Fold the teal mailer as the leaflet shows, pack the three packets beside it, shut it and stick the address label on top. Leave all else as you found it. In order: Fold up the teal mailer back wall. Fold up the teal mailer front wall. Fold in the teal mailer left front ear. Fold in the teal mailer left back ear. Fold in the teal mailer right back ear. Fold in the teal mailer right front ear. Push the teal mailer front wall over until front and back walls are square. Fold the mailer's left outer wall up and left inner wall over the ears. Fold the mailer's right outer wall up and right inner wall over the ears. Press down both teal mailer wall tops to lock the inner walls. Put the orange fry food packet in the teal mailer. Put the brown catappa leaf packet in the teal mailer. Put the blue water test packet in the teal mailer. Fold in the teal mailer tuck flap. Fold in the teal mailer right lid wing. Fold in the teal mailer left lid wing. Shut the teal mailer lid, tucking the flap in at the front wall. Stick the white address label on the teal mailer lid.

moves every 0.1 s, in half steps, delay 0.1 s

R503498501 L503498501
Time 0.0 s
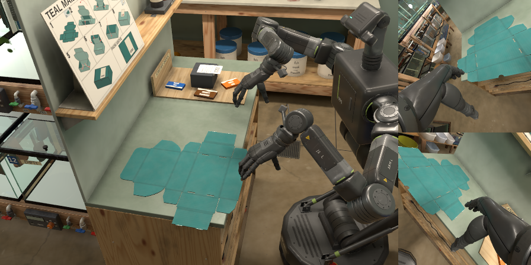C539 R539718568500600500400500490096t515488623i521606624m504606625r487607622l472604602e562682649 L537724482500600500600500510096t515512623i521394624m504394625r488393622l472396602e607715435

R503492501 L503490501
R503476503e504486499 L503476503e496492508
R503458503499500503500e506472500 L503458503e496480512
R503444503e510460498 L503444503499500503500e497470514
R503446503e508458497 L503444503e495468515
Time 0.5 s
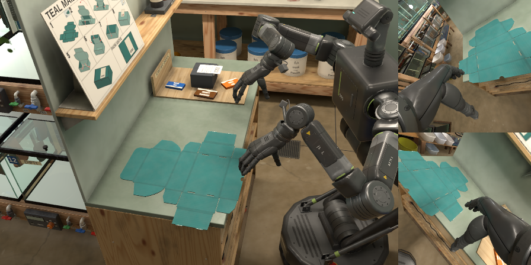C539 R539712568499600500400499490096t515488623i521606624m504606625r487607622l472604602e562679649 L537718482500600500600500510096t515512623i521394624m504394625r487393622l472396602e607713436

R501450502e508458499 L501448502e498466511
R501458502e508460499 L501456502e500466511
R501458502e506460498 L501458502e500466511
R501462502500500500500e506462500 L501464502e502470510
R501476502e502474499 L501478502499500498500e503480509
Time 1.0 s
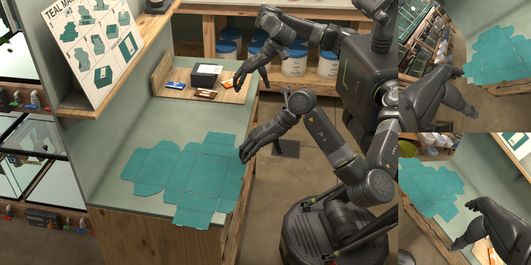C539 R539700568500600500400500490096t515488623i521606624m504606625r487607622l472604602e564668649 L537706482499600500600501510096t515512623i521394624m504394625r488393622l472396602e606705439

R501494502499500498500 Le500496506
hold
hold
hold
hold
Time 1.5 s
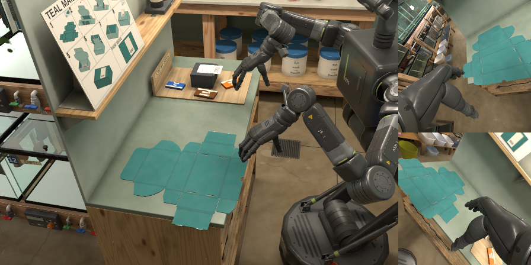C539 R539698568501600500400501490096t515488623i521606624m504606625r487607622l472604602e565665649 L537705482500600500600500510096t515512623i521394624m504394625r487393622l472396602e606702440

hold
B501505497
B503513492
B505523486
B506532482
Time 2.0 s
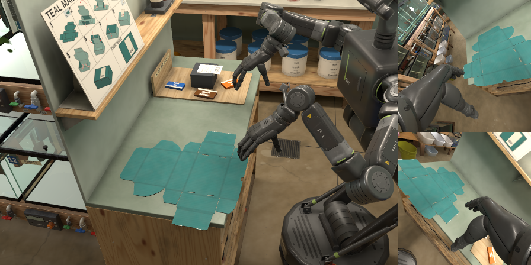C539 R539698568500600499400500492096t515488623i521606624m504606625r487607622l472604602e565665647 L535704482500600499600500508096t515512623i521394624m504394625r488393622l472396602e605702438

B508540477
B510546472
B512552469
B513556467
B514559465
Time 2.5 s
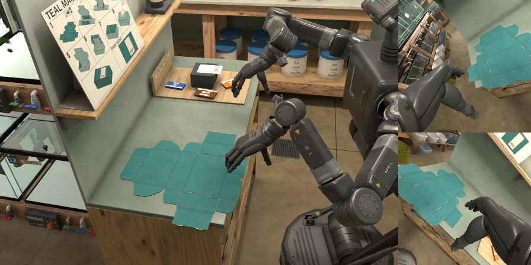C539 R537698553500600500400500502096t515488623i521606624m504606625r487607622l472604602e570665632 L525705468500600500600500499096t515512623i521394624m504394625r488393622l472396602e591702421

B514561463
B514561463
R503498501 B513559465
B512556467
B511551469
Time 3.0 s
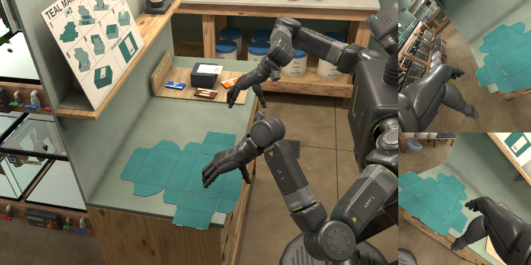C539 R530698533501600500401501516096t515488623i521606624m504606625r487607622l472604602e576665605 L506705451500600500599500484096t515512623i521394624m504394625r487393622l472396602e563702393

B511547471
B509540476
B507532481
B505523487
B503514492
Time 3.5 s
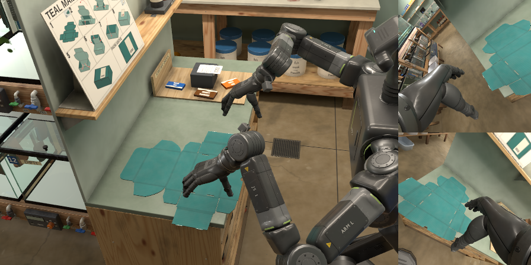C539 R525698523501600500403501524096t515488623i521606624m504606625r487607622l472604602e577665591 L494705443500600500597500476096t515512623i521394624m504394625r487393622l472396602e546702381

hold
hold
hold
hold
hold
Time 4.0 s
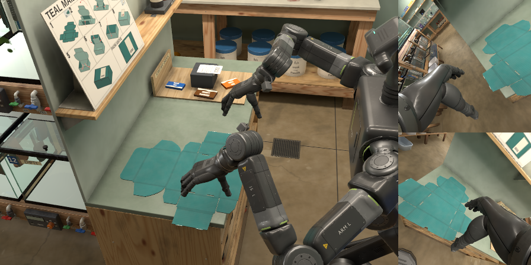C539 R526698524500600499403500525096t515488623i521606624m504606625r487607622l472604602e577665591 L494704444500600500597500475096t515512623i521394624m504394625r488393622l472396602e545702380

hold
hold
hold
hold
hold
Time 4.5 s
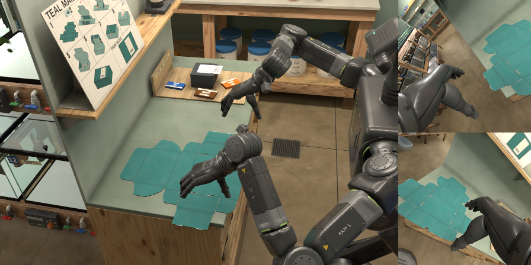C539 R525698523500600500403501525096t515488623i521606624m504606625r487607622l472604602e577665590 L494705443500600500597500475096t515512623i521394624m504394625r488393622l472396602e545702380

hold
Rm500497500
Ri498500500m500480498r500487501l500497502
Ri496500500m501453483r500460494l502476507
Ri495500500m502445459r502440468l506444494
Rm502463455r503451451l507441464
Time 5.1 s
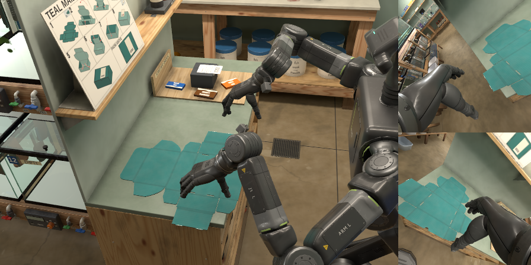C539 R525698523500600500403500525084t515488623i518605624m505568615r487575619l473587609e577665590 L494705443500600500597500475096t515512623i521394624m504394625r487393622l472396602e545702380

Ri498500500m501487469r502478455l504465454
Rr501496477l501493469
Rl500501487
Rr500500498
Lt509495502i500496498m500499500
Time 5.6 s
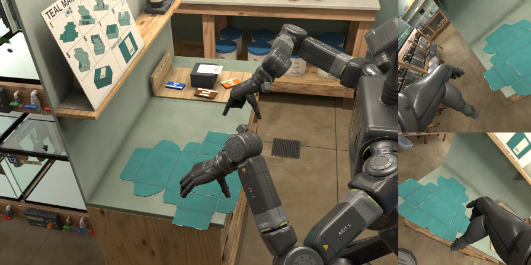C539 R525698523500600500403500525072t515488623i515605624m506544575r490540568l478539561e577665590 L494705443500600500597500475096t515512623i521394624m504394625r488393622l472396602e545702380

Rr500501499 Lt540471500i502488494m500489498r500496499l500499500
Lt558440485i504472483m500473493r498485494l497496497
Lt545417464i505465474m500466486r497477489l493488491
Lt503415453i504473477m500473485r496475484l490483485
Lt481443466i502488487m500485489l492487488
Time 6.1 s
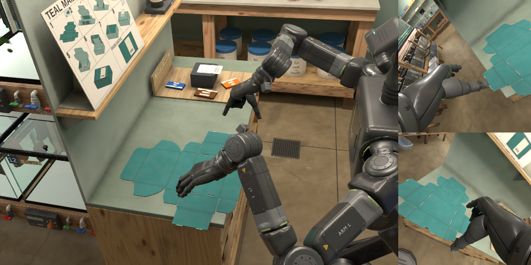C539 R525698523500600500403500525072t515488623i515606624m506544575r490540566l479539560e577665590 L494705443500600500597500475061t579439600i525365606m504361615r485373613l467389598e545702380

Lt479472483m500490491r498490492l495494493
Lt491492495i501497496m501493493r499492493l497497496
Lt495498500r499494494l499499498
Lt497499501m500498498l499496495
R504500499497500499500 Lt498499500
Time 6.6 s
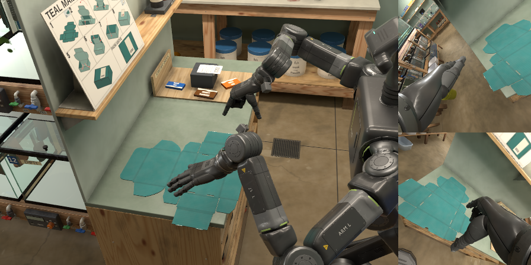C539 R525698523500600500403500525072t515488623i515606624m506544575r490540566l479539560e577665590 L494705443500600500597500475028t557397575i527360601m505347603r482357599l461381590e545702380

R506504494492502496500
R510508488487504492500e500502500
R514510484481506490500e503500503
R516512479478508487500e504500505 Lt501500500
R518514474473510484500e503500501
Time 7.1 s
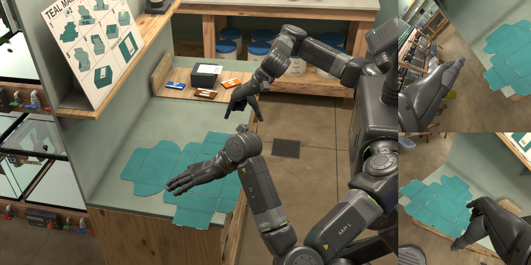C539 R527700520506599489404509527072t515488623i515606624m506544575r490540566l479539560e577666591 L494705443500600500597500475028t556396575i527360601m504346602r482355598l461380589e545702380

R523512468467512480500e503504503 Lt501500500
R527510463461516476500e504506505 Lt499500500i500497496
R530508459458520471500e504508505
R531502455456524467500e505506507 Lt499500500
R530498453452528462500e507504508
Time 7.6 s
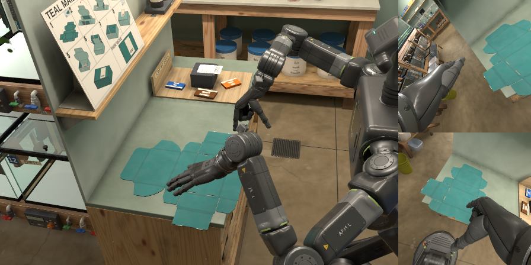C539 R534703509523587457414539533072t515488623i515606624m506544575r490540566l479539560e578667592 L494705443500600500597500475028t556396575i526360601m504346602r482355598l461380588e545702380

R529486449449532459500e507504508
R529478449447536453500e508510510
R524466449442540446500e507510508
R517458452442544440500e510508511
R508448457443548436500e510508511
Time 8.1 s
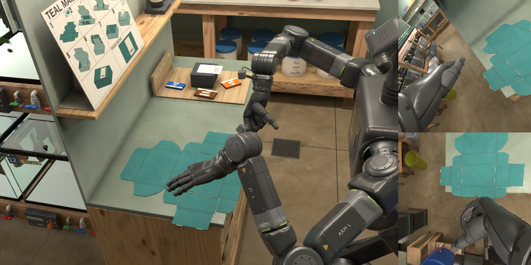C539 R540698495531551419445579528072t515488623i515606624m506544575r490540566l479539560e579668594 L494705443500600500597500475028t555396575i526360601m504346602r482355598l461380588e545702380

R496440465443552429500e510512511 Le500498500
R484432472442554423500e509512512
R470428483442556415500e509512512
R456426495442556410500e510510511
R442432510442554404500e511514513
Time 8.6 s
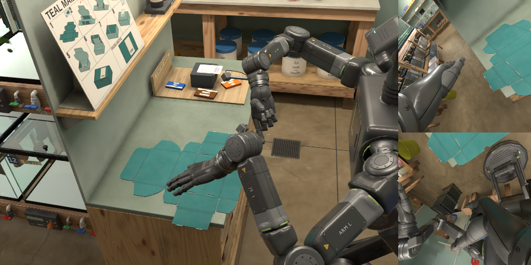C539 R534678485492486401521597485072t515488623i515606624m506544575r490540566l479539560e582671597 L494705443500600500597500475028t555396575i526360601m504346602r482355598l461379588e545702380

R430436523441554400500e510512511
R420448537439552396500e510514511
R406454551434554394500e510512509
R395474563430554394500e507522508
R389494576427554392500e507526508
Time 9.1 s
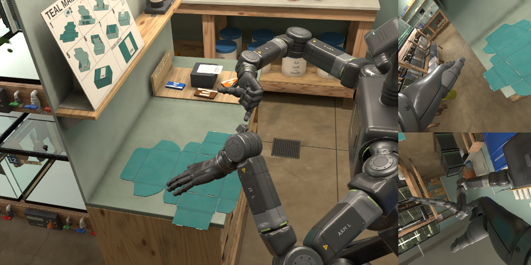C539 R510664495428478434561526425072t515488623i515606624m506544575r490540566l479539560e585674599 L494705443500600500597500475028t555396575i526360601m504346602r482355598l461379588e545702380

R389520587427552392500
R398542594427552392500
R412564598426550390500
R426576595433550403500
R435580596454554425500e497536499
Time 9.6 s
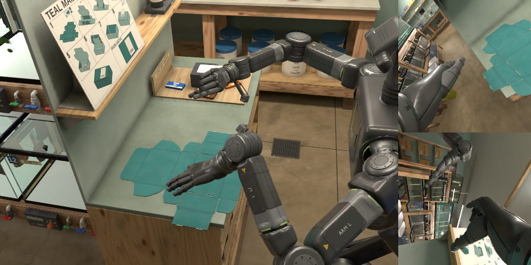C539 R485673517409528470509442419072t515488623i515606624m506544575r490540566l479539560e586678600 L494705443500600500597500475028t555396575i526360601m504346602r482355598l461379588e545702380

R444582597477556442500e497546497
R457588594487552447500e493548492
R476588587491546450500e495538493
R495596580492542448500e495540491
R509598573493538445500e497538492
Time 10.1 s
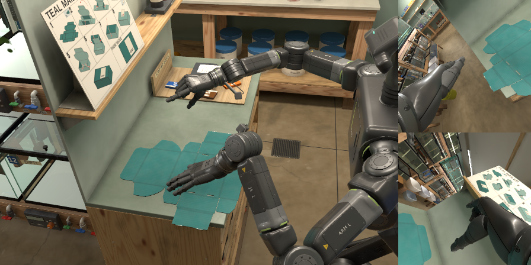C539 R472697542430571496441438449072t515488623i515606624m506544575r490540566l479539560e585687599 L494705443500600500597500475028t555396575i526360601m504346602r482355598l461379588e545702380

R524594560491532446500e497532492
R534592552492528448500e497532492
R543584542492524450500e499530492
R549578536492520450500e499528492 Ll500501500
R551558535494516455500e501520496
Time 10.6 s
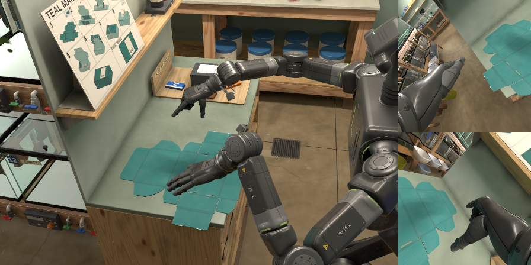C539 R481725558475597504406477476072t515488623i515606624m506544575r490540566l479539560e585698597 L494705443500600500597500475028t555396575i526359601m504346602r482355598l461379588e545702380

R550544539499512462500e504516499
R547528543501510468500e507510502 Ll499496495
R544520539501508472500e507510502
R541518532499508475500e505508502
R537514527500506477500e503504501
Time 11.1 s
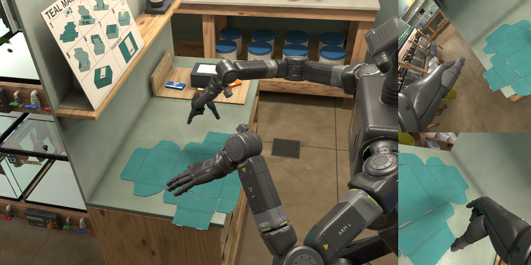C539 R493735567504600503401504485072t515488623i515606624m506544575r490540566l479539560e586701598 L494705443500600500597500475028t555396575i526359601m504346602r482355598l461380589e545702380

R533510520500504481500e503502501
R526506514499502485500e502504499
R520504510500502489500
R513502506500502494500
hold
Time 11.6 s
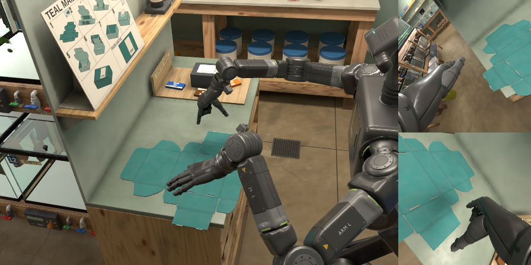C539 R501738572520598503403520489072t515488623i515606624m506544575r490540566l479539560e588702598 L494705443500600500597500475028t555396575i526359601m504346602r482355598l461379588e545702380

hold
hold
hold
R502496499
R504494499
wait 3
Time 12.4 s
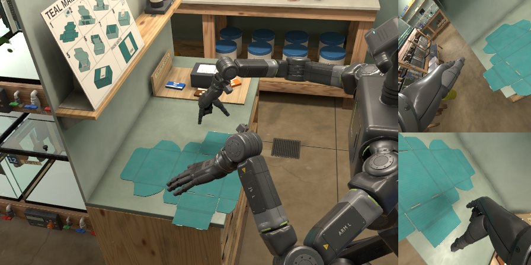C539 R501737572521598502403521489072t515488623i515606624m506544575r490540566l479539560e588701598 L494705443500600500597500475029t555396575i526359600m504346602r482355598l461379588e545702380

R496542501 L488540515497512491500
R491580503 L474582528493522479500
R492570503 L467604537491528474500
L467602537493528475500
L471602538493528475500
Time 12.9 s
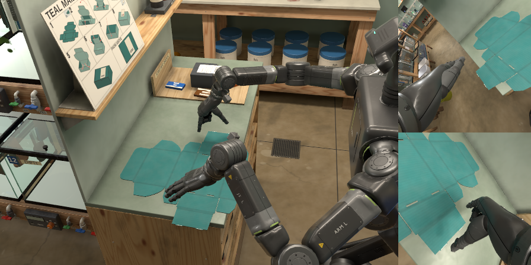C539 R500749573521598502403521489072t515488623i515606624m506544575r490540566l479539560e588706597 L490718448512599495592487464029t555396575i526359600m504346602r482355598l461379588e543706384

L473602537491528476500
L471602536491528476500
L470594534492526477500
L483558523495516487500
R502498499 L495520510
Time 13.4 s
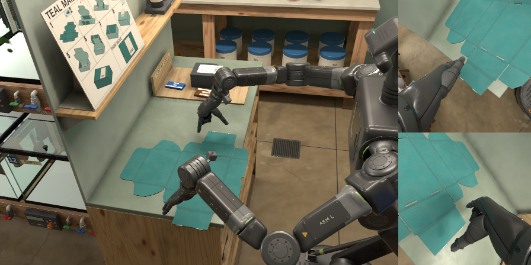C539 R500749573521598502403521489072t515488623i515606624m506544575r490540566l479539560e588706597 L481747458533592481573462443029t555396575i526359600m504346602r482355598l461379588e537713402

hold
L502496495501500502500l500501500
hold
L502498499l500501500
Ll499496495
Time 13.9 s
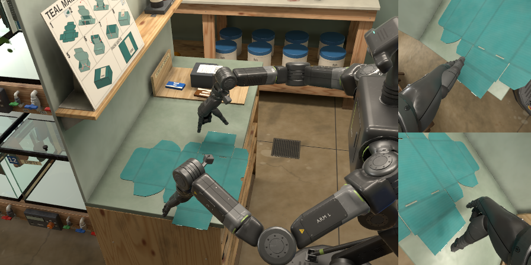C539 R500749573520598502403521489072t515488623i515606624m506544575r490540566l479539560e588706597 L481748458533592481572462442029t555396575i526359600m504346602r482355598l461381590e537713401

R502502499 L503500501
R508518499 L508518499
R515536499 L513536500
R515538499 L514538497i500497496
R514526497 L514526497
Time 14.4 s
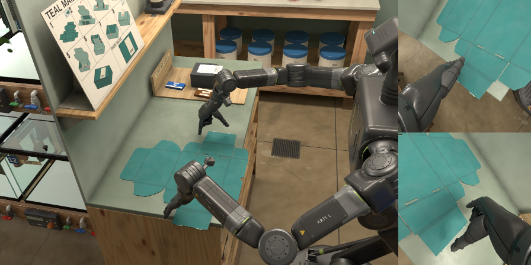C539 R502754573521598502403521489072t515488623i515606624m506544575r490540566l479539560e590709597 L483753458533592481572462442029t555396575i526359600m504346602r482355598l461380588e539716400

R529512492500498500500 L531512491
R548502487 L555504487500498500500
R562500484 L572502481m501503503
R564500483499498498500 L574500480499498498500
R564500483499496498500i501498501 L574500480m501503503
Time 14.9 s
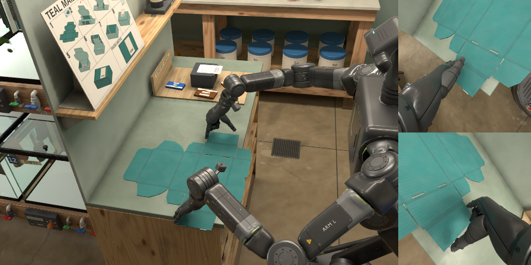C539 R510756571520598503403520488073t515488623i515607623m506544575r490540566l479539560e596710601 L492755456532593482574464443030t555396575i526359600m504344599r482355598l461380588e544719393

R558496483i501497501 L566498483499498496500m501503504
R533476486500496500500 L533478492499502496500
R512458485501490504500 L496460501499508498500m501504504
R521456458505474513500 L465464510501526504500m500502502
R550472427506456521500i499501500e532488518 L455484516505544507500m500499499
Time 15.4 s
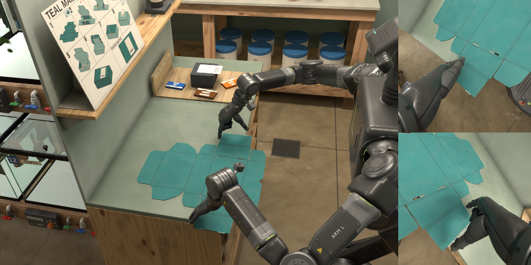C539 R521752567519598504403519484071t515488623i516604624m506544575r490540566l479539560e604709605 L502751453532593481573463442028t555396575i526359600m505348604r482355598l461379588e548719387

R570480407508446527500 L453494517505552509500
R576482405508444529500 L455494516506554511500m500499499
R572484400508444529500 L456496518506554511500
R563488399508446529500 L458500524506554511500
R548496385512446528500 L461504540508554510500
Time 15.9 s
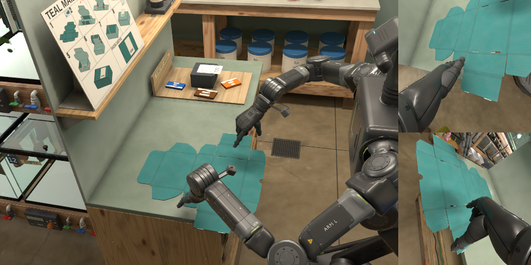C539 R537747543488598514420499440072t515488623i515605624m506544575r490540566l479539560e613709609 L488749458513596474539471413028t555396575i526359600m505347602r482355598l461379588e541715396

R534504371518446526500 L467508556509554507500
R526508365520448525500 L472512563509554507500
R525508368520448525500 L472512563509554507500
R526508365520446527500 L472512563510554509500
R524506377518450526500 L475508560509550507500
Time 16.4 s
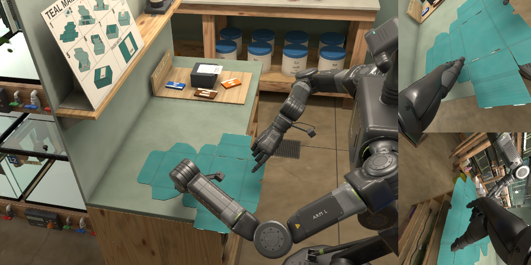C539 R543748513461591516453496412072t515488623i515605624m506544575r490540566l479539560e600719598 L480752471497598479499479402028t555396575i526359600m505347602r482355598l460379588e535714409

R518504419511468517500 L485506540506532506500
hold
hold
hold
hold
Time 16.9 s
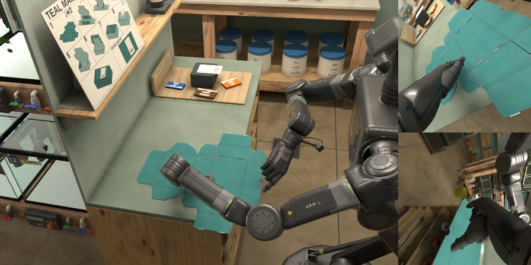C539 R546749496447584513476500403072t515488623i515605624m506544575r490540566l479539560e590724588 L476754480489598485477483404028t555396575i526359600m505347602r482355598l460379588e533712419

R500498500
hold
L501496497l500501500
hold
hold
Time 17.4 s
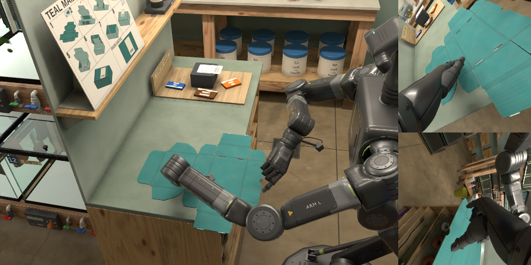C539 R546749496447584513476500403072t515488623i515605624m506544575r490540566l479539560e590724588 L475754479489598485478483404028t555396575i526359600m505347602r482355598l461381589e533712419

Ll499496495
hold
hold
R504530488505500515500 L505512509500502500500
R505562479509502531500e530552477 L506526517
R504582482509502537500 L507536514
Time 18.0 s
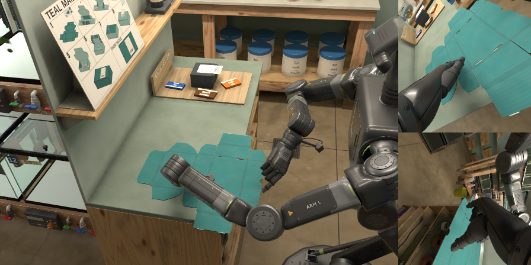C539 R545750496444582514475500403072t515488623i515605624m506544575r490540566l479539560e591726587 L476754480489598485477483404029t555396575i526359600m505347602r482355598l461380589e533712419

R495578493508500535500 L502534506
R479556506508498527500 L503534501
R464524511505498519500 L503532501
R462472512501500502500 L503530501
R471428508495500487500 Li501499498m500503504
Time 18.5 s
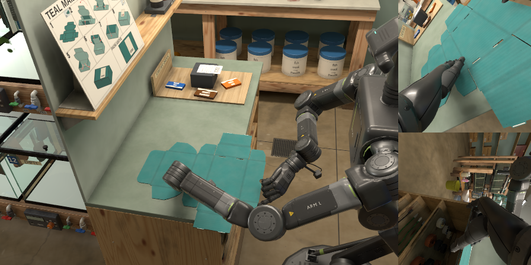C539 R540765494425563519475500403072t515488623i515605624m506544575r490540566l479539560e599735584 L476762482489599489477486404031t555396575i526357597m504343598r482355598l460380588e534716421

R475404507494500479500 Lm500504505
R472404510494500479500 Li502500499m500505506
R462406512494500479500e436422510 Li502501499m500506507
R456410514494500477500t497501500 Li502504502
R446414515496500476500i500501500 Li502501499
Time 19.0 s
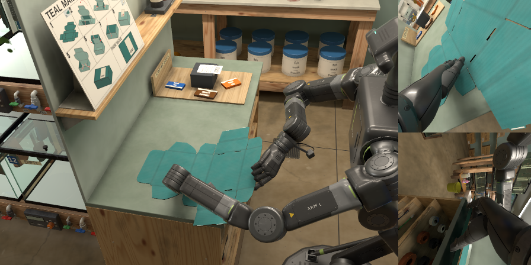C539 R534745496435574517475500403072t517488623i515605624m506544575r490540566l479539560e586722586 L476762482490599490477488403032t555396575i526356596m504343597r482355598l460379588e534716421

R440420517494500477500 Lm501508510
R431428521494500479500m501500500 Li502502500m501509511
R425436523496500482500t496499500 Lm501510512
R420446525498500490500t496498499 Lm501509511
R429458521 Li501501502m501510512
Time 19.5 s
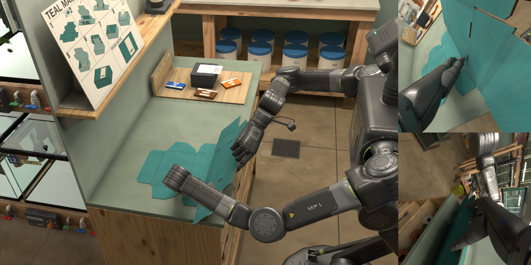C539 R519726500450586513475500403071t516488623i516605624m507544574r490540566l479539560e576704586 L476762482489599490477488403032t555396575i528357594m504343597r482355598l460379588e534716421

R491486505501500502500 L504516499i500501502m501511512
R563514486502500506500t496499499i498502499 L504512499m501513514
R606514475503500509500t497500500m499500500 L506498498i499501502m500514515
R610500475502500512500i500501499 L504478494
R576494487502500512500 L492458471i499502504m501513514
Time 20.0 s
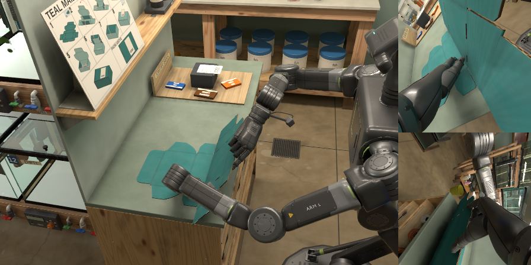C539 R525723498447584514475500403072t513488623i515605624m506544574r490540566l479539560e576704587 L476761483490599490476487404030t555396575i528358596m504346601r482355598l460379588e534715421

R530494502504500511500t501500500 L476444445i499501502m501510510e486460478
R496500512505500509500t502500500i500503499 L469444431498496501500i499499500m501502501e490462465
R483510517503500509500t502500500 L470456430507492502500i500498498m500495495
R478528521503500509500 L478482440518484502500m500492492
R477540519503500509500t501500500 L487502453524478502500i500499499m499492492
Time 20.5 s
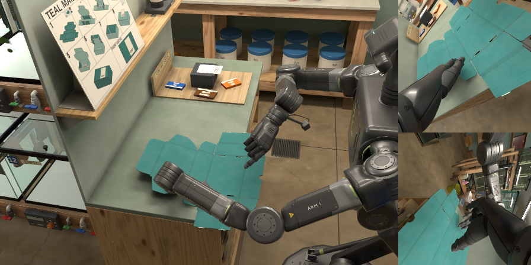C539 R529724500440579516475500403071t514488623i515603625m506544574r490540566l479539560e578705589 L470751470489599488479486403025t555396575i527357598m505355610r482355598l460379588e532709414

R476548517503500509500 L491514458529474502500
R476548517502500510500 L492516460531474504500l500501500
R476550517502500510500 L491518458531474504500
R476548517502500510500 L493518462530474502500
R476558517503500509500 L490526467530474500500l499496495
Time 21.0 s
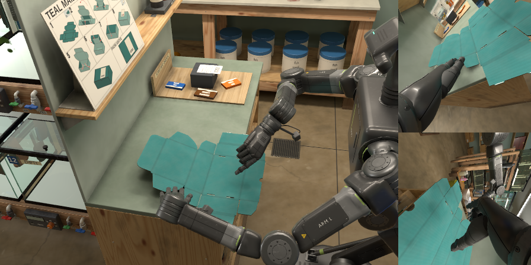C539 R523735504434573517475500403071t515488623i515604624m506544574r490540566l479539560e585712591 L467754459487599511501511401030t555396575i527356597m504347602r482355598l461381590e540718400

R474570518504500511500 L487538475532476499500
R474586518503500514500 L482554485528480496500
R476590517503500514500 L481564500526484495500
R487578511 L488562513521488494500
R498554505 L495548517516492496500
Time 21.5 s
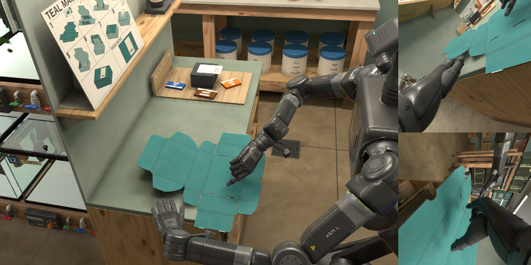C539 R515754508427565519475500403071t515488623i515604624m506544574r490540566l479539560e592723591 L463765454485593533520536409030t555396575i527356597m504347602r482355598l460380589e546727399

R503524501 L500524511508496499500
R503516503 L502508506502498499500
Rt505501501i504502500
Rt507501501i506502500 L501498502
Rt508501501i506503500
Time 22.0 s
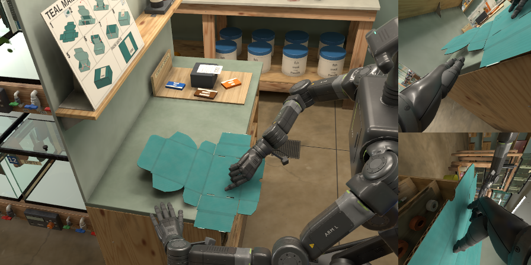C539 R515760508425563519475499403072t510487622i511604624m506544574r490540566l479539560e595726590 L462771457485591540525542413030t555396575i527356597m504347602r482355598l460380588e547730403

Rt509501501i507503500
Rt510501501i508502500
Rt510501501i508502500 L498498501
Rt511501501i508502500
Ri508502500 L499498503
Rt512501500
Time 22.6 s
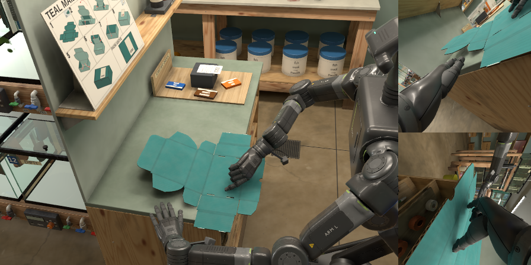C539 R515760509425563519475499403072t512488623i513605623m506544574r490540566l479539560e595726590 L462771457486591539525542413030t555396575i527356597m504347602r482355598l460379588e546729403

Ri509502500
Rt512501500
Rt513501500
Rt512501501
Rt512501501
Ri508501500
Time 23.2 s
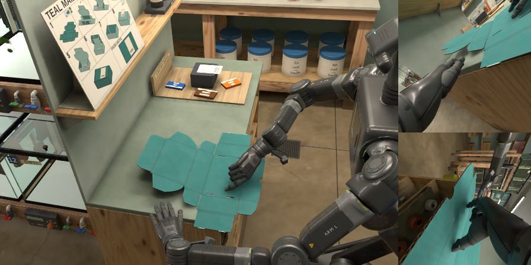C539 R514759509425563519475499403072t513488623i515606623m506544574r490540566l479539560e595726590 L462771457486591539525542413030t555396575i527356597m504347602r482355598l460379588e546729404

Ri508500500 Ll500498497
Ri508498501
Rt511502500i507497502
Ri508495502
Ri507493503
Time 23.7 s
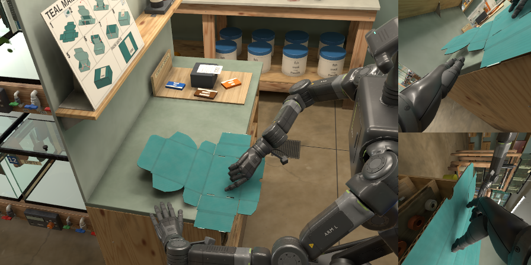C539 R514759509425563519475499403073t514487622i515605623m506544574r490540566l479539560e595726590 L462771457486591539525542413030t555396575i527356597m504347602r482355598l461379588e546729404

Rt510503501i507492503
Rt508504501i507490503
Rt506504501i507490503
Ri507489503
Rt503505501i507488503
Rt505505502i507488504
Rt503506502
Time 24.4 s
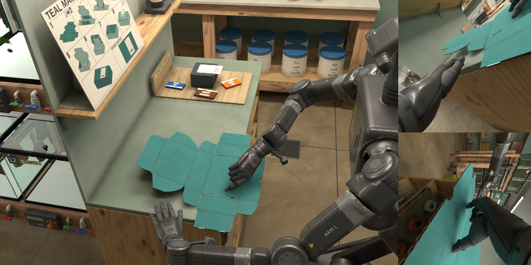C539 R514759508424563518475498403072t513487622i515603624m506544574r490540566l479539560e595726590 L462771457486591539525542413030t555396575i527356597m504347602r482355598l461379588e546729403

Rt506506502
Ri507488503
Rt505505501
Rt507504501
Rt506504501
Rt504504501
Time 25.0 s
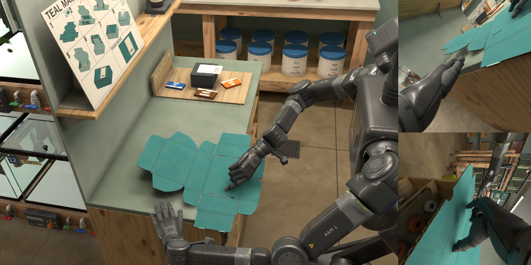C539 R514759508424563517475497403070t512488621i515603624m506544574r490540566l479539560e595726590 L462771457486591539525542413030t555396575i527356597m504347602r482355598l461379588e546729403

Rt506504501
Rt504504501
hold
Rt506504501 L498506513
Rt504504501 L494518536500498500500
Rt506503501 L491520558
L492510567
Rt505503502 L493494562499502503500
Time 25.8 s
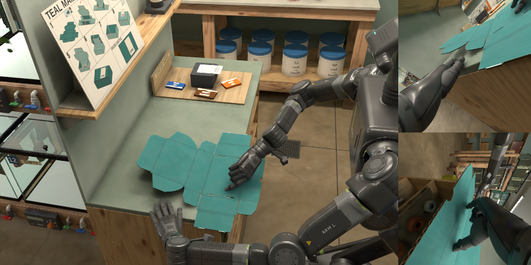C539 R514759508424563517475497403070t512489621i515602625m506544574r490540566l479539560e595726590 L461774465485591539526542413030t555396575i527356597m504347602r482355598l461379588e544730411

Rt506503502 L492482554498504505500
Rt506503501i508489503 L489462534495512508500
L486438514490522514500
L489420498487528517500l500501500
L497412491488530519500e475452484
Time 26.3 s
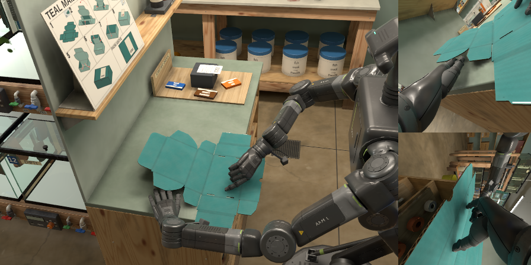C539 R514759508424563518475498403070t513488622i515602625m506544574r490540566l479539560e595727590 L458768474483591537515540410029t555396575i527357597m504347602r482355598l461379588e540725415

L514412486489530517500l499498497
Rt501504501 L530410483488528515500l499496495
Rt504504501 L546416479488526513500
Rt506503501 L560426476486524509500
Rt505503501 L572444476484522504500
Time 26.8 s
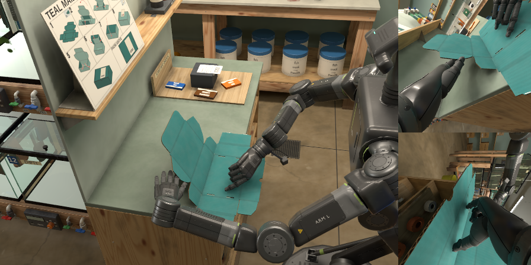C539 R514759508424563517475497403069t512489621i515602625m506544574r490540566l479539560e595726590 L462745470478592532486529405029t555396575i526357598m504347602r482355598l461380589e537717407

Rt506503501 L583456476484516502500
Rt504503501 L590470478484510502500i501499498
Rt506503501 L596482478484506502500
L596494478485504501500i502498498e539502433
L597508480485500501500i502499500
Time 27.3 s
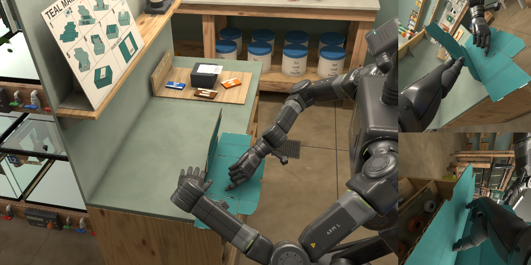C539 R514759508424563517475497403069t512489621i515602625m506544574r490540566l479539560e595726590 L486736462478596519474513404029t555396575i525357597m504347602r482355598l461380588e546718388

Ri507489503 L553508487490500502500i503499499
Rt504503501 L478494497497502499500i503499499
Rt506503501 L422482490504500494500i503498498
L412486468504498492500i502500500
R501514508503500490500t502503501 L432496446500496494500i501502502
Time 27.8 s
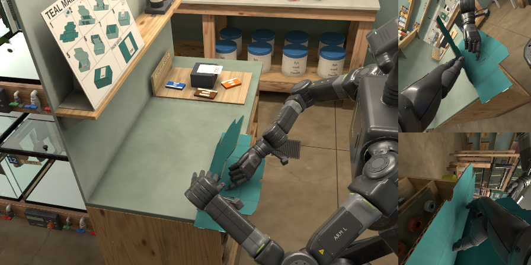C539 R514759508424563518475497403069t513489622i515602625m506544574r490540566l479539560e595726590 L485735458479597515475510404031t555396575i528354595m504347602r482355598l461379588e544715389

R500510511503500484500t506503501 L460500436498494494500i500503503
R495502517500500477500 L490502438498494494500i500500499
R493492522499500467500t503503501 L521502446497494497500i499500500
R489484527496500459500t504502501 L540504452495494498500i499497496
R489476527493500458500t502500501e458420513 L548502455495494498500
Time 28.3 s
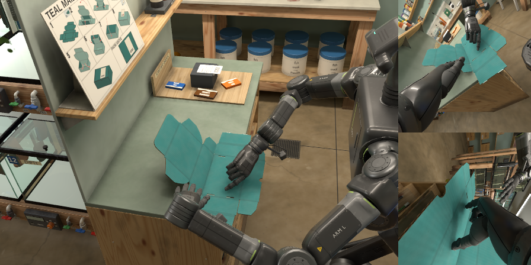C539 R514758509433573515476498403067t516491622i518602625m506544574r490540566l479539560e591720592 L480736444483598514480510403028t555396575i527360601m504347602r482355598l461379588e546713385

R490478520494500466500t500497501i503492502e469438507 L538500465497494497500
R496484508t498496500i498500500 L521498482
R503492501500498494500t501497499i495511497
Rt498499500i494513497
R501496502500500500500 L503498503
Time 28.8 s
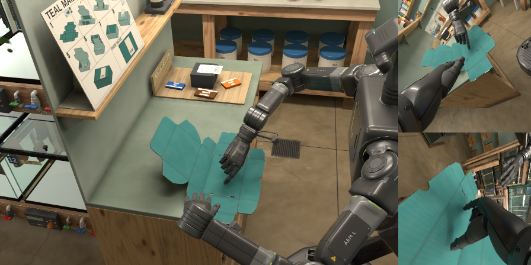C539 R512755513452587512476500403067t517488623i520596627m506544574r490540566l479539560e585708594 L487736436484598511484508402028t555396575i526359601m504347602r482355598l461379588e553713376

R503498501i498504499
hold
Ll500501500
Lt506503502i499500499m500503503
Lt521524514i495509508m499525517r501513512l499499498
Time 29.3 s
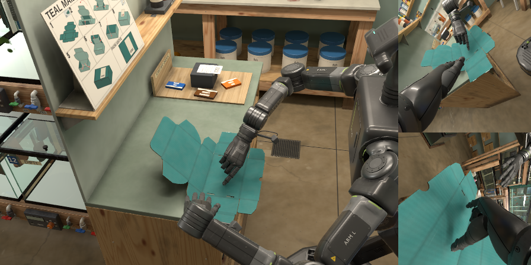C539 R512755513452587512476500403072t515488623i516606624m506544574r490540566l479539560e585708594 L487736436485598511483508402028t555396575i526359601m504347602r482355598l461380589e553713376

Lt519553533i491522517m500578518r503558523l503525513
Lt492578543i491524516m502599481r506594496l513565505
Lt447588535i494522512m503573453r506581459l517575475
Lt448563516r506540448l510548458
Lt462531502r502509470
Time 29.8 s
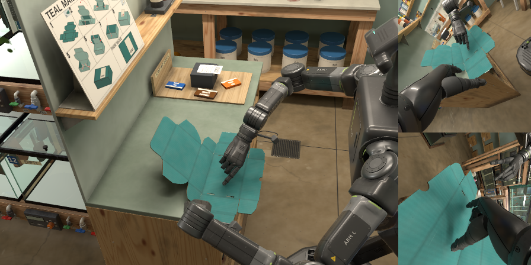C539 R512755513452587512476500403072t515488623i516606624m506544574r490540566l479539560e585708594 L487736436485598511483508402052t542490626i515391622m506454584r489456585l473458583e553713376

Lt485514497i500502501m500501495l504501489
Lt492506498r500500497l502500495
Lr500500499l501499496
Ll500500498
Ll500499499
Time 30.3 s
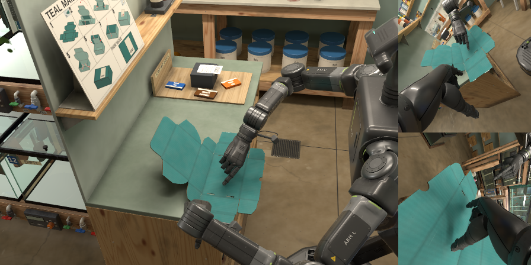C539 R512755513452587512476500403072t515488623i516606624m506544574r490540566l479539560e585708594 L487736436485598511483508402071t515512623i515394624m506456575r490460566l479462560e553713376

hold
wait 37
R492500507494500479500 L540498541498502501500
R484500514488500455500 L580500582497504503500
R478496516487500445500 L601504602495504504500
R480498516487500445500 L601502602495504504500
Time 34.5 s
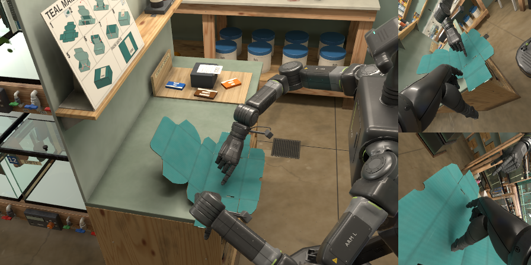C539 R510756515474596507476501403072t515488623i516606624m506544574r490540566l479539560e580704590 L499737449483598509482505402071t515512623i515395624m506456575r490460566l479461560e555716376

R480498516486500443500 L601502602497504503500
R480502516485500446500 L602502601496504501500
R483506512487500453500 L600502600496504501500
R488512509492500465500 L598502601497504503500
R494520506495500481500 L596506601498504507500
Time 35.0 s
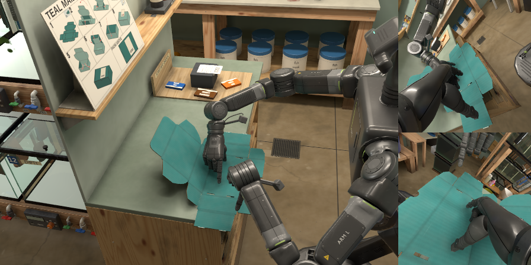C539 R507757517515599497477500403072t515488623i516606624m506544574r490540566l479539560e571705580 L522738473481598505478501402071t515512623i515395624m506456575r490460566l479461560e553721382

R501526504 L592512603500504511500
R503518503 L587528607504502522500
R504518505i499500500 L578542610507500531500
L575548613510500535500
L568552607512500538500
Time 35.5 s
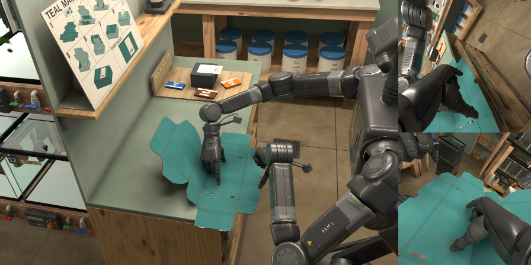C539 R506759517520598495477500403073t515487623i516606624m506544574r490540566l479539560e568706575 L543745500464593508477499403071t515512623i515395624m506456575r490460566l479461560e549732402

L545572577513500548500
Rt499502501 L517590543513500555500
L481586518512500551500
L456572507510502541500
Ri499499500 L460544502504502524500
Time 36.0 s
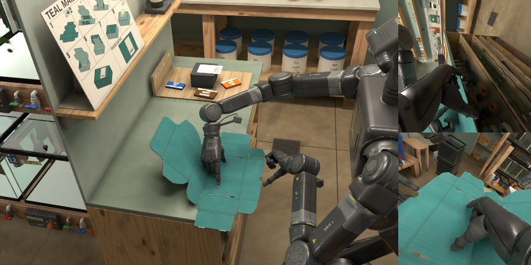C539 R506759518520598495477500403073t515487623i515606624m506544574r490540566l479539560e568706575 L547762515430570516477500403071t515512623i515395624m506456575r490460566l479461560e562746411

L480518499
Rt499502501
hold
hold
Rt499503501
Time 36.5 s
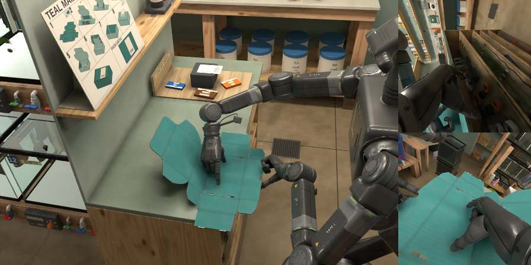C539 R506759517520598495477500403073t515487623i515606623m506544574r490540566l479539560e568706575 L543766515426565518476500403071t515512623i515395624m506456575r490460566l479461560e564747408

Ri499498500
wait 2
Rt499504501i499496501
Ri499494502
Ri499492502 L499492498
Ri499490503 L493468492499500498500
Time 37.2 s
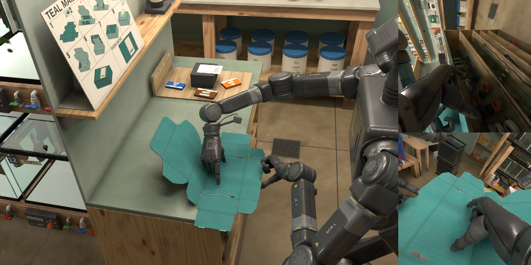C539 R506759517520598495477500403074t515486622i515606623m506544574r490540566l479539560e568706575 L543766515426565518476499403071t515512623i515395624m506456575r490460566l479461560e564747408

Ri500489503 L484446486500500494500
Rt499506502i500487504 L474436488499500492500
Ri500486504 L464438489497500491500
L449446489497500491500t497502499
Rt499506502i501487503 L440458488498500490500t496502499
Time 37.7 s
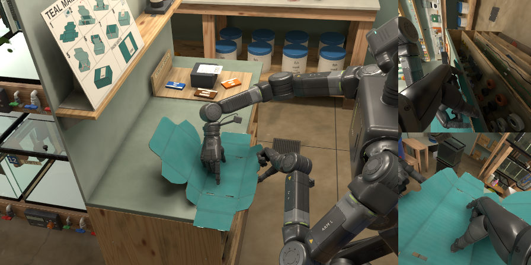C539 R506759517520598495477499403072t515487623i514604624m506544574r490540566l479539560e569706575 L537753512431570517476499403071t518511623i517393624m506456575r490460566l479461560e554739407

L429470487496498484500t495502499i498501500
Rt499507502 L426482489494498479500t494503499
L423496492492498471500i497503501
L437496491492500467500t494502499
L479466476492500467500i497502500
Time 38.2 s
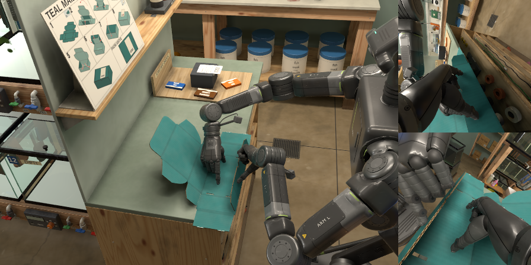C539 R506759517520598494477499403071t515487623i515603624m506544574r490540566l479539560e569706575 L522749509447584513476500403074t515514622i516393623m506456575r490460566l479461560e545728406

Ri501489503 L520440456492498467500t497500499
L543446436492498465500
Rt499507502 L543466419492498465500t500499500
Rt499508502 L534484407491498469500t503498501i501499500
L522496403492496473500i502499500
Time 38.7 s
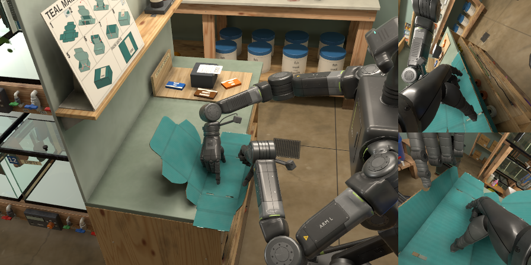C539 R506759517520598494477499403071t516487623i516602625m506544574r490540566l479539560e569706575 L530740494470595507477500403073t512514622i513396624m506456575r490460566l479461560e543721398

Rt498508502 L508506397496494476500t502499501i502499500
L498512394497492480500
Ri500490502 L493516392496490484500
L492512407497490486500
Rt498509502 L496506446
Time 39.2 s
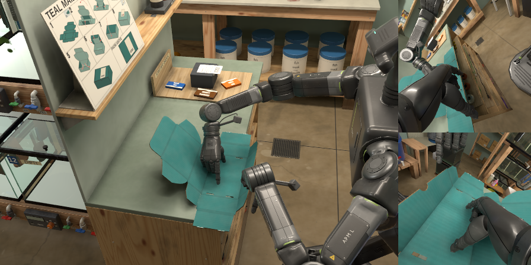C539 R506759517520598494477499403071t515487623i515603625m506544574r490540566l479539560e569706575 L531742465488599503484501401072t515512623i515394624m506456575r490460566l479461560e558712371

L498502484
hold
Ri501489502
hold
Rt498508502
Rt498507501i500488503
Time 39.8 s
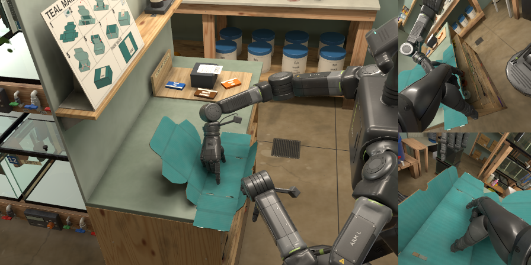C539 R506759517520598495476499403072t515487622i516603624m506544574r490540566l479539560e569706575 L531743463490599502485501401072t515512623i515394624m506456575r490460566l479461560e559711369

Rt498506501 L501500504
hold
hold
hold
hold
hold
hold
hold
Rt497505501
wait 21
Rt498506501 L482532474
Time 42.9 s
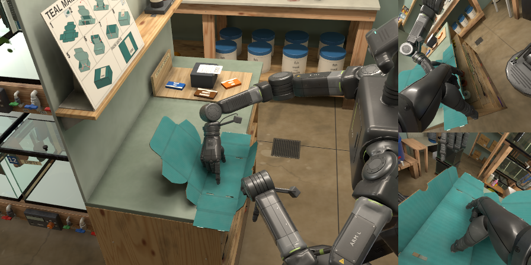C539 R506759517520598494476499403072t515487622i515602625m506544574r490540566l479539560e569706575 L531743463490599502485501401072t515512623i515394624m506456575r490460566l479461560e559711369

L464560453499498498500
L445550467498498488500
L436516504495500481500
L433494533496500484500e441516562
L441486543
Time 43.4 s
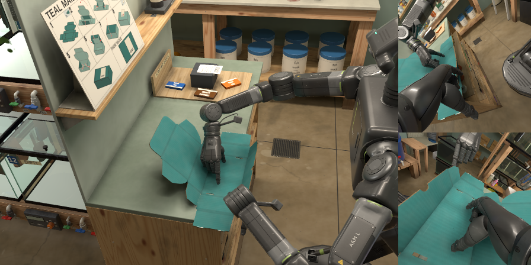C539 R506758517520598495476499403070t515488622i515602625m506544574r490540566l479539560e569706575 L520751458499600501486500401072t515512623i516395624m506456575r490460566l479461560e559713370

L454482549497496499500
L471482555498494501500
L498484560500490500500
L524490560501488502500i498498499
L542498553501488502500
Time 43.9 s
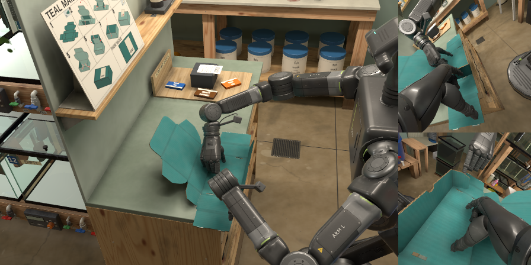C539 R506758517520598495477499403070t515488623i516602625m506544574r490540566l479539560e569706575 L514748472500600500492500400071t515512623i515397624m506456575r490460566l479461560e548716385

L554508544500488500500i499496498
L560522531500490500500
L557528522500492500500
L538520510i501499500
L514502503i501501501
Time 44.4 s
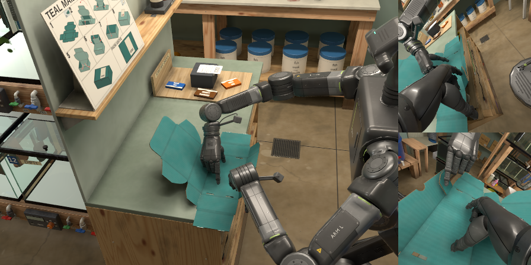C539 R506758517520598495477500403070t515488623i515602625m506544574r490540566l479539560e569706575 L526752479500600500500500400072t515512623i514393623m506456575r490460566l479461560e549720385

L493464492i502503501
Rt497505500 L480430480500500500500i502505502
L462422465500494500500
L447436453500488500500i500499500
L425462446500480500500i499497499
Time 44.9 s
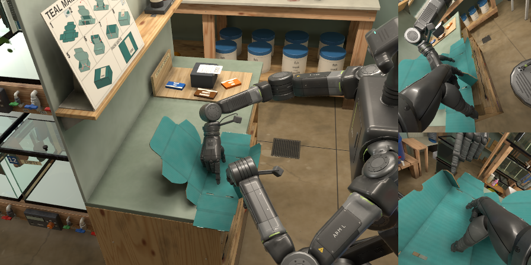C539 R506758517520598495477500403070t515488622i515602625m506544574r490540566l479539560e569706575 L522740474500600500503500400070t515512623i516398625m506456575r490460566l479461560e548715383

L408488446500474500500
L398514454500470500500i500498500
L399530462498470501500
L403546471498470501500
L402554482498472501500
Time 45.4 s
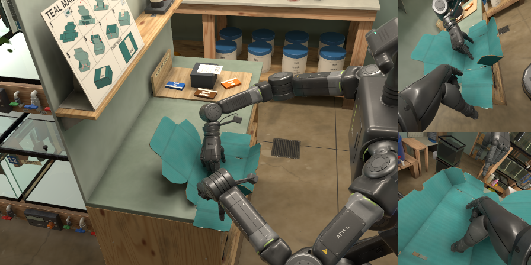C539 R506758517520598495477500403070t515488622i515602625m506544574r490540566l479539560e569706575 L498741461500600500526500403071t515512623i515395624m506456575r490460566l479461560e549712380

L400552504500474500500
L405540530501480502500
L437530561499486503500e465506568
L480524575
L527510550499498503500
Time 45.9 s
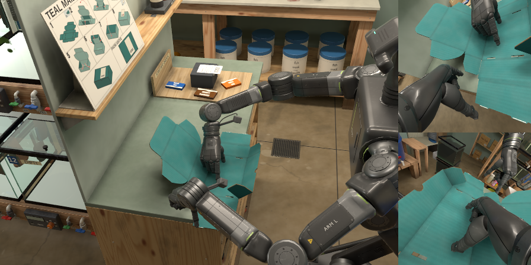C539 R506758517520598495477500403069t515488622i516602625m506544574r490540566l479539560e569705575 L477753469501600500543499410071t515512623i515396624m506456575r490460566l479461560e541715395

L557502516
L570492498
L573488503500504500500
Rt498504501i499490502 L563476516500510500500
L549468529499514498500i502497499
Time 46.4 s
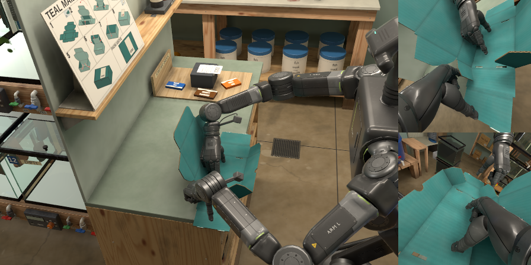C539 R506758517520598495477500403069t514488622i515602625m506544574r490540566l479539560e569706575 L492750471500600500542500409071t515512623i515396624m506456575r490460566l479461560e546717388

L524474549499522498500
L499486562500530500500
Ri500490502 L479502565500532500500
Rt499504500 L469516560500530500500i501494498
Rt499505501 L463530550500526500500
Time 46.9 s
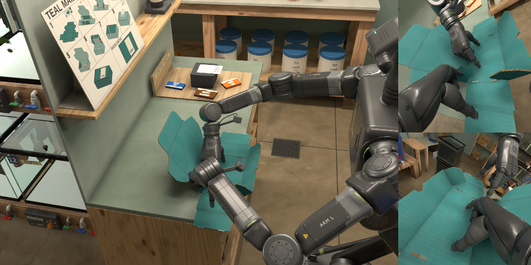C539 R506758517520598495477500403069t514488622i515601625m506544574r490540566l479539560e569706575 L492748484500600500522500402070t515512623i516397625m506456575r490460566l479461560e540716398

Rt499504500 L461536540500520500500i500494498
Rt499504501 L476524521
L490504508499504503500
L498474494
L497446486i499500500
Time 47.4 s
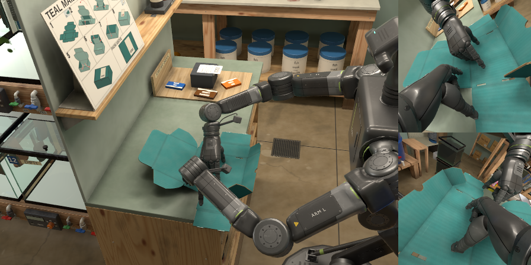C539 R506758517520598495477499403070t515488622i515601625m506544574r490540566l479539560e569706575 L486752490500600500509500400073t515512623i516391623m506456575r490460566l479461560e536716410

L491424474i499501500
L489420464i499502501
L516444450500508500500i500502501
L552470437499514498500e520494431
Rt499504500 L572488429499518498500e530502419
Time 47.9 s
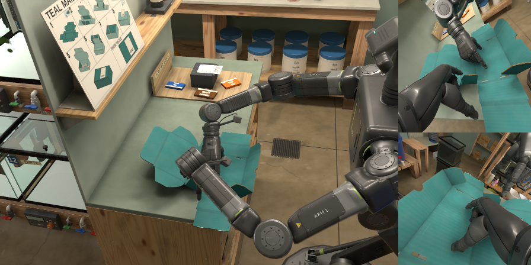C539 R506758517520598495477500403069t515488622i516601625m506544574r490540566l479539560e568705575 L487737481500600500506500400072t515512623i515393623m506456575r490460566l479461560e535710404

Ri499490502 L570490434499518498500e534500424
L545494460500512500500
L519496487
L503500501499502498500
Rt500504501
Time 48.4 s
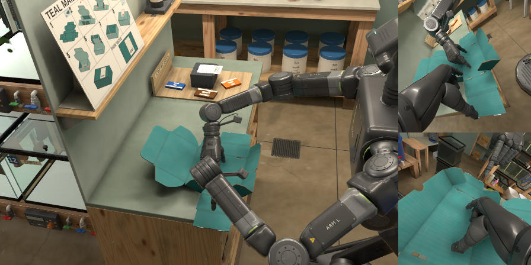C539 R506758517520598495477499403070t515488622i515602625m506544574r490540566l479539560e569706575 L498736470500600500496500400072t515512623i515394624m506456575r490460566l479461560e541710390

hold
hold
L503498501
hold
hold
hold
hold
Rt500504501
hold
hold
Ri500490502
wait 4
Rt500504500
hold
hold
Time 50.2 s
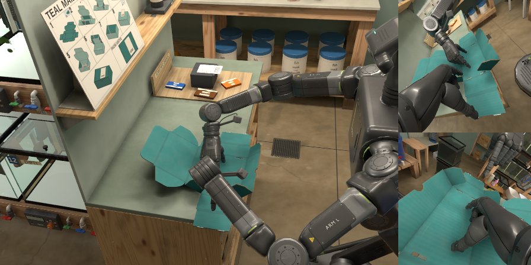C539 R506758517520598495477500403069t515488622i515601625m506544574r490540566l479539560e568706575 L498736470500600500496500400072t515512623i515394624m506456575r490460566l479461560e541710390

hold
L501498502
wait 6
R513484512503504508500i499490502
R523446523505506515500e531470563
R536408547506514523500t500499501i499496501
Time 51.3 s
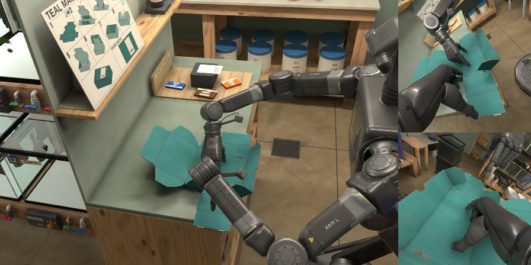C539 R507756519517599496476500403063t515491622i515594626m506544574r490540566l479539560e570705577 L498736470500600500496500400072t515512623i515394624m506456575r490460566l479461560e541710390

R550398567508522523500t500497501i500509498
R555412588507528519500t500497500i501512497
R553438600505530513500t500498500i501510497 L505498509500502500500
R550466616502536506500e604474575 L513502548500510500500
R545492624500540500500i500502500e606482564 L527504592500522500500
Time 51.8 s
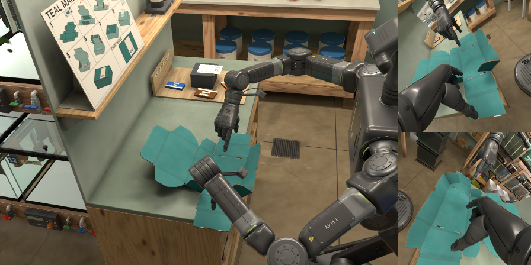C539 R518736539500600500455500411072t515488623i515604624m506544574r490540566l479539560e589694601 L499736471500600500495500400072t515512623i515394624m506456575r490460566l479461560e541710390

R523518623500540500500e586494543 L535508621500528500500
R498540618500540500500e560506525 L538520622500528500500
R467556603500538500500e522512507 L535556602501518502500
R441564583499534498500 L529592575
R409564554502528499500 L522600543
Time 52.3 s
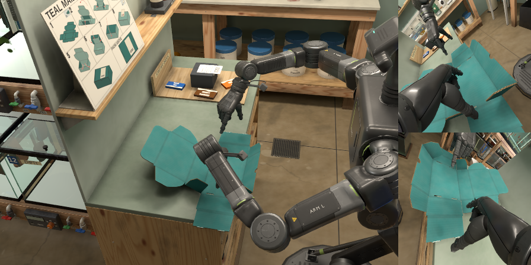C539 R516746571500600499425500434072t515487623i515606624m506544574r490540566l479539560e606695610 L507747501500600499476499403072t515512623i515394624m506456575r490460566l479461560e536716413

R395554527503520501500 L513578523502500499500
R424532508503512501500 L508558510
L503540503
L504522499
hold
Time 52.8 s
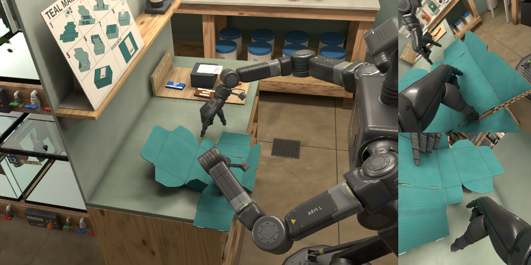C539 R501754575501600500419500442072t515487623i515606624m506544574r490540566l479539560e595699604 L509759505500600501475501403074t515515622i515395624m506456575r490460566l479461560e538722416

Lt500497501
Lt502496501
hold
Lt501495502
Lt501494502
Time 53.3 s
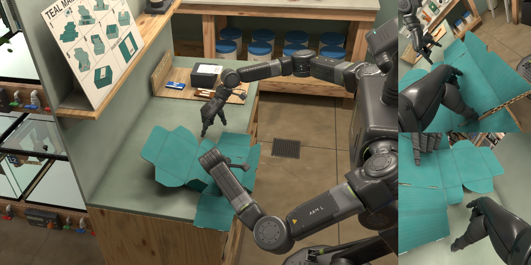C539 R501754575500600500419500442072t515487623i515606624m506544574r490540566l479539560e595699604 L509759505500600501475501403074t515515622i515395624m506456575r490460566l479461560e538722416

R496500499
Lt501493502
hold
Lt501492503i500499500
hold
hold
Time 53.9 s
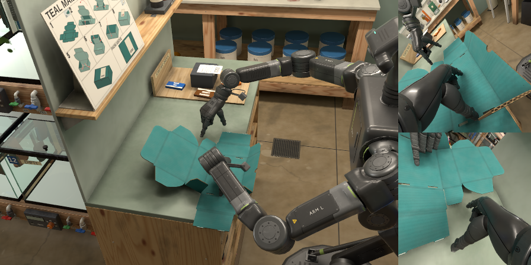C539 R501754575500600500419500442072t515487623i515606624m506544574r490540566l479539560e594699604 L509759505500600501475501403074t515514622i515394624m506456575r490460566l479461560e538722416

R488506468 Lt502492503i501499500
R483510440 Lt502491503
R507500442
R538486469e526484520
R557482482 Lt501491503
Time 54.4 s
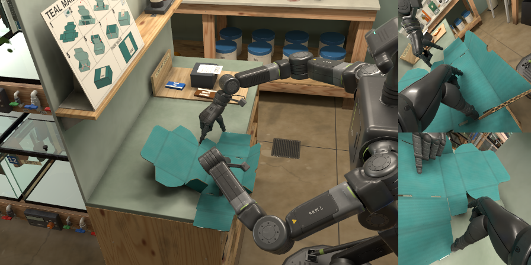C539 R502754566500600501419500442073t515488623i513607623m506544574r490540566l479539560e594699604 L508759505500600500475500403073t516513623i516394624m506456575r490460566l479461560e538722416

R563486475
R560488466499496498500i505495502 Li499499500
R551488458501490496500i507494503
R529476456501484497500i505497502 Lt501490503
R508472452501480497500
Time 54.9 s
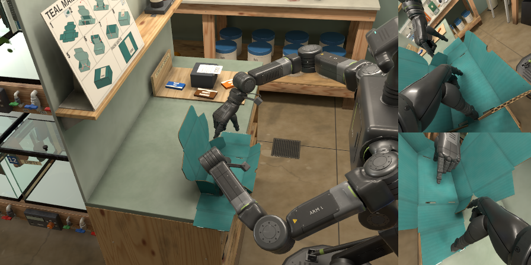C539 R514749559499600500420499440072t515487623i515604624m506544574r490540566l479539560e602696608 L509759505500600500475500403073t515513623i515394623m506456575r490460566l479461560e538722416

R484480450500476500500
R464492453500472500500
R450508463499472498500i501503499 Li500501500
R445518471499474498500i500503499 Lt502490503
R446530481500478500500i499504498
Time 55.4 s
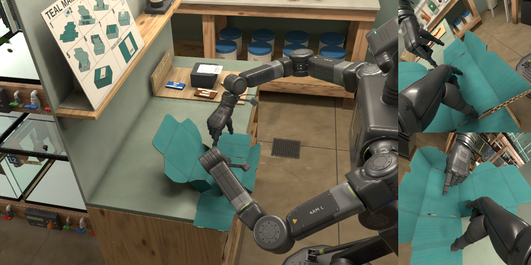C539 R506748547501600500437500422071t515488623i517602625m506544574r490540566l479539560e589698600 L509759505500600500475500403073t515513623i515393623m506456575r490460566l479461560e538722416

R451536488501482502500
R471526496500490500500i499505498
R490502502i499506498 Lt502489503i501504501
R500464513e503478509 Li500505502
R506432523501500502500i499504498e509460520 Lt501489503i500507502
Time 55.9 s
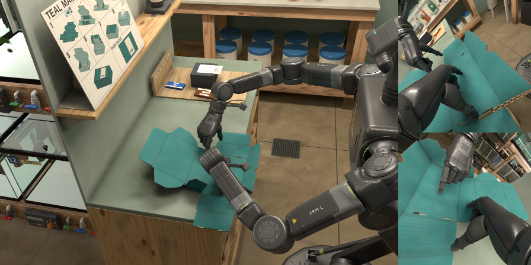C539 R500752546501600500444500417072t515488623i516606624m506544574r490540566l479539560e583701594 L509759505500600500475500403073t515513623i515393623m506456575r490460566l479461560e538722416

R516420539i499502499e521458529 Li500509503
R532432548500496500500i499500500 Lt501488503i500510503
R561458552499492498500i499500500 Li500511503
R587480552500490500500i500499500 Li500512503
R601492551500490500500 Lt501487504i501513504
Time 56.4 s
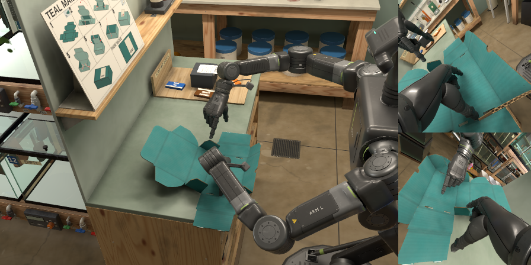C539 R512737558500600500448500415072t515487623i515606624m506544574r490540566l479539560e594693605 L509759505500600501475501403073t515514622i515395624m506456575r490460566l479461560e538722416

R604496547500488500500 Li501514503
R605510537501488502500 Lt501486504
R605526526502488506500
R605540515503488508500 Lt502485504i501512503
R600544506503488508500
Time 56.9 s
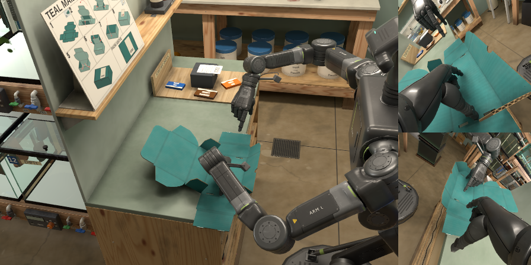C539 R536740567496600501456499410072t515487623i515605623m506544574r490540566l479539560e615693614 L509759505500600501475501403073t515514622i515397624m506456575r490460566l479461560e538722416

R595552491503486508500 Lt502484504
R584558474502486506500
R551548448503490503500e522498501
R510528433e475512496 Lt502484504
R469506454497498492500e445518494
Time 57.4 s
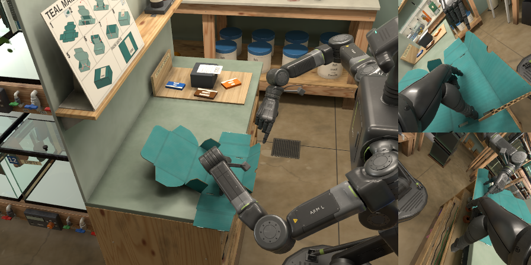C539 R555752559490599503465499406072t515487623i515605623m506544574r490540566l479539560e632692616 L509759505500600501476501403071t515512623i515396624m506456575r490460566l479461560e538722416

R445494488495500485500
R432484507496500484500
R432484505498500488500
R434484498i500501500
R438486488499502498500
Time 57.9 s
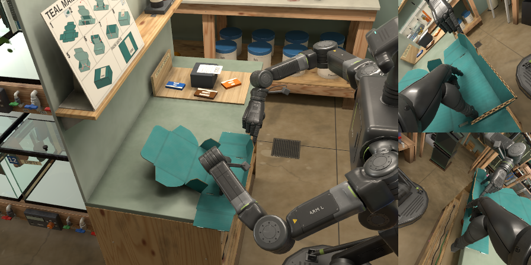C539 R541750558500600500466500406072t515487623i516605624m506544574r490540566l479539560e615696613 L509759505500600501475501403071t515512623i515396624m506456575r490460566l479461560e538722416

R447484472500506500500
R460484459500510500500
R480488445501510502500i498503498
R499494439501510502500e483496493
R516502439500510500500e493496498
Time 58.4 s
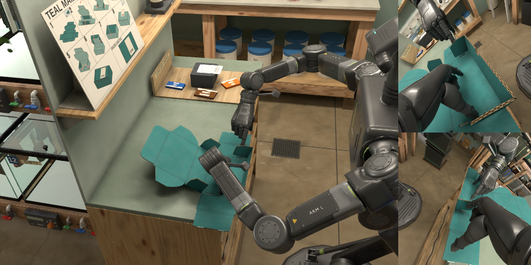C539 R533747548500600500460500408071t515488623i515603624m506544574r490540566l479539560e606697610 L509759505500600501475501403071t515512623i515396624m506456575r490460566l479461560e538722416

R526510444500510500500i500504498
R536522451500510500500i500502499
R537528461500508500500i501499500
R525520476i501496502 Lt501486504
R509504490i501494502
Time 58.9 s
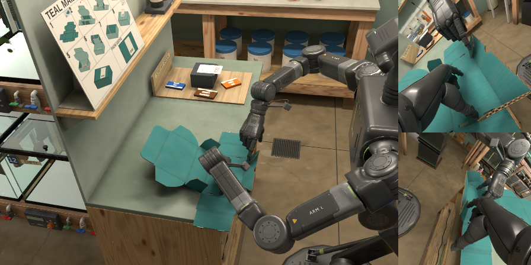C539 R540751536500600500453500412072t515488623i514605623m506544574r490540566l479539560e606698610 L509759505500600501475501403071t515512623i515396624m506456575r490460566l479461560e538722416

R498476505i501493502
R493450517i501493502
R496428531i501494502 Lt501487504
R500422536i501499501
R502448525i500507499
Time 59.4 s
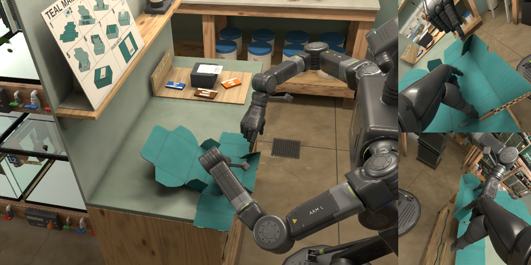C539 R541741540500600500453500412067t515488623i515595626m506544574r490540566l479539560e608695611 L509759505500600501475501403070t515512623i515397624m506456575r490460566l479461560e538722416

R502478510i500509498
R498498501i500507498
hold
hold
hold
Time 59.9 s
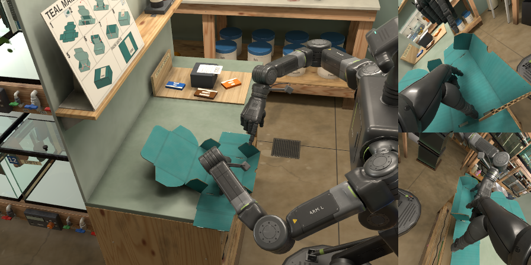C539 R541736542500600500453500412071t515488623i516604624m506544574r490540566l479539560e610692612 L509759505500600501476501403070t515512623i515397624m506456575r490460566l479461560e538722416

hold
hold
R497502499
Lt501487503
hold
hold
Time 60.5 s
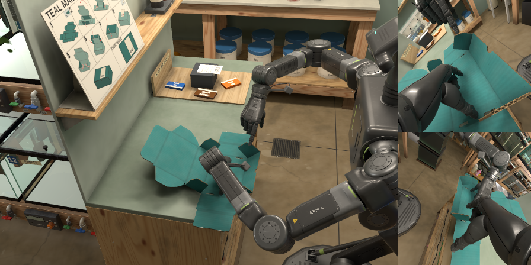C539 R541737542500600500453500412072t515488623i516604624m506544574r490540566l479539560e610693612 L509759505500600501476501403071t515512623i515397624m506456575r490460566l479461560e538722416

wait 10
Lt502487504
hold
hold
hold
hold
hold
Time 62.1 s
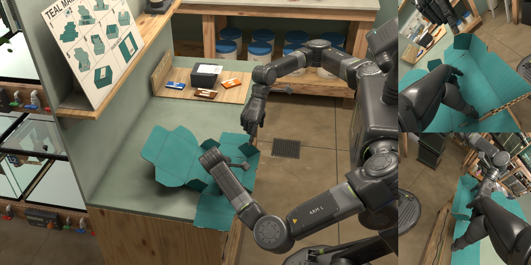C539 R541737542500600500453500412072t515488623i516604624m506544574r490540566l479539560e610693612 L509759505500600501475501403071t515512623i515397624m506456575r490460566l479461560e538722416

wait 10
Lt501487503
hold
R505500502496508501500
R517504513494520506500
R529508521491532510500
R534510524487536511500
R534510524487538511500
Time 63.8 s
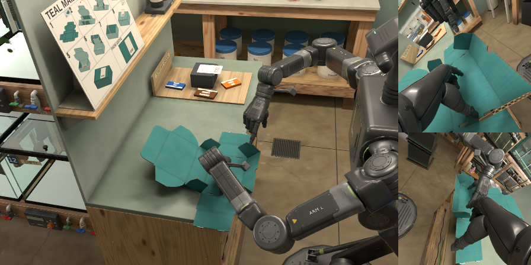C539 R545738545495600496440493421072t515488623i516604624m506544574r490540566l479539560e623692616 L509759505500600501475501403071t515512623i515397624m506456575r490460566l479461560e538722416

R532510523489538510500
R532514518489538510500
R531520516488536513500 Lt501487503
R527526509488532515500 Lt501488503
R520532503491524516500 Lt501489503
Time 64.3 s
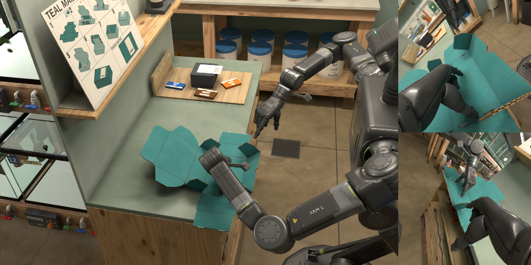C539 R552741550483598489420480443072t515488623i516604624m506544574r490540566l479539560e640688617 L509759505500600501476501403071t515512623i515397624m506456575r490460566l479461560e538722416

R516534496493518515500
R513534495493516515500 Lt502489503
R512532493495516515500
R513532495495516515500 Lt502489503
R511532496495516515500
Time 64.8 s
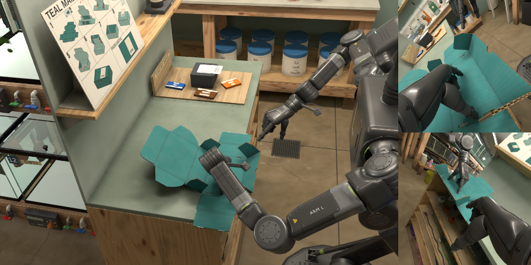C539 R557750550468594486415465460072t515488623i516604624m506544574r490540566l479539560e647688616 L509759505500600501476501403071t515513623i515397624m506456575r490460566l479461560e538722416

R511536496493518517500e511528496 Lt502490503
R514540493492520520500e510542492 Li502512503
R516546492491524522500e513556489
R505550492492526524500e510578481
R487550494497528527500 Lt502489503
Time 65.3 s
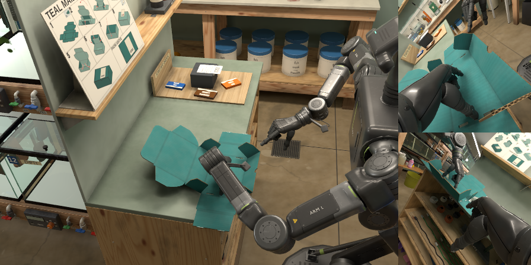C539 R561759549451586487417450477072t515488623i516604624m506544574r490540566l479539560e650696615 L509759505500600502476501403071t515513623i515397625m506456575r490460566l479461560e538722416

R478554493499530528500
R474554492499530528500
R474554492499530526500
R472554493499528526500
R460542495500522523500
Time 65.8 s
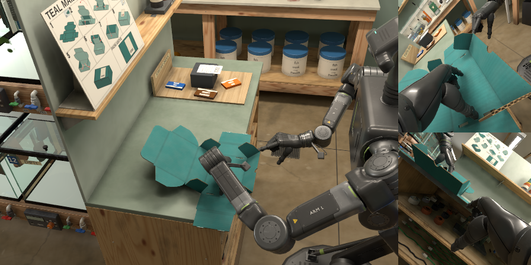C539 R555772548430572501428430499072t515488623i516604624m506544574r490540566l479539560e651723604 L509759505500600501476501403071t515513623i515397624m506456575r490460566l479461560e538722416

R445526501500516517500
R439504507500510511500
R444488510501506508500
R460462508501500504500e478494510
R480438503502494499500e486472526
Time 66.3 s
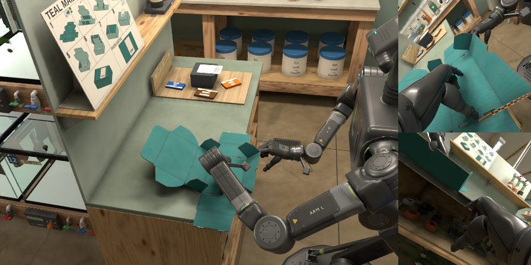C539 R543777549421561510440420508072t515488623i516604624m506544574r490540566l479539560e646737594 L509759505500600501476501403071t515513623i515397624m506456575r490460566l479461560e538722416

R488426490501490496500e492466531 Lt502490503
R484428474498488490500i499504499e487474524
R478440457499484485500i499505498e474484516
R475456449499482485500i500505498 L502520493
R497482480500486489500i500504499 L497506497
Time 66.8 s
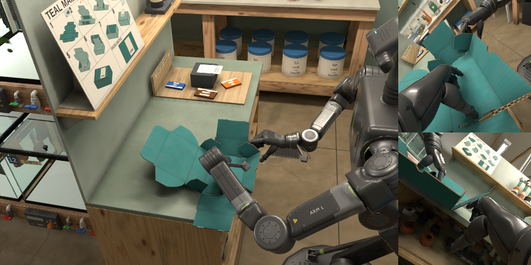C539 R539761545424565504435424503071t515488623i515604624m506544574r490540566l479539560e642731600 L509759505500600501476501403071t515513623i515397625m506456575r490460566l479461560e538722416

R527502522499492492500i501503499 L489484504
R556510531500496494500 L479452512
R574504510500496494500 L474418518t500498501
R575498490502492493500i500501500 L472396516t499506498i499490498
R563494481502486493500i500501500 L474390511t498508498i498487497
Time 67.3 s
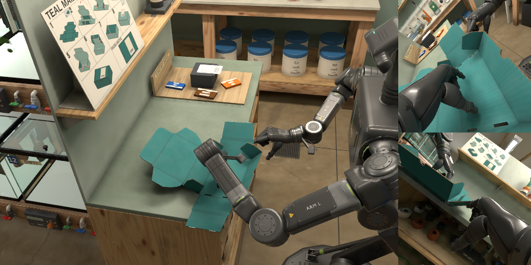C539 R549760545430571497429430498072t515487623i515606624m506544574r490540566l479539560e649720606 L504747508500600500475500403057t517505625i517408627m506456575r490460566l479461560e533714422

R546490479502478493500i500499500 L479390495500492500500i499489497
R533488480502472493500i500499500 L484394472500482500500e482446481
R526486482502468493500 L492418443500474500500i500498499e493464445
R524486483502470493500 L499444420500468500500t500501500
R516490486500480494500 L503468403500464500500
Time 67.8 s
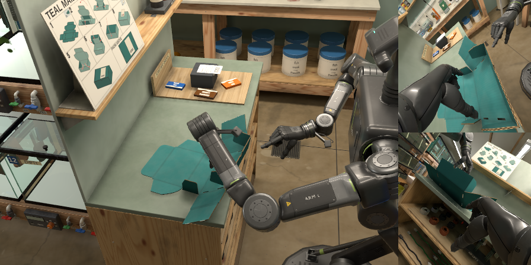C539 R559758540436575484427434481070t515487623i515601625m506544574r490540566l479539560e651707611 L500723502500600500489500401070t515512623i516396624m506456575r490460566l479461560e530704414

R507494491 L507482395500462500500
R501498497500498500500 L508488393500462500500
L508490397500462500500
L505492430500474500500
hold
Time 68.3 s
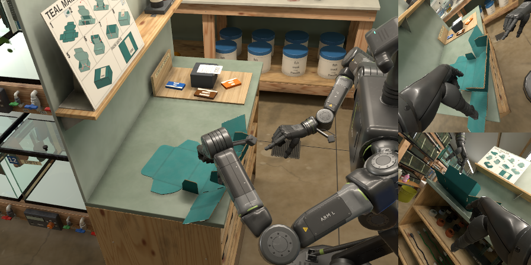C539 R561757538439576480427436476070t515487623i515601625m506544574r490540566l479539560e652705612 L502718478500600500520500402070t515512623i515398625m506456575r490460566l479461560e537704393

hold
hold
hold
hold
R502498499 L501500496
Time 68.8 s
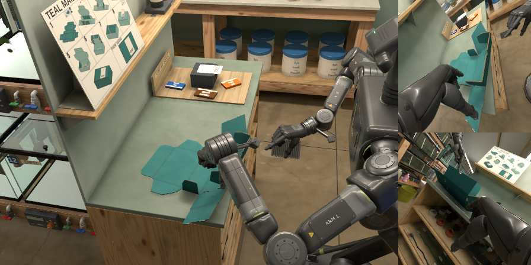C539 R561757539439576480427436476070t515487623i515601625m506544574r490540566l479539560e652705612 L502718475500600500524500403070t515512623i515398625m506456575r490460566l479461560e539704390

R502498499
hold
L499498498
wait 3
Li502496499m500499509
Li505496499m499493529
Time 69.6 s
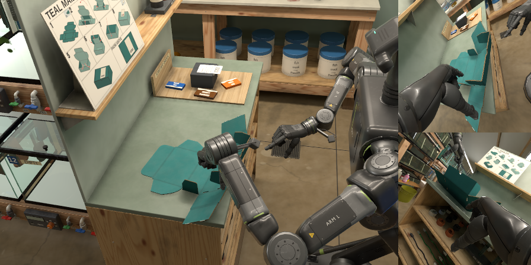C539 R561757539439576480427436476070t515487623i515601625m506544574r490540566l479539560e652705612 L502718474500600500524500403070t515512623i515398625m506456575r490460566l479461560e539704390

Li507496499m499466545
Li506498500m500446538
Lm501452518
Lm501471503
Lm501487499
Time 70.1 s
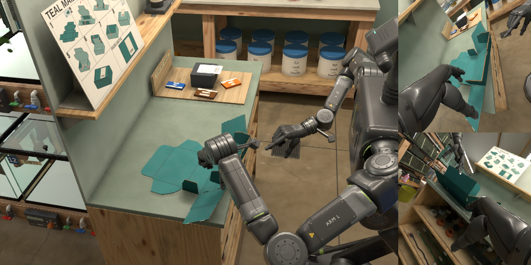C539 R561757539439576480427436476070t515487623i515601625m506544574r490540566l479539560e652705612 L502718474500600500524500403096t515512623i524395624m506403626r490460566l479461560e539704390

hold
hold
Lm500499500
B500501498
B500504492
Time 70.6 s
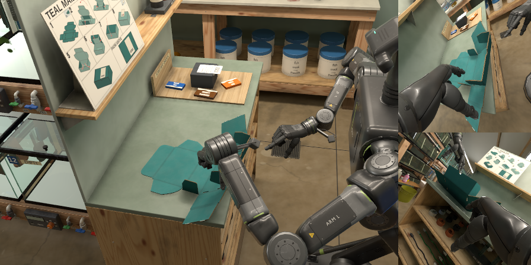C539 R561757539439576480427436476070t515487623i515601625m506544574r490540566l479539560e652705612 L502718474500600500524500403096t515512623i524394624m506394625r490460566l479461560e539704390

B500509481
B500515469
B501520457
B501524447
B501528440
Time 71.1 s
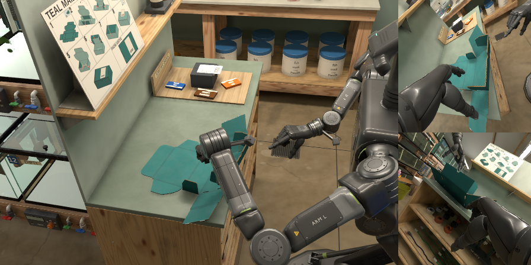C539 R567757538437576488425436485070t515487623i515601625m506544574r490540566l479539560e666705600 L500718482500600500511500401096t515512623i524394624m506394625r490460566l479461560e526704393

B501532433
B502534427
B502535423
B503537421
L498500501 B503537421
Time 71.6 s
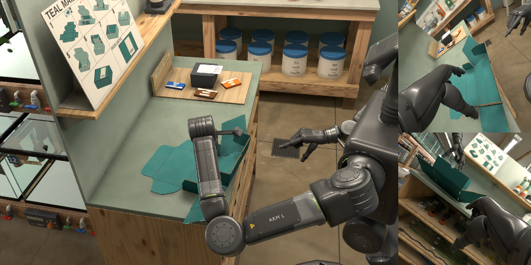C539 R578757535436576505424435506070t515487623i515601625m506544574r490540566l479539560e690705568 L499718499500600500484500401096t515512623i524394624m506394625r490460566l479461560e499704407

B502536422
B502534426
B502533430
B502530436
B501525446
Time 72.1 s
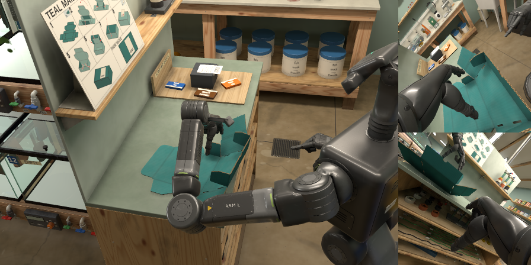C539 R587757529439576521428436525070t515487623i515601625m506544574r490540566l479539560e702705537 L501718514500600500460500408096t515512623i524394624m506394625r490460566l479461560e481704423

B501521454
B500516465
B500511477
B500506488
hold
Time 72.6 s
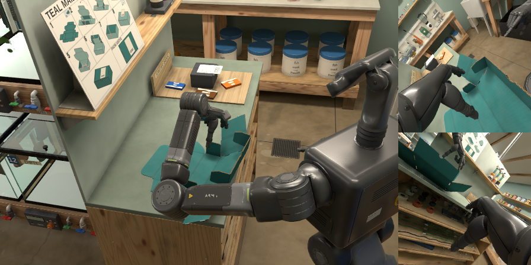C539 R591757526443577529432436534070t515487623i515601625m506544574r490540566l479539560e707705514 L503718522500600500448500415096t515512623i524394624m506394625r490460566l479461560e470704437

hold
hold
hold
hold
R494496496500498500500 L490504497i500502501m500501500
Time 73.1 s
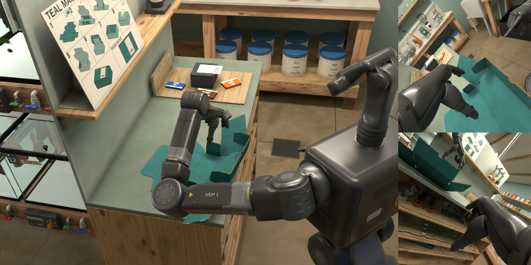C539 R591757526442576529432436535070t515487623i515601625m506544574r490540566l479539560e707705514 L504718523500600500448500414096t515512623i524394624m506394625r490460566l479461560e470704437

R472486480499490498500 L458526490499498498500t500494501i500509501m500507500
R446476462499480498500 L420550480498494494500t500489501i500514501m500512500
R430468453501474497500 L397566473497492492500t500488501i500512500m500513500
R427466450501472496500 L394568472497492492500t500487500i500510499m500513500
R427466450499472496500 L395568474498492494500t500488500i500504500m500512500
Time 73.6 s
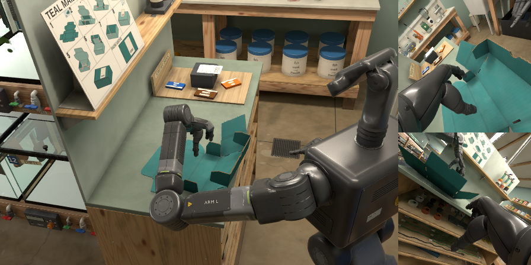C539 R578752517440578519426437523070t515487623i515601625m506544574r490540566l479539560e701713517 L485730518504600499452501412073t515498624i524411625m506409625r490460566l479461560e469708426

R431468450499472496500 L398566475496494495500t500494500i500505500m500505500
R432468452499472496500e426520561 L397566473496494495500t500499500i500502500m500500501
R432468452499474496500e417512564 L404566475496492495500t500491500i500506500m500503500r500500499l500500499
R432468452499474496500 L423570481t500498500i500502500m500503500r500500499l501500500
R430468453499472498500 L448572487499496498500t500494500i500504500m500504499l501500500
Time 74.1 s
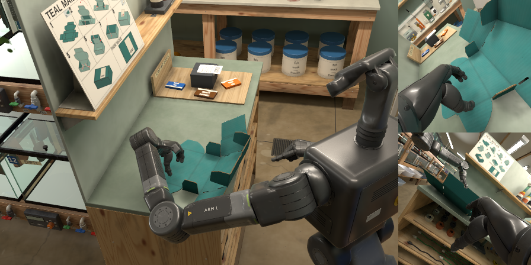C539 R560744503440580504420440505070t515487623i515601625m506544574r490540566l479539560e681718532 L460748511510599496458501409055t515487624i524418625m506417625r490460565l479461559e470711421

R432468454499472498500 L476564494t500502500i500499500m500501500r500500501l500500501
R437470455499474496500 L493550498i500499500m500499500
R459478470499484498500 L502528499
hold
hold
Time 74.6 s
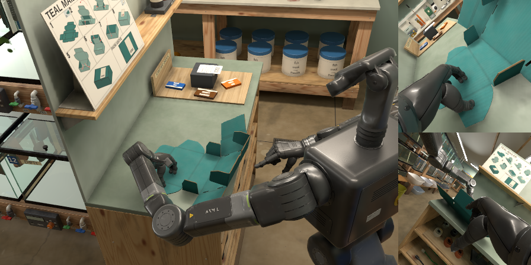C539 R547738494442581494420441491070t515487623i515601625m506544574r490540566l479539560e662717541 L457757511510599497458501409056t516489624i524417625m506418624r490460566l479461560e471714422

R501500502500500500500 Lm500498501
Lt499501500
R488500502501508502500
R469500503499522504500 Lt499502500m500497502
R455502504499532509500e448574468
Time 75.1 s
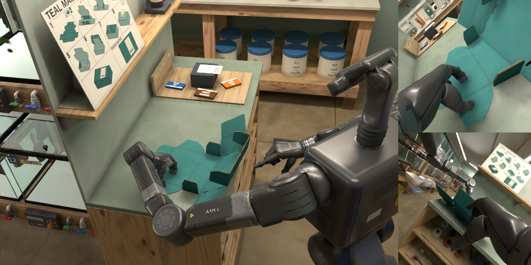C539 R545738495440580498420440496070t515487623i515601625m506544574r490540566l479539560e659722539 L457757511509600497459501409056t515489624i524417625m506419624r490460566l479461560e471714422

R450502503502536510500
R446494511501532508500 Lm500496502
R445480518499520503500
R441472525499510498500 Lm500495502
R438468529500502494500
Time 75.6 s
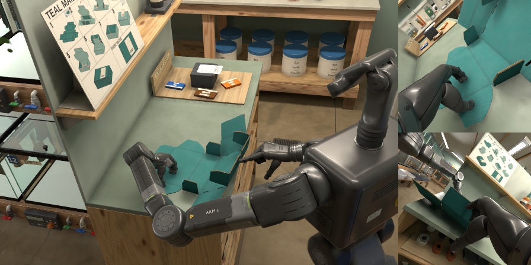C539 R531736498438578511424437513070t515487623i515601625m506544574r490540566l479539560e643732534 L457757511510600498459502409056t515489624i524417625m506418625r490460566l479461560e471714422

R435468532498500490500 Lt499502501
R434470534497500486500e426444531
R434474534496500482500i500506498 Lm500494502
R432476535496500476500 Lt499503500
R437480531496500472500i500506498
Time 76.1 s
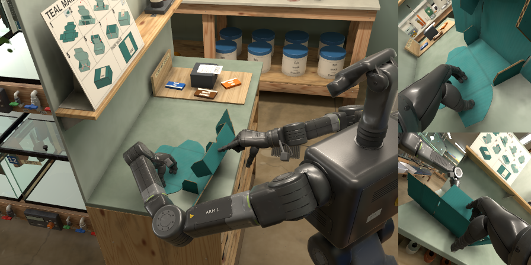C539 R514729506449586509415449515072t515488623i515606624m506544574r490540566l479539560e624718541 L457757511509600497459502409055t515488625i524417625m506418625r490460566l479461560e471714422

R448484527495500468500 Lt499504500m500494502
R463488520493500464500 Lm500493502
R475492513493500462500
R486498507493500464500i500499501
R495504504494500472500i500498501 Lt498504499m500492501
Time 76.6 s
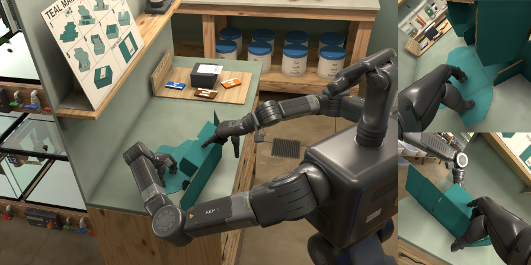C539 R506727510478597504404477517074t515488623i515610622m506544574r490540566l479539560e608702543 L457757511510600498459502409055t515488625i524417625m506418625r490460566l479461560e471714422

R499512503497500480500i500496502 Lt498505499
R499522503i501495502e490494497
R501524502i501493503 Lm500492502
Ri501493503
Ri501490504
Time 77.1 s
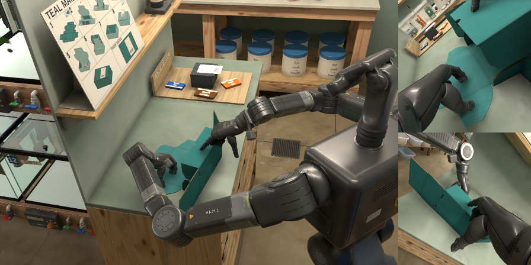C539 R506729510485599503403484517076t515487623i514612621m506544574r490540566l479539560e605700542 L457757511510600498459502409057t515490624i524417625m506418625r490460566l479461560e471714421

Ri502488505
R503512501i502487505 Lt499503501m500491502
Ri502487505
Ri502487505
R503514501498500494500i502487504 L502510499
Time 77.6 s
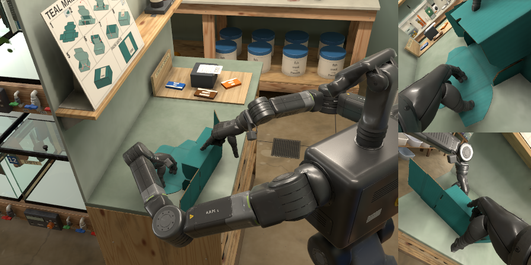C539 R505728510484599503403484517074t515487623i515609622m506544574r490540566l479539560e605700542 L457757510510600498459502409057t515489625i524417625m506417625r490460566l479461560e471714421

Ri502487504 L494484496497502503500
Ri502486504 L487454488499500503500
Ri502486505 L481440466507492489500t501497500i500502500m500503500r500500499l500500499
L480448437511484471500t502484499i500507500m500514498r500500498l500500498e491482433
Ri501485505 L475464413514476457500t503470495i499514499m500520496r500500497l501500497e496488412
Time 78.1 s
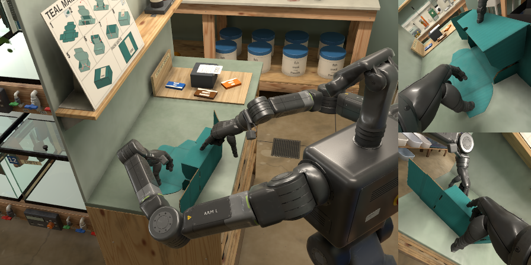C539 R505728511484599503403483517074t515487623i516608623m506544574r490540566l479539560e606700542 L453749504517599501463508407054t515487625i524420625m506417626r490460565l478461559e469711414

Ri501484505 L471472402518472449500t500502500i500497500m500500499r500500501l501500501e505492402
L472480399520472448500t499513501
L472480399519472446500m500492501
L475480401519472446500
L478482404517472447500
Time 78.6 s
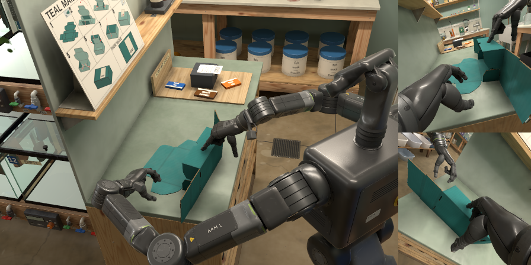C539 R505728511483599503403483517072t515487623i515605624m506544574r490540566l479539560e606700542 L448742479555579526497533406056t515489625i524417625m506417625r490460566l479461560e472709390

L495490421509472454500e525494429
L512498440500474460500e529496432
L527502450495474463500e535504432
Ri501488503 L529504451493474462500e546516432
L532504448493474462500e557532435
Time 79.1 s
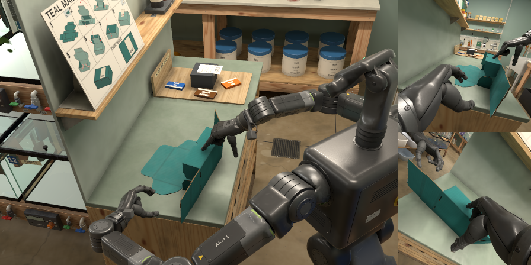C539 R505728510483598503403483517071t515487623i515604624m506544574r490540566l479539560e606700542 L450740463571555544532530410057t515489625i524417625m506417625r490460566l479461560e480708372

Ri501489503 L535506443493470458500e574550435
Ri501491503 L537504438492466454500e593560434
Ri501493502 L546504432490466455500e605552432
Ri501493502 L557504435492468460500e614538433
L578504440494470470500e633534437
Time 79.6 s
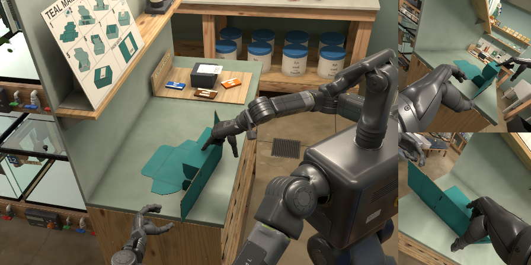C539 R505728510483599503403483517072t515488623i515606624m506544574r490540566l479539560e606700542 L460741449572533560562508422057t515489625i524417625m506417625r490460566l479461560e499719358

L604506446495474485500e653534447
L609508473497480497500e641522462
L590506519499488503500e591512482
Ri502488504 L557502541501494502500
R499518504 L525502529
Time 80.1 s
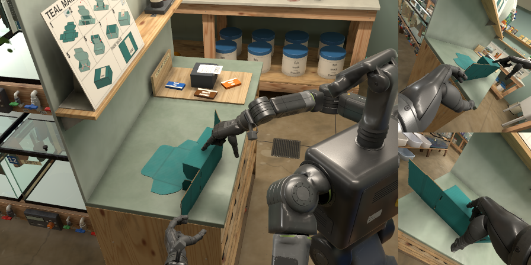C539 R506728510483599503403483517073t515488623i515607623m506544574r490540566l479539560e606700542 L484742444562529573576501435057t515489625i524417625m506417625r490460566l479461560e533725346

L506500511
hold
Ri501488504
Ri502488504
hold
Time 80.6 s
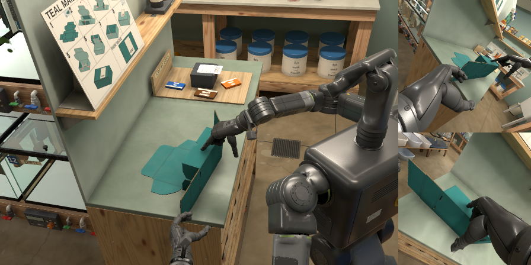C539 R505728510483599503403483517072t515487623i515606624m506544574r490540566l479539560e606700542 L485742445562529573576501435057t515489625i524417625m506417625r490460566l479461560e534726346

L499498504
L500498506
hold
hold
hold
L489498536501502502500
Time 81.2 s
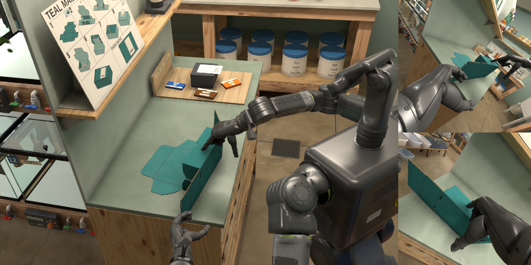C539 R505728510483599503403483517072t515487623i515605624m506544574r490540566l479539560e606700542 L485742446562529573576501435057t515489625i524417625m506417625r490460566l479461560e533726346

L478498563504506505500
L464498564506518506500
L453500547508530504500
L450498537508536504500
Ri501489503 L452496537508536505500e397500563
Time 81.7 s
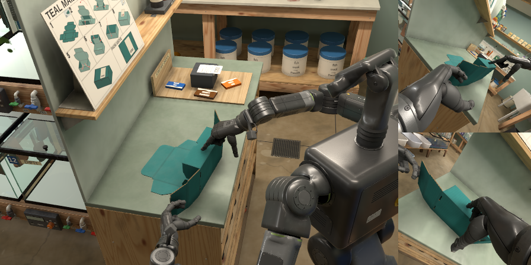C539 R505728510483599503403483517072t515487623i515605624m506544574r490540566l479539560e606700542 L476742458574527562563507422057t515489625i524417625m506418625r490460566l479461560e513731358

L456496537508536510500
L459496538509536512500
L461496540509536512500m500499501
Ri502492502 L462498541509536512500
Ri502494501 L462496548509534512500
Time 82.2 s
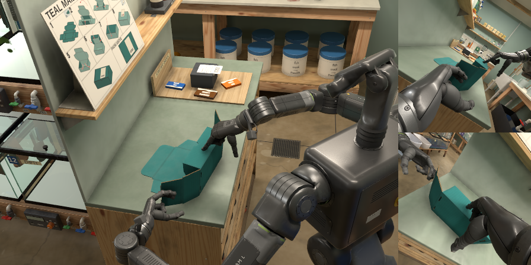C539 R505728510483598503403483517071t515487623i515602625m506544574r490540566l479539560e606700542 L467742465587530540536518409057t515489625i524417625m506417626r490460566l479461560e494730373

L463494558507532512500m500499500
Ri501496501 L467492574502530512500
Ri501497501 L474490586502524510500
Ri501498500 L491490593m500498499
L512494591503496501500
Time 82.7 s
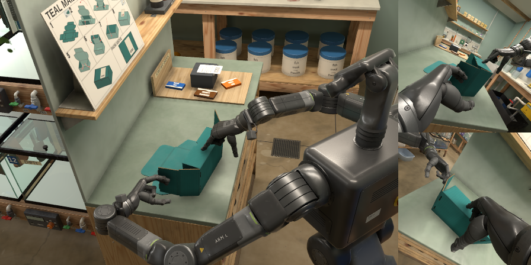C539 R505728511483599503403483517072t515488623i515605624m506544574r490540566l479539560e606700542 L458741481591536518510524403057t515489625i524417625m506418626r490460566l479461560e479727402

Ri501497501 L534498581501482496500
L548498568499476492500
Ri501496501 L536496540498482494500
Ri501496501 Lm500501500e506506487
L506498504i500495501
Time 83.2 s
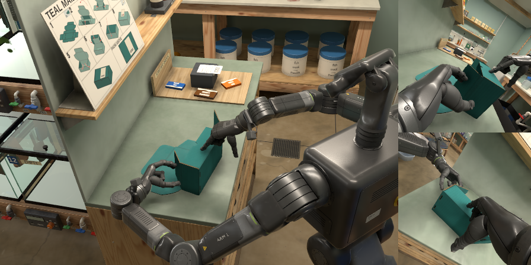C539 R505728511483599503403483517073t515487623i515607623m506544574r490540566l479539560e606700542 L465740498590533529523523405056t515489625i523420625m506416625r490460566l479461560e482732408

Ri501497501
Li501496500
Li501497500
L515498505499510503500t500495500i501503500m500505501
Ri501497501 L534496511496524508500i500504500
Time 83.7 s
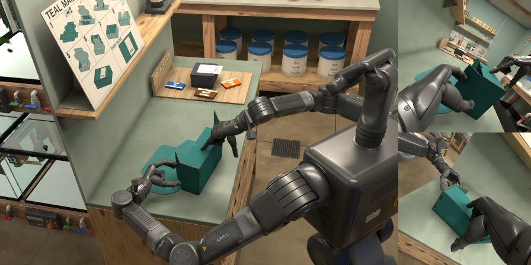C539 R505728511484599503403483517073t515487623i515607623m506544574r490540566l479539560e606700542 L466741498590533529523522405057t515489625i524417626m506417625r490460566l479461560e482732407

L547496517495534510500m500505500
L548496515493536509500t500496500i500504500m500506500
L542498510490536508500t500496500i500505500m500506500
Ri501498500 L533500503486538509500t500496500i501500500m500505500
L525502498486536509500t500501500m500506500
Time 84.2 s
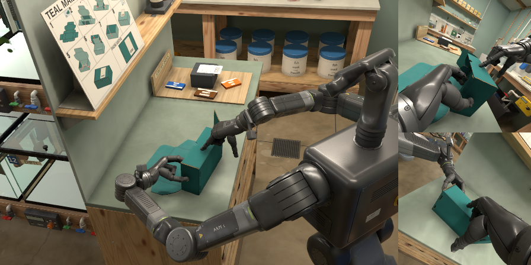C539 R505728511483599503403483517073t515487623i515607623m506544574r490540566l479539560e606700542 L476741500591541498490516402043t515483625i523422626m506427626r490460566l479461560e479728420

L519502495486534507500t501494499i500504500m500503499
L517502494486532507500t501493499m500503499r500500498l500500498
L514500493488528507500
R503514501 L512500491489524506500t500494499i500504499m500504499r500500497l500500498
R499514503 L510502492492518503500i500504499m500505499
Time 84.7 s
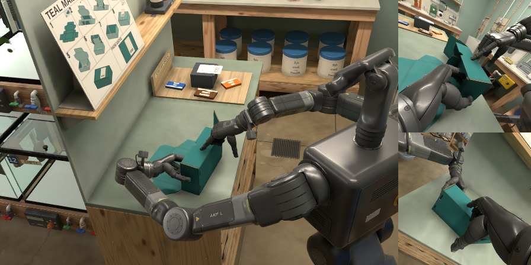C539 R505729511484599503403483517074t515487623i515609622m506544574r490540566l479539560e606700542 L479741498584544470465503407034t515477624i523426625m506430625r490460564l479461558e477723431

R495514504 L506502494494512502500t500496499i500504499m500505499
R495514504 L502502493496508499500t501496500i500503500m500504500l500500499e495488508
R495512504i501496501 L500500494495506498500t501495500i500503500r500499499
R495512504 L495502493496502495500t500494499i500503500m500504499
R495514504 L492502495497500492500t500494499i500504500m500505499e499490509
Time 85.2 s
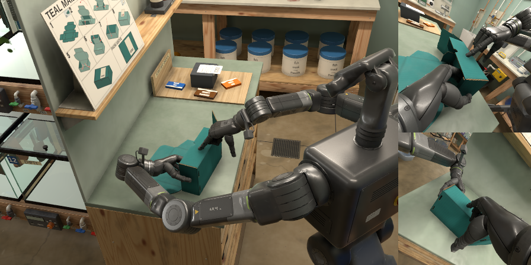C539 R503728512484599503403484517073t515487623i516607623m506544574r490540566l479539560e604700541 L479742496582542462458500409025t516471623i524430625m506434625r490459562l479461557e476721434

L492504495497498492500t500494499i499505500m500507499r500500499l500499499e498492505
Ri500500499 L492502496499494492500t500494499i499505499m500507498
L495500498502486495500t501493498i499506499m499508498
Ri501501499 L495498498505482496500t500492498i500505499m499508498
Ri501501499 L497498497506482498500t500491497i500504499r500500499l501500499
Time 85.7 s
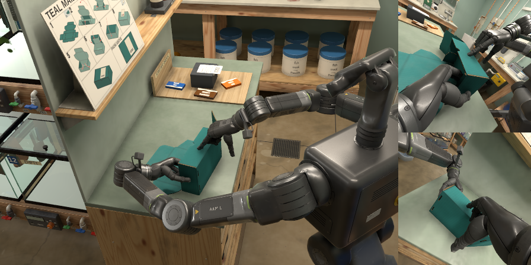C539 R502728512484599503403483517073t515487623i515607623m506544574r490540566l479539560e604700541 L477743495588537469465503406011t516464622i523437624m506439624r490459562l478460556e476721432

L497498499506484498500t500490497i500504499m500507497
L498498501504488499500t500489496i500504499m500508497
Lt500489496i500505499r500499498l500500499
L501498504t501488496m500507497
Ri502500500 Lt501487495i499504499m500508497
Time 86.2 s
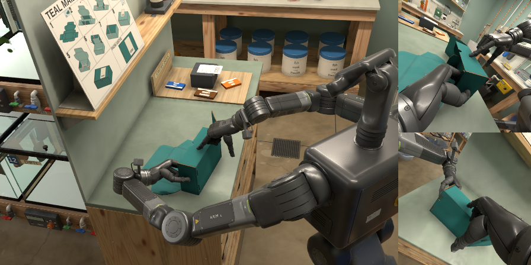C539 R502728512484599503403484517073t515487623i515608623m506544574r490540566l479539560e604700541 L477743495590537477473506404005t516462622i523441623m506442624r490459560l479460554e476723426

Lt501485495i499505499m499509497
Lt501483494i499506499
R507506502 Lt501482493i499507498m499510496l500499499
R525472504499496496500 Lt502479492i499508497m500512495
R550434508500492500500 Lt502478491i499509497m499513494
R588420513500486506500 Lr499499499l500500499
R621434516502482510500i499502499e611482543 L508496497501500504500t502477490i498510496m499515493r499499498
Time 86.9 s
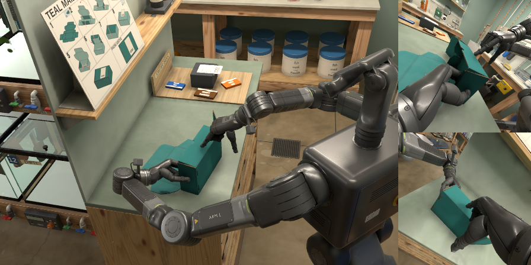C539 R506723513484599502402484514072t515487623i517604624m506544574r490540566l479539560e607697544 L476743496590537477473506404004t516461623i523442624m507443625r490458559l478459553e476723426

R638454516502482510500i499502499e632492537 L512488493509498518500t502476489i498511495m500515492l500500498
R639470514505486507500e637496525 L519478487515496537500t503475488m499516492
R638500512509496501500e632502512 L522476484522494549500t503474487i499512495
R634530511514508497500e625506500 L526480482524492555500t503473487m500516491r500500499
R634546511517514494500 L530488483525492557500t503475488i499511496m502515492
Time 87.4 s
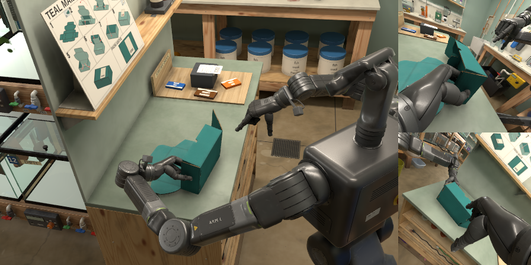C539 R542714517478597505403477503071t515488623i516602625m506544574r490540566l479539560e645695551 L480740494578562486474510404003t515461623i523443624m503444625r490457557l478459551e474722411

R634548518516516492500 L533490484523492558500t503471486i498513495m501516491l500499500
R616548539516518492500 L533498486523494558500t501478490i498509496m499513493r500499499
R600552564516518492500 L532504488521494558500
R595560581518518491500 L530512489519494559500t500478490m497512494
R606566587518516491500 L529516492518494557500
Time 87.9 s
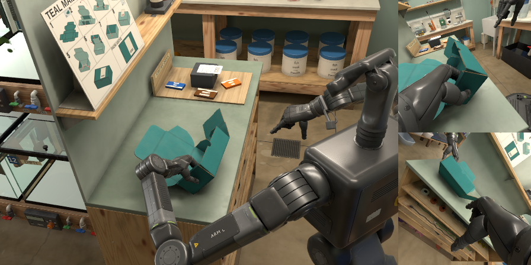C539 R569725526484596521403481513071t515488623i516602625m506544574r490540566l479539560e671697545 L485741491541591503473515405003t517461623i523442624m507444625r490457556l478458551e474716394

R628576584516516492500 L530522494519494559500
R638578569514516493500 L528526496518494557500
R597552539511510496500 L525528498516494556500
R538518512 L517530500514494550500
R501502502 L507530502510496539500
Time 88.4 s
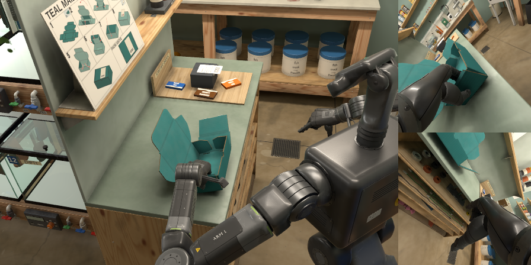C539 R600742545493593536404484524071t515488623i516602625m506544574r490540566l479539560e703689524 L491748490485597520471515406003t517461623i523442624m507444625r490457556l478458551e476711382

L501528504506496528500
L499516503502496516500
L499506503
Lt500477490i498511496m498513493
Lt499479491m498512494
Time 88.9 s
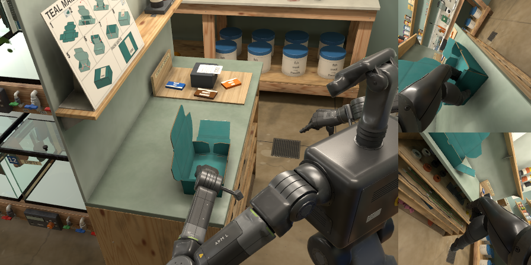C539 R599742545494593536404484524071t515488623i516602625m506544574r490540566l479539560e703689524 L490752490468592523471513405003t517461623i523442624m507444625r490457556l478458551e479717382

hold
Li498510496
hold
R499500504
hold
hold
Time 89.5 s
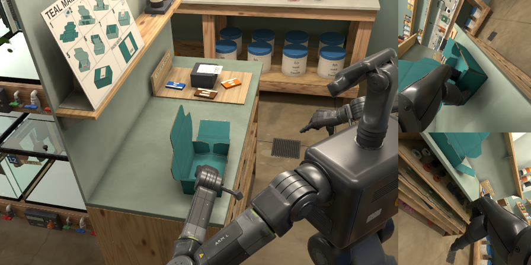C539 R599742545494593536404484524071t515488623i516602625m506544574r490540566l479539560e703689524 L490752490468592523471513405004t516461623i522442624m505444625r490457556l478458551e479717382

hold
L496480501494500472500
L490460502491500446500
L482452504489500434500t500477489i499511495m500513493
L481462505488500432500t501474487i499513494m500515492
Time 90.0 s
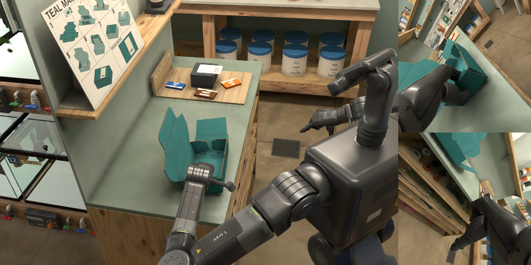C539 R599742545494593536404484524071t515488623i516602625m506544574r490540566l479539560e703689524 L490748490491598519474516405003t516461623i522442624m505444625r490457556l478458551e476711382

L479468506488500432500t500479491i499510496m500512494
R490496497 L479474506488498430500
R453476481492490501500 L477480506488500430500
R409452465486480503500e428526566 L475488507488500432500
R382440455482474504500e398526583 L473496508488500432500
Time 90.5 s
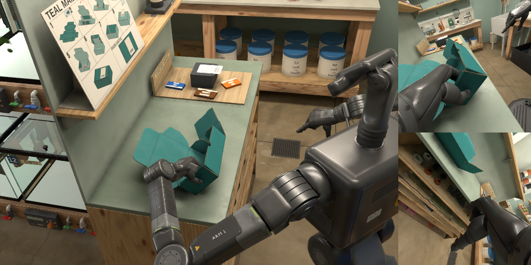C539 R593739543492594533403484520071t515487623i516602625m506544574r490540566l479539560e700691527 L487741491549587509485518403003t516461623i523442624m506444625r490457556l478458551e474713388

R377438453482472504500e385518582 L473504508486500433500
R378440450481472505500e380510573 L472514506486500433500
R380438450481472507500 L476520504488500438500
R382440451481472507500 L488516502492500460500
R383438453481472507500 L498506501
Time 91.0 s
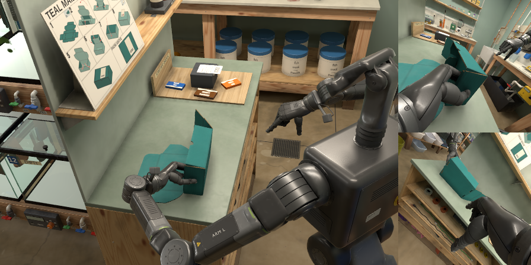C539 R561724530482597514402482499071t515488623i516602625m506544574r490540566l479539560e671695546 L481742492588547501494514401003t516462623i523442624m506444625r490457556l478458551e477724402

R382438451481472507500 L502502499t500475488i498512495m499514492
R381442452483476506500 Lt500472486i498514494m499515492
R373464461489488500500 Lt501469483i498516493m499517490
R368492471495502493500e354482491
R362512477498512490500e353478476 Lt501470484m499517491
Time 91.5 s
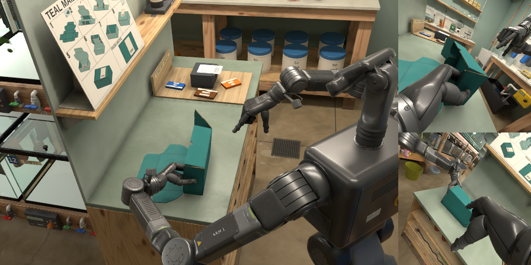C539 R529712518480598497403480483071t515488623i516602625m506544574r490540566l479539560e636692552 L481742492590544501494513401003t516461623i523442624m508444625r490457556l478458551e477726404

R368520482502516489500 Lt498476489i498512495m496512494l501500500
R417514489504512492500 Lm497513494
R473506497 Lt500473487i498514494m499516492
R503500503501504502500 Lt501470484i498516493m498517490
hold
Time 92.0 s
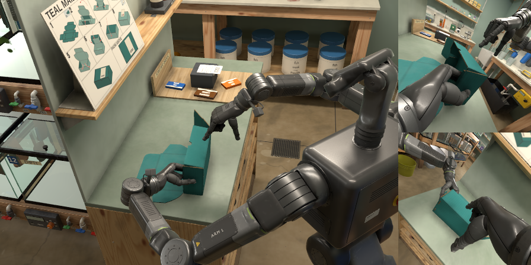C539 R507715514487599499401487491071t515488623i516602625m506544574r490541566l479539560e609688546 L481742492590544501495513401003t516461623i523442624m506444625r490457556l478458551e477725404

Lm498517491
Lt499473486i497513494m496514493
R492514501500498500500 Lt497479491i497510496m496510495
R477544506500496500500 Lt497478490i497511496m496512494
R471560508500494500500 Lt499474488i498513495m497514493
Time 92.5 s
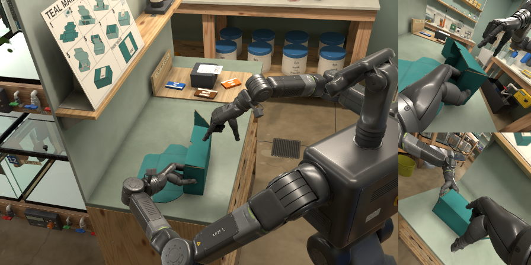C539 R505719515487599498401487491071t515488623i516602625m506544574r490541566l479539560e608691545 L481742492589545501495513401003t516461623i523442624m507444625r490457556l478458551e477725403

R481552507 L502500499500500500500t500471485i498515493m498516491
R492538503 Lt501470484i497516493m500518490
R498532501
R498532501 L504502501497502499500m504518489
R494524502 L503502503492506495500
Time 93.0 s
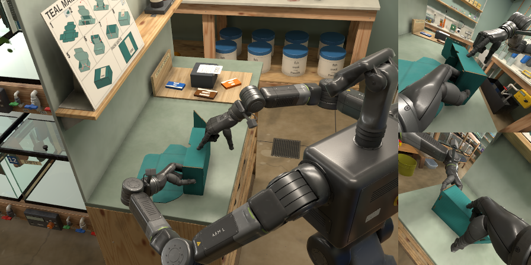C539 R501728516484599498402484489073t515488623i515607623m506544574r490541566l479539560e606697543 L481742492590544500494513401003t515461623i522442624m503444625r490457556l478458551e477726404

R492520503 L499500504488510491500
R489520504 L498500505486510490500t501470484m500517490
R487522505 L498502505486510490500
R486524503 L498504505487510492500
R490524502 L499502504487512494500m496515493
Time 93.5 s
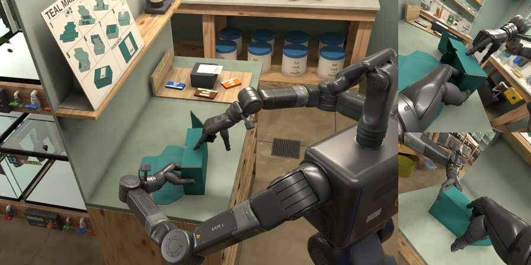C539 R498728516482598498402482489072t515488623i515606623m506544574r490541566l479539560e605697542 L480743493593536490488504401003t516462623i522444624m510444625r490457556l478458551e477725411

L503502503490512497500
R499524503i502500500
L504502501498504501500t501467483i499513495
hold
Ri502501500
hold
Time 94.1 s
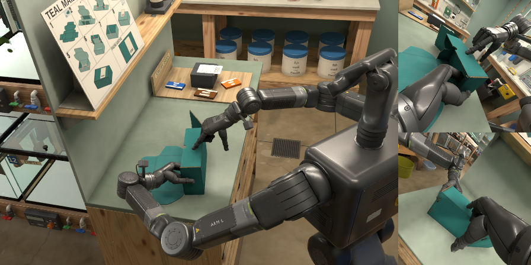C539 R497728516481598498402481489072t515488623i514604624m506544574r490541566l479539560e604698542 L480743493593534483483499402003t516463623i524444624m510444625r490457556l478458551e476724416

Ri502502499 L504502499
Ri502500500 L501502497502494499500
L497502497506484500500
Ri502499500 L494502496508478499500
L492502495508480499500
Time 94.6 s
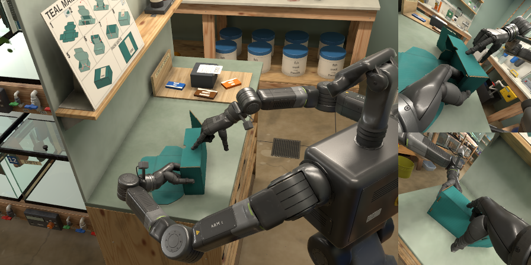C539 R497729516482598498402481489073t515487623i515608623m506544574r490541566l479539560e604698542 L480742493594534491490502401003t516462623i524444624m510444625r490457556l478458551e477726411

Ri503497501 L493502498504486501500t501467483i497513494m495516491
L494502500
Ri503496501 L494502502500498500500
L494502502
hold
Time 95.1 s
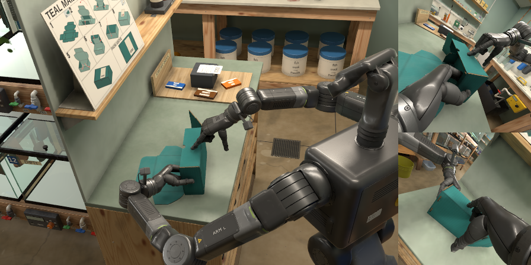C539 R497729516482598498402482489074t515487623i515608623m506544574r490541566l479539560e604698542 L479743493594534499498504400003t517462623i524444624m510444625r490457556l478458551e477726407

R510500505501498491500i503496501
R526460514499494492500i503496501
R554432532499486496500i502497501e542460527 Lt502468483m495517490
R588426549499478504500i499502499
R613438559499472509500i498505498 L509492501500502513500
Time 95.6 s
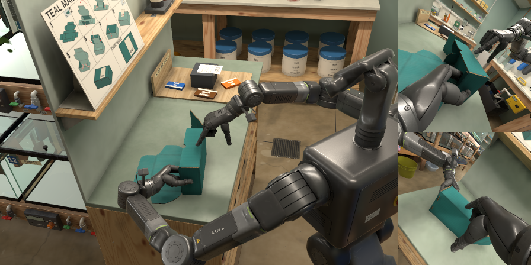C539 R502722519484599497403483485070t515488623i518601626m506544574r490541566l479539560e608694544 L478743493594533500498505400003t516462623i524444624m509444625r490457556l478458551e477726407

R619446564497470510500 L515482501503504531500
R621466548501482508500 L522474501506506547500t502471485i497512494m496516491
R625500517508504504500i499504499 L523474500507506555500t501478490i497508496m496512493
R631528493512522498500 L527478499506506559500
R633538486515530495500 L528484496508506563500m499512494
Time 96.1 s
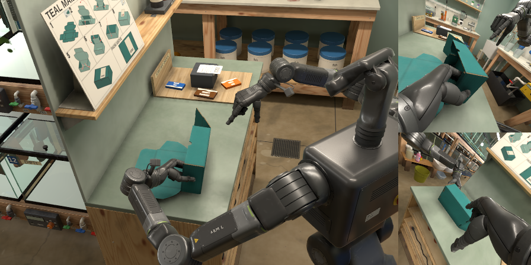C539 R534714531477597498407477472071t515488623i516604624m506544574r490541566l479539560e644695551 L481740493578563497492506401003t515462623i523443624m506444625r490457556l478458551e474719401

R631540485515530495500e626496484 L530490495509508561500i499510497
R631540485516532496500 L528496496509508561500
R628540488516532496500 L528504496509506561500t502479491i499510496m498513493
R623540494515530495500 L528510494511506560500
R614546516515530495500 L527516492512508562500
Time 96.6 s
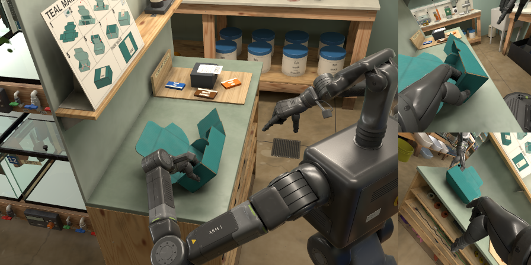C539 R567724529482597517402482497072t515488623i515605624m506544574r490541566l479539560e676695544 L487741492533594500482506402003t515462623i523443624m507443625r490457556l478458551e472711393

R597550550516530496500 L523522492511508560500
R597564574516532496500 L519526493510506558500
R611578577515532495500 L515530495511506555500
R596566555513524495500 L511528496509506548500
R554534525508512497500 L507526495507504536500
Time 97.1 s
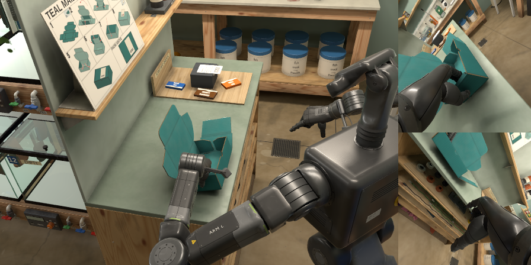C539 R595740543493594534404485522072t515488623i515605624m506544574r490541566l479539560e702691526 L490747491482598509473504404003t515462623i523443624m507444625r490457556l478458551e473709389

L501520497504502522500
L496512501
hold
hold
hold
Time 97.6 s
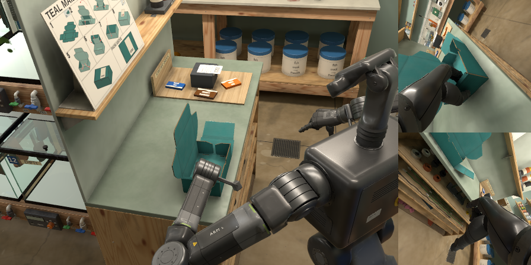C539 R599742545494593536404485524072t515488623i515605624m506544574r490541566l479539560e703690524 L490751491469595511472502404004t515462623i523443624m507444625r490457556l478458551e474711388

L500498500
hold
L499498498
Lt503478490m499512494
L499500498
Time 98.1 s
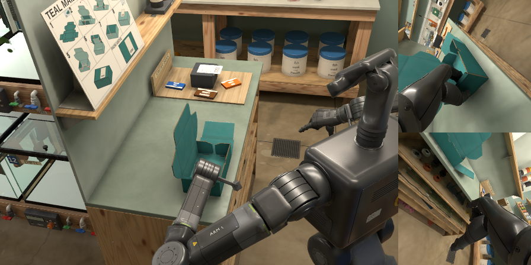C539 R599742545494593536404485524072t515488623i515605624m506544574r490541566l479539560e703690524 L490750490469595511472502404004t515462623i523443624m507444625r490457556l478458551e473711388

hold
hold
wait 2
B500499501
hold
R501500502 L499498503 B501498503
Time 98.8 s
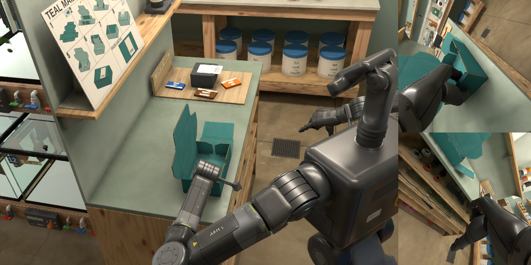C539 R599742545494593536404485524072t515488623i515605624m506544574r490541566l479539560e703690525 L490751490470595511472502404003t516462623i523443624m507444625r490457556l478458551e474711388

L499498503500502500500 B501498504
B501497504
L499500503500502500500 B501497504
L499500503500502500500 B502496506
L497498503500504500500 B502495507
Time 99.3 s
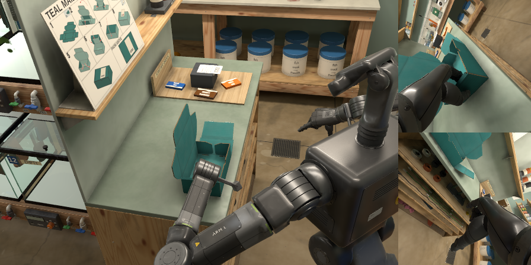C539 R598742547493593536404485522072t515488623i515605624m506544574r490541566l479539560e702690528 L490751490469595511472502404003t516462623i523443624m507444625r490457556l478458551e476711387

L498498505 B502494508
L498498505500504500500 B502494508
L499500504 B502494509
L497500503500504500500 B502494510
L498500505500504500500 B503493511
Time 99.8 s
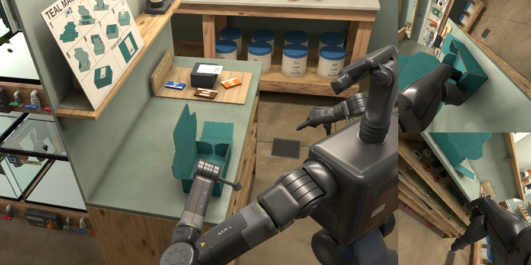C539 R597742549492593536403485519072t515488623i515605624m506544574r490541566l479539560e702690533 L490751490470595511472503404003t516462623i523443624m507444625r490457556l478458551e478710387

L496498506500504500500 B503492511
L498498505500506500500 B503491512
L498498505498506501500 B503491513
L496498506498506501500 B504491514
L496500508500506500500 B504491514
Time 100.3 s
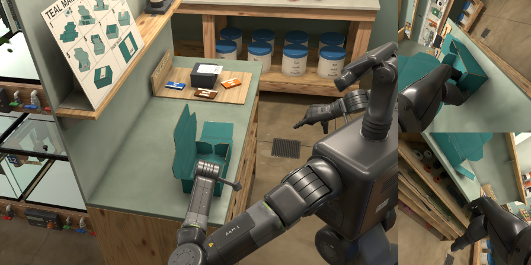C539 R595742553491593535402485515072t515488623i515605624m506544574r490541566l479539560e700690541 L490750490469594511471502404003t516462623i523443624m507444625r490457556l478458551e483710386

L496500506500506500500 B504490515
L496500506500506500500 B504489515
L496498506500506500500 B504488516
L496498508500508500500 B504488517
L496498508500508500500 B505488518
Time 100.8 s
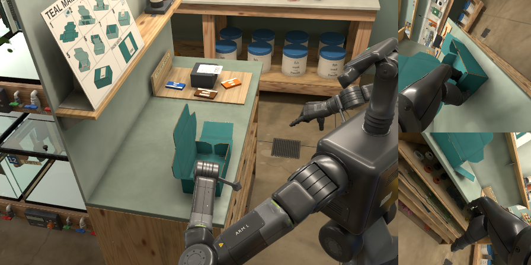C539 R592742558489593535402485509072t515488623i515605624m506544574r490541566l479539560e698690554 L490751490469594511471502404003t516462623i523443624m507444625r490457556l478458551e491711385

L496500508500508500500 B505488518
L494500506500508500500 B505487518
L495500508500508500500 B505487519
L496498508500508500500 B505487520
L496498508499508498500 B505486520
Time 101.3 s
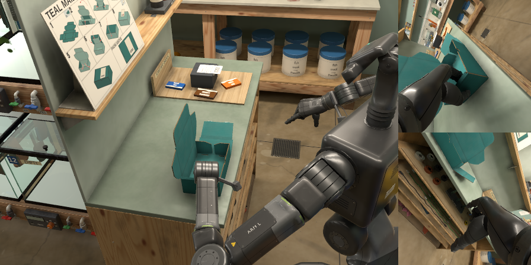C539 R588742563486593534401485503072t515488623i515605624m506544574r490541566l479539560e695690564 L490751491469594512471502404003t516462623i523443624m507444625r490457556l478458551e497711386

L494498506500508500500 B506485521
L495500508500508500500 B506485522
L495500510500508500500 B506486522
L495500508500510500500 B506485521
L494498506500510500500 B506485522
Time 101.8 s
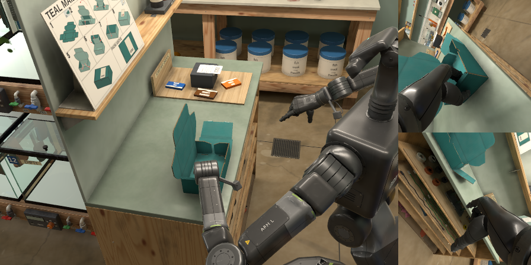C539 R583742569484593533401485494072t515488623i515605624m506544574r490541566l479539560e688690581 L490751491469594512471502404003t516462623i523443624m507444625r490457556l478458551e508712387

L495500508500510500500 B506485523
L495498510500510500500 B506484523
L493498509500510500500 B506484523
L495498510500510500500 B506484523
L495500508500510500500 B506484524
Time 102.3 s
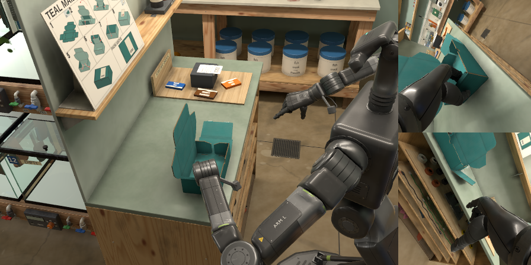C539 R577742575481593531402485485072t515488623i515605624m506544574r490541566l479539560e681690595 L490751491469594512471502404003t516462623i523443624m507444625r490457556l478458551e516713389

L493500509500510500500 B506483524
L495498508500510500500 B506484524
L495498508500510500500 B507483524
L495498508500510500500 B507483525
L493500511499510498500 B506483524
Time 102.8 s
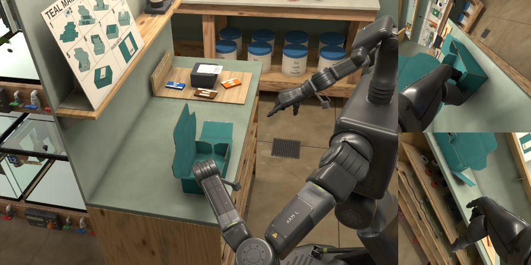C539 R571742580478593529404485478072t515488623i515605624m506544574r490541566l479539560e674690607 L490750491469594512471503404003t516462623i523443624m507444625r490457556l478458551e524714392

L495500510499510498500 B506484524
L495498508500510500500t504478490i499509497 B507484524
L494498506500510500500 B507483525
L492500507500510500500 B507483525
L493498511500510500500 B506483525
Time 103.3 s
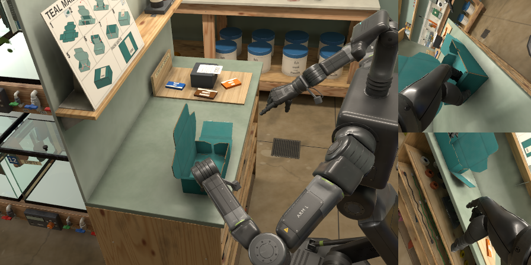C539 R564742585476593527407485468072t515488623i515605624m506544574r490541566l479539560e662690624 L489751491470595512471503404004t517462623i523443624m507444625r490457556l478458551e534716398

L495498510500510500500 B506483524
L495498508500510500500 B506484524
L495498508500510500500 B507484524
L494500506500510500500 B507484524
L495500508500510500500 B506483523
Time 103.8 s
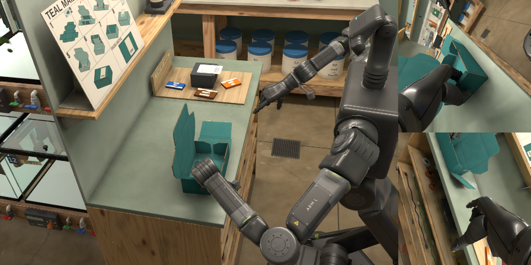C539 R557742589473593525409485460072t515488623i515605624m506544574r490541566l479539560e653690634 L489750491470595512471503404004t517462623i523443624m507444625r490457556l478458551e539717403

L495500508498508501500 B506484523
L495498508500508500500 B506484523
L495498508500510500500 B506485523
L494498506500510500500 B506485523
L494498506500510500500 B506485522
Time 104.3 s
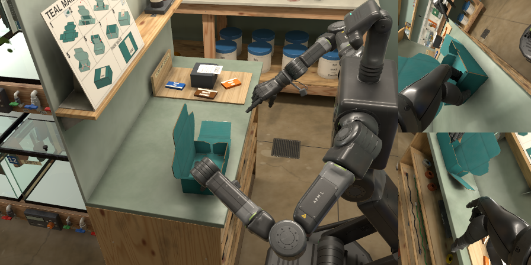C539 R549742592471593522414485452072t515488623i515605624m506544574r490541566l479539560e639690648 L489751491470595511471502404004t517462623i523443624m507444625r490457556l478458551e547718410

L494500506500508500500 B506485521
L496500508500508500500 B506485521
L496498508500508500500 B505486521
L496498508500508500500 B505486521
L496498508500508500500 B505486520
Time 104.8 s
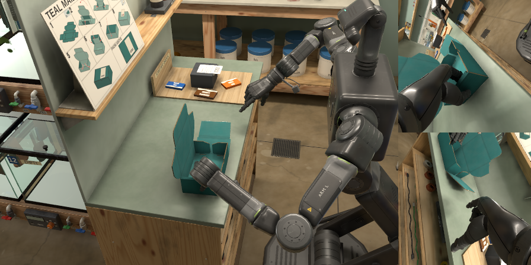C539 R542742595470593520418485445072t515488623i515605624m506544574r490541566l479539560e628690658 L489751491470595511471502404004t517462623i523443624m507444625r490457556l478458551e552719416

L496498506500508500500 B505486520
L496498506500508500500 B505487519
L496498506500508500500t502478490 B505488518
L496498506500508500500 B505488518
L496500506500508500500 B505488517
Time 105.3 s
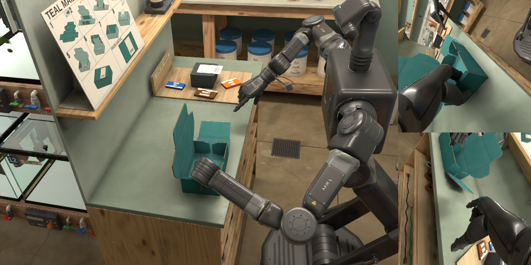C539 R536742597468593518421485440072t515488623i515605624m506544574r490541566l479539560e619690664 L489750491470595512471502404004t517462623i523443624m507444625r490457556l478458551e555719420

L498500505500506500500 B505488517
L498498505500506500500 B504489516
L498498505500506500500 B504490515
L497498503500506500500 B504490514
L497498503500506500500 B503490514
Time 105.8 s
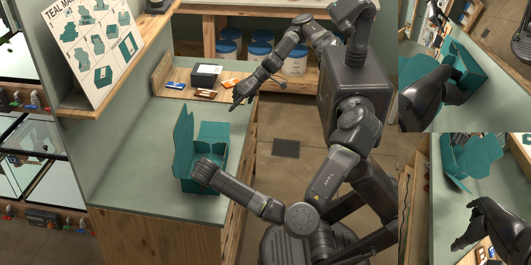C539 R531742598467593516425485436072t515488623i515605624m506544574r490541566l479539560e609690670 L489751491470595512471502404004t517462623i523443624m507444625r490457556l478458551e557719425

L497498503500506500500 B503491514
L499498504500506500500 B503492513
L499500503 B503492512
L497500503500504500500 B503492511
L499498503500504500500 B503493510
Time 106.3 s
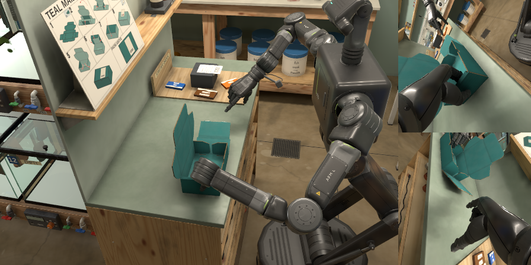C539 R526742598467593514428485432072t515488623i515605624m506544574r490541566l479539560e600690674 L489751491470595512471502404004t517462623i523443624m507444625r490457556l478458551e560720429

L499496504500504500500 B503493509
L499498503500504500500 B502494509
L499498503500504500500 B502494508
B502495507
L500498500500502500500 B502496506
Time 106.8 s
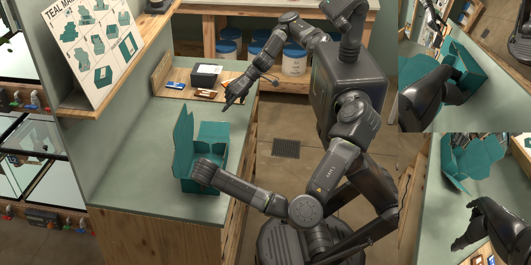C539 R523742599466593513431485430072t515488623i515605624m506544574r490541566l479539560e594690678 L489751491470595512471502404004t517462623i523443624m507444625r490457556l478458551e561719432

L498500501500502500500 B501497506
L498500501500502500500 B501497505
L500498500500502500500 B501497504
B501498503
B500498502
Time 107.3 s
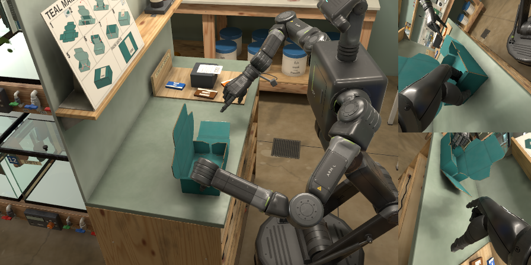C539 R521742599466593513432485428072t515488623i515605624m506544574r490541566l479539560e591690679 L489751491470595512471502404004t517462623i523443624m507444625r490457556l478458551e561719434

L500498500
hold
hold
hold
hold
Ri501500500m500500505
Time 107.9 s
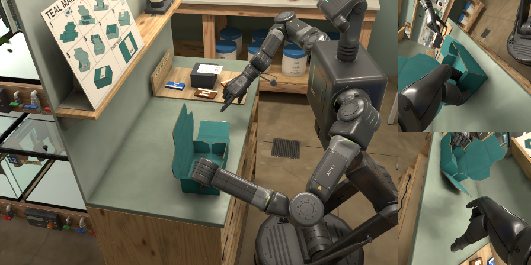C539 R521742599466593513432485428072t515488623i515605624m506544574r490541566l479539560e591690679 L489751491470595512471502404004t517462623i523443624m507444625r490457556l478458551e561719434

Ri504500500m499503523
Ri507501500m499525543
Ri507501500m501557542
Rm501557524
Rm501533505
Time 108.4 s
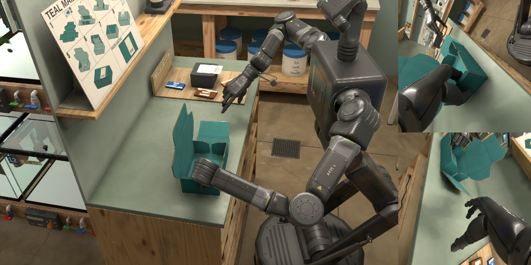C539 R521742599466593513432485428092t515487623i523606624m506583625r490541566l479539560e591690679 L489751491470595512471502404004t517462623i523443624m507444625r490457556l478458551e561719434

Rm500513499
hold
Rm500503500
R502500499500498500500 Lt501478491i498510496m498511495
R501502497501494497500
R502508495502490495500
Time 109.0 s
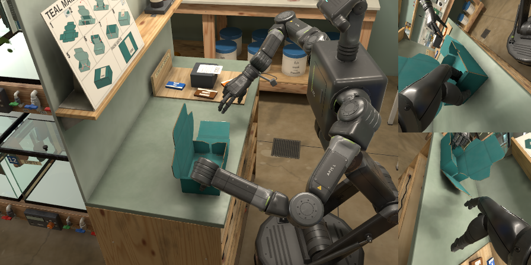C539 R521742599466593512432485428096t515487623i524606624m506607625r490541566l479539560e591690679 L489751491470595511471502404004t516462623i523443624m507444625r490457556l478458551e561719434

R501510491502486495500e500518500
R501512491501480496500e503520497
R500514489501478496500e504524499
R498512490499476496500e503524497
R498510488495474498500e508526497
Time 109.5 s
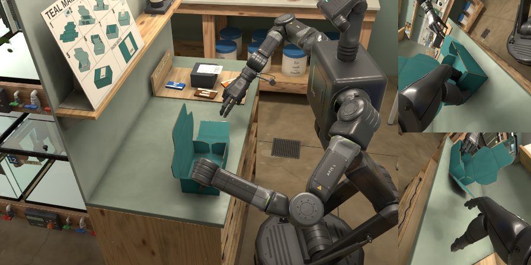C539 R521746597468594509443488419096t515487623i524606624m506607625r490541566l479539560e591694679 L489751491470595511471502404004t516462623i523443624m506444625r490457556l478458551e561719434

R496504489492474501500e514530497
R494502494491476503500e516528496
R489500498489480506500e516526496
R486496503489484510500e520524497
R485494505489488510500e520524497
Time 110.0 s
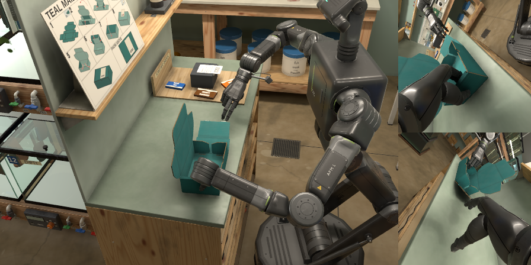C539 R520747595467594496461482410096t515487623i524606624m506607625r490541566l479539560e593701678 L489751491470595511471502404004t516462623i523443624m506444625r490457556l478458551e561719434

R486492509491492510500e518518498
R486492509491494512500e516512498
R491494510495496508500e515510499
R494496506496498506500e510508498
R497498503
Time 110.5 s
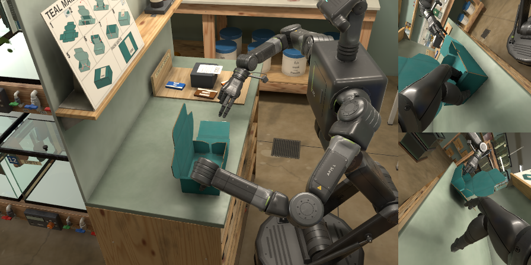C539 R516746596459590485470471409096t515487623i524606624m506607625r490541566l479539560e598705678 L489751491470595512471502404004t516462623i523443624m506444625r490457556l478458551e561719434

hold
hold
hold
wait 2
R504496499
hold
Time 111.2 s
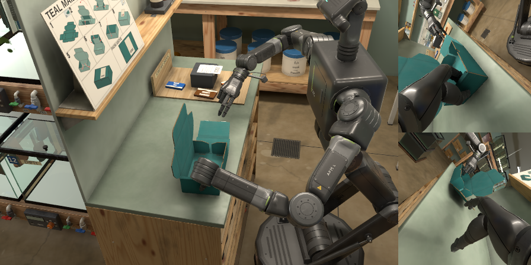C539 R515745597458589484471470409096t515487623i524606624m506607625r490541566l479539560e599705677 L489751491470595511471502404004t516462623i523443624m506444625r490457556l478458551e561719434

hold
hold
R498504494t500503501i500492501m500496500
R494508489t500509501i500486501m500491500
R493510488t500512501i500485501m500487500
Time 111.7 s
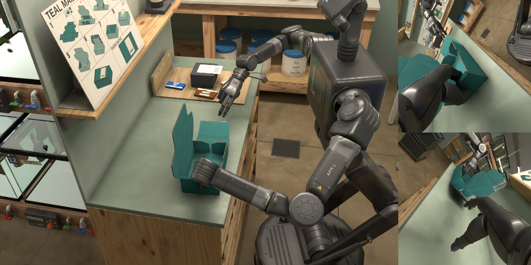C539 R515746596458589484471470409096t515489623i524600625m506604625r490541566l479539560e599706677 L489751491470595511471502404004t516462623i523443624m506444625r490457556l478458551e561719434

R493510488t500511500i500487500m500488500
R493510488t500512500i500494500m500488500 Li499511495m499510495
R493508488t500507500i500495500m500490500
R493510488t500507500m500495500
R493510488m500499500l500500499
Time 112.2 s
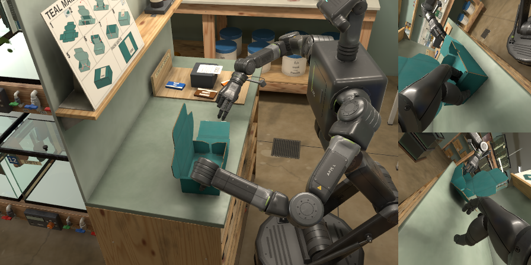C539 R513749593458590484471470409062t515507624i524584625m506585625r490541566l479539560e596714674 L489751491470595511471502404003t516462623i524443624m505444625r490457556l478458551e561719434

R493510488t500514500i500493500m500495500r500500498l500501498
R493508486t500502500i500499500m500499500r500500499l501500500
R491510474494498502500i500501500m500499500
R487506458489496506500t500495500r500500501l500500501
R486488443482494509500
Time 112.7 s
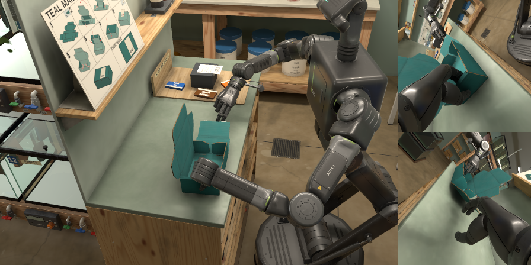C539 R510752587457588480473467410056t515512624i524582625m506583625r490540566l479539560e593721670 L489751491470595511471502404003t516462623i524443624m505444625r490457556l478458551e561719434

R485468435478492510500
R484458431478492510500
R483454430482492509500m501501500
R484454427484492508500
R484458427484494508500 Lt501478490m500510496
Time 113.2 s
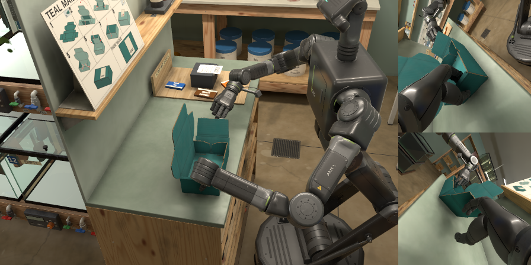C539 R506742568453580463482450416057t515511624i524583625m507583625r490541566l478539560e585731660 L489751491470595511471502404003t516462623i524443624m505444625r490457556l478458551e561719434

R484468425484494508500
R484478421484494508500
R483496419478498504500
R487510424477500500500
R493512451483502500500i500502500
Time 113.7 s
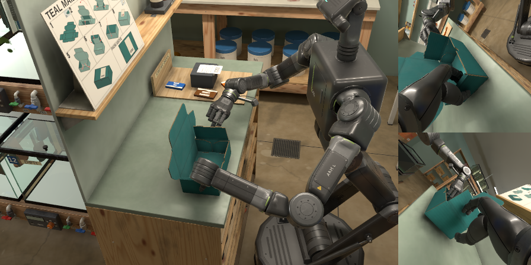C539 R501738548451570448487435425054t515511624i523577625m507583625r490541566l478539560e577742645 L489751491470595511471502404004t516463624i524444623m505445625r490457556l478458551e562719434

Ri501507501 Lt502472487i498510496m500510495
R502502499i501507501 Lt502469485i497512495m500512494
Ri501506500 Lt503466482i497514494m499514492
hold
Ri501504500
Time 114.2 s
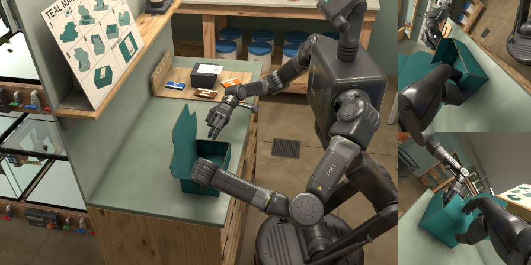C539 R501739545450568446486433427058t515511624i524583625m507583625r490541566l478539560e577744643 L489751491470595511471502404003t515463623i523444624m504445625r490457556l478458551e561719434

R501508491509500497500t500505500i500496500m499495500
R503520473523502494500i500495500
R504528463535504492500t500505500i500495500m500495500
R504532463540504492500t500504500i500495500m500495500
R501526472539504490500t500504500i500495500m500495500
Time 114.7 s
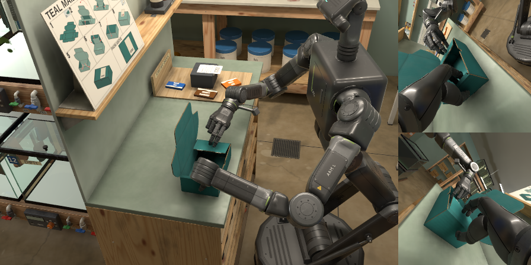C539 R501745539453580462482450415047t515516624i523579625m506577625r490541566l478539560e571746635 L489751491470595512471502404003t514462623i523444624m502444625r490457556l478458551e561719434

R501520485538504488500t500504500i501500500m500495500
R500516494538502486500t500499500m500495500
R499516496536502487500t501499500i500502500m500495500e453484464
R498516501534502488500t501507499i500496500m500498499e458484466
R499512503532500488500t501509499m500498499r500500498l501500498
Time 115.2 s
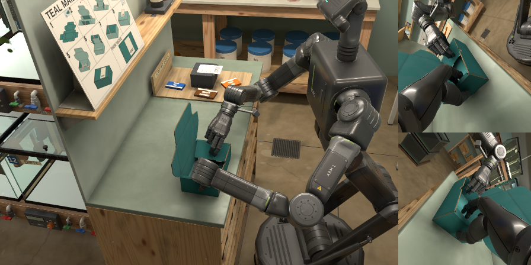C539 R501749538461591489477478405044t515516625i524579625m506571625r490541566l478539560e561743627 L489751491470595512471502404003t514462623i523444624m502445625r490457556l478458551e561719434

R498508507527498492500 Li497515493m503515492
R500506506519500495500t500506499i499497499m500497500r500500498l500500498
R500506506513502495500i499496500m500496500 Lt504470485i497514493m501513493
R500504506509502497500m500496500r500500499 Lt501477490i498510495m498508496
R501502508506502498500t501504500i500498500
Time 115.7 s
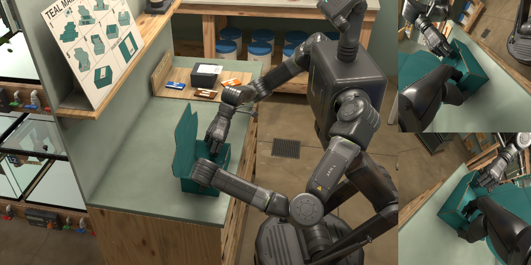C539 R501752539467594507476498403032t515524623i523573625m506569624r490540564l478539558e554739622 L489751491470595512471503404003t515462623i523444624m507444625r490457556l478458551e561719434

R503500509t501505500i500497500m500496500r500500499l501501499 Lm500509496
R504500511 Lt502478490m500510495
R504498511498500501500t500506499i500495499m500494498
R503496509491496503500t500506499i500495499m500494498r500500499l500500499
R503496509481492507500t500506499i500495499m500494499 Lt502475488i498513494m498512494
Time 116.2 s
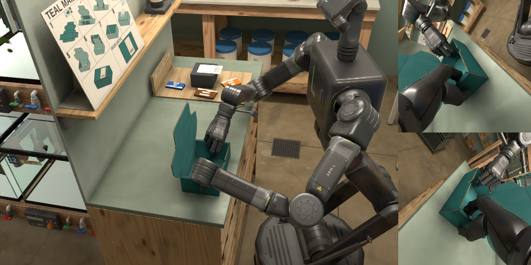C539 R501752541467594508475499403023t515530623i523569625m506566625r490540563l479540557e554739623 L489751491470595512471503404003t515462623i523443624m507443625r490457556l478458551e561719434

R503496509473490508500t501506499m500494499 Lt503472486i497515493m498514493
R505496509471488508500t501507498i500495499m500493498r500501499 Lt502478490i498512495m499511495
R503494508475490507500t501508498i499494499m499491497
R502496506484494504500t500509498i499493499l500500499
R501496502492498503500t500510498i499493499m499491497
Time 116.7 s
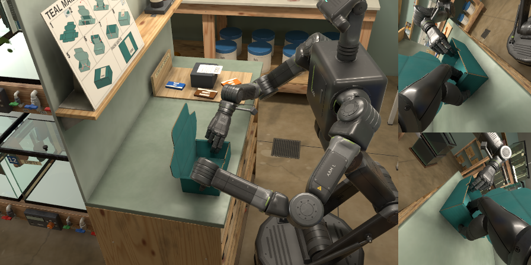C539 R502751542462591485484478404017t516533623i523567625m506564625r490541561l479540556e562742631 L489751491470595512471503404003t515462623i524443624m506443625r490457556l478458551e561719434

Rt501511497i499493499m500490497r500500498l500500499
Rt501513496i499492498m500489496l500501499
Rt501515495i499491498m500488496l500501498
Rt501517494i499490497m500488495r499501498
hold
Rt501519493i499490497m499487494
R503498503t501520493i499489497r500500499l501500499
Rt502521492m499486493
hold
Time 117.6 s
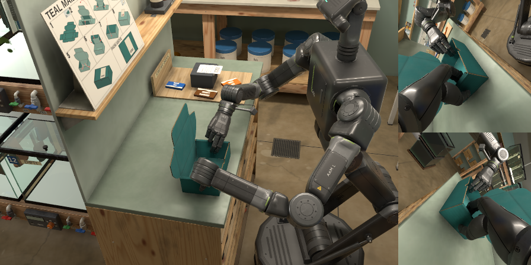C539 R502751542461591483485476404016t516533623i523565625m506563626r490542558l479541552e563742632 L489751491470595512471503404003t516462623i524443624m506443625r490457556l478458551e561719434

Rt502523491i499488496m499485493r500501499l500501499
hold
hold
R503498501513506495500
R501500497525510493500
R501502496533512490500t502527489i498486495m500483492r500501499l500500499 Lt503475488i497514494m499513494
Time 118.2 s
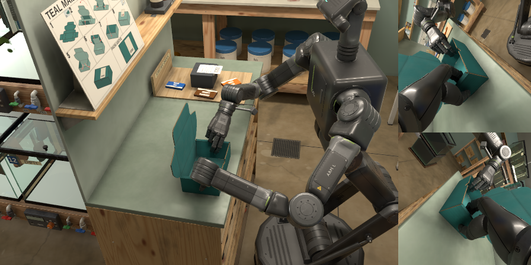C539 R502751542463592489482481403015t516533623i524565625m506562625r490543557l478542552e562742631 L489751491470595512471503404003t516462623i524443624m506443625r490457556l478458551e561719434

R501504496533512490500t502526489i498487496m500484493 Lt504472486i496515493m499514493
R502502499521508494500 Lt504469483i496517492m499516491
Rt502531486i498488496m499484493
R503500508494498502500t503535483i498487495m498482492 Lm497516492
R503500509484494504500t503536482i498486495 Lm496515492
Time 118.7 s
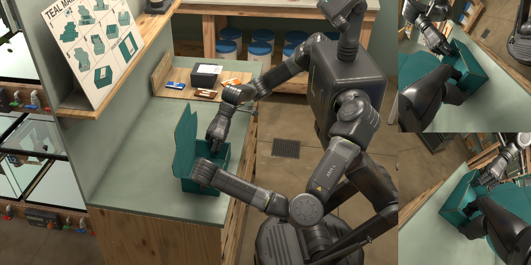C539 R502752541466594505476496403016t516532624i523563624m506561625r490544556l478542551e555739624 L489751491470595512471503404003t516461623i522443624m508443625r490457556l478458551e561720434

R503498509481492505500t504536482m499482491
R503498508481492505500i498485495 Lm498517492
R503496508481494505500
R502496506484494504500 Lt504472486i499515493m499515492
R501496504492498503500t504533484i498484494m500481491 Lt505471485m504517490
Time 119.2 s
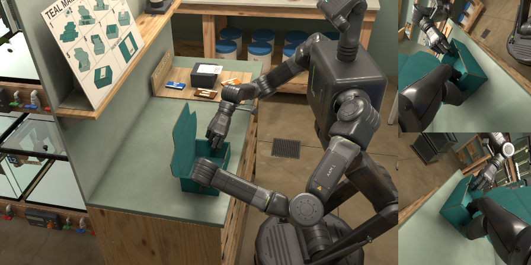C539 R502752542463592489482481404012t516535623i523563625m505561625r490544556l478542551e560741630 L489751491470595512471503404003t514461623i521443623m501444626r490457556l478458551e561719434

R503498501503502501500 Lt505469484i499516493
R504498499506502500500 Lt502475488i499513495m499512494
R501498497508502497500 Lt501478491i499510496m497509496
Rt503530485i499489497m499483492 Lt501475488i499512495m497511494
Lt502471485i498514494m498514493
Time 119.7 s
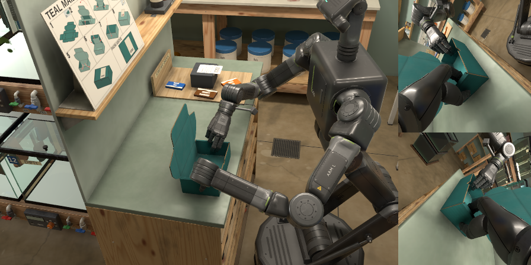C539 R501752542463593491481484403004t516539622i522558623m506557623r490544556l478542551e560741630 L489751491470595511471502404004t516462623i522444624m507444625r490457556l478458551e561719434

Rt503530484 Lt503468483i498515493m498516492
hold
Lm499516491
R502500499506504500500
R501508497516508496500
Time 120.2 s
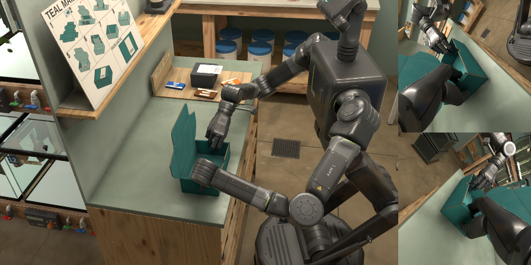C539 R501752542463593492481484403004t515538622i522557624m504557624r490544556l478542551e560741630 L489751491470595511471502404003t515462623i523444623m503444625r490457556l478458551e561719434

R502518495521508494500
R501530496521508494500
R501536497515506495500
R502534499509504495500t506531484i499488495
hold
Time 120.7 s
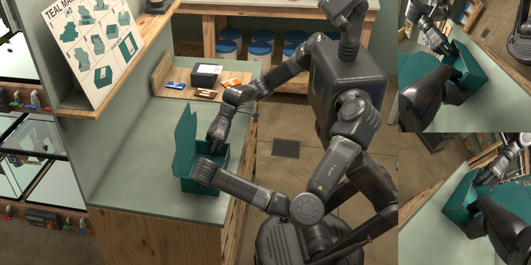C539 R502754542465593507475498403003t513538622i522556624m504556623r490544556l478542551e555739624 L489750491469595511471502404003t515462623i523444623m503445625r490457556l478458551e561719434

hold
hold
R501542502t505524490i499491496m501489495 L499516504
R501552502t502509497i500497499m501496499 L499532504
R501552504t500500499i500501500m500501500 L499544504
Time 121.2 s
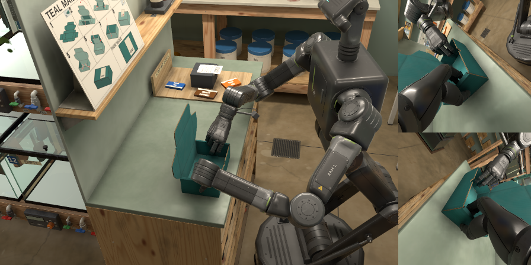C539 R501754541464593507475498403004t513536623i523555623m505555623r490544555l478542551e555740624 L489752491469595511471502404003t515463623i523444623m503445625r490457556l478458551e562720434

Rt500501500i500503501m499502501 L501550504
Rt500501499i500504500m499503500 L499552504t506467483i498512495m502516491
Rt500501499i500504500m499503500
R494502500500500500500t501496500i500507501m500507501r500500503l500500501 L494502500499500498500
R494502502t502492501i501510502m501510502r500499505l500499503
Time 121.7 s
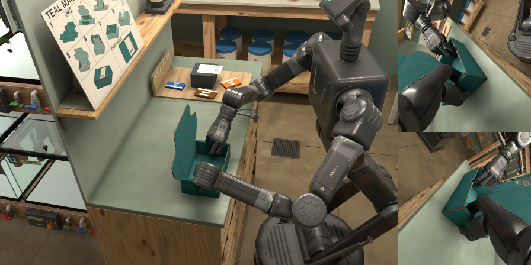C539 R501755541464593508475498403012t512532623i523559623m504558623r490543554l478542550e555740623 L489754491467594512471502404003t514463623i522445623m504446624r490456555l478458551e562721434

Rt503491502m501509502r500497510l501498506
Rt502495501i501505501m501506501r500496507l501499504
Rr500498509l501498504
Ri500502500m501502500r500500508l501499503 L501514502t503477490i499508496m501511494
Ri500501500r500501508 L501536502t501494498i500502499m500503499
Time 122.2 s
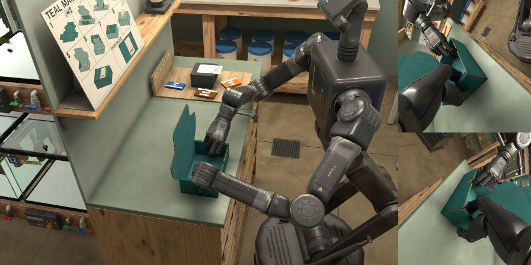C539 R500754541463593507475497403031t515524624i524569625m505569625r490539562l478539557e555740623 L488753491467594513471503404003t514463623i522445623m504445624r490456556l478458551e562721434

Rr500500508l501500502 L501554502t500501500i500499500m500499500
Rr500501507 L503556501t500501500i500498501
R496514499r500502506l500500501 L503550497t500499499i500497500m500497500
Lt500499499i500497500m499496500r500500501
Lt501504499i500492501m500491501r500499505l500500501
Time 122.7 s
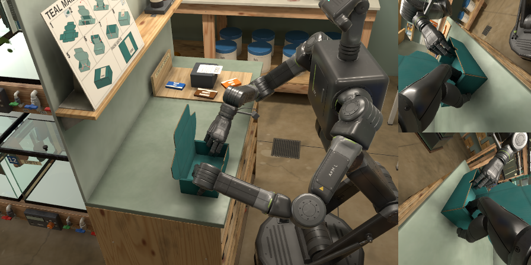C539 R501753541463593507475497403032t515523624i524570625m506570625r490540566l479539559e555739624 L488755492465593513471503404011t514469624i522442623m504444624r490457553l478458551e563722435

Lt501508500i501488502m501488501r501501507l501503503
Lt501508501m502491501r501502512l501501504
Rt500499500i500502500m500502500 Lt500504501i501496501m502495501r501502514l501502506
R495490498t500493500i500508500m500507500 L502526493r500501515
R495458498t500488500i500513500m500512500 L502500495t500499500m501499500r500500519l501501504
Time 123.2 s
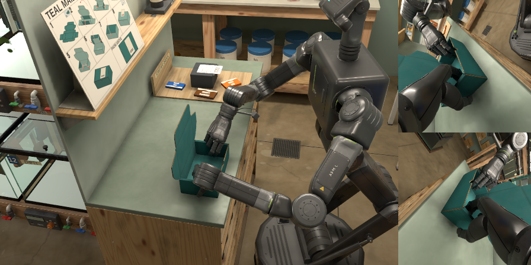C539 R501753541463593507475497403036t515521624i524573625m506573625r490540568l479539560e555739623 L488754492465593513471503404032t515477624i523431625m506431626r490460557l478461557e563722435

R495426498t500484500i500516500m500516500r500501502 L501466497i500499500r499499517
R499410503t500483500i500516500m500516500r500499497 L500434500i500499500r499497514
R510428539499498498500 L504418494498500490500r500498504l500500501
R524456589499496498500r500499497 L512424485497498480500r500500497
R532486624501490496500r500500498 L516454475495496468500r500501494
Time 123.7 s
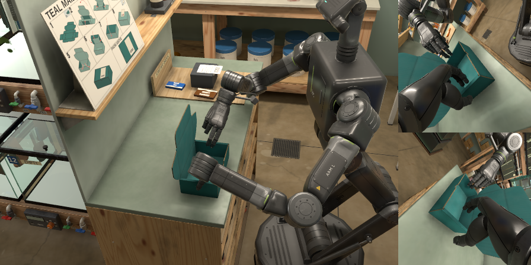C539 R501737545464593507476498403077t515501624i524593625m506592625r490540568l479539560e548733623 L488742489472595512472504404031t515477624i524430625m506430625r490458575l479461559e560717434

R534498635502482493500 L518486468495494462500r500501495
R532506637501476491500r500500499 L513516472497496469500r500500497
R529510634501476491500e582474602 L507530485r500500498
R529510634501476491500e584468593 L502526495499500496500r500500498
R530510636501474491500e581462583
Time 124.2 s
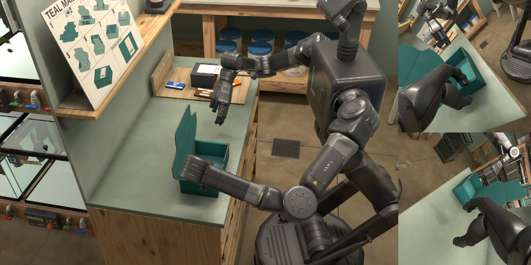C539 R509737579469595502492499400078t515500624i524593625m506593625r490540566l479539560e564728651 L492741484493599510476508403031t515477624i523430625m506430625r490459568l479461560e556713435

R528512637503474490500
R527512633502474489500 Li501500501r500501499
R524510632500476489500
R525510634501476491500
R527510633503474490500
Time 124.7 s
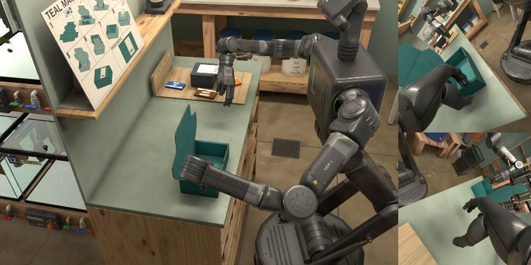C539 R517740617477597496517500401078t515500624i524593625m506593625r490540566l479539560e587714672 L492741484493599510476509403031t515477624i523431625m506430625r490460566l479461560e556713435

R528510630503474490500 Li501499501
R528512630503476490500
R528516630503476490500
R526516625503478490500 Li501498501
R520514614502482493500e496470508
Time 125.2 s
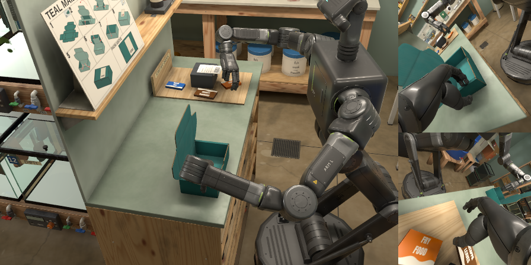C539 R524743650485599492538498408078t515500624i524593625m506593625r490540566l479539560e593705677 L492741484493599510476508403031t515477624i524431625m506430625r490460566l479461560e556713435

R512512598502490495500e492472507 Li501498502
R505510579503496497500e491474505
R502508548e492486503 Li501498501
R501502521e496492501 Li501497501
R501500502e500498500 Li501497500
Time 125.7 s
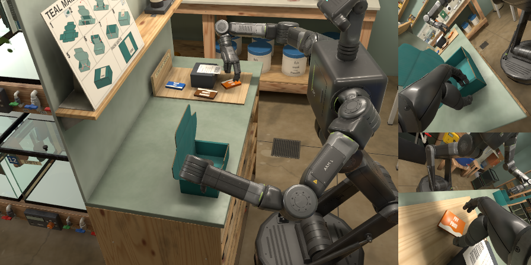C539 R526745668488599492542498409078t515500624i524593625m506593625r490540566l479539560e592700678 L492741484493599510476509403031t515477624i524431626m506430625r490460566l479461560e556713435

hold
hold
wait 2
R498500494
R495500493
Li501499501
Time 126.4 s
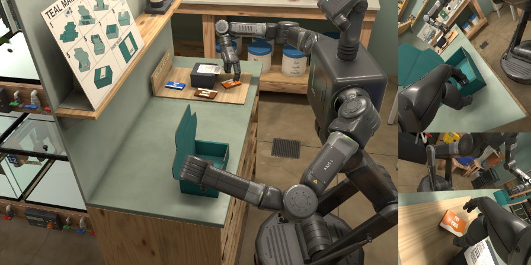C539 R526746668488599493542499409078t515500624i524593625m506593625r490540566l479539560e592700678 L492741484493599510476509403032t515477624i524430625m506430625r490460566l479461560e556713435

hold
hold
R501518497500498500500t500504500i500496500m500496500
R504540499t500510500i500491500m500491500
R504550499t500513500i500488500m500488500
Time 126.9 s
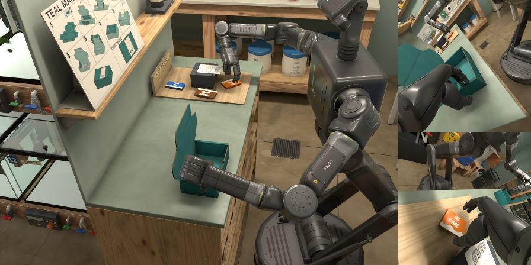C539 R526748667488599493543498410074t515502624i524591625m506591625r490540566l479539560e591701677 L492741484493599510476509403031t515477624i524430626m506430625r490460566l479461560e556713435

R502546499t500512500i500488500m500488500
R499528498t500505500i500494500m500493500
Rt500503500i500499500m500499500r500500499
Rt501509499i499497500m500497499r500500497l500500498
Rt501514499i499495500m500495499l501500497 Li501498500
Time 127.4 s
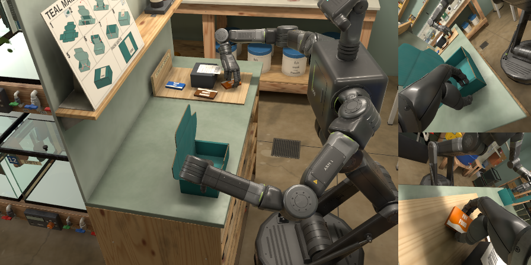C539 R526756667488599493543498410052t515513624i524580625m506580625r490540565l479539559e591704677 L492741484493599510476509403031t515477624i524430626m506430625r490460566l479461560e556713435

Rr500500497
Rt501514498i500491499m500492498r500500497l501501497
Rt501514498m500491498r500500497
Rr500500497l500500498
Ri499491499m500492499r500500497l500500498
hold
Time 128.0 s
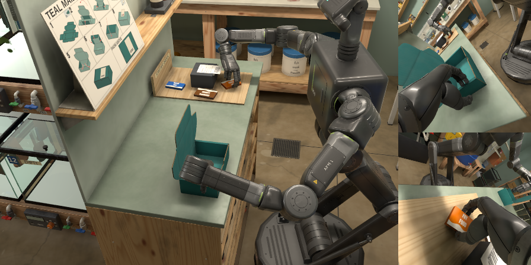C539 R526756667488599492543498410050t515514624i524579625m506579625r490540559l479540554e591704677 L492741484493599510476508403032t515477624i524430625m506430625r490460566l479461560e556713435

Rt500515498r500501498l500501498 Li501499501
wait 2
R499476498r499501499l500501499
R499454492 Li501499501
R495446462
R493456426t501515498r500501499
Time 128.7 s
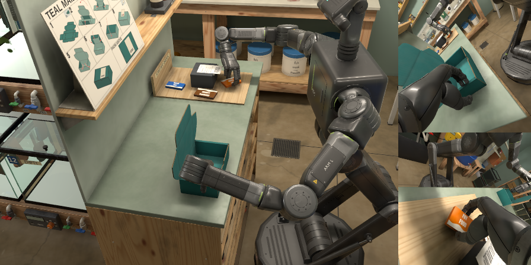C539 R526750666488599493543498410050t515514624i524579625m506579625r490541557l478541551e592701677 L492741484493599510476508403031t515477624i524431625m506430625r490460566l479461560e556713435

R487470398500504500500
R482478385500510500500 Li500498501
R477484378498516501500e485518493
R476484379498518501500
R472482376498520501500
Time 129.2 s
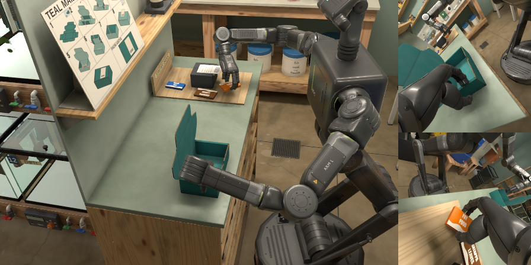C539 R522744640488599494536499407050t515514624i524579625m506579625r490542556l478541551e589705676 L492741484493599510476509403031t515477624i523430625m506430625r490460566l479461560e556713435

R470482377498520501500
R471484379500518500500 Li501498501
R472484380500518500500
R472482380498518501500
R473484378498518501500 Li501498501
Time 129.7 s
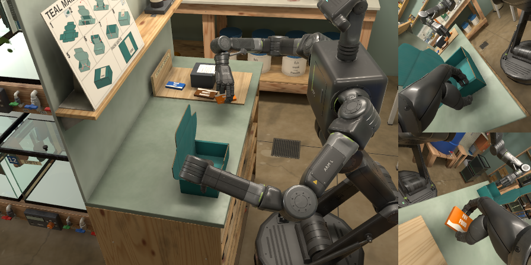C539 R515740609487599496520499402050t515514624i524579625m506579625r490542556l478541551e575715667 L492741484494599510476509403031t515477624i523430625m506430625r490460566l479461560e556713435

R472484380500518500500
R472484380500520500500
R471482379498520501500
R472484380498518501500 Li501499501
R471486379498518501500
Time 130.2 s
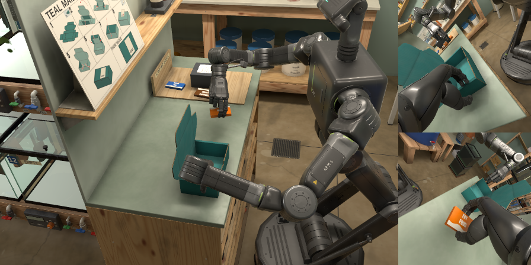C539 R509737581487599498505499400050t515514624i524579625m506579625r490542556l478541551e561721654 L492741484494599510476509403032t515477624i524430626m506430625r490460566l479461560e556713435

R472488380501518502500
R472490380501520502500
R471494383500520500500
R471498383498518501500
R471502383498518501500
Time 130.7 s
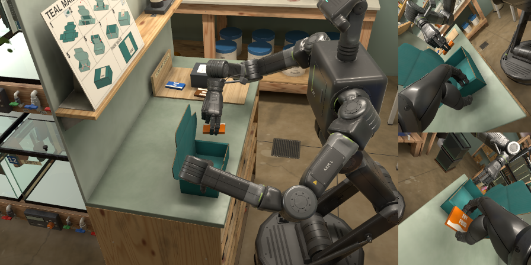C539 R501734547487599501487499401050t515514624i524579625m506579625r490542556l478541551e542722626 L492741484494599511476509403032t515477624i524430626m506430625r490460566l479461560e556713435

R469510384499516503500
R468518388501512502500 Li501500500
R471520408500506500500
R473522431
R483542464 Li501500500
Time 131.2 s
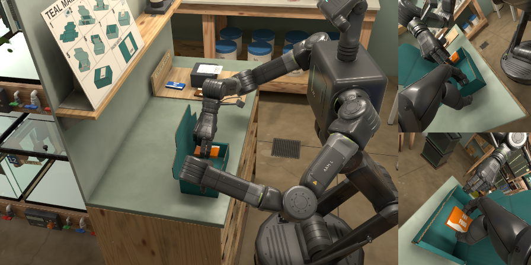C539 R493738520487599502477499403050t515514624i524579625m506579625r490542556l478541551e535720604 L492741484494599511476509403032t515477624i524429626m506430625r490460566l479461560e556713435

R493564488
R499574503 Li501501500
R499568504
R501554504 Li500501500
R503538503
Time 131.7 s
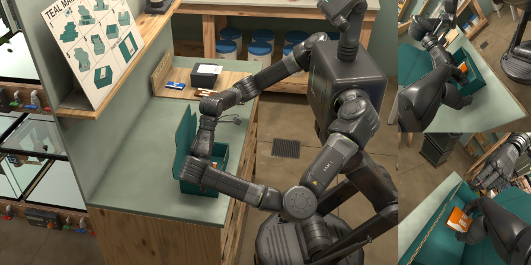C539 R491754516487599502477499403050t515514624i524579625m506579625r490542556l478541551e540727603 L491741484494599511476509403032t515477624i524430625m506430625r490460566l479461560e556713435

R501518502 Li500501501
R501506502
hold
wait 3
R503498503
hold
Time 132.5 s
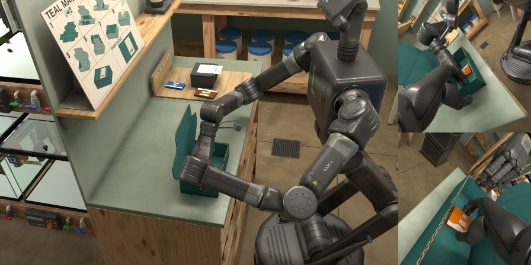C539 R491757517486599502477499403050t515514624i524579625m506579625r490542556l478541551e540728603 L492741484494599511476509403032t515477624i524430625m506430625r490460566l479461560e556713435

Li500501500
R501498502
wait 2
Rt501508499i500496500m500496499
Rt500501500i500500501m500499500
Rt500499500i500501500m500501500
Rt500499500i500502500m500502500 Li501502501
Rt500498500i500502499m500502500
Rt500498500i500503500m500503500
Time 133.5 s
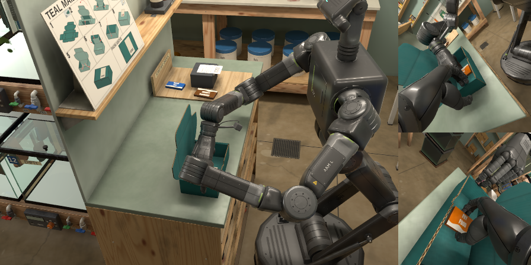C539 R492757517486599502477499403054t515512624i524581626m506581625r490542556l478541551e540728604 L492741484494599511476509403031t515477624i524430625m506430625r490460566l479461560e556713435

Rt500492500i500508500m500508500r500500503l500499501
Rt500488500i500512500m500512500r500499504l501498505
Ri500509500r500497504l500499504
Rt500495500r500499505l500499502 Li500501500
Rr500500504l500500502
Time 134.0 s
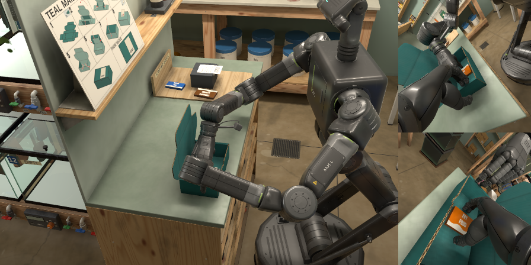C539 R492757517486599502477499403077t515501625i524593626m507593626r490541560l478540555e540728604 L492741484494599511476509403031t515477624i524430626m506430625r490460566l479461560e556713435

Rr500501503
Rr500500502
Rr500500502l500500502
R501490502
R501472502
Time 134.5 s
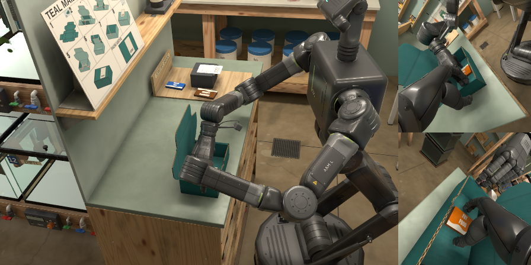C539 R492757517486599502477499403080t515499625i524594626m507594625r490540566l478540558e540728604 L492741484494599511476509403031t515477624i524430626m506430625r490460566l479461560e556713435

R501438502l501500501
R500398500
R505398526
R516430573500502500500
R525472616501504502500
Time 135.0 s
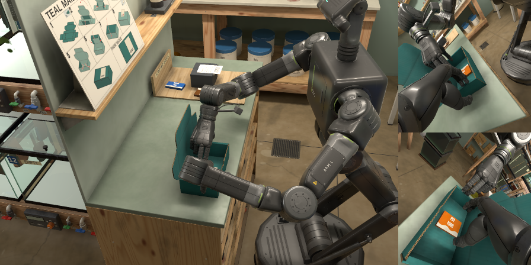C539 R493737523486599502476498403080t515499625i524594626m507594625r490540566l479540559e536721608 L492741484494599511476509403032t515477624i524429626m506430625r490460566l479461560e556713435

R531490633501504502500
R532496637501504502500
R532500637501504502500
R527502635501506502500 Li501501500
R520502633501506504500
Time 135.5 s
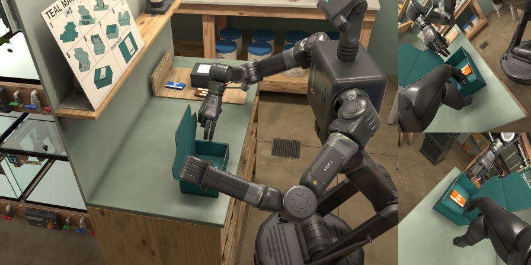C539 R500736557483599502473497404080t515499625i524594626m507594625r490540566l479540559e549724637 L492741484494599511476509403031t515477624i524431625m506430625r490460566l479461560e556713435

R515504637503506503500
R509506637503504503500
R504508635501504502500 Li500500501
R499510632501506502500 Li500500501
R497514633503506503500 Li500499500
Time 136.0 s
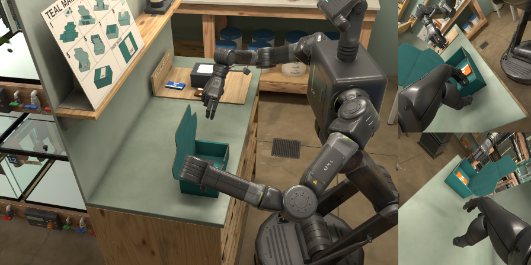C539 R502738593480598504468497405080t515499625i524594626m507594625r490540566l479540559e570718662 L492741484494599511476509403031t515477624i524431625m506430625r490460566l479461560e556713435

R499516632503506503500
R499518632501506504500
R497520633501506504500
R497520627 Li501499501
R496518618501504502500
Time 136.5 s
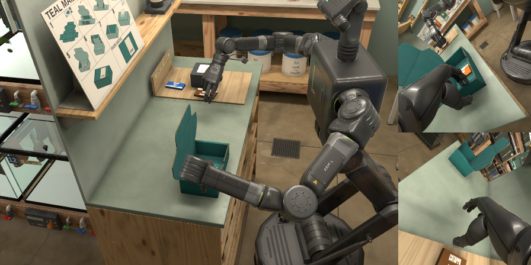C539 R501743627477597506464497407080t515499625i524594626m507594625r490540566l479540559e589707675 L492741484493599510476508403031t515477624i523431624m506430625r490460566l479461560e556713435

R495514599
R498512582
R498508554 Li501498502
R500504523
R499500504
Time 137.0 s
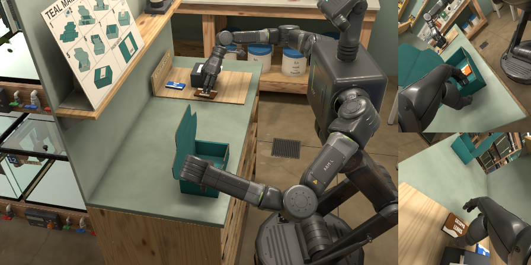C539 R500746646477597506463496407080t515499625i524594626m507594625r490540566l479540559e593704677 L492741484493599510476508403031t515477624i524431626m506430625r490460566l479461560e556713435

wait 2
Li501498501
R499498496
R497498492
Li501498500
hold
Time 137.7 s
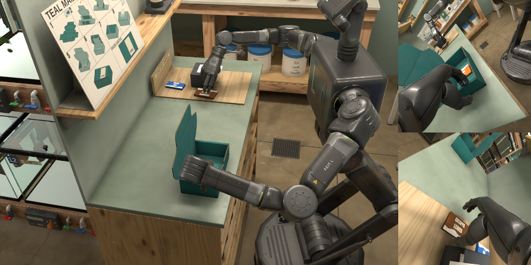C539 R500745645477597506463497407080t515499625i524594626m507594625r490540566l479540559e593704677 L492741484493599510476509403031t515477624i524430626m506430625r490460566l479461560e556713435

hold
Li500498500
hold
R499508498t500504500i500496500m500495500
R500528500502498499500t500510500i500490500m500490500 Li501498501
R500546500t500511500i500489500m500488500
R499548498500498500500t500511500i500489500m500488500
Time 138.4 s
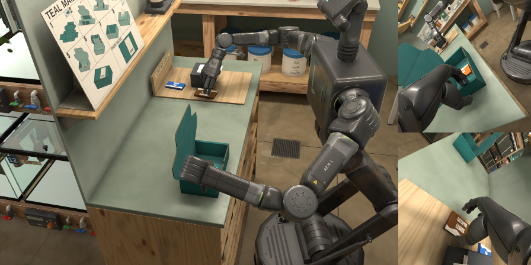C539 R500751645477597506463497407062t515508625i524585626m507585625r490540566l479540559e593706676 L492741484493599510476508403032t515477624i523430625m506430625r490460566l479461560e556713435

R501538497t500510500i500490500m500495500
R501520497t500508500i500495500m500495500
Rt501502500i499498500m500499500
Rt502508499i499496499m500495499r500500498l500500499 Li501499502
Rt502514498i499494499m500492498r500500497l500500497
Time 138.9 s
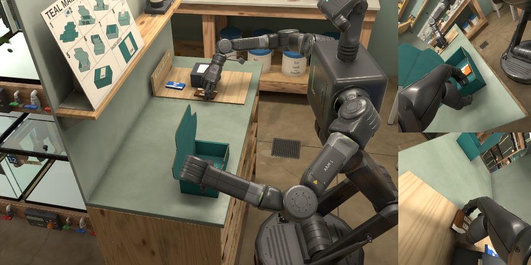C539 R500756645476597506464497407054t514511625i524580626m506580626r490540566l479540559e593708676 L492741484493599510476509403032t515477624i524430625m506430625r490460566l479461560e556713435

Rt502515498i500493499r500500497
Rt502515498i500492499m500491498r500500497l501500498
Rr500500497l501501498 L501518497
Rr500500497l501501498 Li501498500
Rr500500497l500500498
Rr500500497l500500498
hold
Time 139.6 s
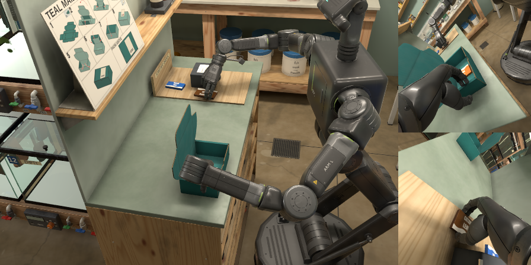C539 R500756645476597506464497407053t515512624i524579625m507579625r490540560l479540554e593708676 L492741484493599510476509403031t515477624i524430625m506430625r490460566l479461560e556713435

Rt502515499r500501498l500501498
R499498498
R499480498
R501456496r499501499l500501499 Li501498501
R499444468 Li501497501
R496450431
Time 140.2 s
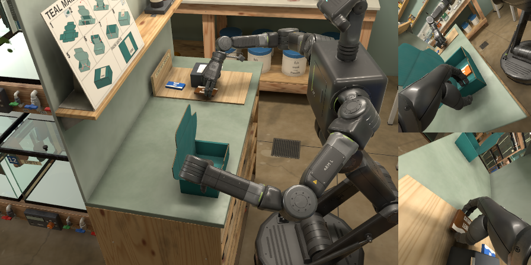C539 R500749643476597506464497407052t516512624i524579625m507579625r490542557l478542551e592706676 L492741484493599510476508403031t515477624i524431625m506430625r490460566l479461560e556713435

R498464401500498500500r500502499
R499470386500496500500
R505474379500496500500
R511476377500496500500
R518478379500496500500
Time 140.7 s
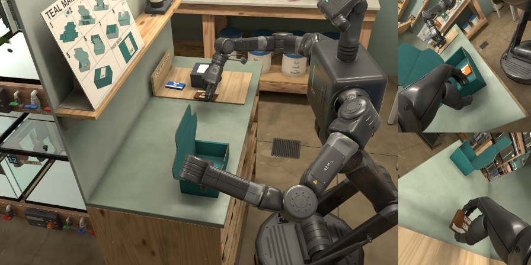C539 R501742616477597506466498406052t516512624i524579625m507579625r490543556l478542551e584712672 L492741484494599510476509403031t515477624i524430625m506430625r490460566l479461560e556713435

R522478379498496501500
R525478380498496501500
R525480380500496500500
R522482379500494500500t500516499
R519484381
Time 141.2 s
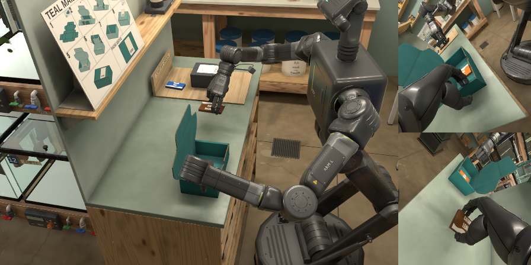C539 R507737585476597505470498405052t516512624i524579625m507579625r490543556l478542551e569720660 L492741484493599510476509403031t515477624i524430625m506430625r490460566l479461560e556713435

R516486379498496501500
R512488379498496501500
R505490377500494500500
R495492381
R486496378500496500500
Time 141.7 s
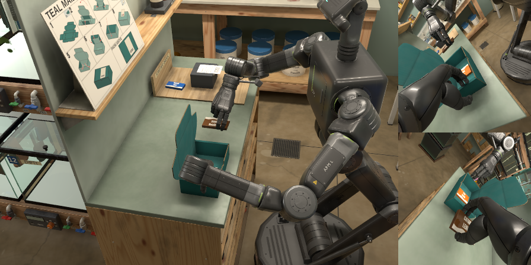C539 R510734557476597504473497404052t515512625i524579625m507579625r490543556l478542551e554725643 L492741484494599510476509403032t515477624i524430625m506430625r490460566l479461560e556713435

R476498381498496501500
R468504382498496501500
R464508388498496501500
R463514398
R463520415
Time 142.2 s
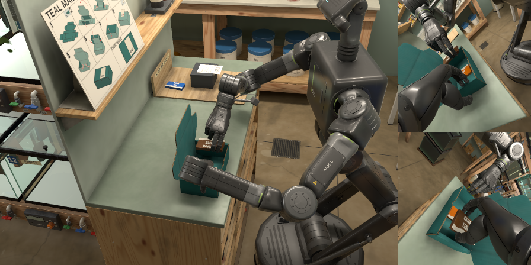C539 R503735526476597503476497403052t515512625i524579625m507579625r490543556l478542551e540725616 L492741484494599511476509403032t515477624i524429625m506430625r490460566l479461560e556713435

R470534441 Li500499500
R481548466
R491560488 Li500500501
R497562499 Li500501501
R499554504
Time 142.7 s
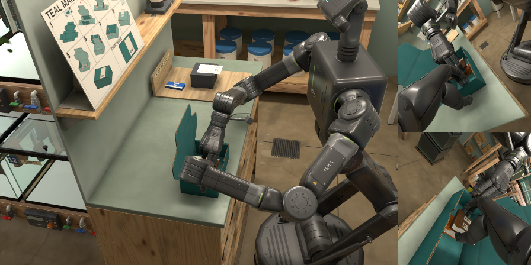C539 R497747515476597503477497403052t515512625i524579625m507579625r490543556l478542551e539726604 L492741484494599511476509403032t515477624i523429625m506430625r490460566l479461560e556713435

R501540504 Li501501500
R501520502
R501508502
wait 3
Li501500501
R501500504
R502500506
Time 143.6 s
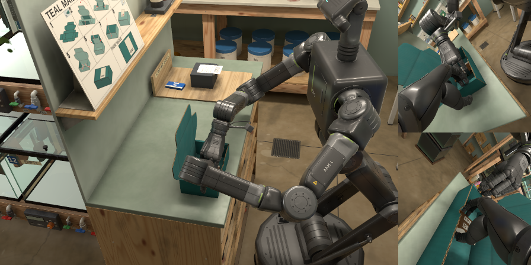C539 R497754515476597503477497403052t515512625i524579625m507579625r490543556l478542551e542730605 L492741484494599511476509403031t515477624i524430625m506430625r490460566l479461560e556713435

Li500500501
hold
hold
R499500503502500499500t501510499i500496500m499495499
Rt500502500i500499500m500499500
Rt500499500i500501500m500501500
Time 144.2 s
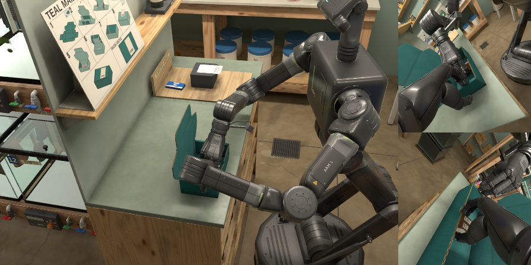C539 R498754516476597503477498403053t515511625i524580625m506579625r490543556l478542551e542730606 L492741484494599511476509403031t515477624i523430626m506430625r490460566l479461560e556713435

Rt500499500i500501500m500501500
Rt500498500i500502500m500502500
Rt500498500i500502500m500502500
Rt500494500i500507500m500508500r500499502l500499501
Rt500496500r500496504l501497503
Rr500499505l500499504 Li501500500
Rr500499503l500499503
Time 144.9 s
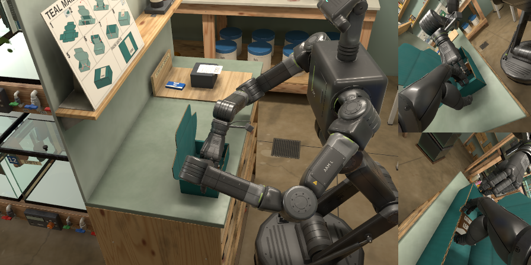C539 R498754516476597503477498403067t514505625i524587625m507587625r490541558l478541552e542730606 L492741484494599511476509403031t515477624i523430626m506430625r490460566l479461560e556713435

Rr500501504l501499505
Rl501499504
R502490499r500500503l501500504
R502466499t501500500r500500502l500500502
R500440506
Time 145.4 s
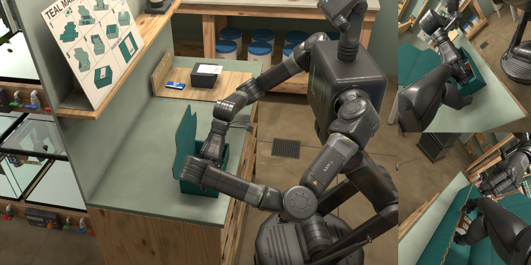C539 R498754516476597503477498403069t514505625i524588625m507589625r490541564l479539559e542730606 L492741484494599511476509403031t515477624i524430625m506430625r490460566l479461560e556713435

R501418525r500499501
R503418554r500499501
R505444596501500502500
R506476630
R507490644499502504500 Li500501501
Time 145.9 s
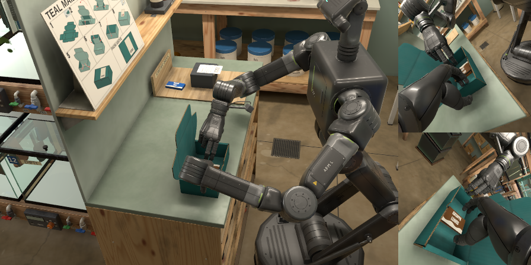C539 R498737526475597503477497403069t515505625i524588625m507589625r490540566l479539560e539724613 L492741484494599511476509403032t515477624i524430625m506430625r490460566l479461560e556713435

R507492644500504506500
R503492644503504508500
R494494642503504508500
R477494638503504508500 Li501499501
R462496637503504508500
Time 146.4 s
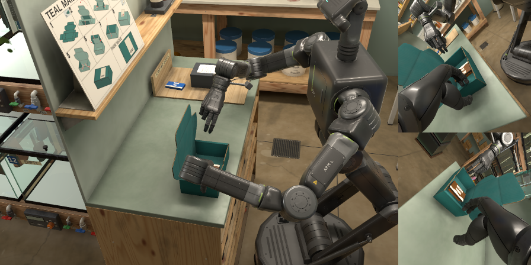C539 R498734567469595505474496404069t515505625i524588625m507589625r490540566l479539560e556722649 L492741484494599511476509403031t515477624i524431626m506430625r490460566l479461560e556713435

R452498632503504508500
R449502631503504508500 Li501498500
R447506630503504508500
R442508629503504509500
R439514626503504509500 Li500498501
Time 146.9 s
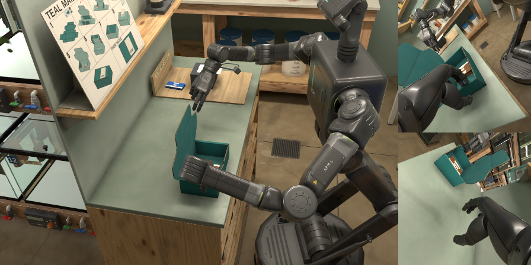C539 R485735601462592507471496404069t515505625i524588625m507589625r490540566l479539560e568715663 L492741484494599510476509403031t515477624i524431625m506430625r490460566l479461560e556713435

R437516625503504509500
R438518624503504508500
R444518627503504508500 Li501498501
R447518630503504509500
R451520628503504509500 Li501497501
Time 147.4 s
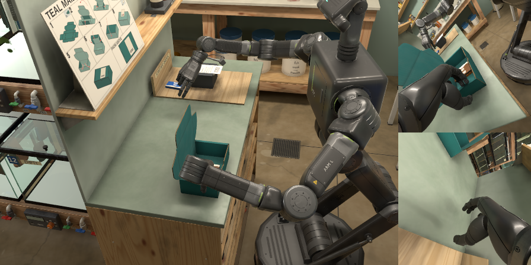C539 R469739634456589510468495405069t515505625i524588625m507589625r490540566l479539560e568713664 L492741484494599510476509403031t515477624i524431625m506430625r490460566l479461560e556713435

R456522631503504508500
R461520622503504508500
R468518607
R480514580
R492506541
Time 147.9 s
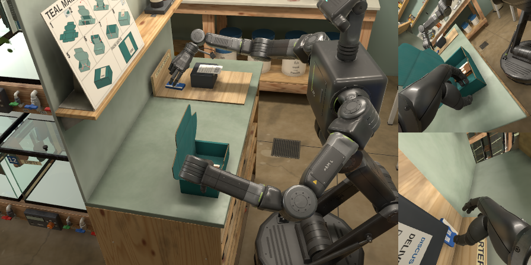C539 R459744664451586512466494406069t515505625i524588625m507589625r490540566l479539560e560710660 L492741484494599510476508403031t515477624i524430625m506430625r490460566l479461560e556713435

R498500511
hold
hold
hold
hold
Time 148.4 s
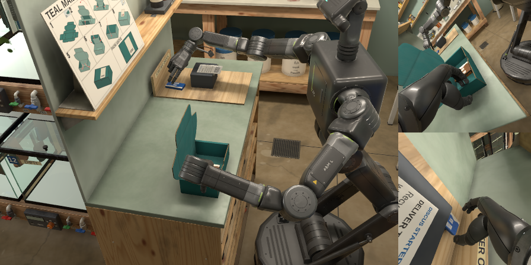C539 R458745669451586513466494406069t515505625i524588625m507589625r490540566l479539560e557708659 L492741484494599510476509403031t515477624i524430625m506430625r490460566l479461560e556713435

R501496496
R500496494
hold
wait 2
R501518497t500504500i499494500m500494500
R503540497t500510500i499488500m500489500
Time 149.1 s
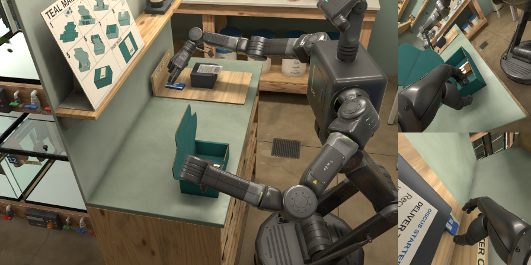C539 R458745669451586513466494406069t515505625i524588625m507589625r490540566l479539560e557709658 L492741484494599510476509403031t515477624i524430625m506430625r490460566l479461560e556713435

R503552497t500511500i500488500m500488500 Li500497502
R501544497t500510500i500488500m500488500
R501526497t500510500i500495500m500495500
Rt500504500m500495500
Rt500502499i500498499m500499499 Li501496500
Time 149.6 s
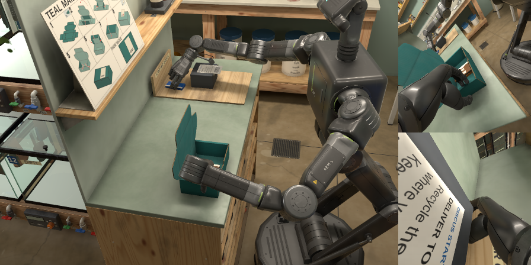C539 R458755668451586513466494406042t515517625i524573625m507573625r490540566l479539560e557712657 L492741484494599510476509403031t515477624i523431626m506430625r490460566l479461560e556713435

Rt501507498i500495499m500497499r500500498l500500498
Rt501511498i499493499m500496499r500500497l501500497
Rt501512498m500496499r500500497
Rt501512498i499493499m500496499r500500497l501501497
R500500500t502514498i500490499m499494499r500500497
Rr500500497l500500498
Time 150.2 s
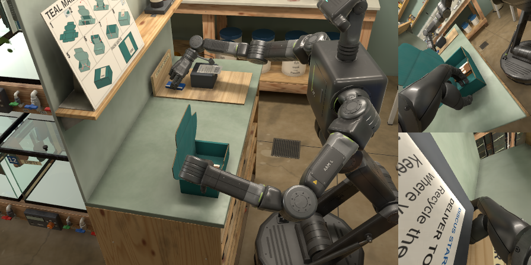C539 R458755668451586513466494406039t515518624i523573625m507571625r490540562l479539556e557712657 L492741484494599510476509403032t515477624i524430625m506430625r490460566l479461560e556713435

Rm500494499r500500497l500500498 Li501498501
hold
Rm500496499r500501498l500501498
hold
R502490499
R502466499t501514498r499501498l500501499
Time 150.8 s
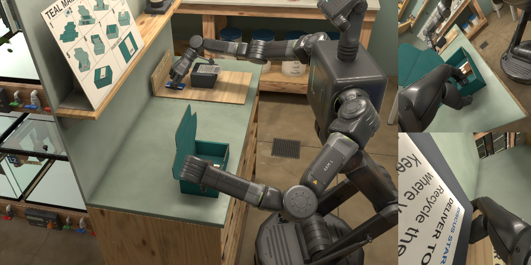C539 R458755668451586513466494406038t515518624i524572626m506570625r490541558l479541552e557712657 L492741484494599510476509403032t515477624i524430625m506430625r490460566l479461560e556713435

R504444482t501511498i498491498m500497499
R511438449t501509499i498492498m500498499r500501499l500501499
R523448417r500502499e547510530 Li500497501
R533460397500498500500m500498500e551512529
R541468390499496498500t502512499e545508524
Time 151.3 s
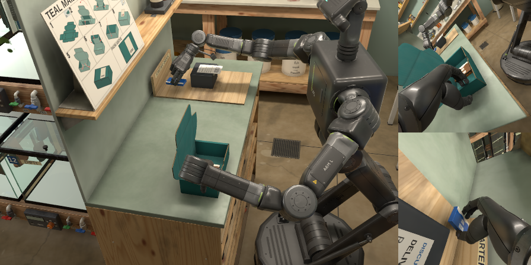C539 R461743657451586513465495406038t515518624i523572626m506570624r490543556l478542551e563712661 L492741484494599510476509403031t515477624i524430625m506430625r490460566l479461560e556713435

R544472386t502513498i499492498m500497499e539506520
R547472388497496499500t502515497i499491498m500496499
R551474388497496499500i499490498
R552476390499496498500t501512498i499491498m500497499
R554478391499496498500t501510498
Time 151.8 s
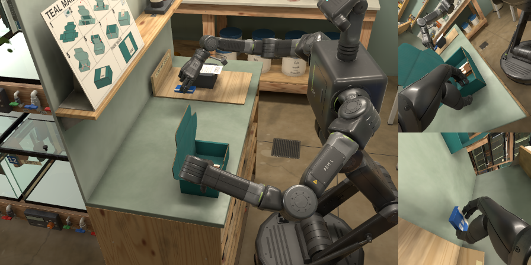C539 R474737629452587511468495405038t515519624i523573625m506570625r490543556l478542551e573713666 L492741484494599510476509403031t515477624i523430625m506430625r490460566l479461560e556713435

R554480391499496498500t501509499i499492499m500498500
R554482391499496498500
R554484389497496499500
R553488387497496497500
R549492389499496496500
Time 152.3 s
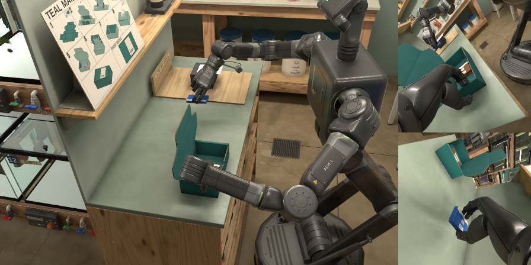C539 R489732598453588509471495404038t515518624i523572626m506569625r490543556l478542551e571716664 L492741484494599510476509403032t515477624i523430625m506430625r490460566l479461560e556713435

R547494388499496496500
R543496384499496498500
R541498383499496498500 Li501498501
R535500383499496498500
R528502384499496498500
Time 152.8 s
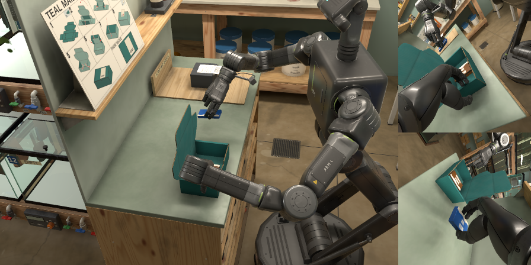C539 R500732569455589507474495403038t515518624i523572626m506569625r490543556l478542551e559724650 L492741484494599510476509403032t515477624i524430625m506430625r490460566l479461560e556713435

R514504380499496498500
R498504377497496499500 Li501498501
R484506380497496499500
R476510381499496498500t501511498m500498499
R470512387499496498500t501513498i499491498m500497499
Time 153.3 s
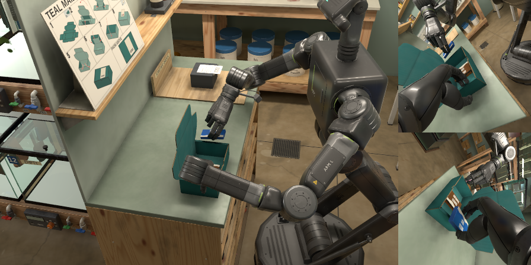C539 R500733541456590505477494403038t515518624i523572626m506569625r490543556l478542551e547728629 L492741484494599511476509403032t515477624i524430626m506430625r490460566l479461560e556713435

R463514392t501514498i499490498
R465518408498498501500
R472522434 Li501499500
R480534463
R489550487 Li501500500
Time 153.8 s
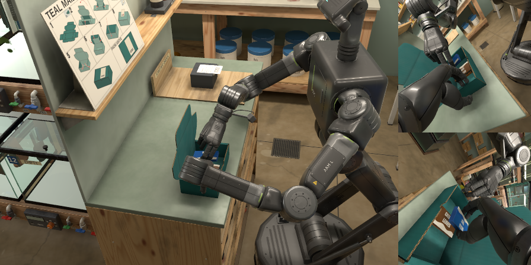C539 R493739517456590505479495402038t515518624i524572626m506570625r490543556l478542551e540727607 L492741484494599511476509403032t515477624i524429625m506430625r490460566l479461560e556713435

R498554501t502511498i499491498
R501546504t501509499i499492498m500498499 Li500501501
R501528504
hold
R501502502m500499500
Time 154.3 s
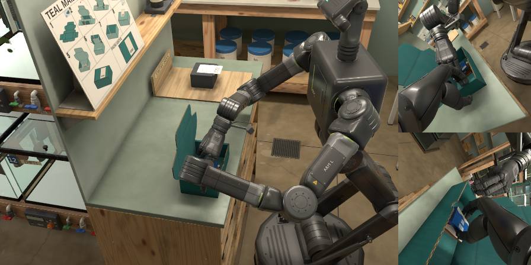C539 R492749516456590504479494402038t515517625i523572625m506569625r490543556l478542551e543731606 L492741484494599511476509403032t515477624i524430625m506430625r490460566l479461560e556713435

hold
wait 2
R499500503
R499500504
hold
R501500504
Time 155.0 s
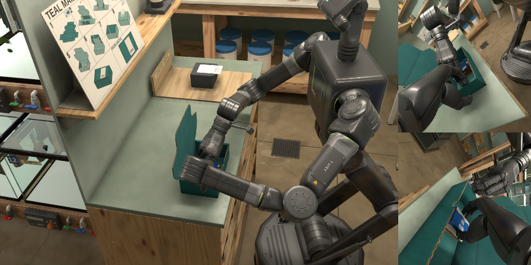C539 R492749517456590504479494402038t514518624i523572625m506570625r490543556l478542551e543732607 L492741484494599511476509403031t515477624i524430626m506430625r490460566l479461560e556713435

Rt503510499
hold
Li501500500
Rt501506499i500496499 L502512499t500495500i500505500m500505500
Rt499500500i500499500m500499500 L502500499t500490500i500508500m500510500
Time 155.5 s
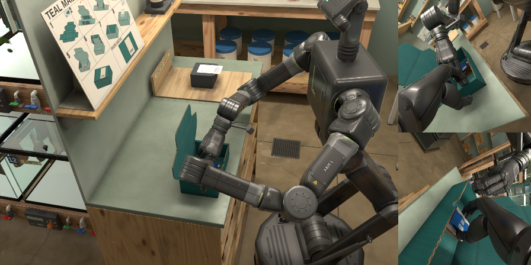C539 R492750517456590504479494402038t515518625i523572625m506570625r490543556l478542551e544732607 L492741484494599511476509403031t515477624i524430625m506430625r490460566l479461560e556713435

Rt499499500i500501500m500501500 L503490501t500490500i500510500m500505500
Rt500499500i500501500m500502500 L503478501t500496500i500508499m500505500
R501490502t500498500i500502500m500503500 L502472506501496504500t500501500i500502500m500501500
R503474503t500497500i500502500m500504500 L503478509508486505500t500495498i499503499m500505499r500500499l500500499
R505450507497500499500t500493500i500508500m500510500r500499502l500499501 L503488514515478505500t500499500i500501500m500501500l501500500e529510479
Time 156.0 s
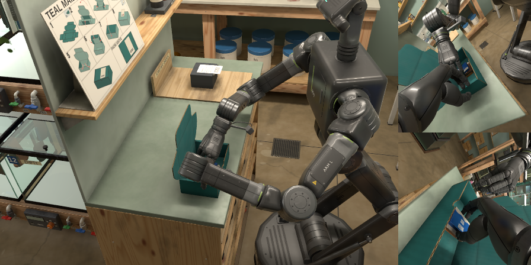C539 R492749517456590504479494402043t515515625i524574626m506571625r490543556l478542551e543732607 L492737484493599510477508403014t515468624i524439625m506439625r490460566l479461560e556712435

R505422513492500496500i500509500m500511501r500498506l501498505 L503492514519472506500t500496499i500502499m500502499
R506410534482500492500t500497500r500499504l500499503 L501494515522472507500t501490497i499505498m500505498r500500498l500499498
R512418564464500483500r500497504l501498503 L501496515522470507500t500501500i500499500m500501500r500500501l500500501
R517430588449500478500r500498504l501498503 L502494518520470508500t500497499i500501500m500502499r500500499l500500499
R516436596443500478500 L504494524520472508500t501493498i500503499m499503499r500500497l500500498
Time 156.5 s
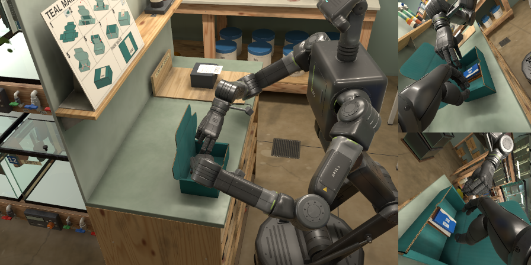C539 R493732523462592492478483404059t514509625i524584626m506583626r490541561l478540555e542728613 L491736487484596523499523403002t516460622i523443624m506444624r490460565l479461558e565716429

R510438594441500485500e563536579 L508496546517478507500r500500497l501500497
R498442590442502498500r500500502l500500501e571540568 L513502584t499507503i501497502m500496502r500500502l500500502
R489446587442504510500e577542555 L520510614503496501500i501496502r500500502l500500502
R481446590442508515500l500501501e579542542 L521518618r500500502
R485456578451508511500r500501501 L519530595i500499500l500500501
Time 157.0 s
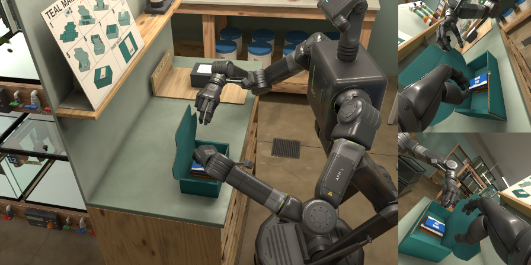C539 R494714546467575443476435428060t514509625i524584626m506583626r490539565l479538558e562739635 L494737507476592530513534407008t515464624i524441625m506442625r490460565l478461559e567724432

R492478541473504508500l500501501 L511542555t500501500m500499500r500500501
L508550523
L503544503
L501528497
L502512499
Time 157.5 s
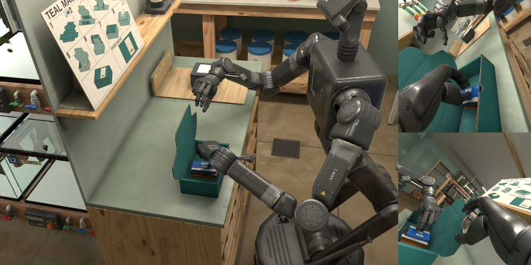C539 R492709553462563432478423441060t514509625i524584626m506583626r490540566l478539559e566742636 L496746517476592530513534407010t515466625i524441625m506440625r490460566l478461559e568729436

L502508499
Lt501504501
hold
R498498501499502496500t501501500i500498500m500497500 Lt502505501
R488494502490506478500t501504500i500496500m500494500 L500510500
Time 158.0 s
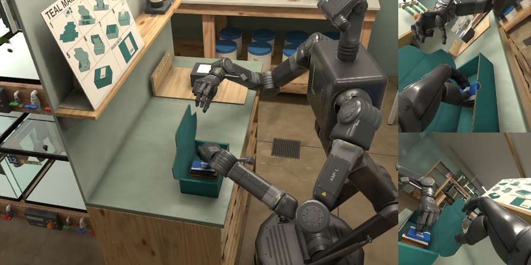C539 R492710553462563432477423441059t514509625i524584626m506583626r490540566l478539559e566742636 L496747517475592530513534407007t514463624i524441625m506440625r490460566l478461559e568729436

R478488504481514458500i500495500 L501512502t502506502
R470486505475518447500t500504500i500495500m500496500 Lt502507502
R467486503473518444500t500504500i500496500
R465488504473518444500t500504500 Lt502508502
R467488501474518446500t500505500i500497500m500497499r500500499 Lt503509502
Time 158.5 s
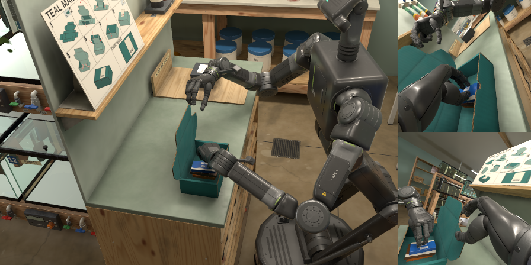C539 R486707554479562424441430459047t515515625i524577626m506577626r490540566l478539559e563741634 L496747517475592530513534407007t514463623i524441625m506440625r490460566l478461559e568729436

R471492485482514468500t500502500i500499500m500500499r500499500
R478498461492506495500r500499500 Lt503510503
R482504445500500517500i500501500r500500501 L502512499
R487506439502496529500r500501500 Lt503510503
R497506456505494538500 Lt503511503
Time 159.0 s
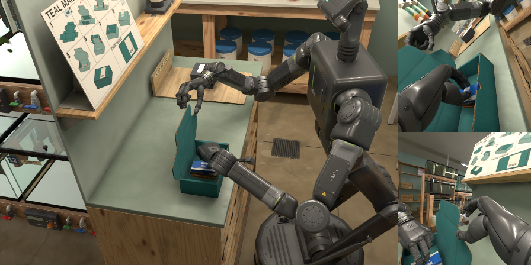C539 R480706545481556420431434470044t515518625i524576626m506577625r490540566l478539559e559741626 L496747517475592530513534407008t514463624i524441625m506440625r490460566l478461559e568729436

R507502483508492546500
R512502498509490550500 Lt503512503
R515502499509488550500 Lt503513503
R516504496509488550500
R516504496511486549500 Lt504513502
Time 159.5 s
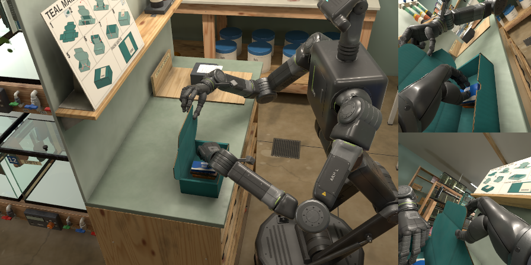C539 R482707541465551421465415461044t517518625i524577626m506577625r490540566l478539559e560743625 L496747517475592530513534407008t514464624i524441625m506440625r490460566l478461559e568729436

R516508496513486548500t496499499 Lt504514502
R514510497515484548500t494499499
R512514498515484548500i501497499
R511520496517484547500t491497500i501496499 Lt504514503
R513540495512490532500t490496500i501495499
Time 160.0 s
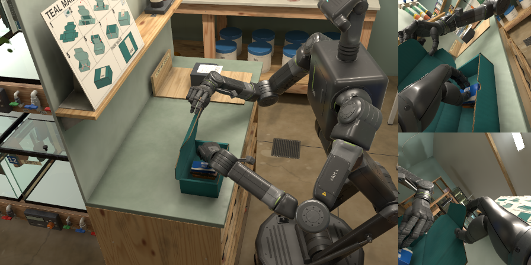C539 R486708540456543421507414449043t520520624i523580625m506577625r490540566l478539559e561745622 L496747517475592530513534407009t514465624i524441625m506440625r490460566l478461559e568729436

R515562495506496511500t491496501i501498500 Lt505514503
R508576497498502488500t497501500i501496500m500498500r500500499 Lt505515503
R494576502492508473500t501508499i500492500m500496499r500500497l501500497
R490556502494508477500t503515497i499487499m500492498
R494534500t502511498i499490499r500500497
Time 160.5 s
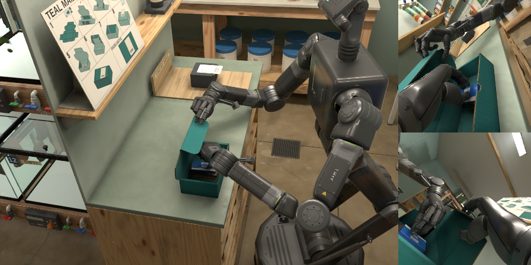C539 R488720540455542421506413451043t515524623i524581625m506584625r490541564l479539558e568750619 L496747517475592530513534407010t514466624i524441625m506440625r490460566l478461559e568729436

R502506512508496510500t501500501i500497500m500487499r500500497l500500498
R512484532514490522500t499486503i500502501m500493500r500500502l500499503 Lt506515502
R517462558508494516500t499486502m500494500r500500502
R513468548i500501500l500500502
R506486523r500500502l500500501
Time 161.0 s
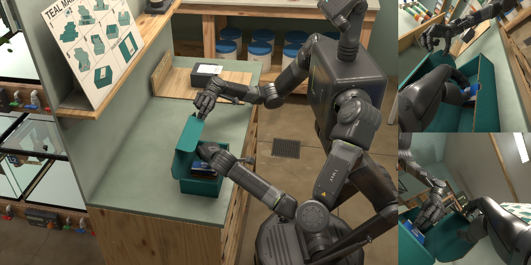C539 R490717547454542422515417447043t515519624i524578626m506576626r490541564l479539559e569749624 L495747517475592531513535407010t516465624i524441625m506440625r490460566l478461559e568729436

Ri500499500m500501500
R499500498i500499500
L499500498500500500500
hold
hold
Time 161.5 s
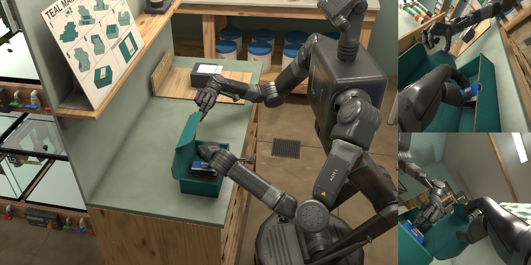C539 R491717549454542422515417447044t515517624i523577625m506576626r490541566l478539560e570749626 L495746517474592531513535407015t518470625i524441625m506440625r490460566l478461559e568729436

Lt502510502
Lt501508502
R500498500 Lt500507502
Lt500506501
R504498511502502493500 L501510497t500505501
R517492547510510475500 L503516497499500498500t499504501
R528492577519518457500 L503520497t499504501
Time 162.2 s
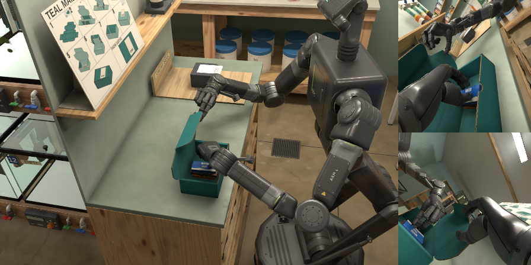C539 R491717550455545423511417446044t515517624i523576625m506576626r490541566l478539560e571748631 L495746517474592531513535407014t517470626i524441625m506440625r490460566l478461559e568729436

R527500575525520451500 L504520499t499505501
R522512560527520452500 L502518499499502498500t499506501
R518518549527520452500 Lt500506501
R514518540523516458500 L498516501t501506501
R506510523514510474500 L498516501499500498500
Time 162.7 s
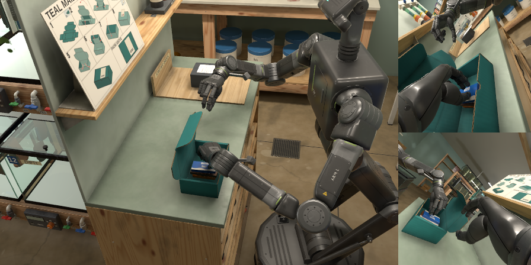C539 R498719566466574442473433431044t515517624i523576625m506576626r490541566l478539560e574736650 L496747517475592530512534407010t514466625i524441625m506440625r490460566l478461559e569729436

Lt502507501
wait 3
Lt502506502
hold
hold
R496502499
hold
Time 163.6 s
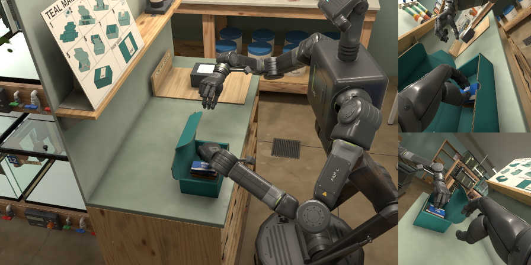C539 R499721569472581448462441429044t515517624i523576625m506576626r490541566l478539560e574732654 L496747517475592530513534407010t515466624i524441625m506440625r490460566l478461559e569729436

R498500501
hold
R498500501502500499500 Lt502506502
R490506502516504490500 L499514503
R479514501534508475500 L499512503t503507501
R469516503545512467500
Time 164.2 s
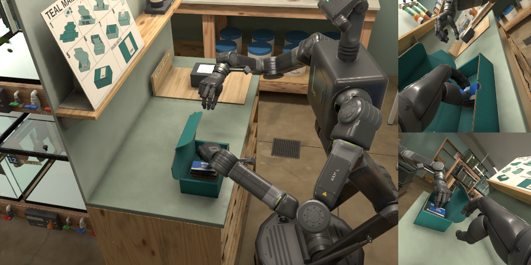C539 R499722570474583451460445427044t515517624i523576625m506576626r490541566l478539560e572731654 L496747517475592530513534407010t515466625i524441625m506440625r490460566l478461559e569729436

R465518504549514465500 Lt503506501
R451514505539524471500
R432508505522538484500
R443504482508546493500
R474502452504548499500
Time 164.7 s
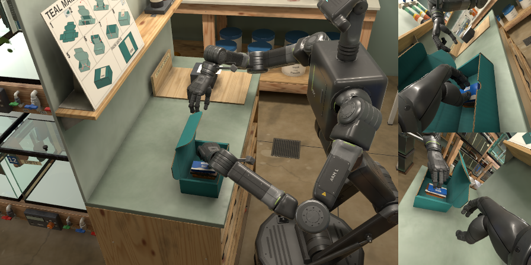C539 R486726572492599486433485427044t515517624i523576625m506576626r490541566l478539560e551719645 L496747517475592530513534407010t516466624i524441625m506440625r490460566l478461559e568729436

R517502441498546507500 Lt502505502
R550504450490542520500
R566510459480530533500
R567514461475516543500 Lt501506502
R550514450475512549500 Lt501507502
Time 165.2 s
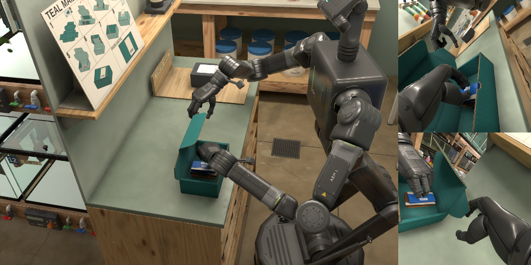C539 R493728559473595483416468456044t515517624i523577625m506576626r490541566l478539560e558731641 L495747517475592530513534407008t516464624i524441625m506440625r490460566l478461559e568729436

R531514438476516551500 Lt501508502
R511512424481528543500i501500500 Lt501508502
R492510420492542531500i502501500
R476506422498556518500i502503500
R465504432502562510500i502503500 Lt501508501
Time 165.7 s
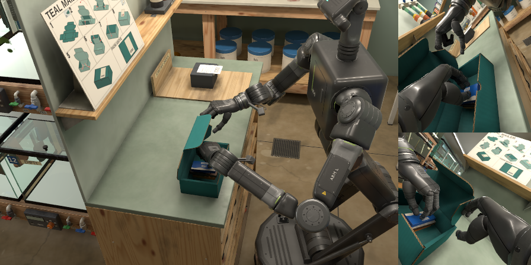C539 R497730545439576480426435480043t515517624i522574625m506576626r490541566l478539560e569749623 L496747517475592530513534407009t515465624i524441625m506440625r490460566l478461559e568729436

R454504449503562503500i502503500
R444504463504556501500i502503501e455472382 Lt501510502
R455502480504538499500e451466435
Ri500503501e470478477
R508498505499498498500i500503500e490496512 Lt501512502
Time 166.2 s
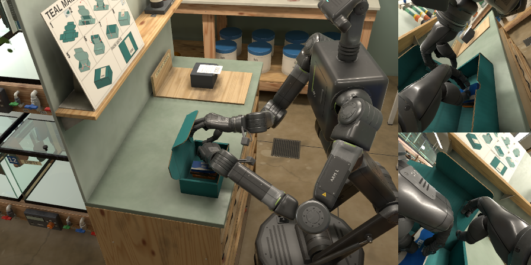C539 R486731534433573513428432514044t515517624i525576626m506576626r490541566l478539560e563749590 L496747517475592531513535407008t515463624i524441625m506440625r490460566l478461559e568729436

R533496509499486496500e493500539
R552494515498476490500i499503500e501504555
R562492518499468485500i499502500e512508562 Lt501512503
R563490528498460484500e517510570
R562488535500454481500e515506582
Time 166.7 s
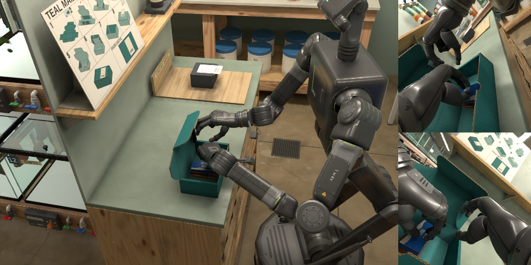C539 R497730536438578501422438502045t515517624i524578626m506576626r490541566l478539560e564750603 L496747517475592531513534407009t515465624i524441625m506440625r490460566l478461559e568729436

R542488529499464485500i500499500
R521492516i500498500
hold
hold
R497500499i500499500
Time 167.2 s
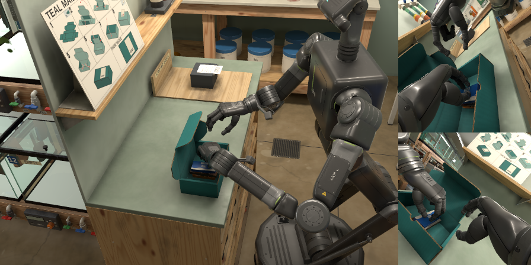C539 R505728541445583489418444487045t515517624i524577626m506576626r490541566l478539560e565750611 L496747517475592531513534407010t515465624i524441625m506440625r490460566l478461559e568729436

Lt501512503
hold
R499500498504492499500t500504500i500496500m500496500 L499502492t501517502i500496500m500496500
R497504486511474496500t500509500i500490500m500490500 L496472472t501524501i500490500m500490500
R496506476521456493500t500512500i500487500m500488500 L493442445t501526500
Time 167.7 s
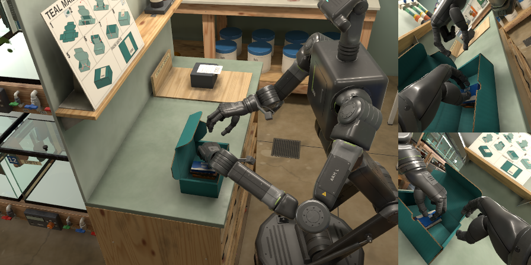C539 R505729539447584488419445479036t515521624i524572626m506571626r490541566l478539560e563749612 L496745515476592530513534407025t515476626i524436625m506436625r490460566l478461559e568728435

R498506471524446491500t500511500i500488500m500488500 L487424416499500498500t500511499i500494500m500494500
R500504470524444491500t500509500i500494500m500494500 L481432394495500493500t499494499
R500506470523444492500t500503500i500496500m500496500 L465448381490502484500t499489499
R494508466523448492500t500501500 L451464377485502476500t500491500
R479514454516458492500t501505499i499496499m500496499l501500499 L442474381481502471500t500495500
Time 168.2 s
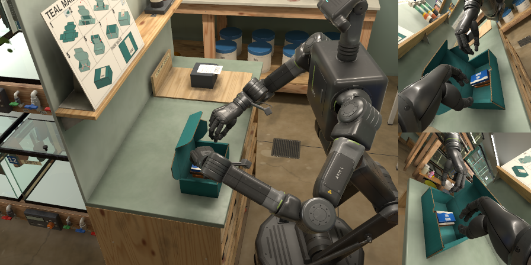C539 R504731532459590485434459437013t515532624i524560626m506560626r490541566l478539560e555741619 L490731491483595526515529405035t515480624i524430625m506430625r490460566l478461559e567718429

R470520445511472494500t500502500i500500499m500500499l501500500 L439478396482502473500
R469526450506486498500i500501500m500501500 L435480432489504481500
R474528458502494499500 L433482467494504489500
R477526466 L433484484495506493500
R481530471 L428486496496494495500
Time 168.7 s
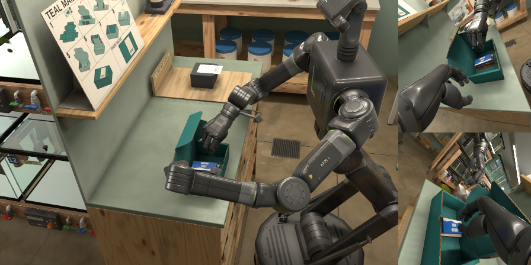C539 R497738518465592485446467423011t515534624i524560626m506560625r490541566l479539560e547735612 L472727470501598518515517403032t515477625i524430625m506430625r490460566l478461559e546701440

R489540481 L420494514495470498500
R497546491 L430500523496462499500
R503540497 L459500517496474501500
R504526499
R503512501
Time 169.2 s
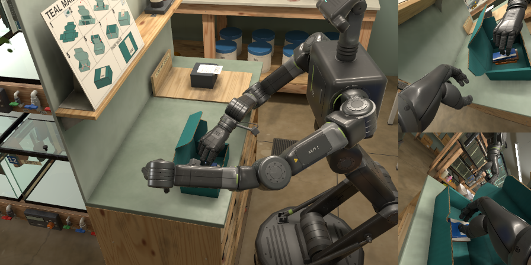C539 R495747515464592484446466423010t514535624i524560626m506560625r490541566l479539560e550739610 L459726473500599516534515407032t515477625i524430625m506430625r490460566l478461559e539695449

hold
Rt501498501
Rt502497501
hold
Rt502496501
L501496504
Rt502495501
L503496503
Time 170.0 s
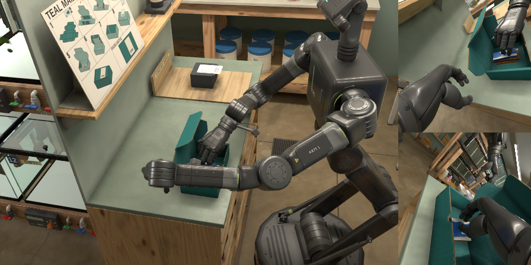C539 R495747515464592484446466423009t514536624i524560626m506560625r490541566l479539560e550739610 L459726473499599516534515407032t515477625i524430625m506430625r490460566l478461559e539695449

L503496503
Rt503495502
Rt503494502
L502498506
R501510504 L512498521498490501500
R501512504e500500506 L523498541498480501500e539542454
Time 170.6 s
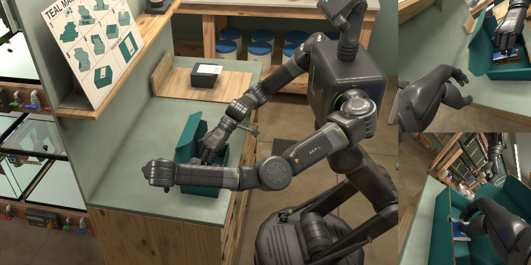C539 R495747515464592484446466423009t515535624i524560626m506560625r490541566l479539560e550739610 L459726473499599516534515407032t515477625i524430625m506430625r490460566l478461559e539696449

R503514503t503493502 L541500538504472505500
L561502521516468509500
R501514502 L574506505528472518500
Rt503491502 L579508506540482524500
L574510518547488530500
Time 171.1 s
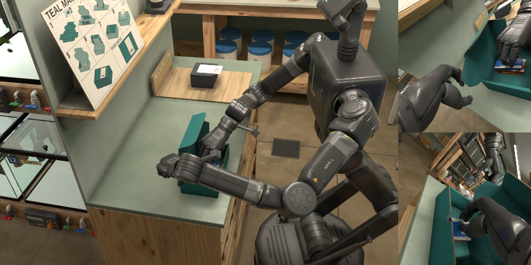C539 R495747515464592484446466423009t515536624i524560626m506560625r490541566l479539560e550738611 L472727480485596526553529421032t515477625i524430625m506430625r490460566l478461559e563714429

Rt503490502 L562512537546486534500
R501514504 L545510550539480531500
L527506552524474519500
L515502548512470510500e539500484
Rt504490502 L511502549507470508500i501498501e524488483
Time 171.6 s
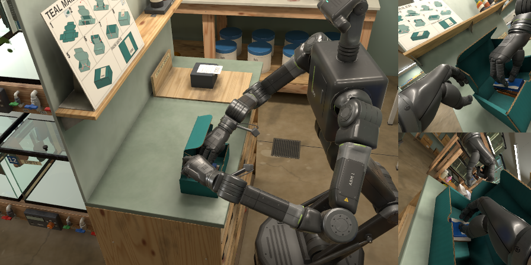C539 R495747515464592484446466423009t514535624i524560626m506560625r490541566l479539560e550738611 L482729488460578547554562443031t515477625i523432625m506430625r490460566l478461559e583725424

L506502547505470507500e515514505
Rt504489502 L500500540502472506500i501497501e508558540
L493500534499472504500i501497500e504590571
L492502531499470503500e503598590
Rt504488503 L484502531499466503500
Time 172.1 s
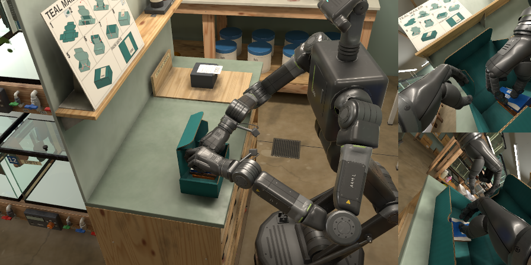C539 R495747515464592484446466423009t515536623i524560626m506560625r490541566l479539560e550738611 L483729498443574537563567462031t515476625i524430625m506430625r490460566l478461559e587738434

L469502539496458501500i501498500
L463502539496458501500
Rt504487503 L473500527498472501500
L495498504499492498500
L523498481498512494500
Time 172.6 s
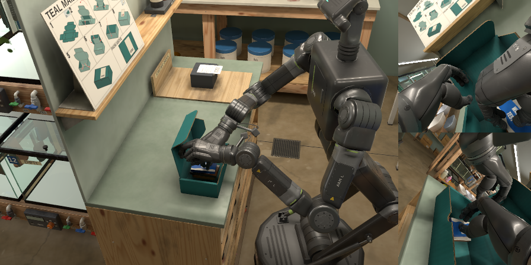C539 R495747515464592484446465423009t515536624i524560626m506560625r490541566l479539560e550738610 L478729505435573519571568481031t515476625i524430625m506430625r490460566l478461559e584752457

Rt504486503 L542496464495524491500i500498501
L548492451493536486500i499499501
Rt504486503 L548484444493542481500
Rt504486503 L547470441490538478500
L549452448486526473500i500501499
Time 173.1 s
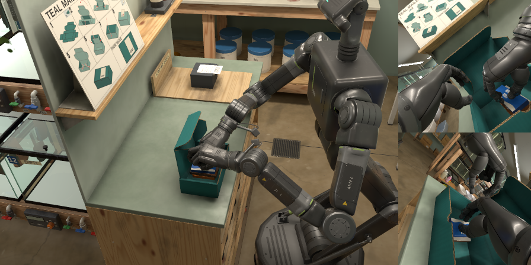C539 R495747515464592484446465423010t515535624i524560626m506560625r490541566l479539560e550738610 L489727495450581531570559459032t515476625i524429626m506430625r490460566l478461559e589731427

Rt504486502 L559428462478508470500
L557426475477496472500
L534454488486494484500
L509484497495498493500
hold
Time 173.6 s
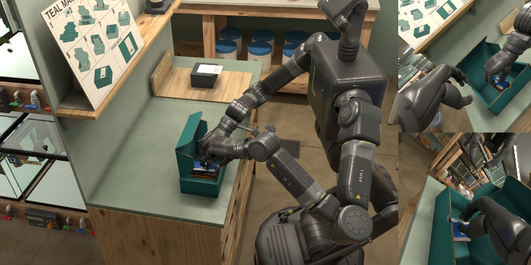C539 R495747515464592484446465423010t515535624i524560626m506560625r490541566l479539560e550738610 L502714487468592521577538449032t515476625i524430625m506430625r490460566l478461560e586715417

Rt504485503
hold
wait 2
L497500503
hold
L497500503
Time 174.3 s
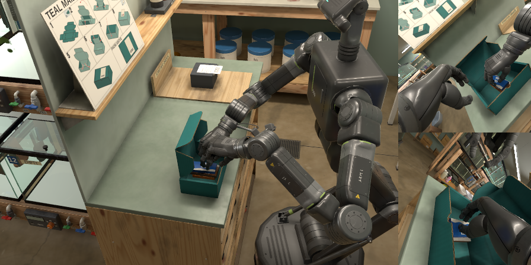C539 R495747515464592484446465423011t515534624i524560626m506560625r490541566l479539560e550738610 L501714487469593521577538449032t515476625i524430625m506430625r490460566l478461560e586715417

hold
L499498503
R502512506t504484502i500502500m500502500 L499496504t500502500i500499500m500498500
R515484512t504477502i500507500m500508500 L495482521494490494500t500507500i500493500m500493500
R530446523t504469501i500513500m500513500 L486464543484476486500t500512500i500488500m500488500
R545428550503502497500t503470498i500514500m500514500 L481448558479468484500t500511500i500489500m500489500
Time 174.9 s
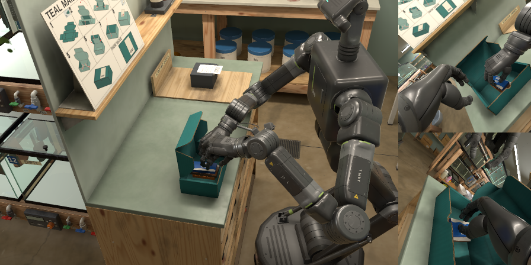C539 R497745515465592485446467423030t518520626i524564626m506565625r490541566l479539560e549738612 L501713489471594517581534451041t515481625i524425625m506425625r490460566l478461560e576715422

R558434579507502491500t498496499 L482444562477466483500i500494500m500494500
R563458605514502484500t496510499 L484444561477464483500
R556476620519502481500t497513500 L485444559477464483500e380428592
R531490627518500479500t498508500 L484444557477466483500e401404585
R502496625515496477500 L482446555479468482500e420388580
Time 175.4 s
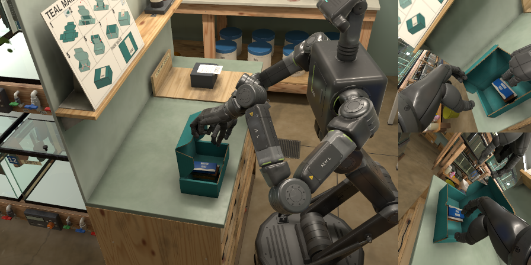C539 R510733539474596494442480421047t515515625i524576626m506577625r490541566l479539560e550732629 L496699503485598491596513475058t515490625i524417625m506417625r490460566l478461560e543699443

R470502613507492478500t500502500 L458470555480476475500e440392575
R445506601501490480500 L426498554483488466500e454402574
R425510576498488482500 L411522547487498458500e466418576
R406514540496484482500 L417536536488500455500e473434580
R396520508496482482500 L431546527491500457500e475450590
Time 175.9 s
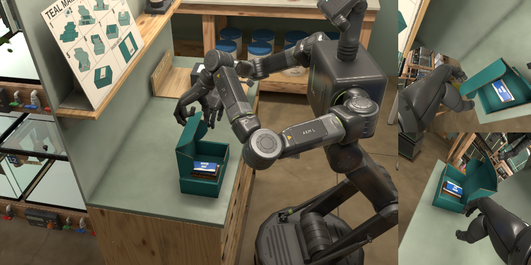C539 R499735564492600497446493416044t515517625i524576626m506577625r490541566l479539560e552724642 L481697516516595474598481489058t515490625i524417625m506417625r490460566l478461560e531675464

R399524479495480481500 L462554514491502458500e484484574
R406526457495478481500 L500560500493502464500e493502539
R419528434495478481500 L533558490495502474500e501506497
R441532407494480483500 L550546484498500490500e506504464
R457526388493482486500 L558534483504500505500e514508438
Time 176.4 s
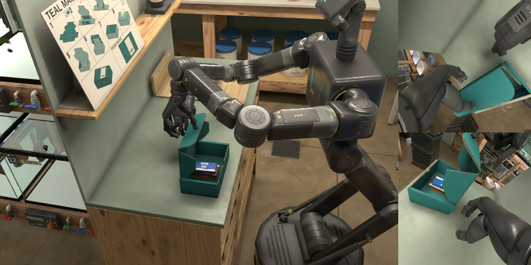C539 R476742557510599492460497408044t515517625i524576626m506577625r490541566l479539560e539719625 L478710518543584468587452491058t515490625i524417625m506417625r490460566l478461560e529673473

R481528377497486491500 L562534482508500523500
R499518386499492498500 L558530485509500537500
R520516419 L551534488510500541500
R529508458501500504500 L540536492510500539500t500499499
R521504486499500504500 L525538498508500535500
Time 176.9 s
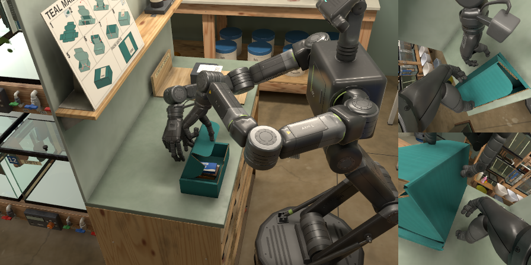C539 R473748529518598491470496405044t515517625i524576626m506577625r490541566l479539560e533715600 L492719514521594474596475489059t515491625i524416625m506417625r490460566l478461560e537679450

R508500499 L511540502508500529500
L503542503507502525500t501497500
L502540499506500523500
L506538500506500528500t502496501
L510534498507500531500t502496501
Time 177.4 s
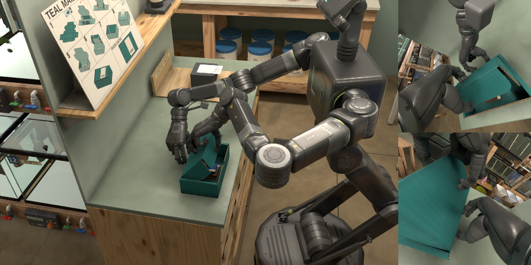C539 R474748528517598490470496405044t515517625i523576625m506577625r490541566l479539560e533716601 L493729514497598480599501488060t514492624i524417625m506417625r490460566l478461560e541687443

L516528496508500533500t502495501
L518524498508500533500
Ri501500500 L518522498508500533500t502495500
L518518498506500530500t502495500
L510510498504500518500
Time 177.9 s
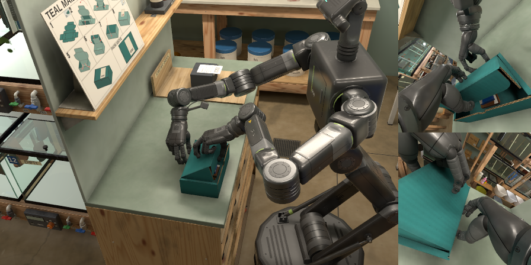C539 R474748528517598490470496405044t515517625i523576625m506577625r490541566l479539560e533716601 L496735513472595486596527489059t515491625i524416625m506417625r490460566l478461560e546694438

L503502501t502495500
hold
Li500502501
L501498502
hold
Lt502496500i500499500
R505496502 Lt501495500i500501500m500502500r500500499
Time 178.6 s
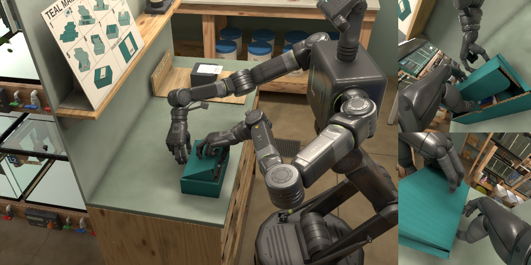C539 R475748528517598490470496405044t515518625i524576625m506577625r490541566l479539560e533716601 L497737513465593488593534489059t515490625i524416626m506417625r490460566l478461560e547696437

Lt500491499i500503499m500504499r500500497l501500498
Lt501487499i499505499m500506499
Lt501489499m500505499r500500497l501499497
Lt500492500i500504500m500505500r500500497
Lt500497500i500502500m500503500l500500498
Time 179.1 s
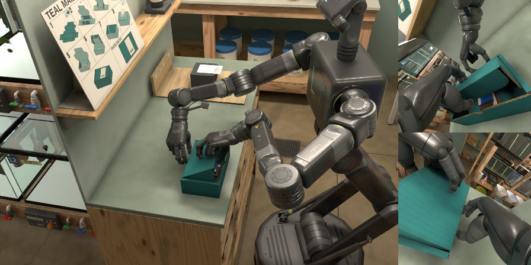C539 R475748528517598490470496405044t515518625i524577625m506577625r490541566l479539560e533716601 L497737513465593488593534489052t515486624i523418625m506419625r490460563l479460557e547697437

Rt500501500i499499500m500499500 Lt499498500m500502500r500500498l500500498
Ri500498500m500498500 L511504500497500492500t500499500i500501500m500501500r500500499l500500499
Rt501511498i499494499m500495499r500500499l500501499 L521508499494500479500t500499500i499500500m500500499r500500501l500500501
Rt502525494i499488498m500488497r500500497l500500498 L523518498491500463500t500499500i499500500m500501500
Rt503536487i498482496m499482494l500500497 L515528499487500453500t501500500i500501500m500501500
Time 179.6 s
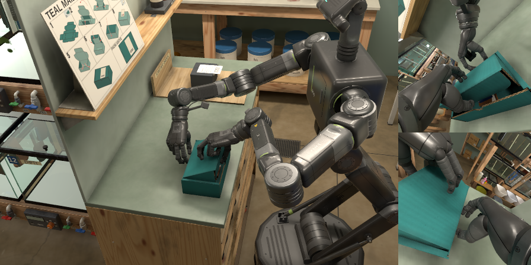C539 R475748528517598490470496405033t516524624i523572625m506573625r490541565l479539559e533716601 L499737512473595485596526489059t515489625i523415625m506415625r490460562l479460556e547696438

R493486522t502526490r500500497l501500497 L509526501490500461500t501500500i500501500m500501500
R480470550501500502500t498480505i501508502m500508503r500500502l500500502 L504516501494500477500t501499500i501501500m500498500
R483464589503496503500m501513505r500500502 L501490497498506490500t500502500i501500500m500496500r500500502l501500501
R506468617505486502500t498476507 L497460492501516496500l500500502
R527476635507470502500r500500502 L488450483505532496500m500498500r500500502l500501502
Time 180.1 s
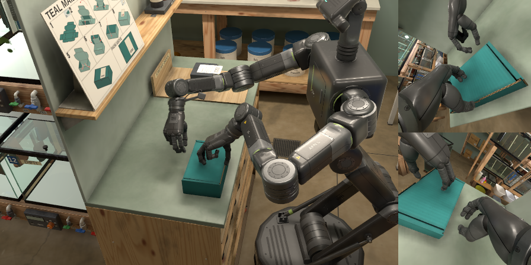C539 R473742544516599493474497403031t515525624i523571625m506570625r490540564l479539559e533714610 L501738511493598481598504483066t515493625i524412625m506413625r490460564l479460557e545692438

R539478637510456503500 L480466473507550495500r500500502l500500502
R543480636512446504500 L472482463509564495500e562478431
R544480633515442505500 L468488458511568496500l500500501
R544482629515444505500e514470569 L468488458511566496500
R547482630513444506500e520456584 L469488462511566496500
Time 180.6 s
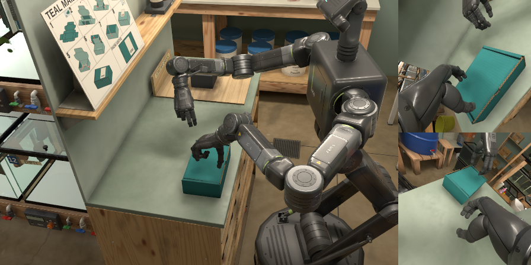C539 R481738576511599508513506401034t515522624i523571625m506571625r490540566l479539559e535711625 L494733504491599492581502441067t515494625i524412625m506412625r490460566l478461559e556688426

R549482629512446509500e528442594 L468488465511564496500
R549482629510446509500e536434593 L468488465511564496500
R551484628510446509500e543430591 L469488462511564496500l501500500
R552486632508444510500e553434587 L469488462511566496500
R551486637508444510500e561442580 L467488463512570498500
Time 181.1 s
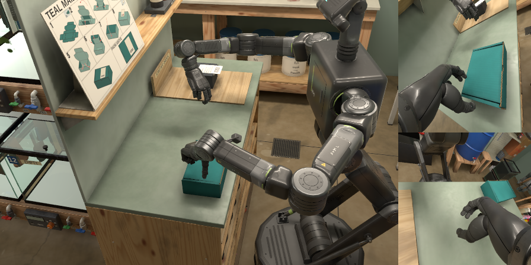C539 R494734613494598519560519422034t515522624i523571625m506571625r490540566l479539559e546694653 L485730493495600507531508405067t515494625i524412625m506412625r490460566l479461559e557689425

R550486639506444511500e569456573 L468488465509570497500
R550486639505444513500e575472567 L473490472508558497500
R550490637503444514500e579482561 L486492486504530499500
R548492640503444514500e584484555
R546496639500448513500
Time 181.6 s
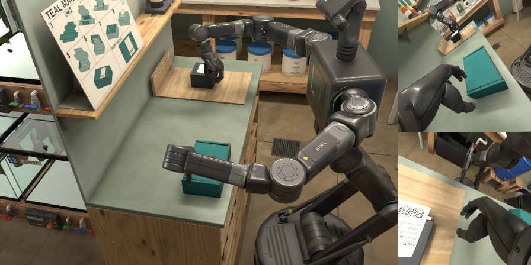C539 R504732645475596515585529456034t515522624i523571625m506571625r490540566l479539559e562687668 L480729488501599514493514401067t515494625i524412625m506412625r490460566l479461559e547690436

R540500628501460508500 L504498499501500502500
R531506610501478504500 L501500497
R518506574 L499500498500500500500
R507504536
hold
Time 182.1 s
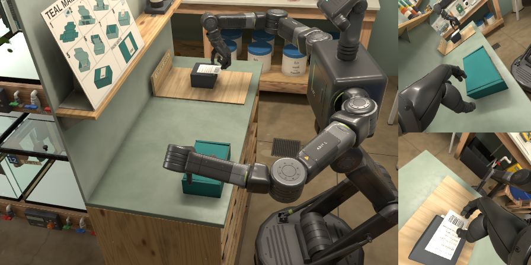C539 R511733673467594508591534477034t515522624i523571625m506571625r490540566l479539559e578685676 L480729488501599514493514401067t515494625i524412625m506412625r490460566l479461559e547690436

hold
R503496497
hold
hold
L503498497
R501496496 L506498494
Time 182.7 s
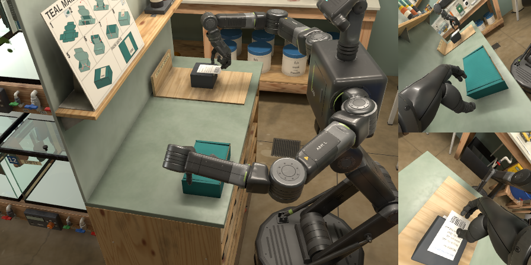C539 R511733673467594509591534477034t515522624i523571625m506571625r490540566l479539559e578685676 L480729488501599514493514401067t515494625i524412625m506412625r490460566l479461559e547690436

hold
R502496495
hold
hold
hold
R512514498503500514500
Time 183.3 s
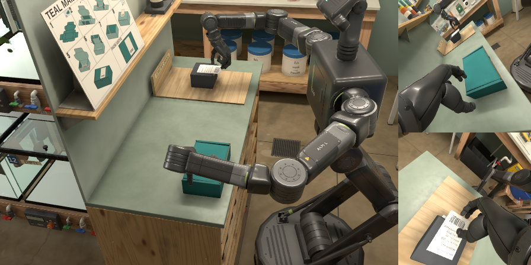C539 R511732672467594509591534477034t515522624i523571625m506571625r490540566l479539559e578685676 L480729488501599514493514401067t515494625i524412625m506412625r490460566l479461559e548690435

R523530498506498528500
R525534498506498530500
R514530497506500523500
R496522501503500514500
R482510504
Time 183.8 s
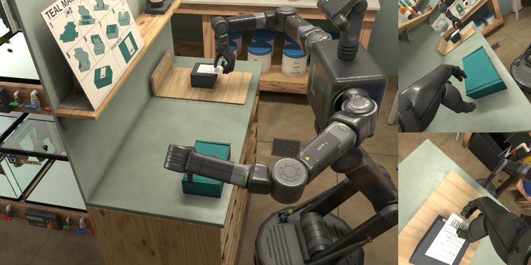C539 R514739672451586513583551479034t515522624i523571625m506571625r490540566l479539559e590684680 L481728488501599514493514401067t515494625i524412625m506412625r490460566l479461559e548690435

R484500502
hold
hold
R504496499501500502500
hold
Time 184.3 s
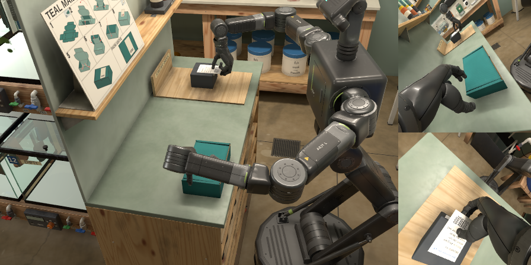C539 R511741673449585512582553479034t515522624i523571625m506571625r490540566l479539559e589684679 L480729488501599514493514401067t515494625i524412625m506412625r490460566l479461559e548690435

hold
Rt500506500i500496500m500495500
R501494497
Rt500505500i500495500m500495500
R502492499t500505500i500495500m500495500
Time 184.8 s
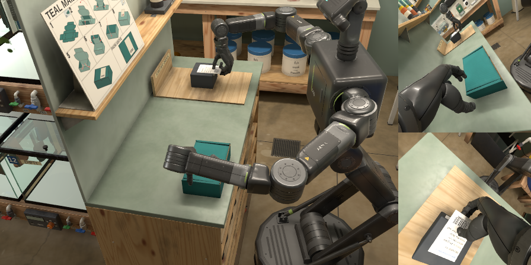C539 R511740673448585513582553479025t515527624i523568625m506567625r490540566l479539559e589684679 L480729488501599514493514401067t515494625i524412625m506412625r490460566l479461559e548690435

R502492499t500504500i500495500m500495500
R502492499t500504500i500495500m500495500
R503492497t500504500i500495500m500495500
R503492497t500504500i500495500m500495500
R502492499t500505500i500495500m500495500
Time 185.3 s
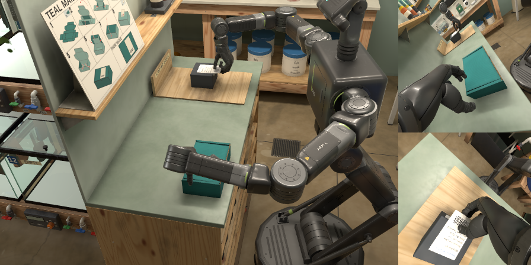C539 R511739673448585512582553479011t515533624i523560625m506559625r490540566l479539559e589684680 L480729488501599514493514401067t515494625i524412625m506412625r490460566l479461559e548690435

R502492499t500505500i500495500m500495500
R502492499t500503500i500495500m500495500
R501492497t500499500i500494500m500495500
R501488497499500498500t501515495i499494497m499495497r500500499l500500499
R503484497499500496500t503529487i497488494m499490493r500500497l500500497
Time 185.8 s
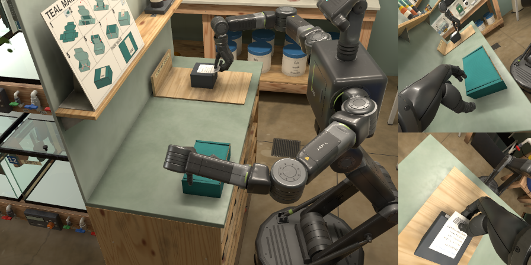C539 R511738673448585513582553479002t515536625i524554626m506552625r490540566l479539559e589684679 L480729488501599514493514401067t515494625i524412625m506412625r490460566l479461559e548690435

R519476495500500494500t505538479i496486491m499485489l501500497
R543468489500500494500t505534481r500500497
R558462485500500494500i496485493m499485492r500500497l501501498
R560464483497500492500i494486493l501500498
R540476488i496484492r499500497l500500498
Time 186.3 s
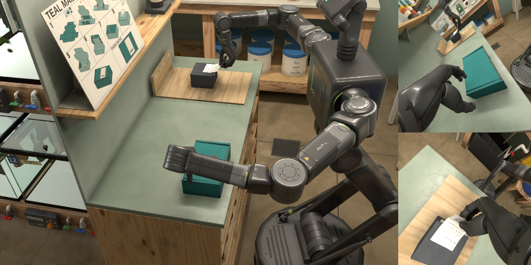C539 R518732672452587512585549479000t515541623i523551624m505550623r491540562l479539556e593682680 L480729488501599514493514401067t515494625i524412625m506412625r490460566l479461559e548690435

Ri499482491m499486492l500500498
Ri498483491r500500497l500500498
hold
Rt503533482i496485492m498486491r500501498l500501498
R502494470 Lt500495500i500507501m500506501
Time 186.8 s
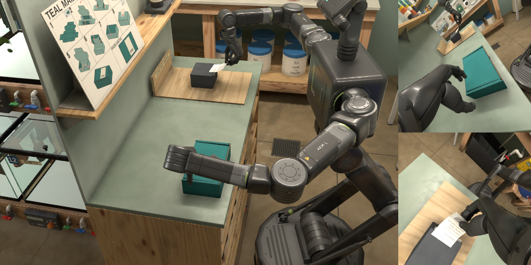C539 R523729670454588511586547478000t516541623i523551624m507550624r490540558l479539553e596681681 L480729488501599514493514401067t515494625i524412625m506412625r490460566l479461559e548690435

R502490416 Lt500490500i500513501m500511501
R499486373501500502500i497484492r500501499l500501499 Lt500489500i500512500m500512500
R494486360501500504500 Lt500490500i500506500m500506500
R486486361502500506500e428504483 Lt500501500
R478486361502500506500i494487494r499502499l500501500e412506474 Lt500492499i499507499m500506499r500500499l500500499
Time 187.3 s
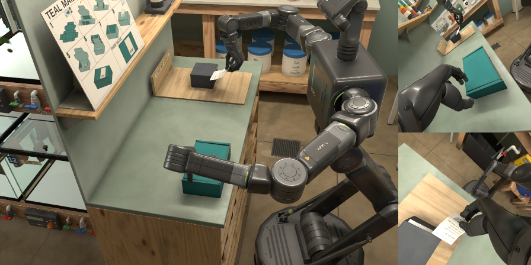C539 R522727645453587512585549479000t516541623i526550624m506550624r490542556l478541551e584683678 L481729488501599514493514401043t515482625i524424626m506424626r490460566l479461559e548690435

R473484365500498506500 Lt500499500i500503500m500503500r500500501l500500501
R470486364500498506500 Lt500495499i500503499m500503499r500500501l500500501
R470488364501500508500i497484492 Lt500499500i500499500m500499500
R472488363501500508500
R473488365500500506500e398498418
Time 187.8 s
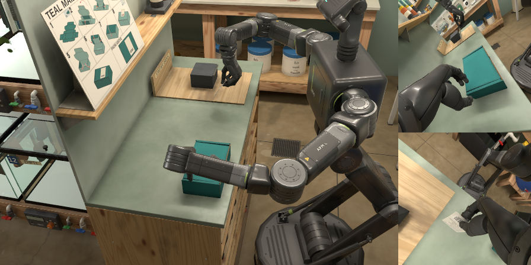C539 R514724610448584513582554480000t516542623i522552625m506550623r490543556l478542551e557686664 L480729488501599514493514401035t515478624i524428625m506428625r490460566l479461560e548690435

R476488362500498506500e404482409
R478490363500498506500e412472402
R481492364501500508500e422476396
R482492366501500508500e430486387
R479490365501498508500t502532482e440486381
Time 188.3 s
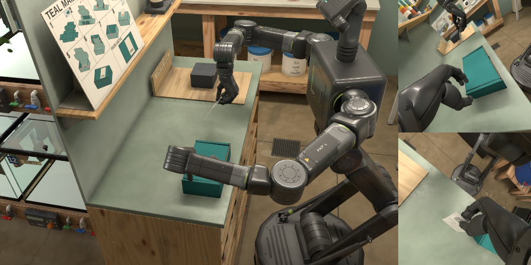C539 R508722578444582514579558481000t516542623i522552625m506550623r490543556l478542551e538682643 L480729487501599514493514401036t515478624i523428625m506427625r490460566l479461560e548690435

R479496365500498506500e450490373
R477490366500498506500e462486371
R478494368500498506500e473490372
R477494366500500506500e485488369
R482498379500500506500
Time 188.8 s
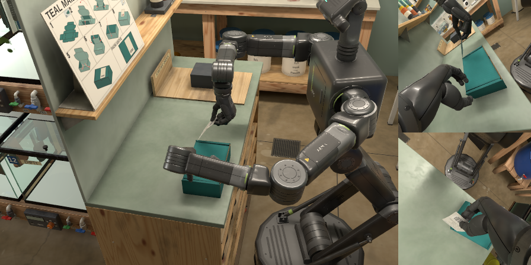C539 R501721540439578515576563483000t515542623i522552625m506550623r490543556l478542551e525677603 L480729487501599514493514401036t515478624i523428625m506427625r490460566l479461560e548690435

R489506398
R498520430e507488430
R508536469e504496475
R511534494e501506496
R510520503e500510500
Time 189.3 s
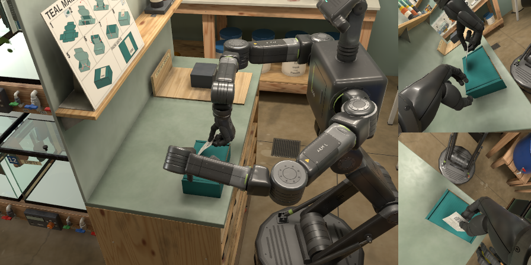C539 R499724520437576516574565483000t515542623i522552625m506550623r490543556l478542551e526675588 L480729487501599514493514401036t515478624i523428625m506427625r490460566l479461560e548690435

hold
hold
hold
hold
hold
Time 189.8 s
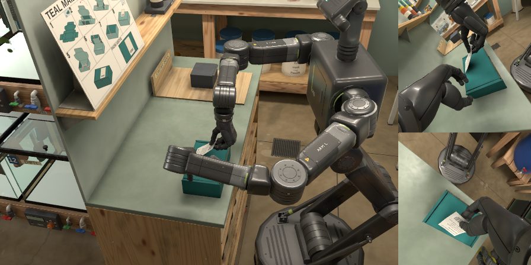C539 R500727520437576515574564483000t515542623i522552625m506550623r490543556l478542551e526677588 L480729487501599514493514401036t515478624i523428625m506427625r490460566l479461560e548690435

R502498506 L501496504
R502498506t501532482 L502496506
R502498506 L502496506
hold
hold
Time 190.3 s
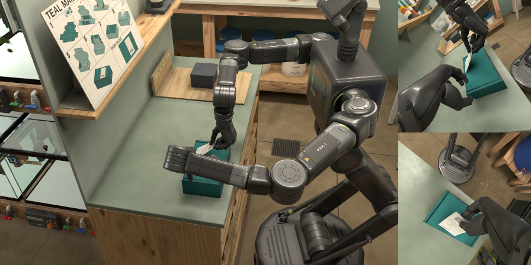C539 R500727520437576515574564483000t515542623i522552625m506550623r490543556l478542551e526677589 L480729488501599514493514401036t515478624i523428625m506427625r490460566l479461560e548690435

hold
R500498506498494501500 L507504544495504498500
R499498509498488501500 L513510589490508495500
R498498511498484501500 L514514616487512492500
R498500511500486500500 L514514614487512492500
R505512507500490500500 L515514612487512492500
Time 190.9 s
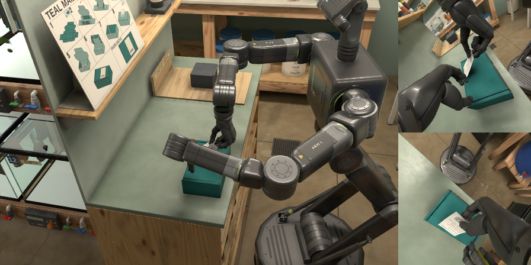C539 R500727521436576510575565487000t515542623i522552625m506550623r490543556l478542551e526677591 L482731501505600508489509401036t515478624i523428625m506427625r490460566l479461560e543690442

R511526502 L515516601487510494500e461496569
R515532499 L513524576490508497500e473500554
R515532499 L509532548495504498500e485508535
R510518498 L506532521497502499500
R506508500 L505528509
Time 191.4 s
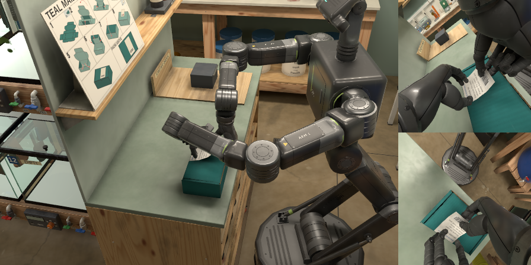C539 R502734522436576507576564491000t515542623i522552625m506550623r490543556l478542551e525681592 L485738524511599498481500402036t515478624i523428625m506427625r490460566l479461560e534692458

R503498501 L503514501
L503506501
hold
Rt500532483 Lt499501500
hold
Lm501498501
Lm501498502
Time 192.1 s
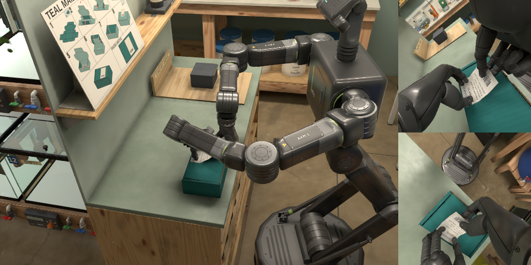C539 R502735522436576507576564491000t515541623i522551625m506550623r490543556l478542551e526681592 L485740524510599498480500402036t515479624i523428625m506429624r490460566l479461560e534693458

Rt499517492i499492496m499493496
Rt500500499i500499500m500499500 Lm500497502
R503496501t500499500i500501500m500501500
Rt500499500i500502500m500502500
Rt500499500i500502500m500503500
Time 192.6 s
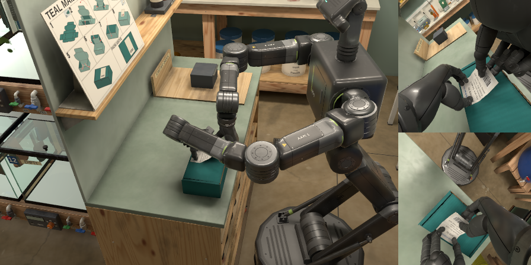C539 R502735521436576507576564491000t515539624i522553625m506551624r490543556l478542551e525681592 L485740524510599498481500402036t515479624i523428625m507429625r490460566l479461560e534693458

Rt500498500i500503500m500503500 Lm500496502
Rt500492500i500509500m500512500r500498504l500498503
Ri500509500m500514501r500499503l500499503
Rt500494501i501507500m500513501r500498506l501498505 Lm500495502
Ri501504500m500506501r500500504l501500503
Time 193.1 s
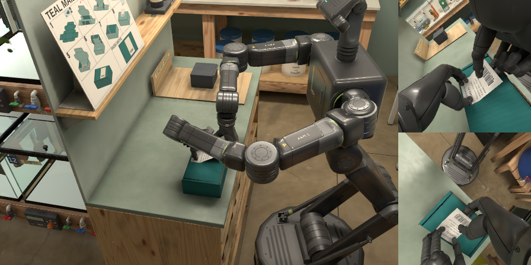C539 R502735521436576507576565491017t515532624i523563625m506564624r490542559l478541553e526681592 L485740524510599498480500402036t515479624i523428625m507429625r490460566l479461560e534693458

Ri501503500m500499500r500500504l500500503
R507496502i501502500m500496500r500500502l500500502 Lm499495502
R515494501r500500502
R530492495r500500502l501500501
R546488492i500499500l501500501
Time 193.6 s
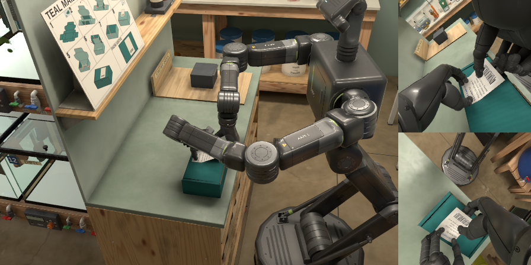C539 R504734521436576507576564491021t515530625i524566625m506565625r490541564l478540558e525681592 L485740524510599498480500402037t515479624i523428625m506427625r490460566l479461560e534693458

R556486490r500499501e501488491 Lm500496502
R564476494i500498500l500499501 L502498499
R568464501r500499501 L504486501
R555464506 L522480496
R530478506 L552480490m501501499
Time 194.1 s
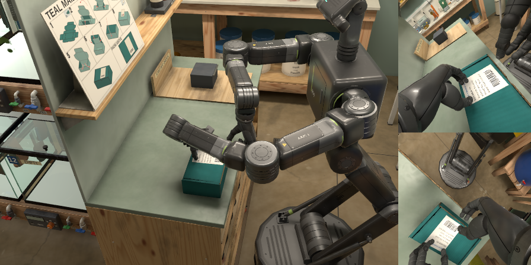C539 R519729520436576507576565491020t515530625i524564625m506564625r490540566l478539559e526678591 L485739524510599498480500402038t515479624i523428625m506424627r490460566l479461560e534692457

R510492503 L561492487m501503498
L543506491m500503498
L518516498500500500500m500502499
L505516502
L501512504
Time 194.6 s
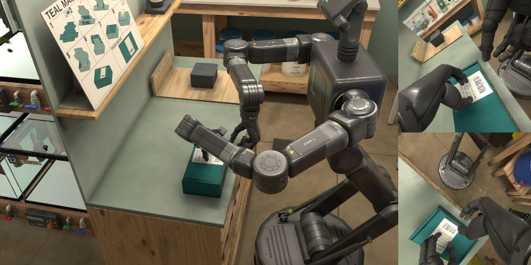C539 R521727520436576507576565491020t515530625i524564625m506564625r490540566l478539559e526677591 L495740521510599498481500402037t515479624i523428625m506427625r490460566l479461560e539693448

hold
L503492501
L503480501
L520474497
L550480491e522488460
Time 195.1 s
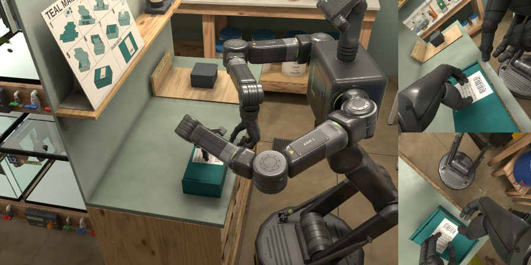C539 R520727520436576507576564491020t515530625i524564625m506564625r490540566l478539559e526677591 L495738522510599498481500402037t515479624i523428625m507427625r490460566l479461560e539694448

L557494488
L540506492
L518514498
L505516502
L501512504
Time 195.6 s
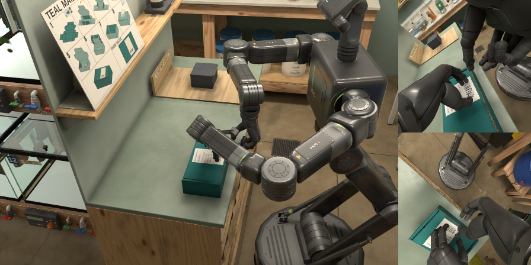C539 R521727520436576507576564491020t515530625i524564625m506564625r490540566l478539559e526677591 L504740519510599498481500402037t515479624i523428625m507427625r490460566l479461560e543693441

hold
L503500501
hold
hold
R518484532t500497500i500503500m500503500 L501472502
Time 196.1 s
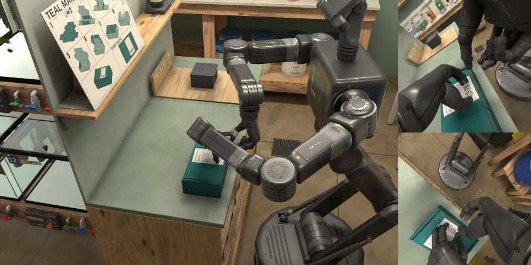C539 R521727520436576507576564491020t515530625i524564625m506564625r490540566l478539559e526677591 L504741519510599498481500402037t515479624i523428625m507427625r490460566l479461560e543694441

R532470561t500491500i500508500m500508500 L499450496500498500500
R539462579t500486500i500513500m500513500 L498448465503494503500
R539464579t500484499i499516500m500516500 L499466426506490504500e542486445
R540464575t500483499i499517500m500517500 L497474403508488505500e555490434
R537466567t500484500i500515500m500516500e507478561 L496474400510488505500e557492439
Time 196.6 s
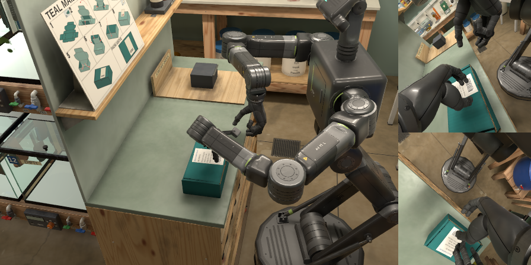C539 R528720535436576507576565491052t515514624i524581625m506581625r490540566l478539559e525674603 L503732510508600501485502401037t515479624i523428625m507427625r490460566l479461560e547691435

R523478547m500510500 L496476400508486504500e557494445
R509490520 L496476401508486504500e555494452
L497476403508488504500e555492457
Ri500501500 L494476402508488505500
L495476404508488505500
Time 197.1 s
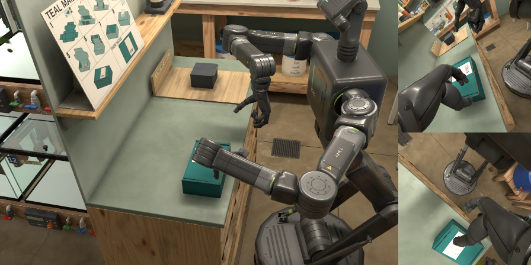C539 R532717543436576507576564491078t515500624i524593625m506593625r490540566l478539559e527671612 L501725481502599511498511401037t515479624i523428625m507427625r490460566l479461560e565688420

L497476410506488504500
L501484442503492503500
L501492480
hold
hold
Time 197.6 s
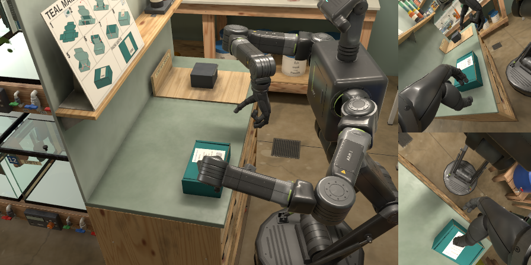C539 R532716543436576507576564491078t515500624i524593625m506593625r490540566l478539559e527671612 L501722468499599514503514401037t515479624i523428625m507427625r490460566l479461560e571688416

hold
hold
hold
R503498501
R503498501
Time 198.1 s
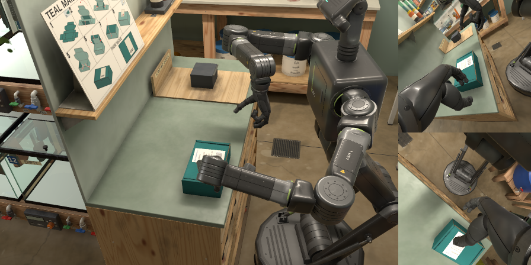C539 R532717543436576507576564491078t515500624i524593625m506593625r490540566l478539559e527671612 L501722469499599514503514401037t515479624i523428625m507427625r490460566l479461560e571688416

hold
R503498501
hold
hold
hold
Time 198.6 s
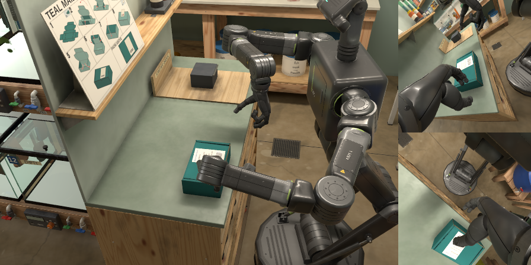C539 R532717543436576507576564491078t515500624i524593625m506593625r490540566l478539559e527671611 L501722469499599514503514401037t515479624i523428625m507427625r490460566l479461560e571688416

done
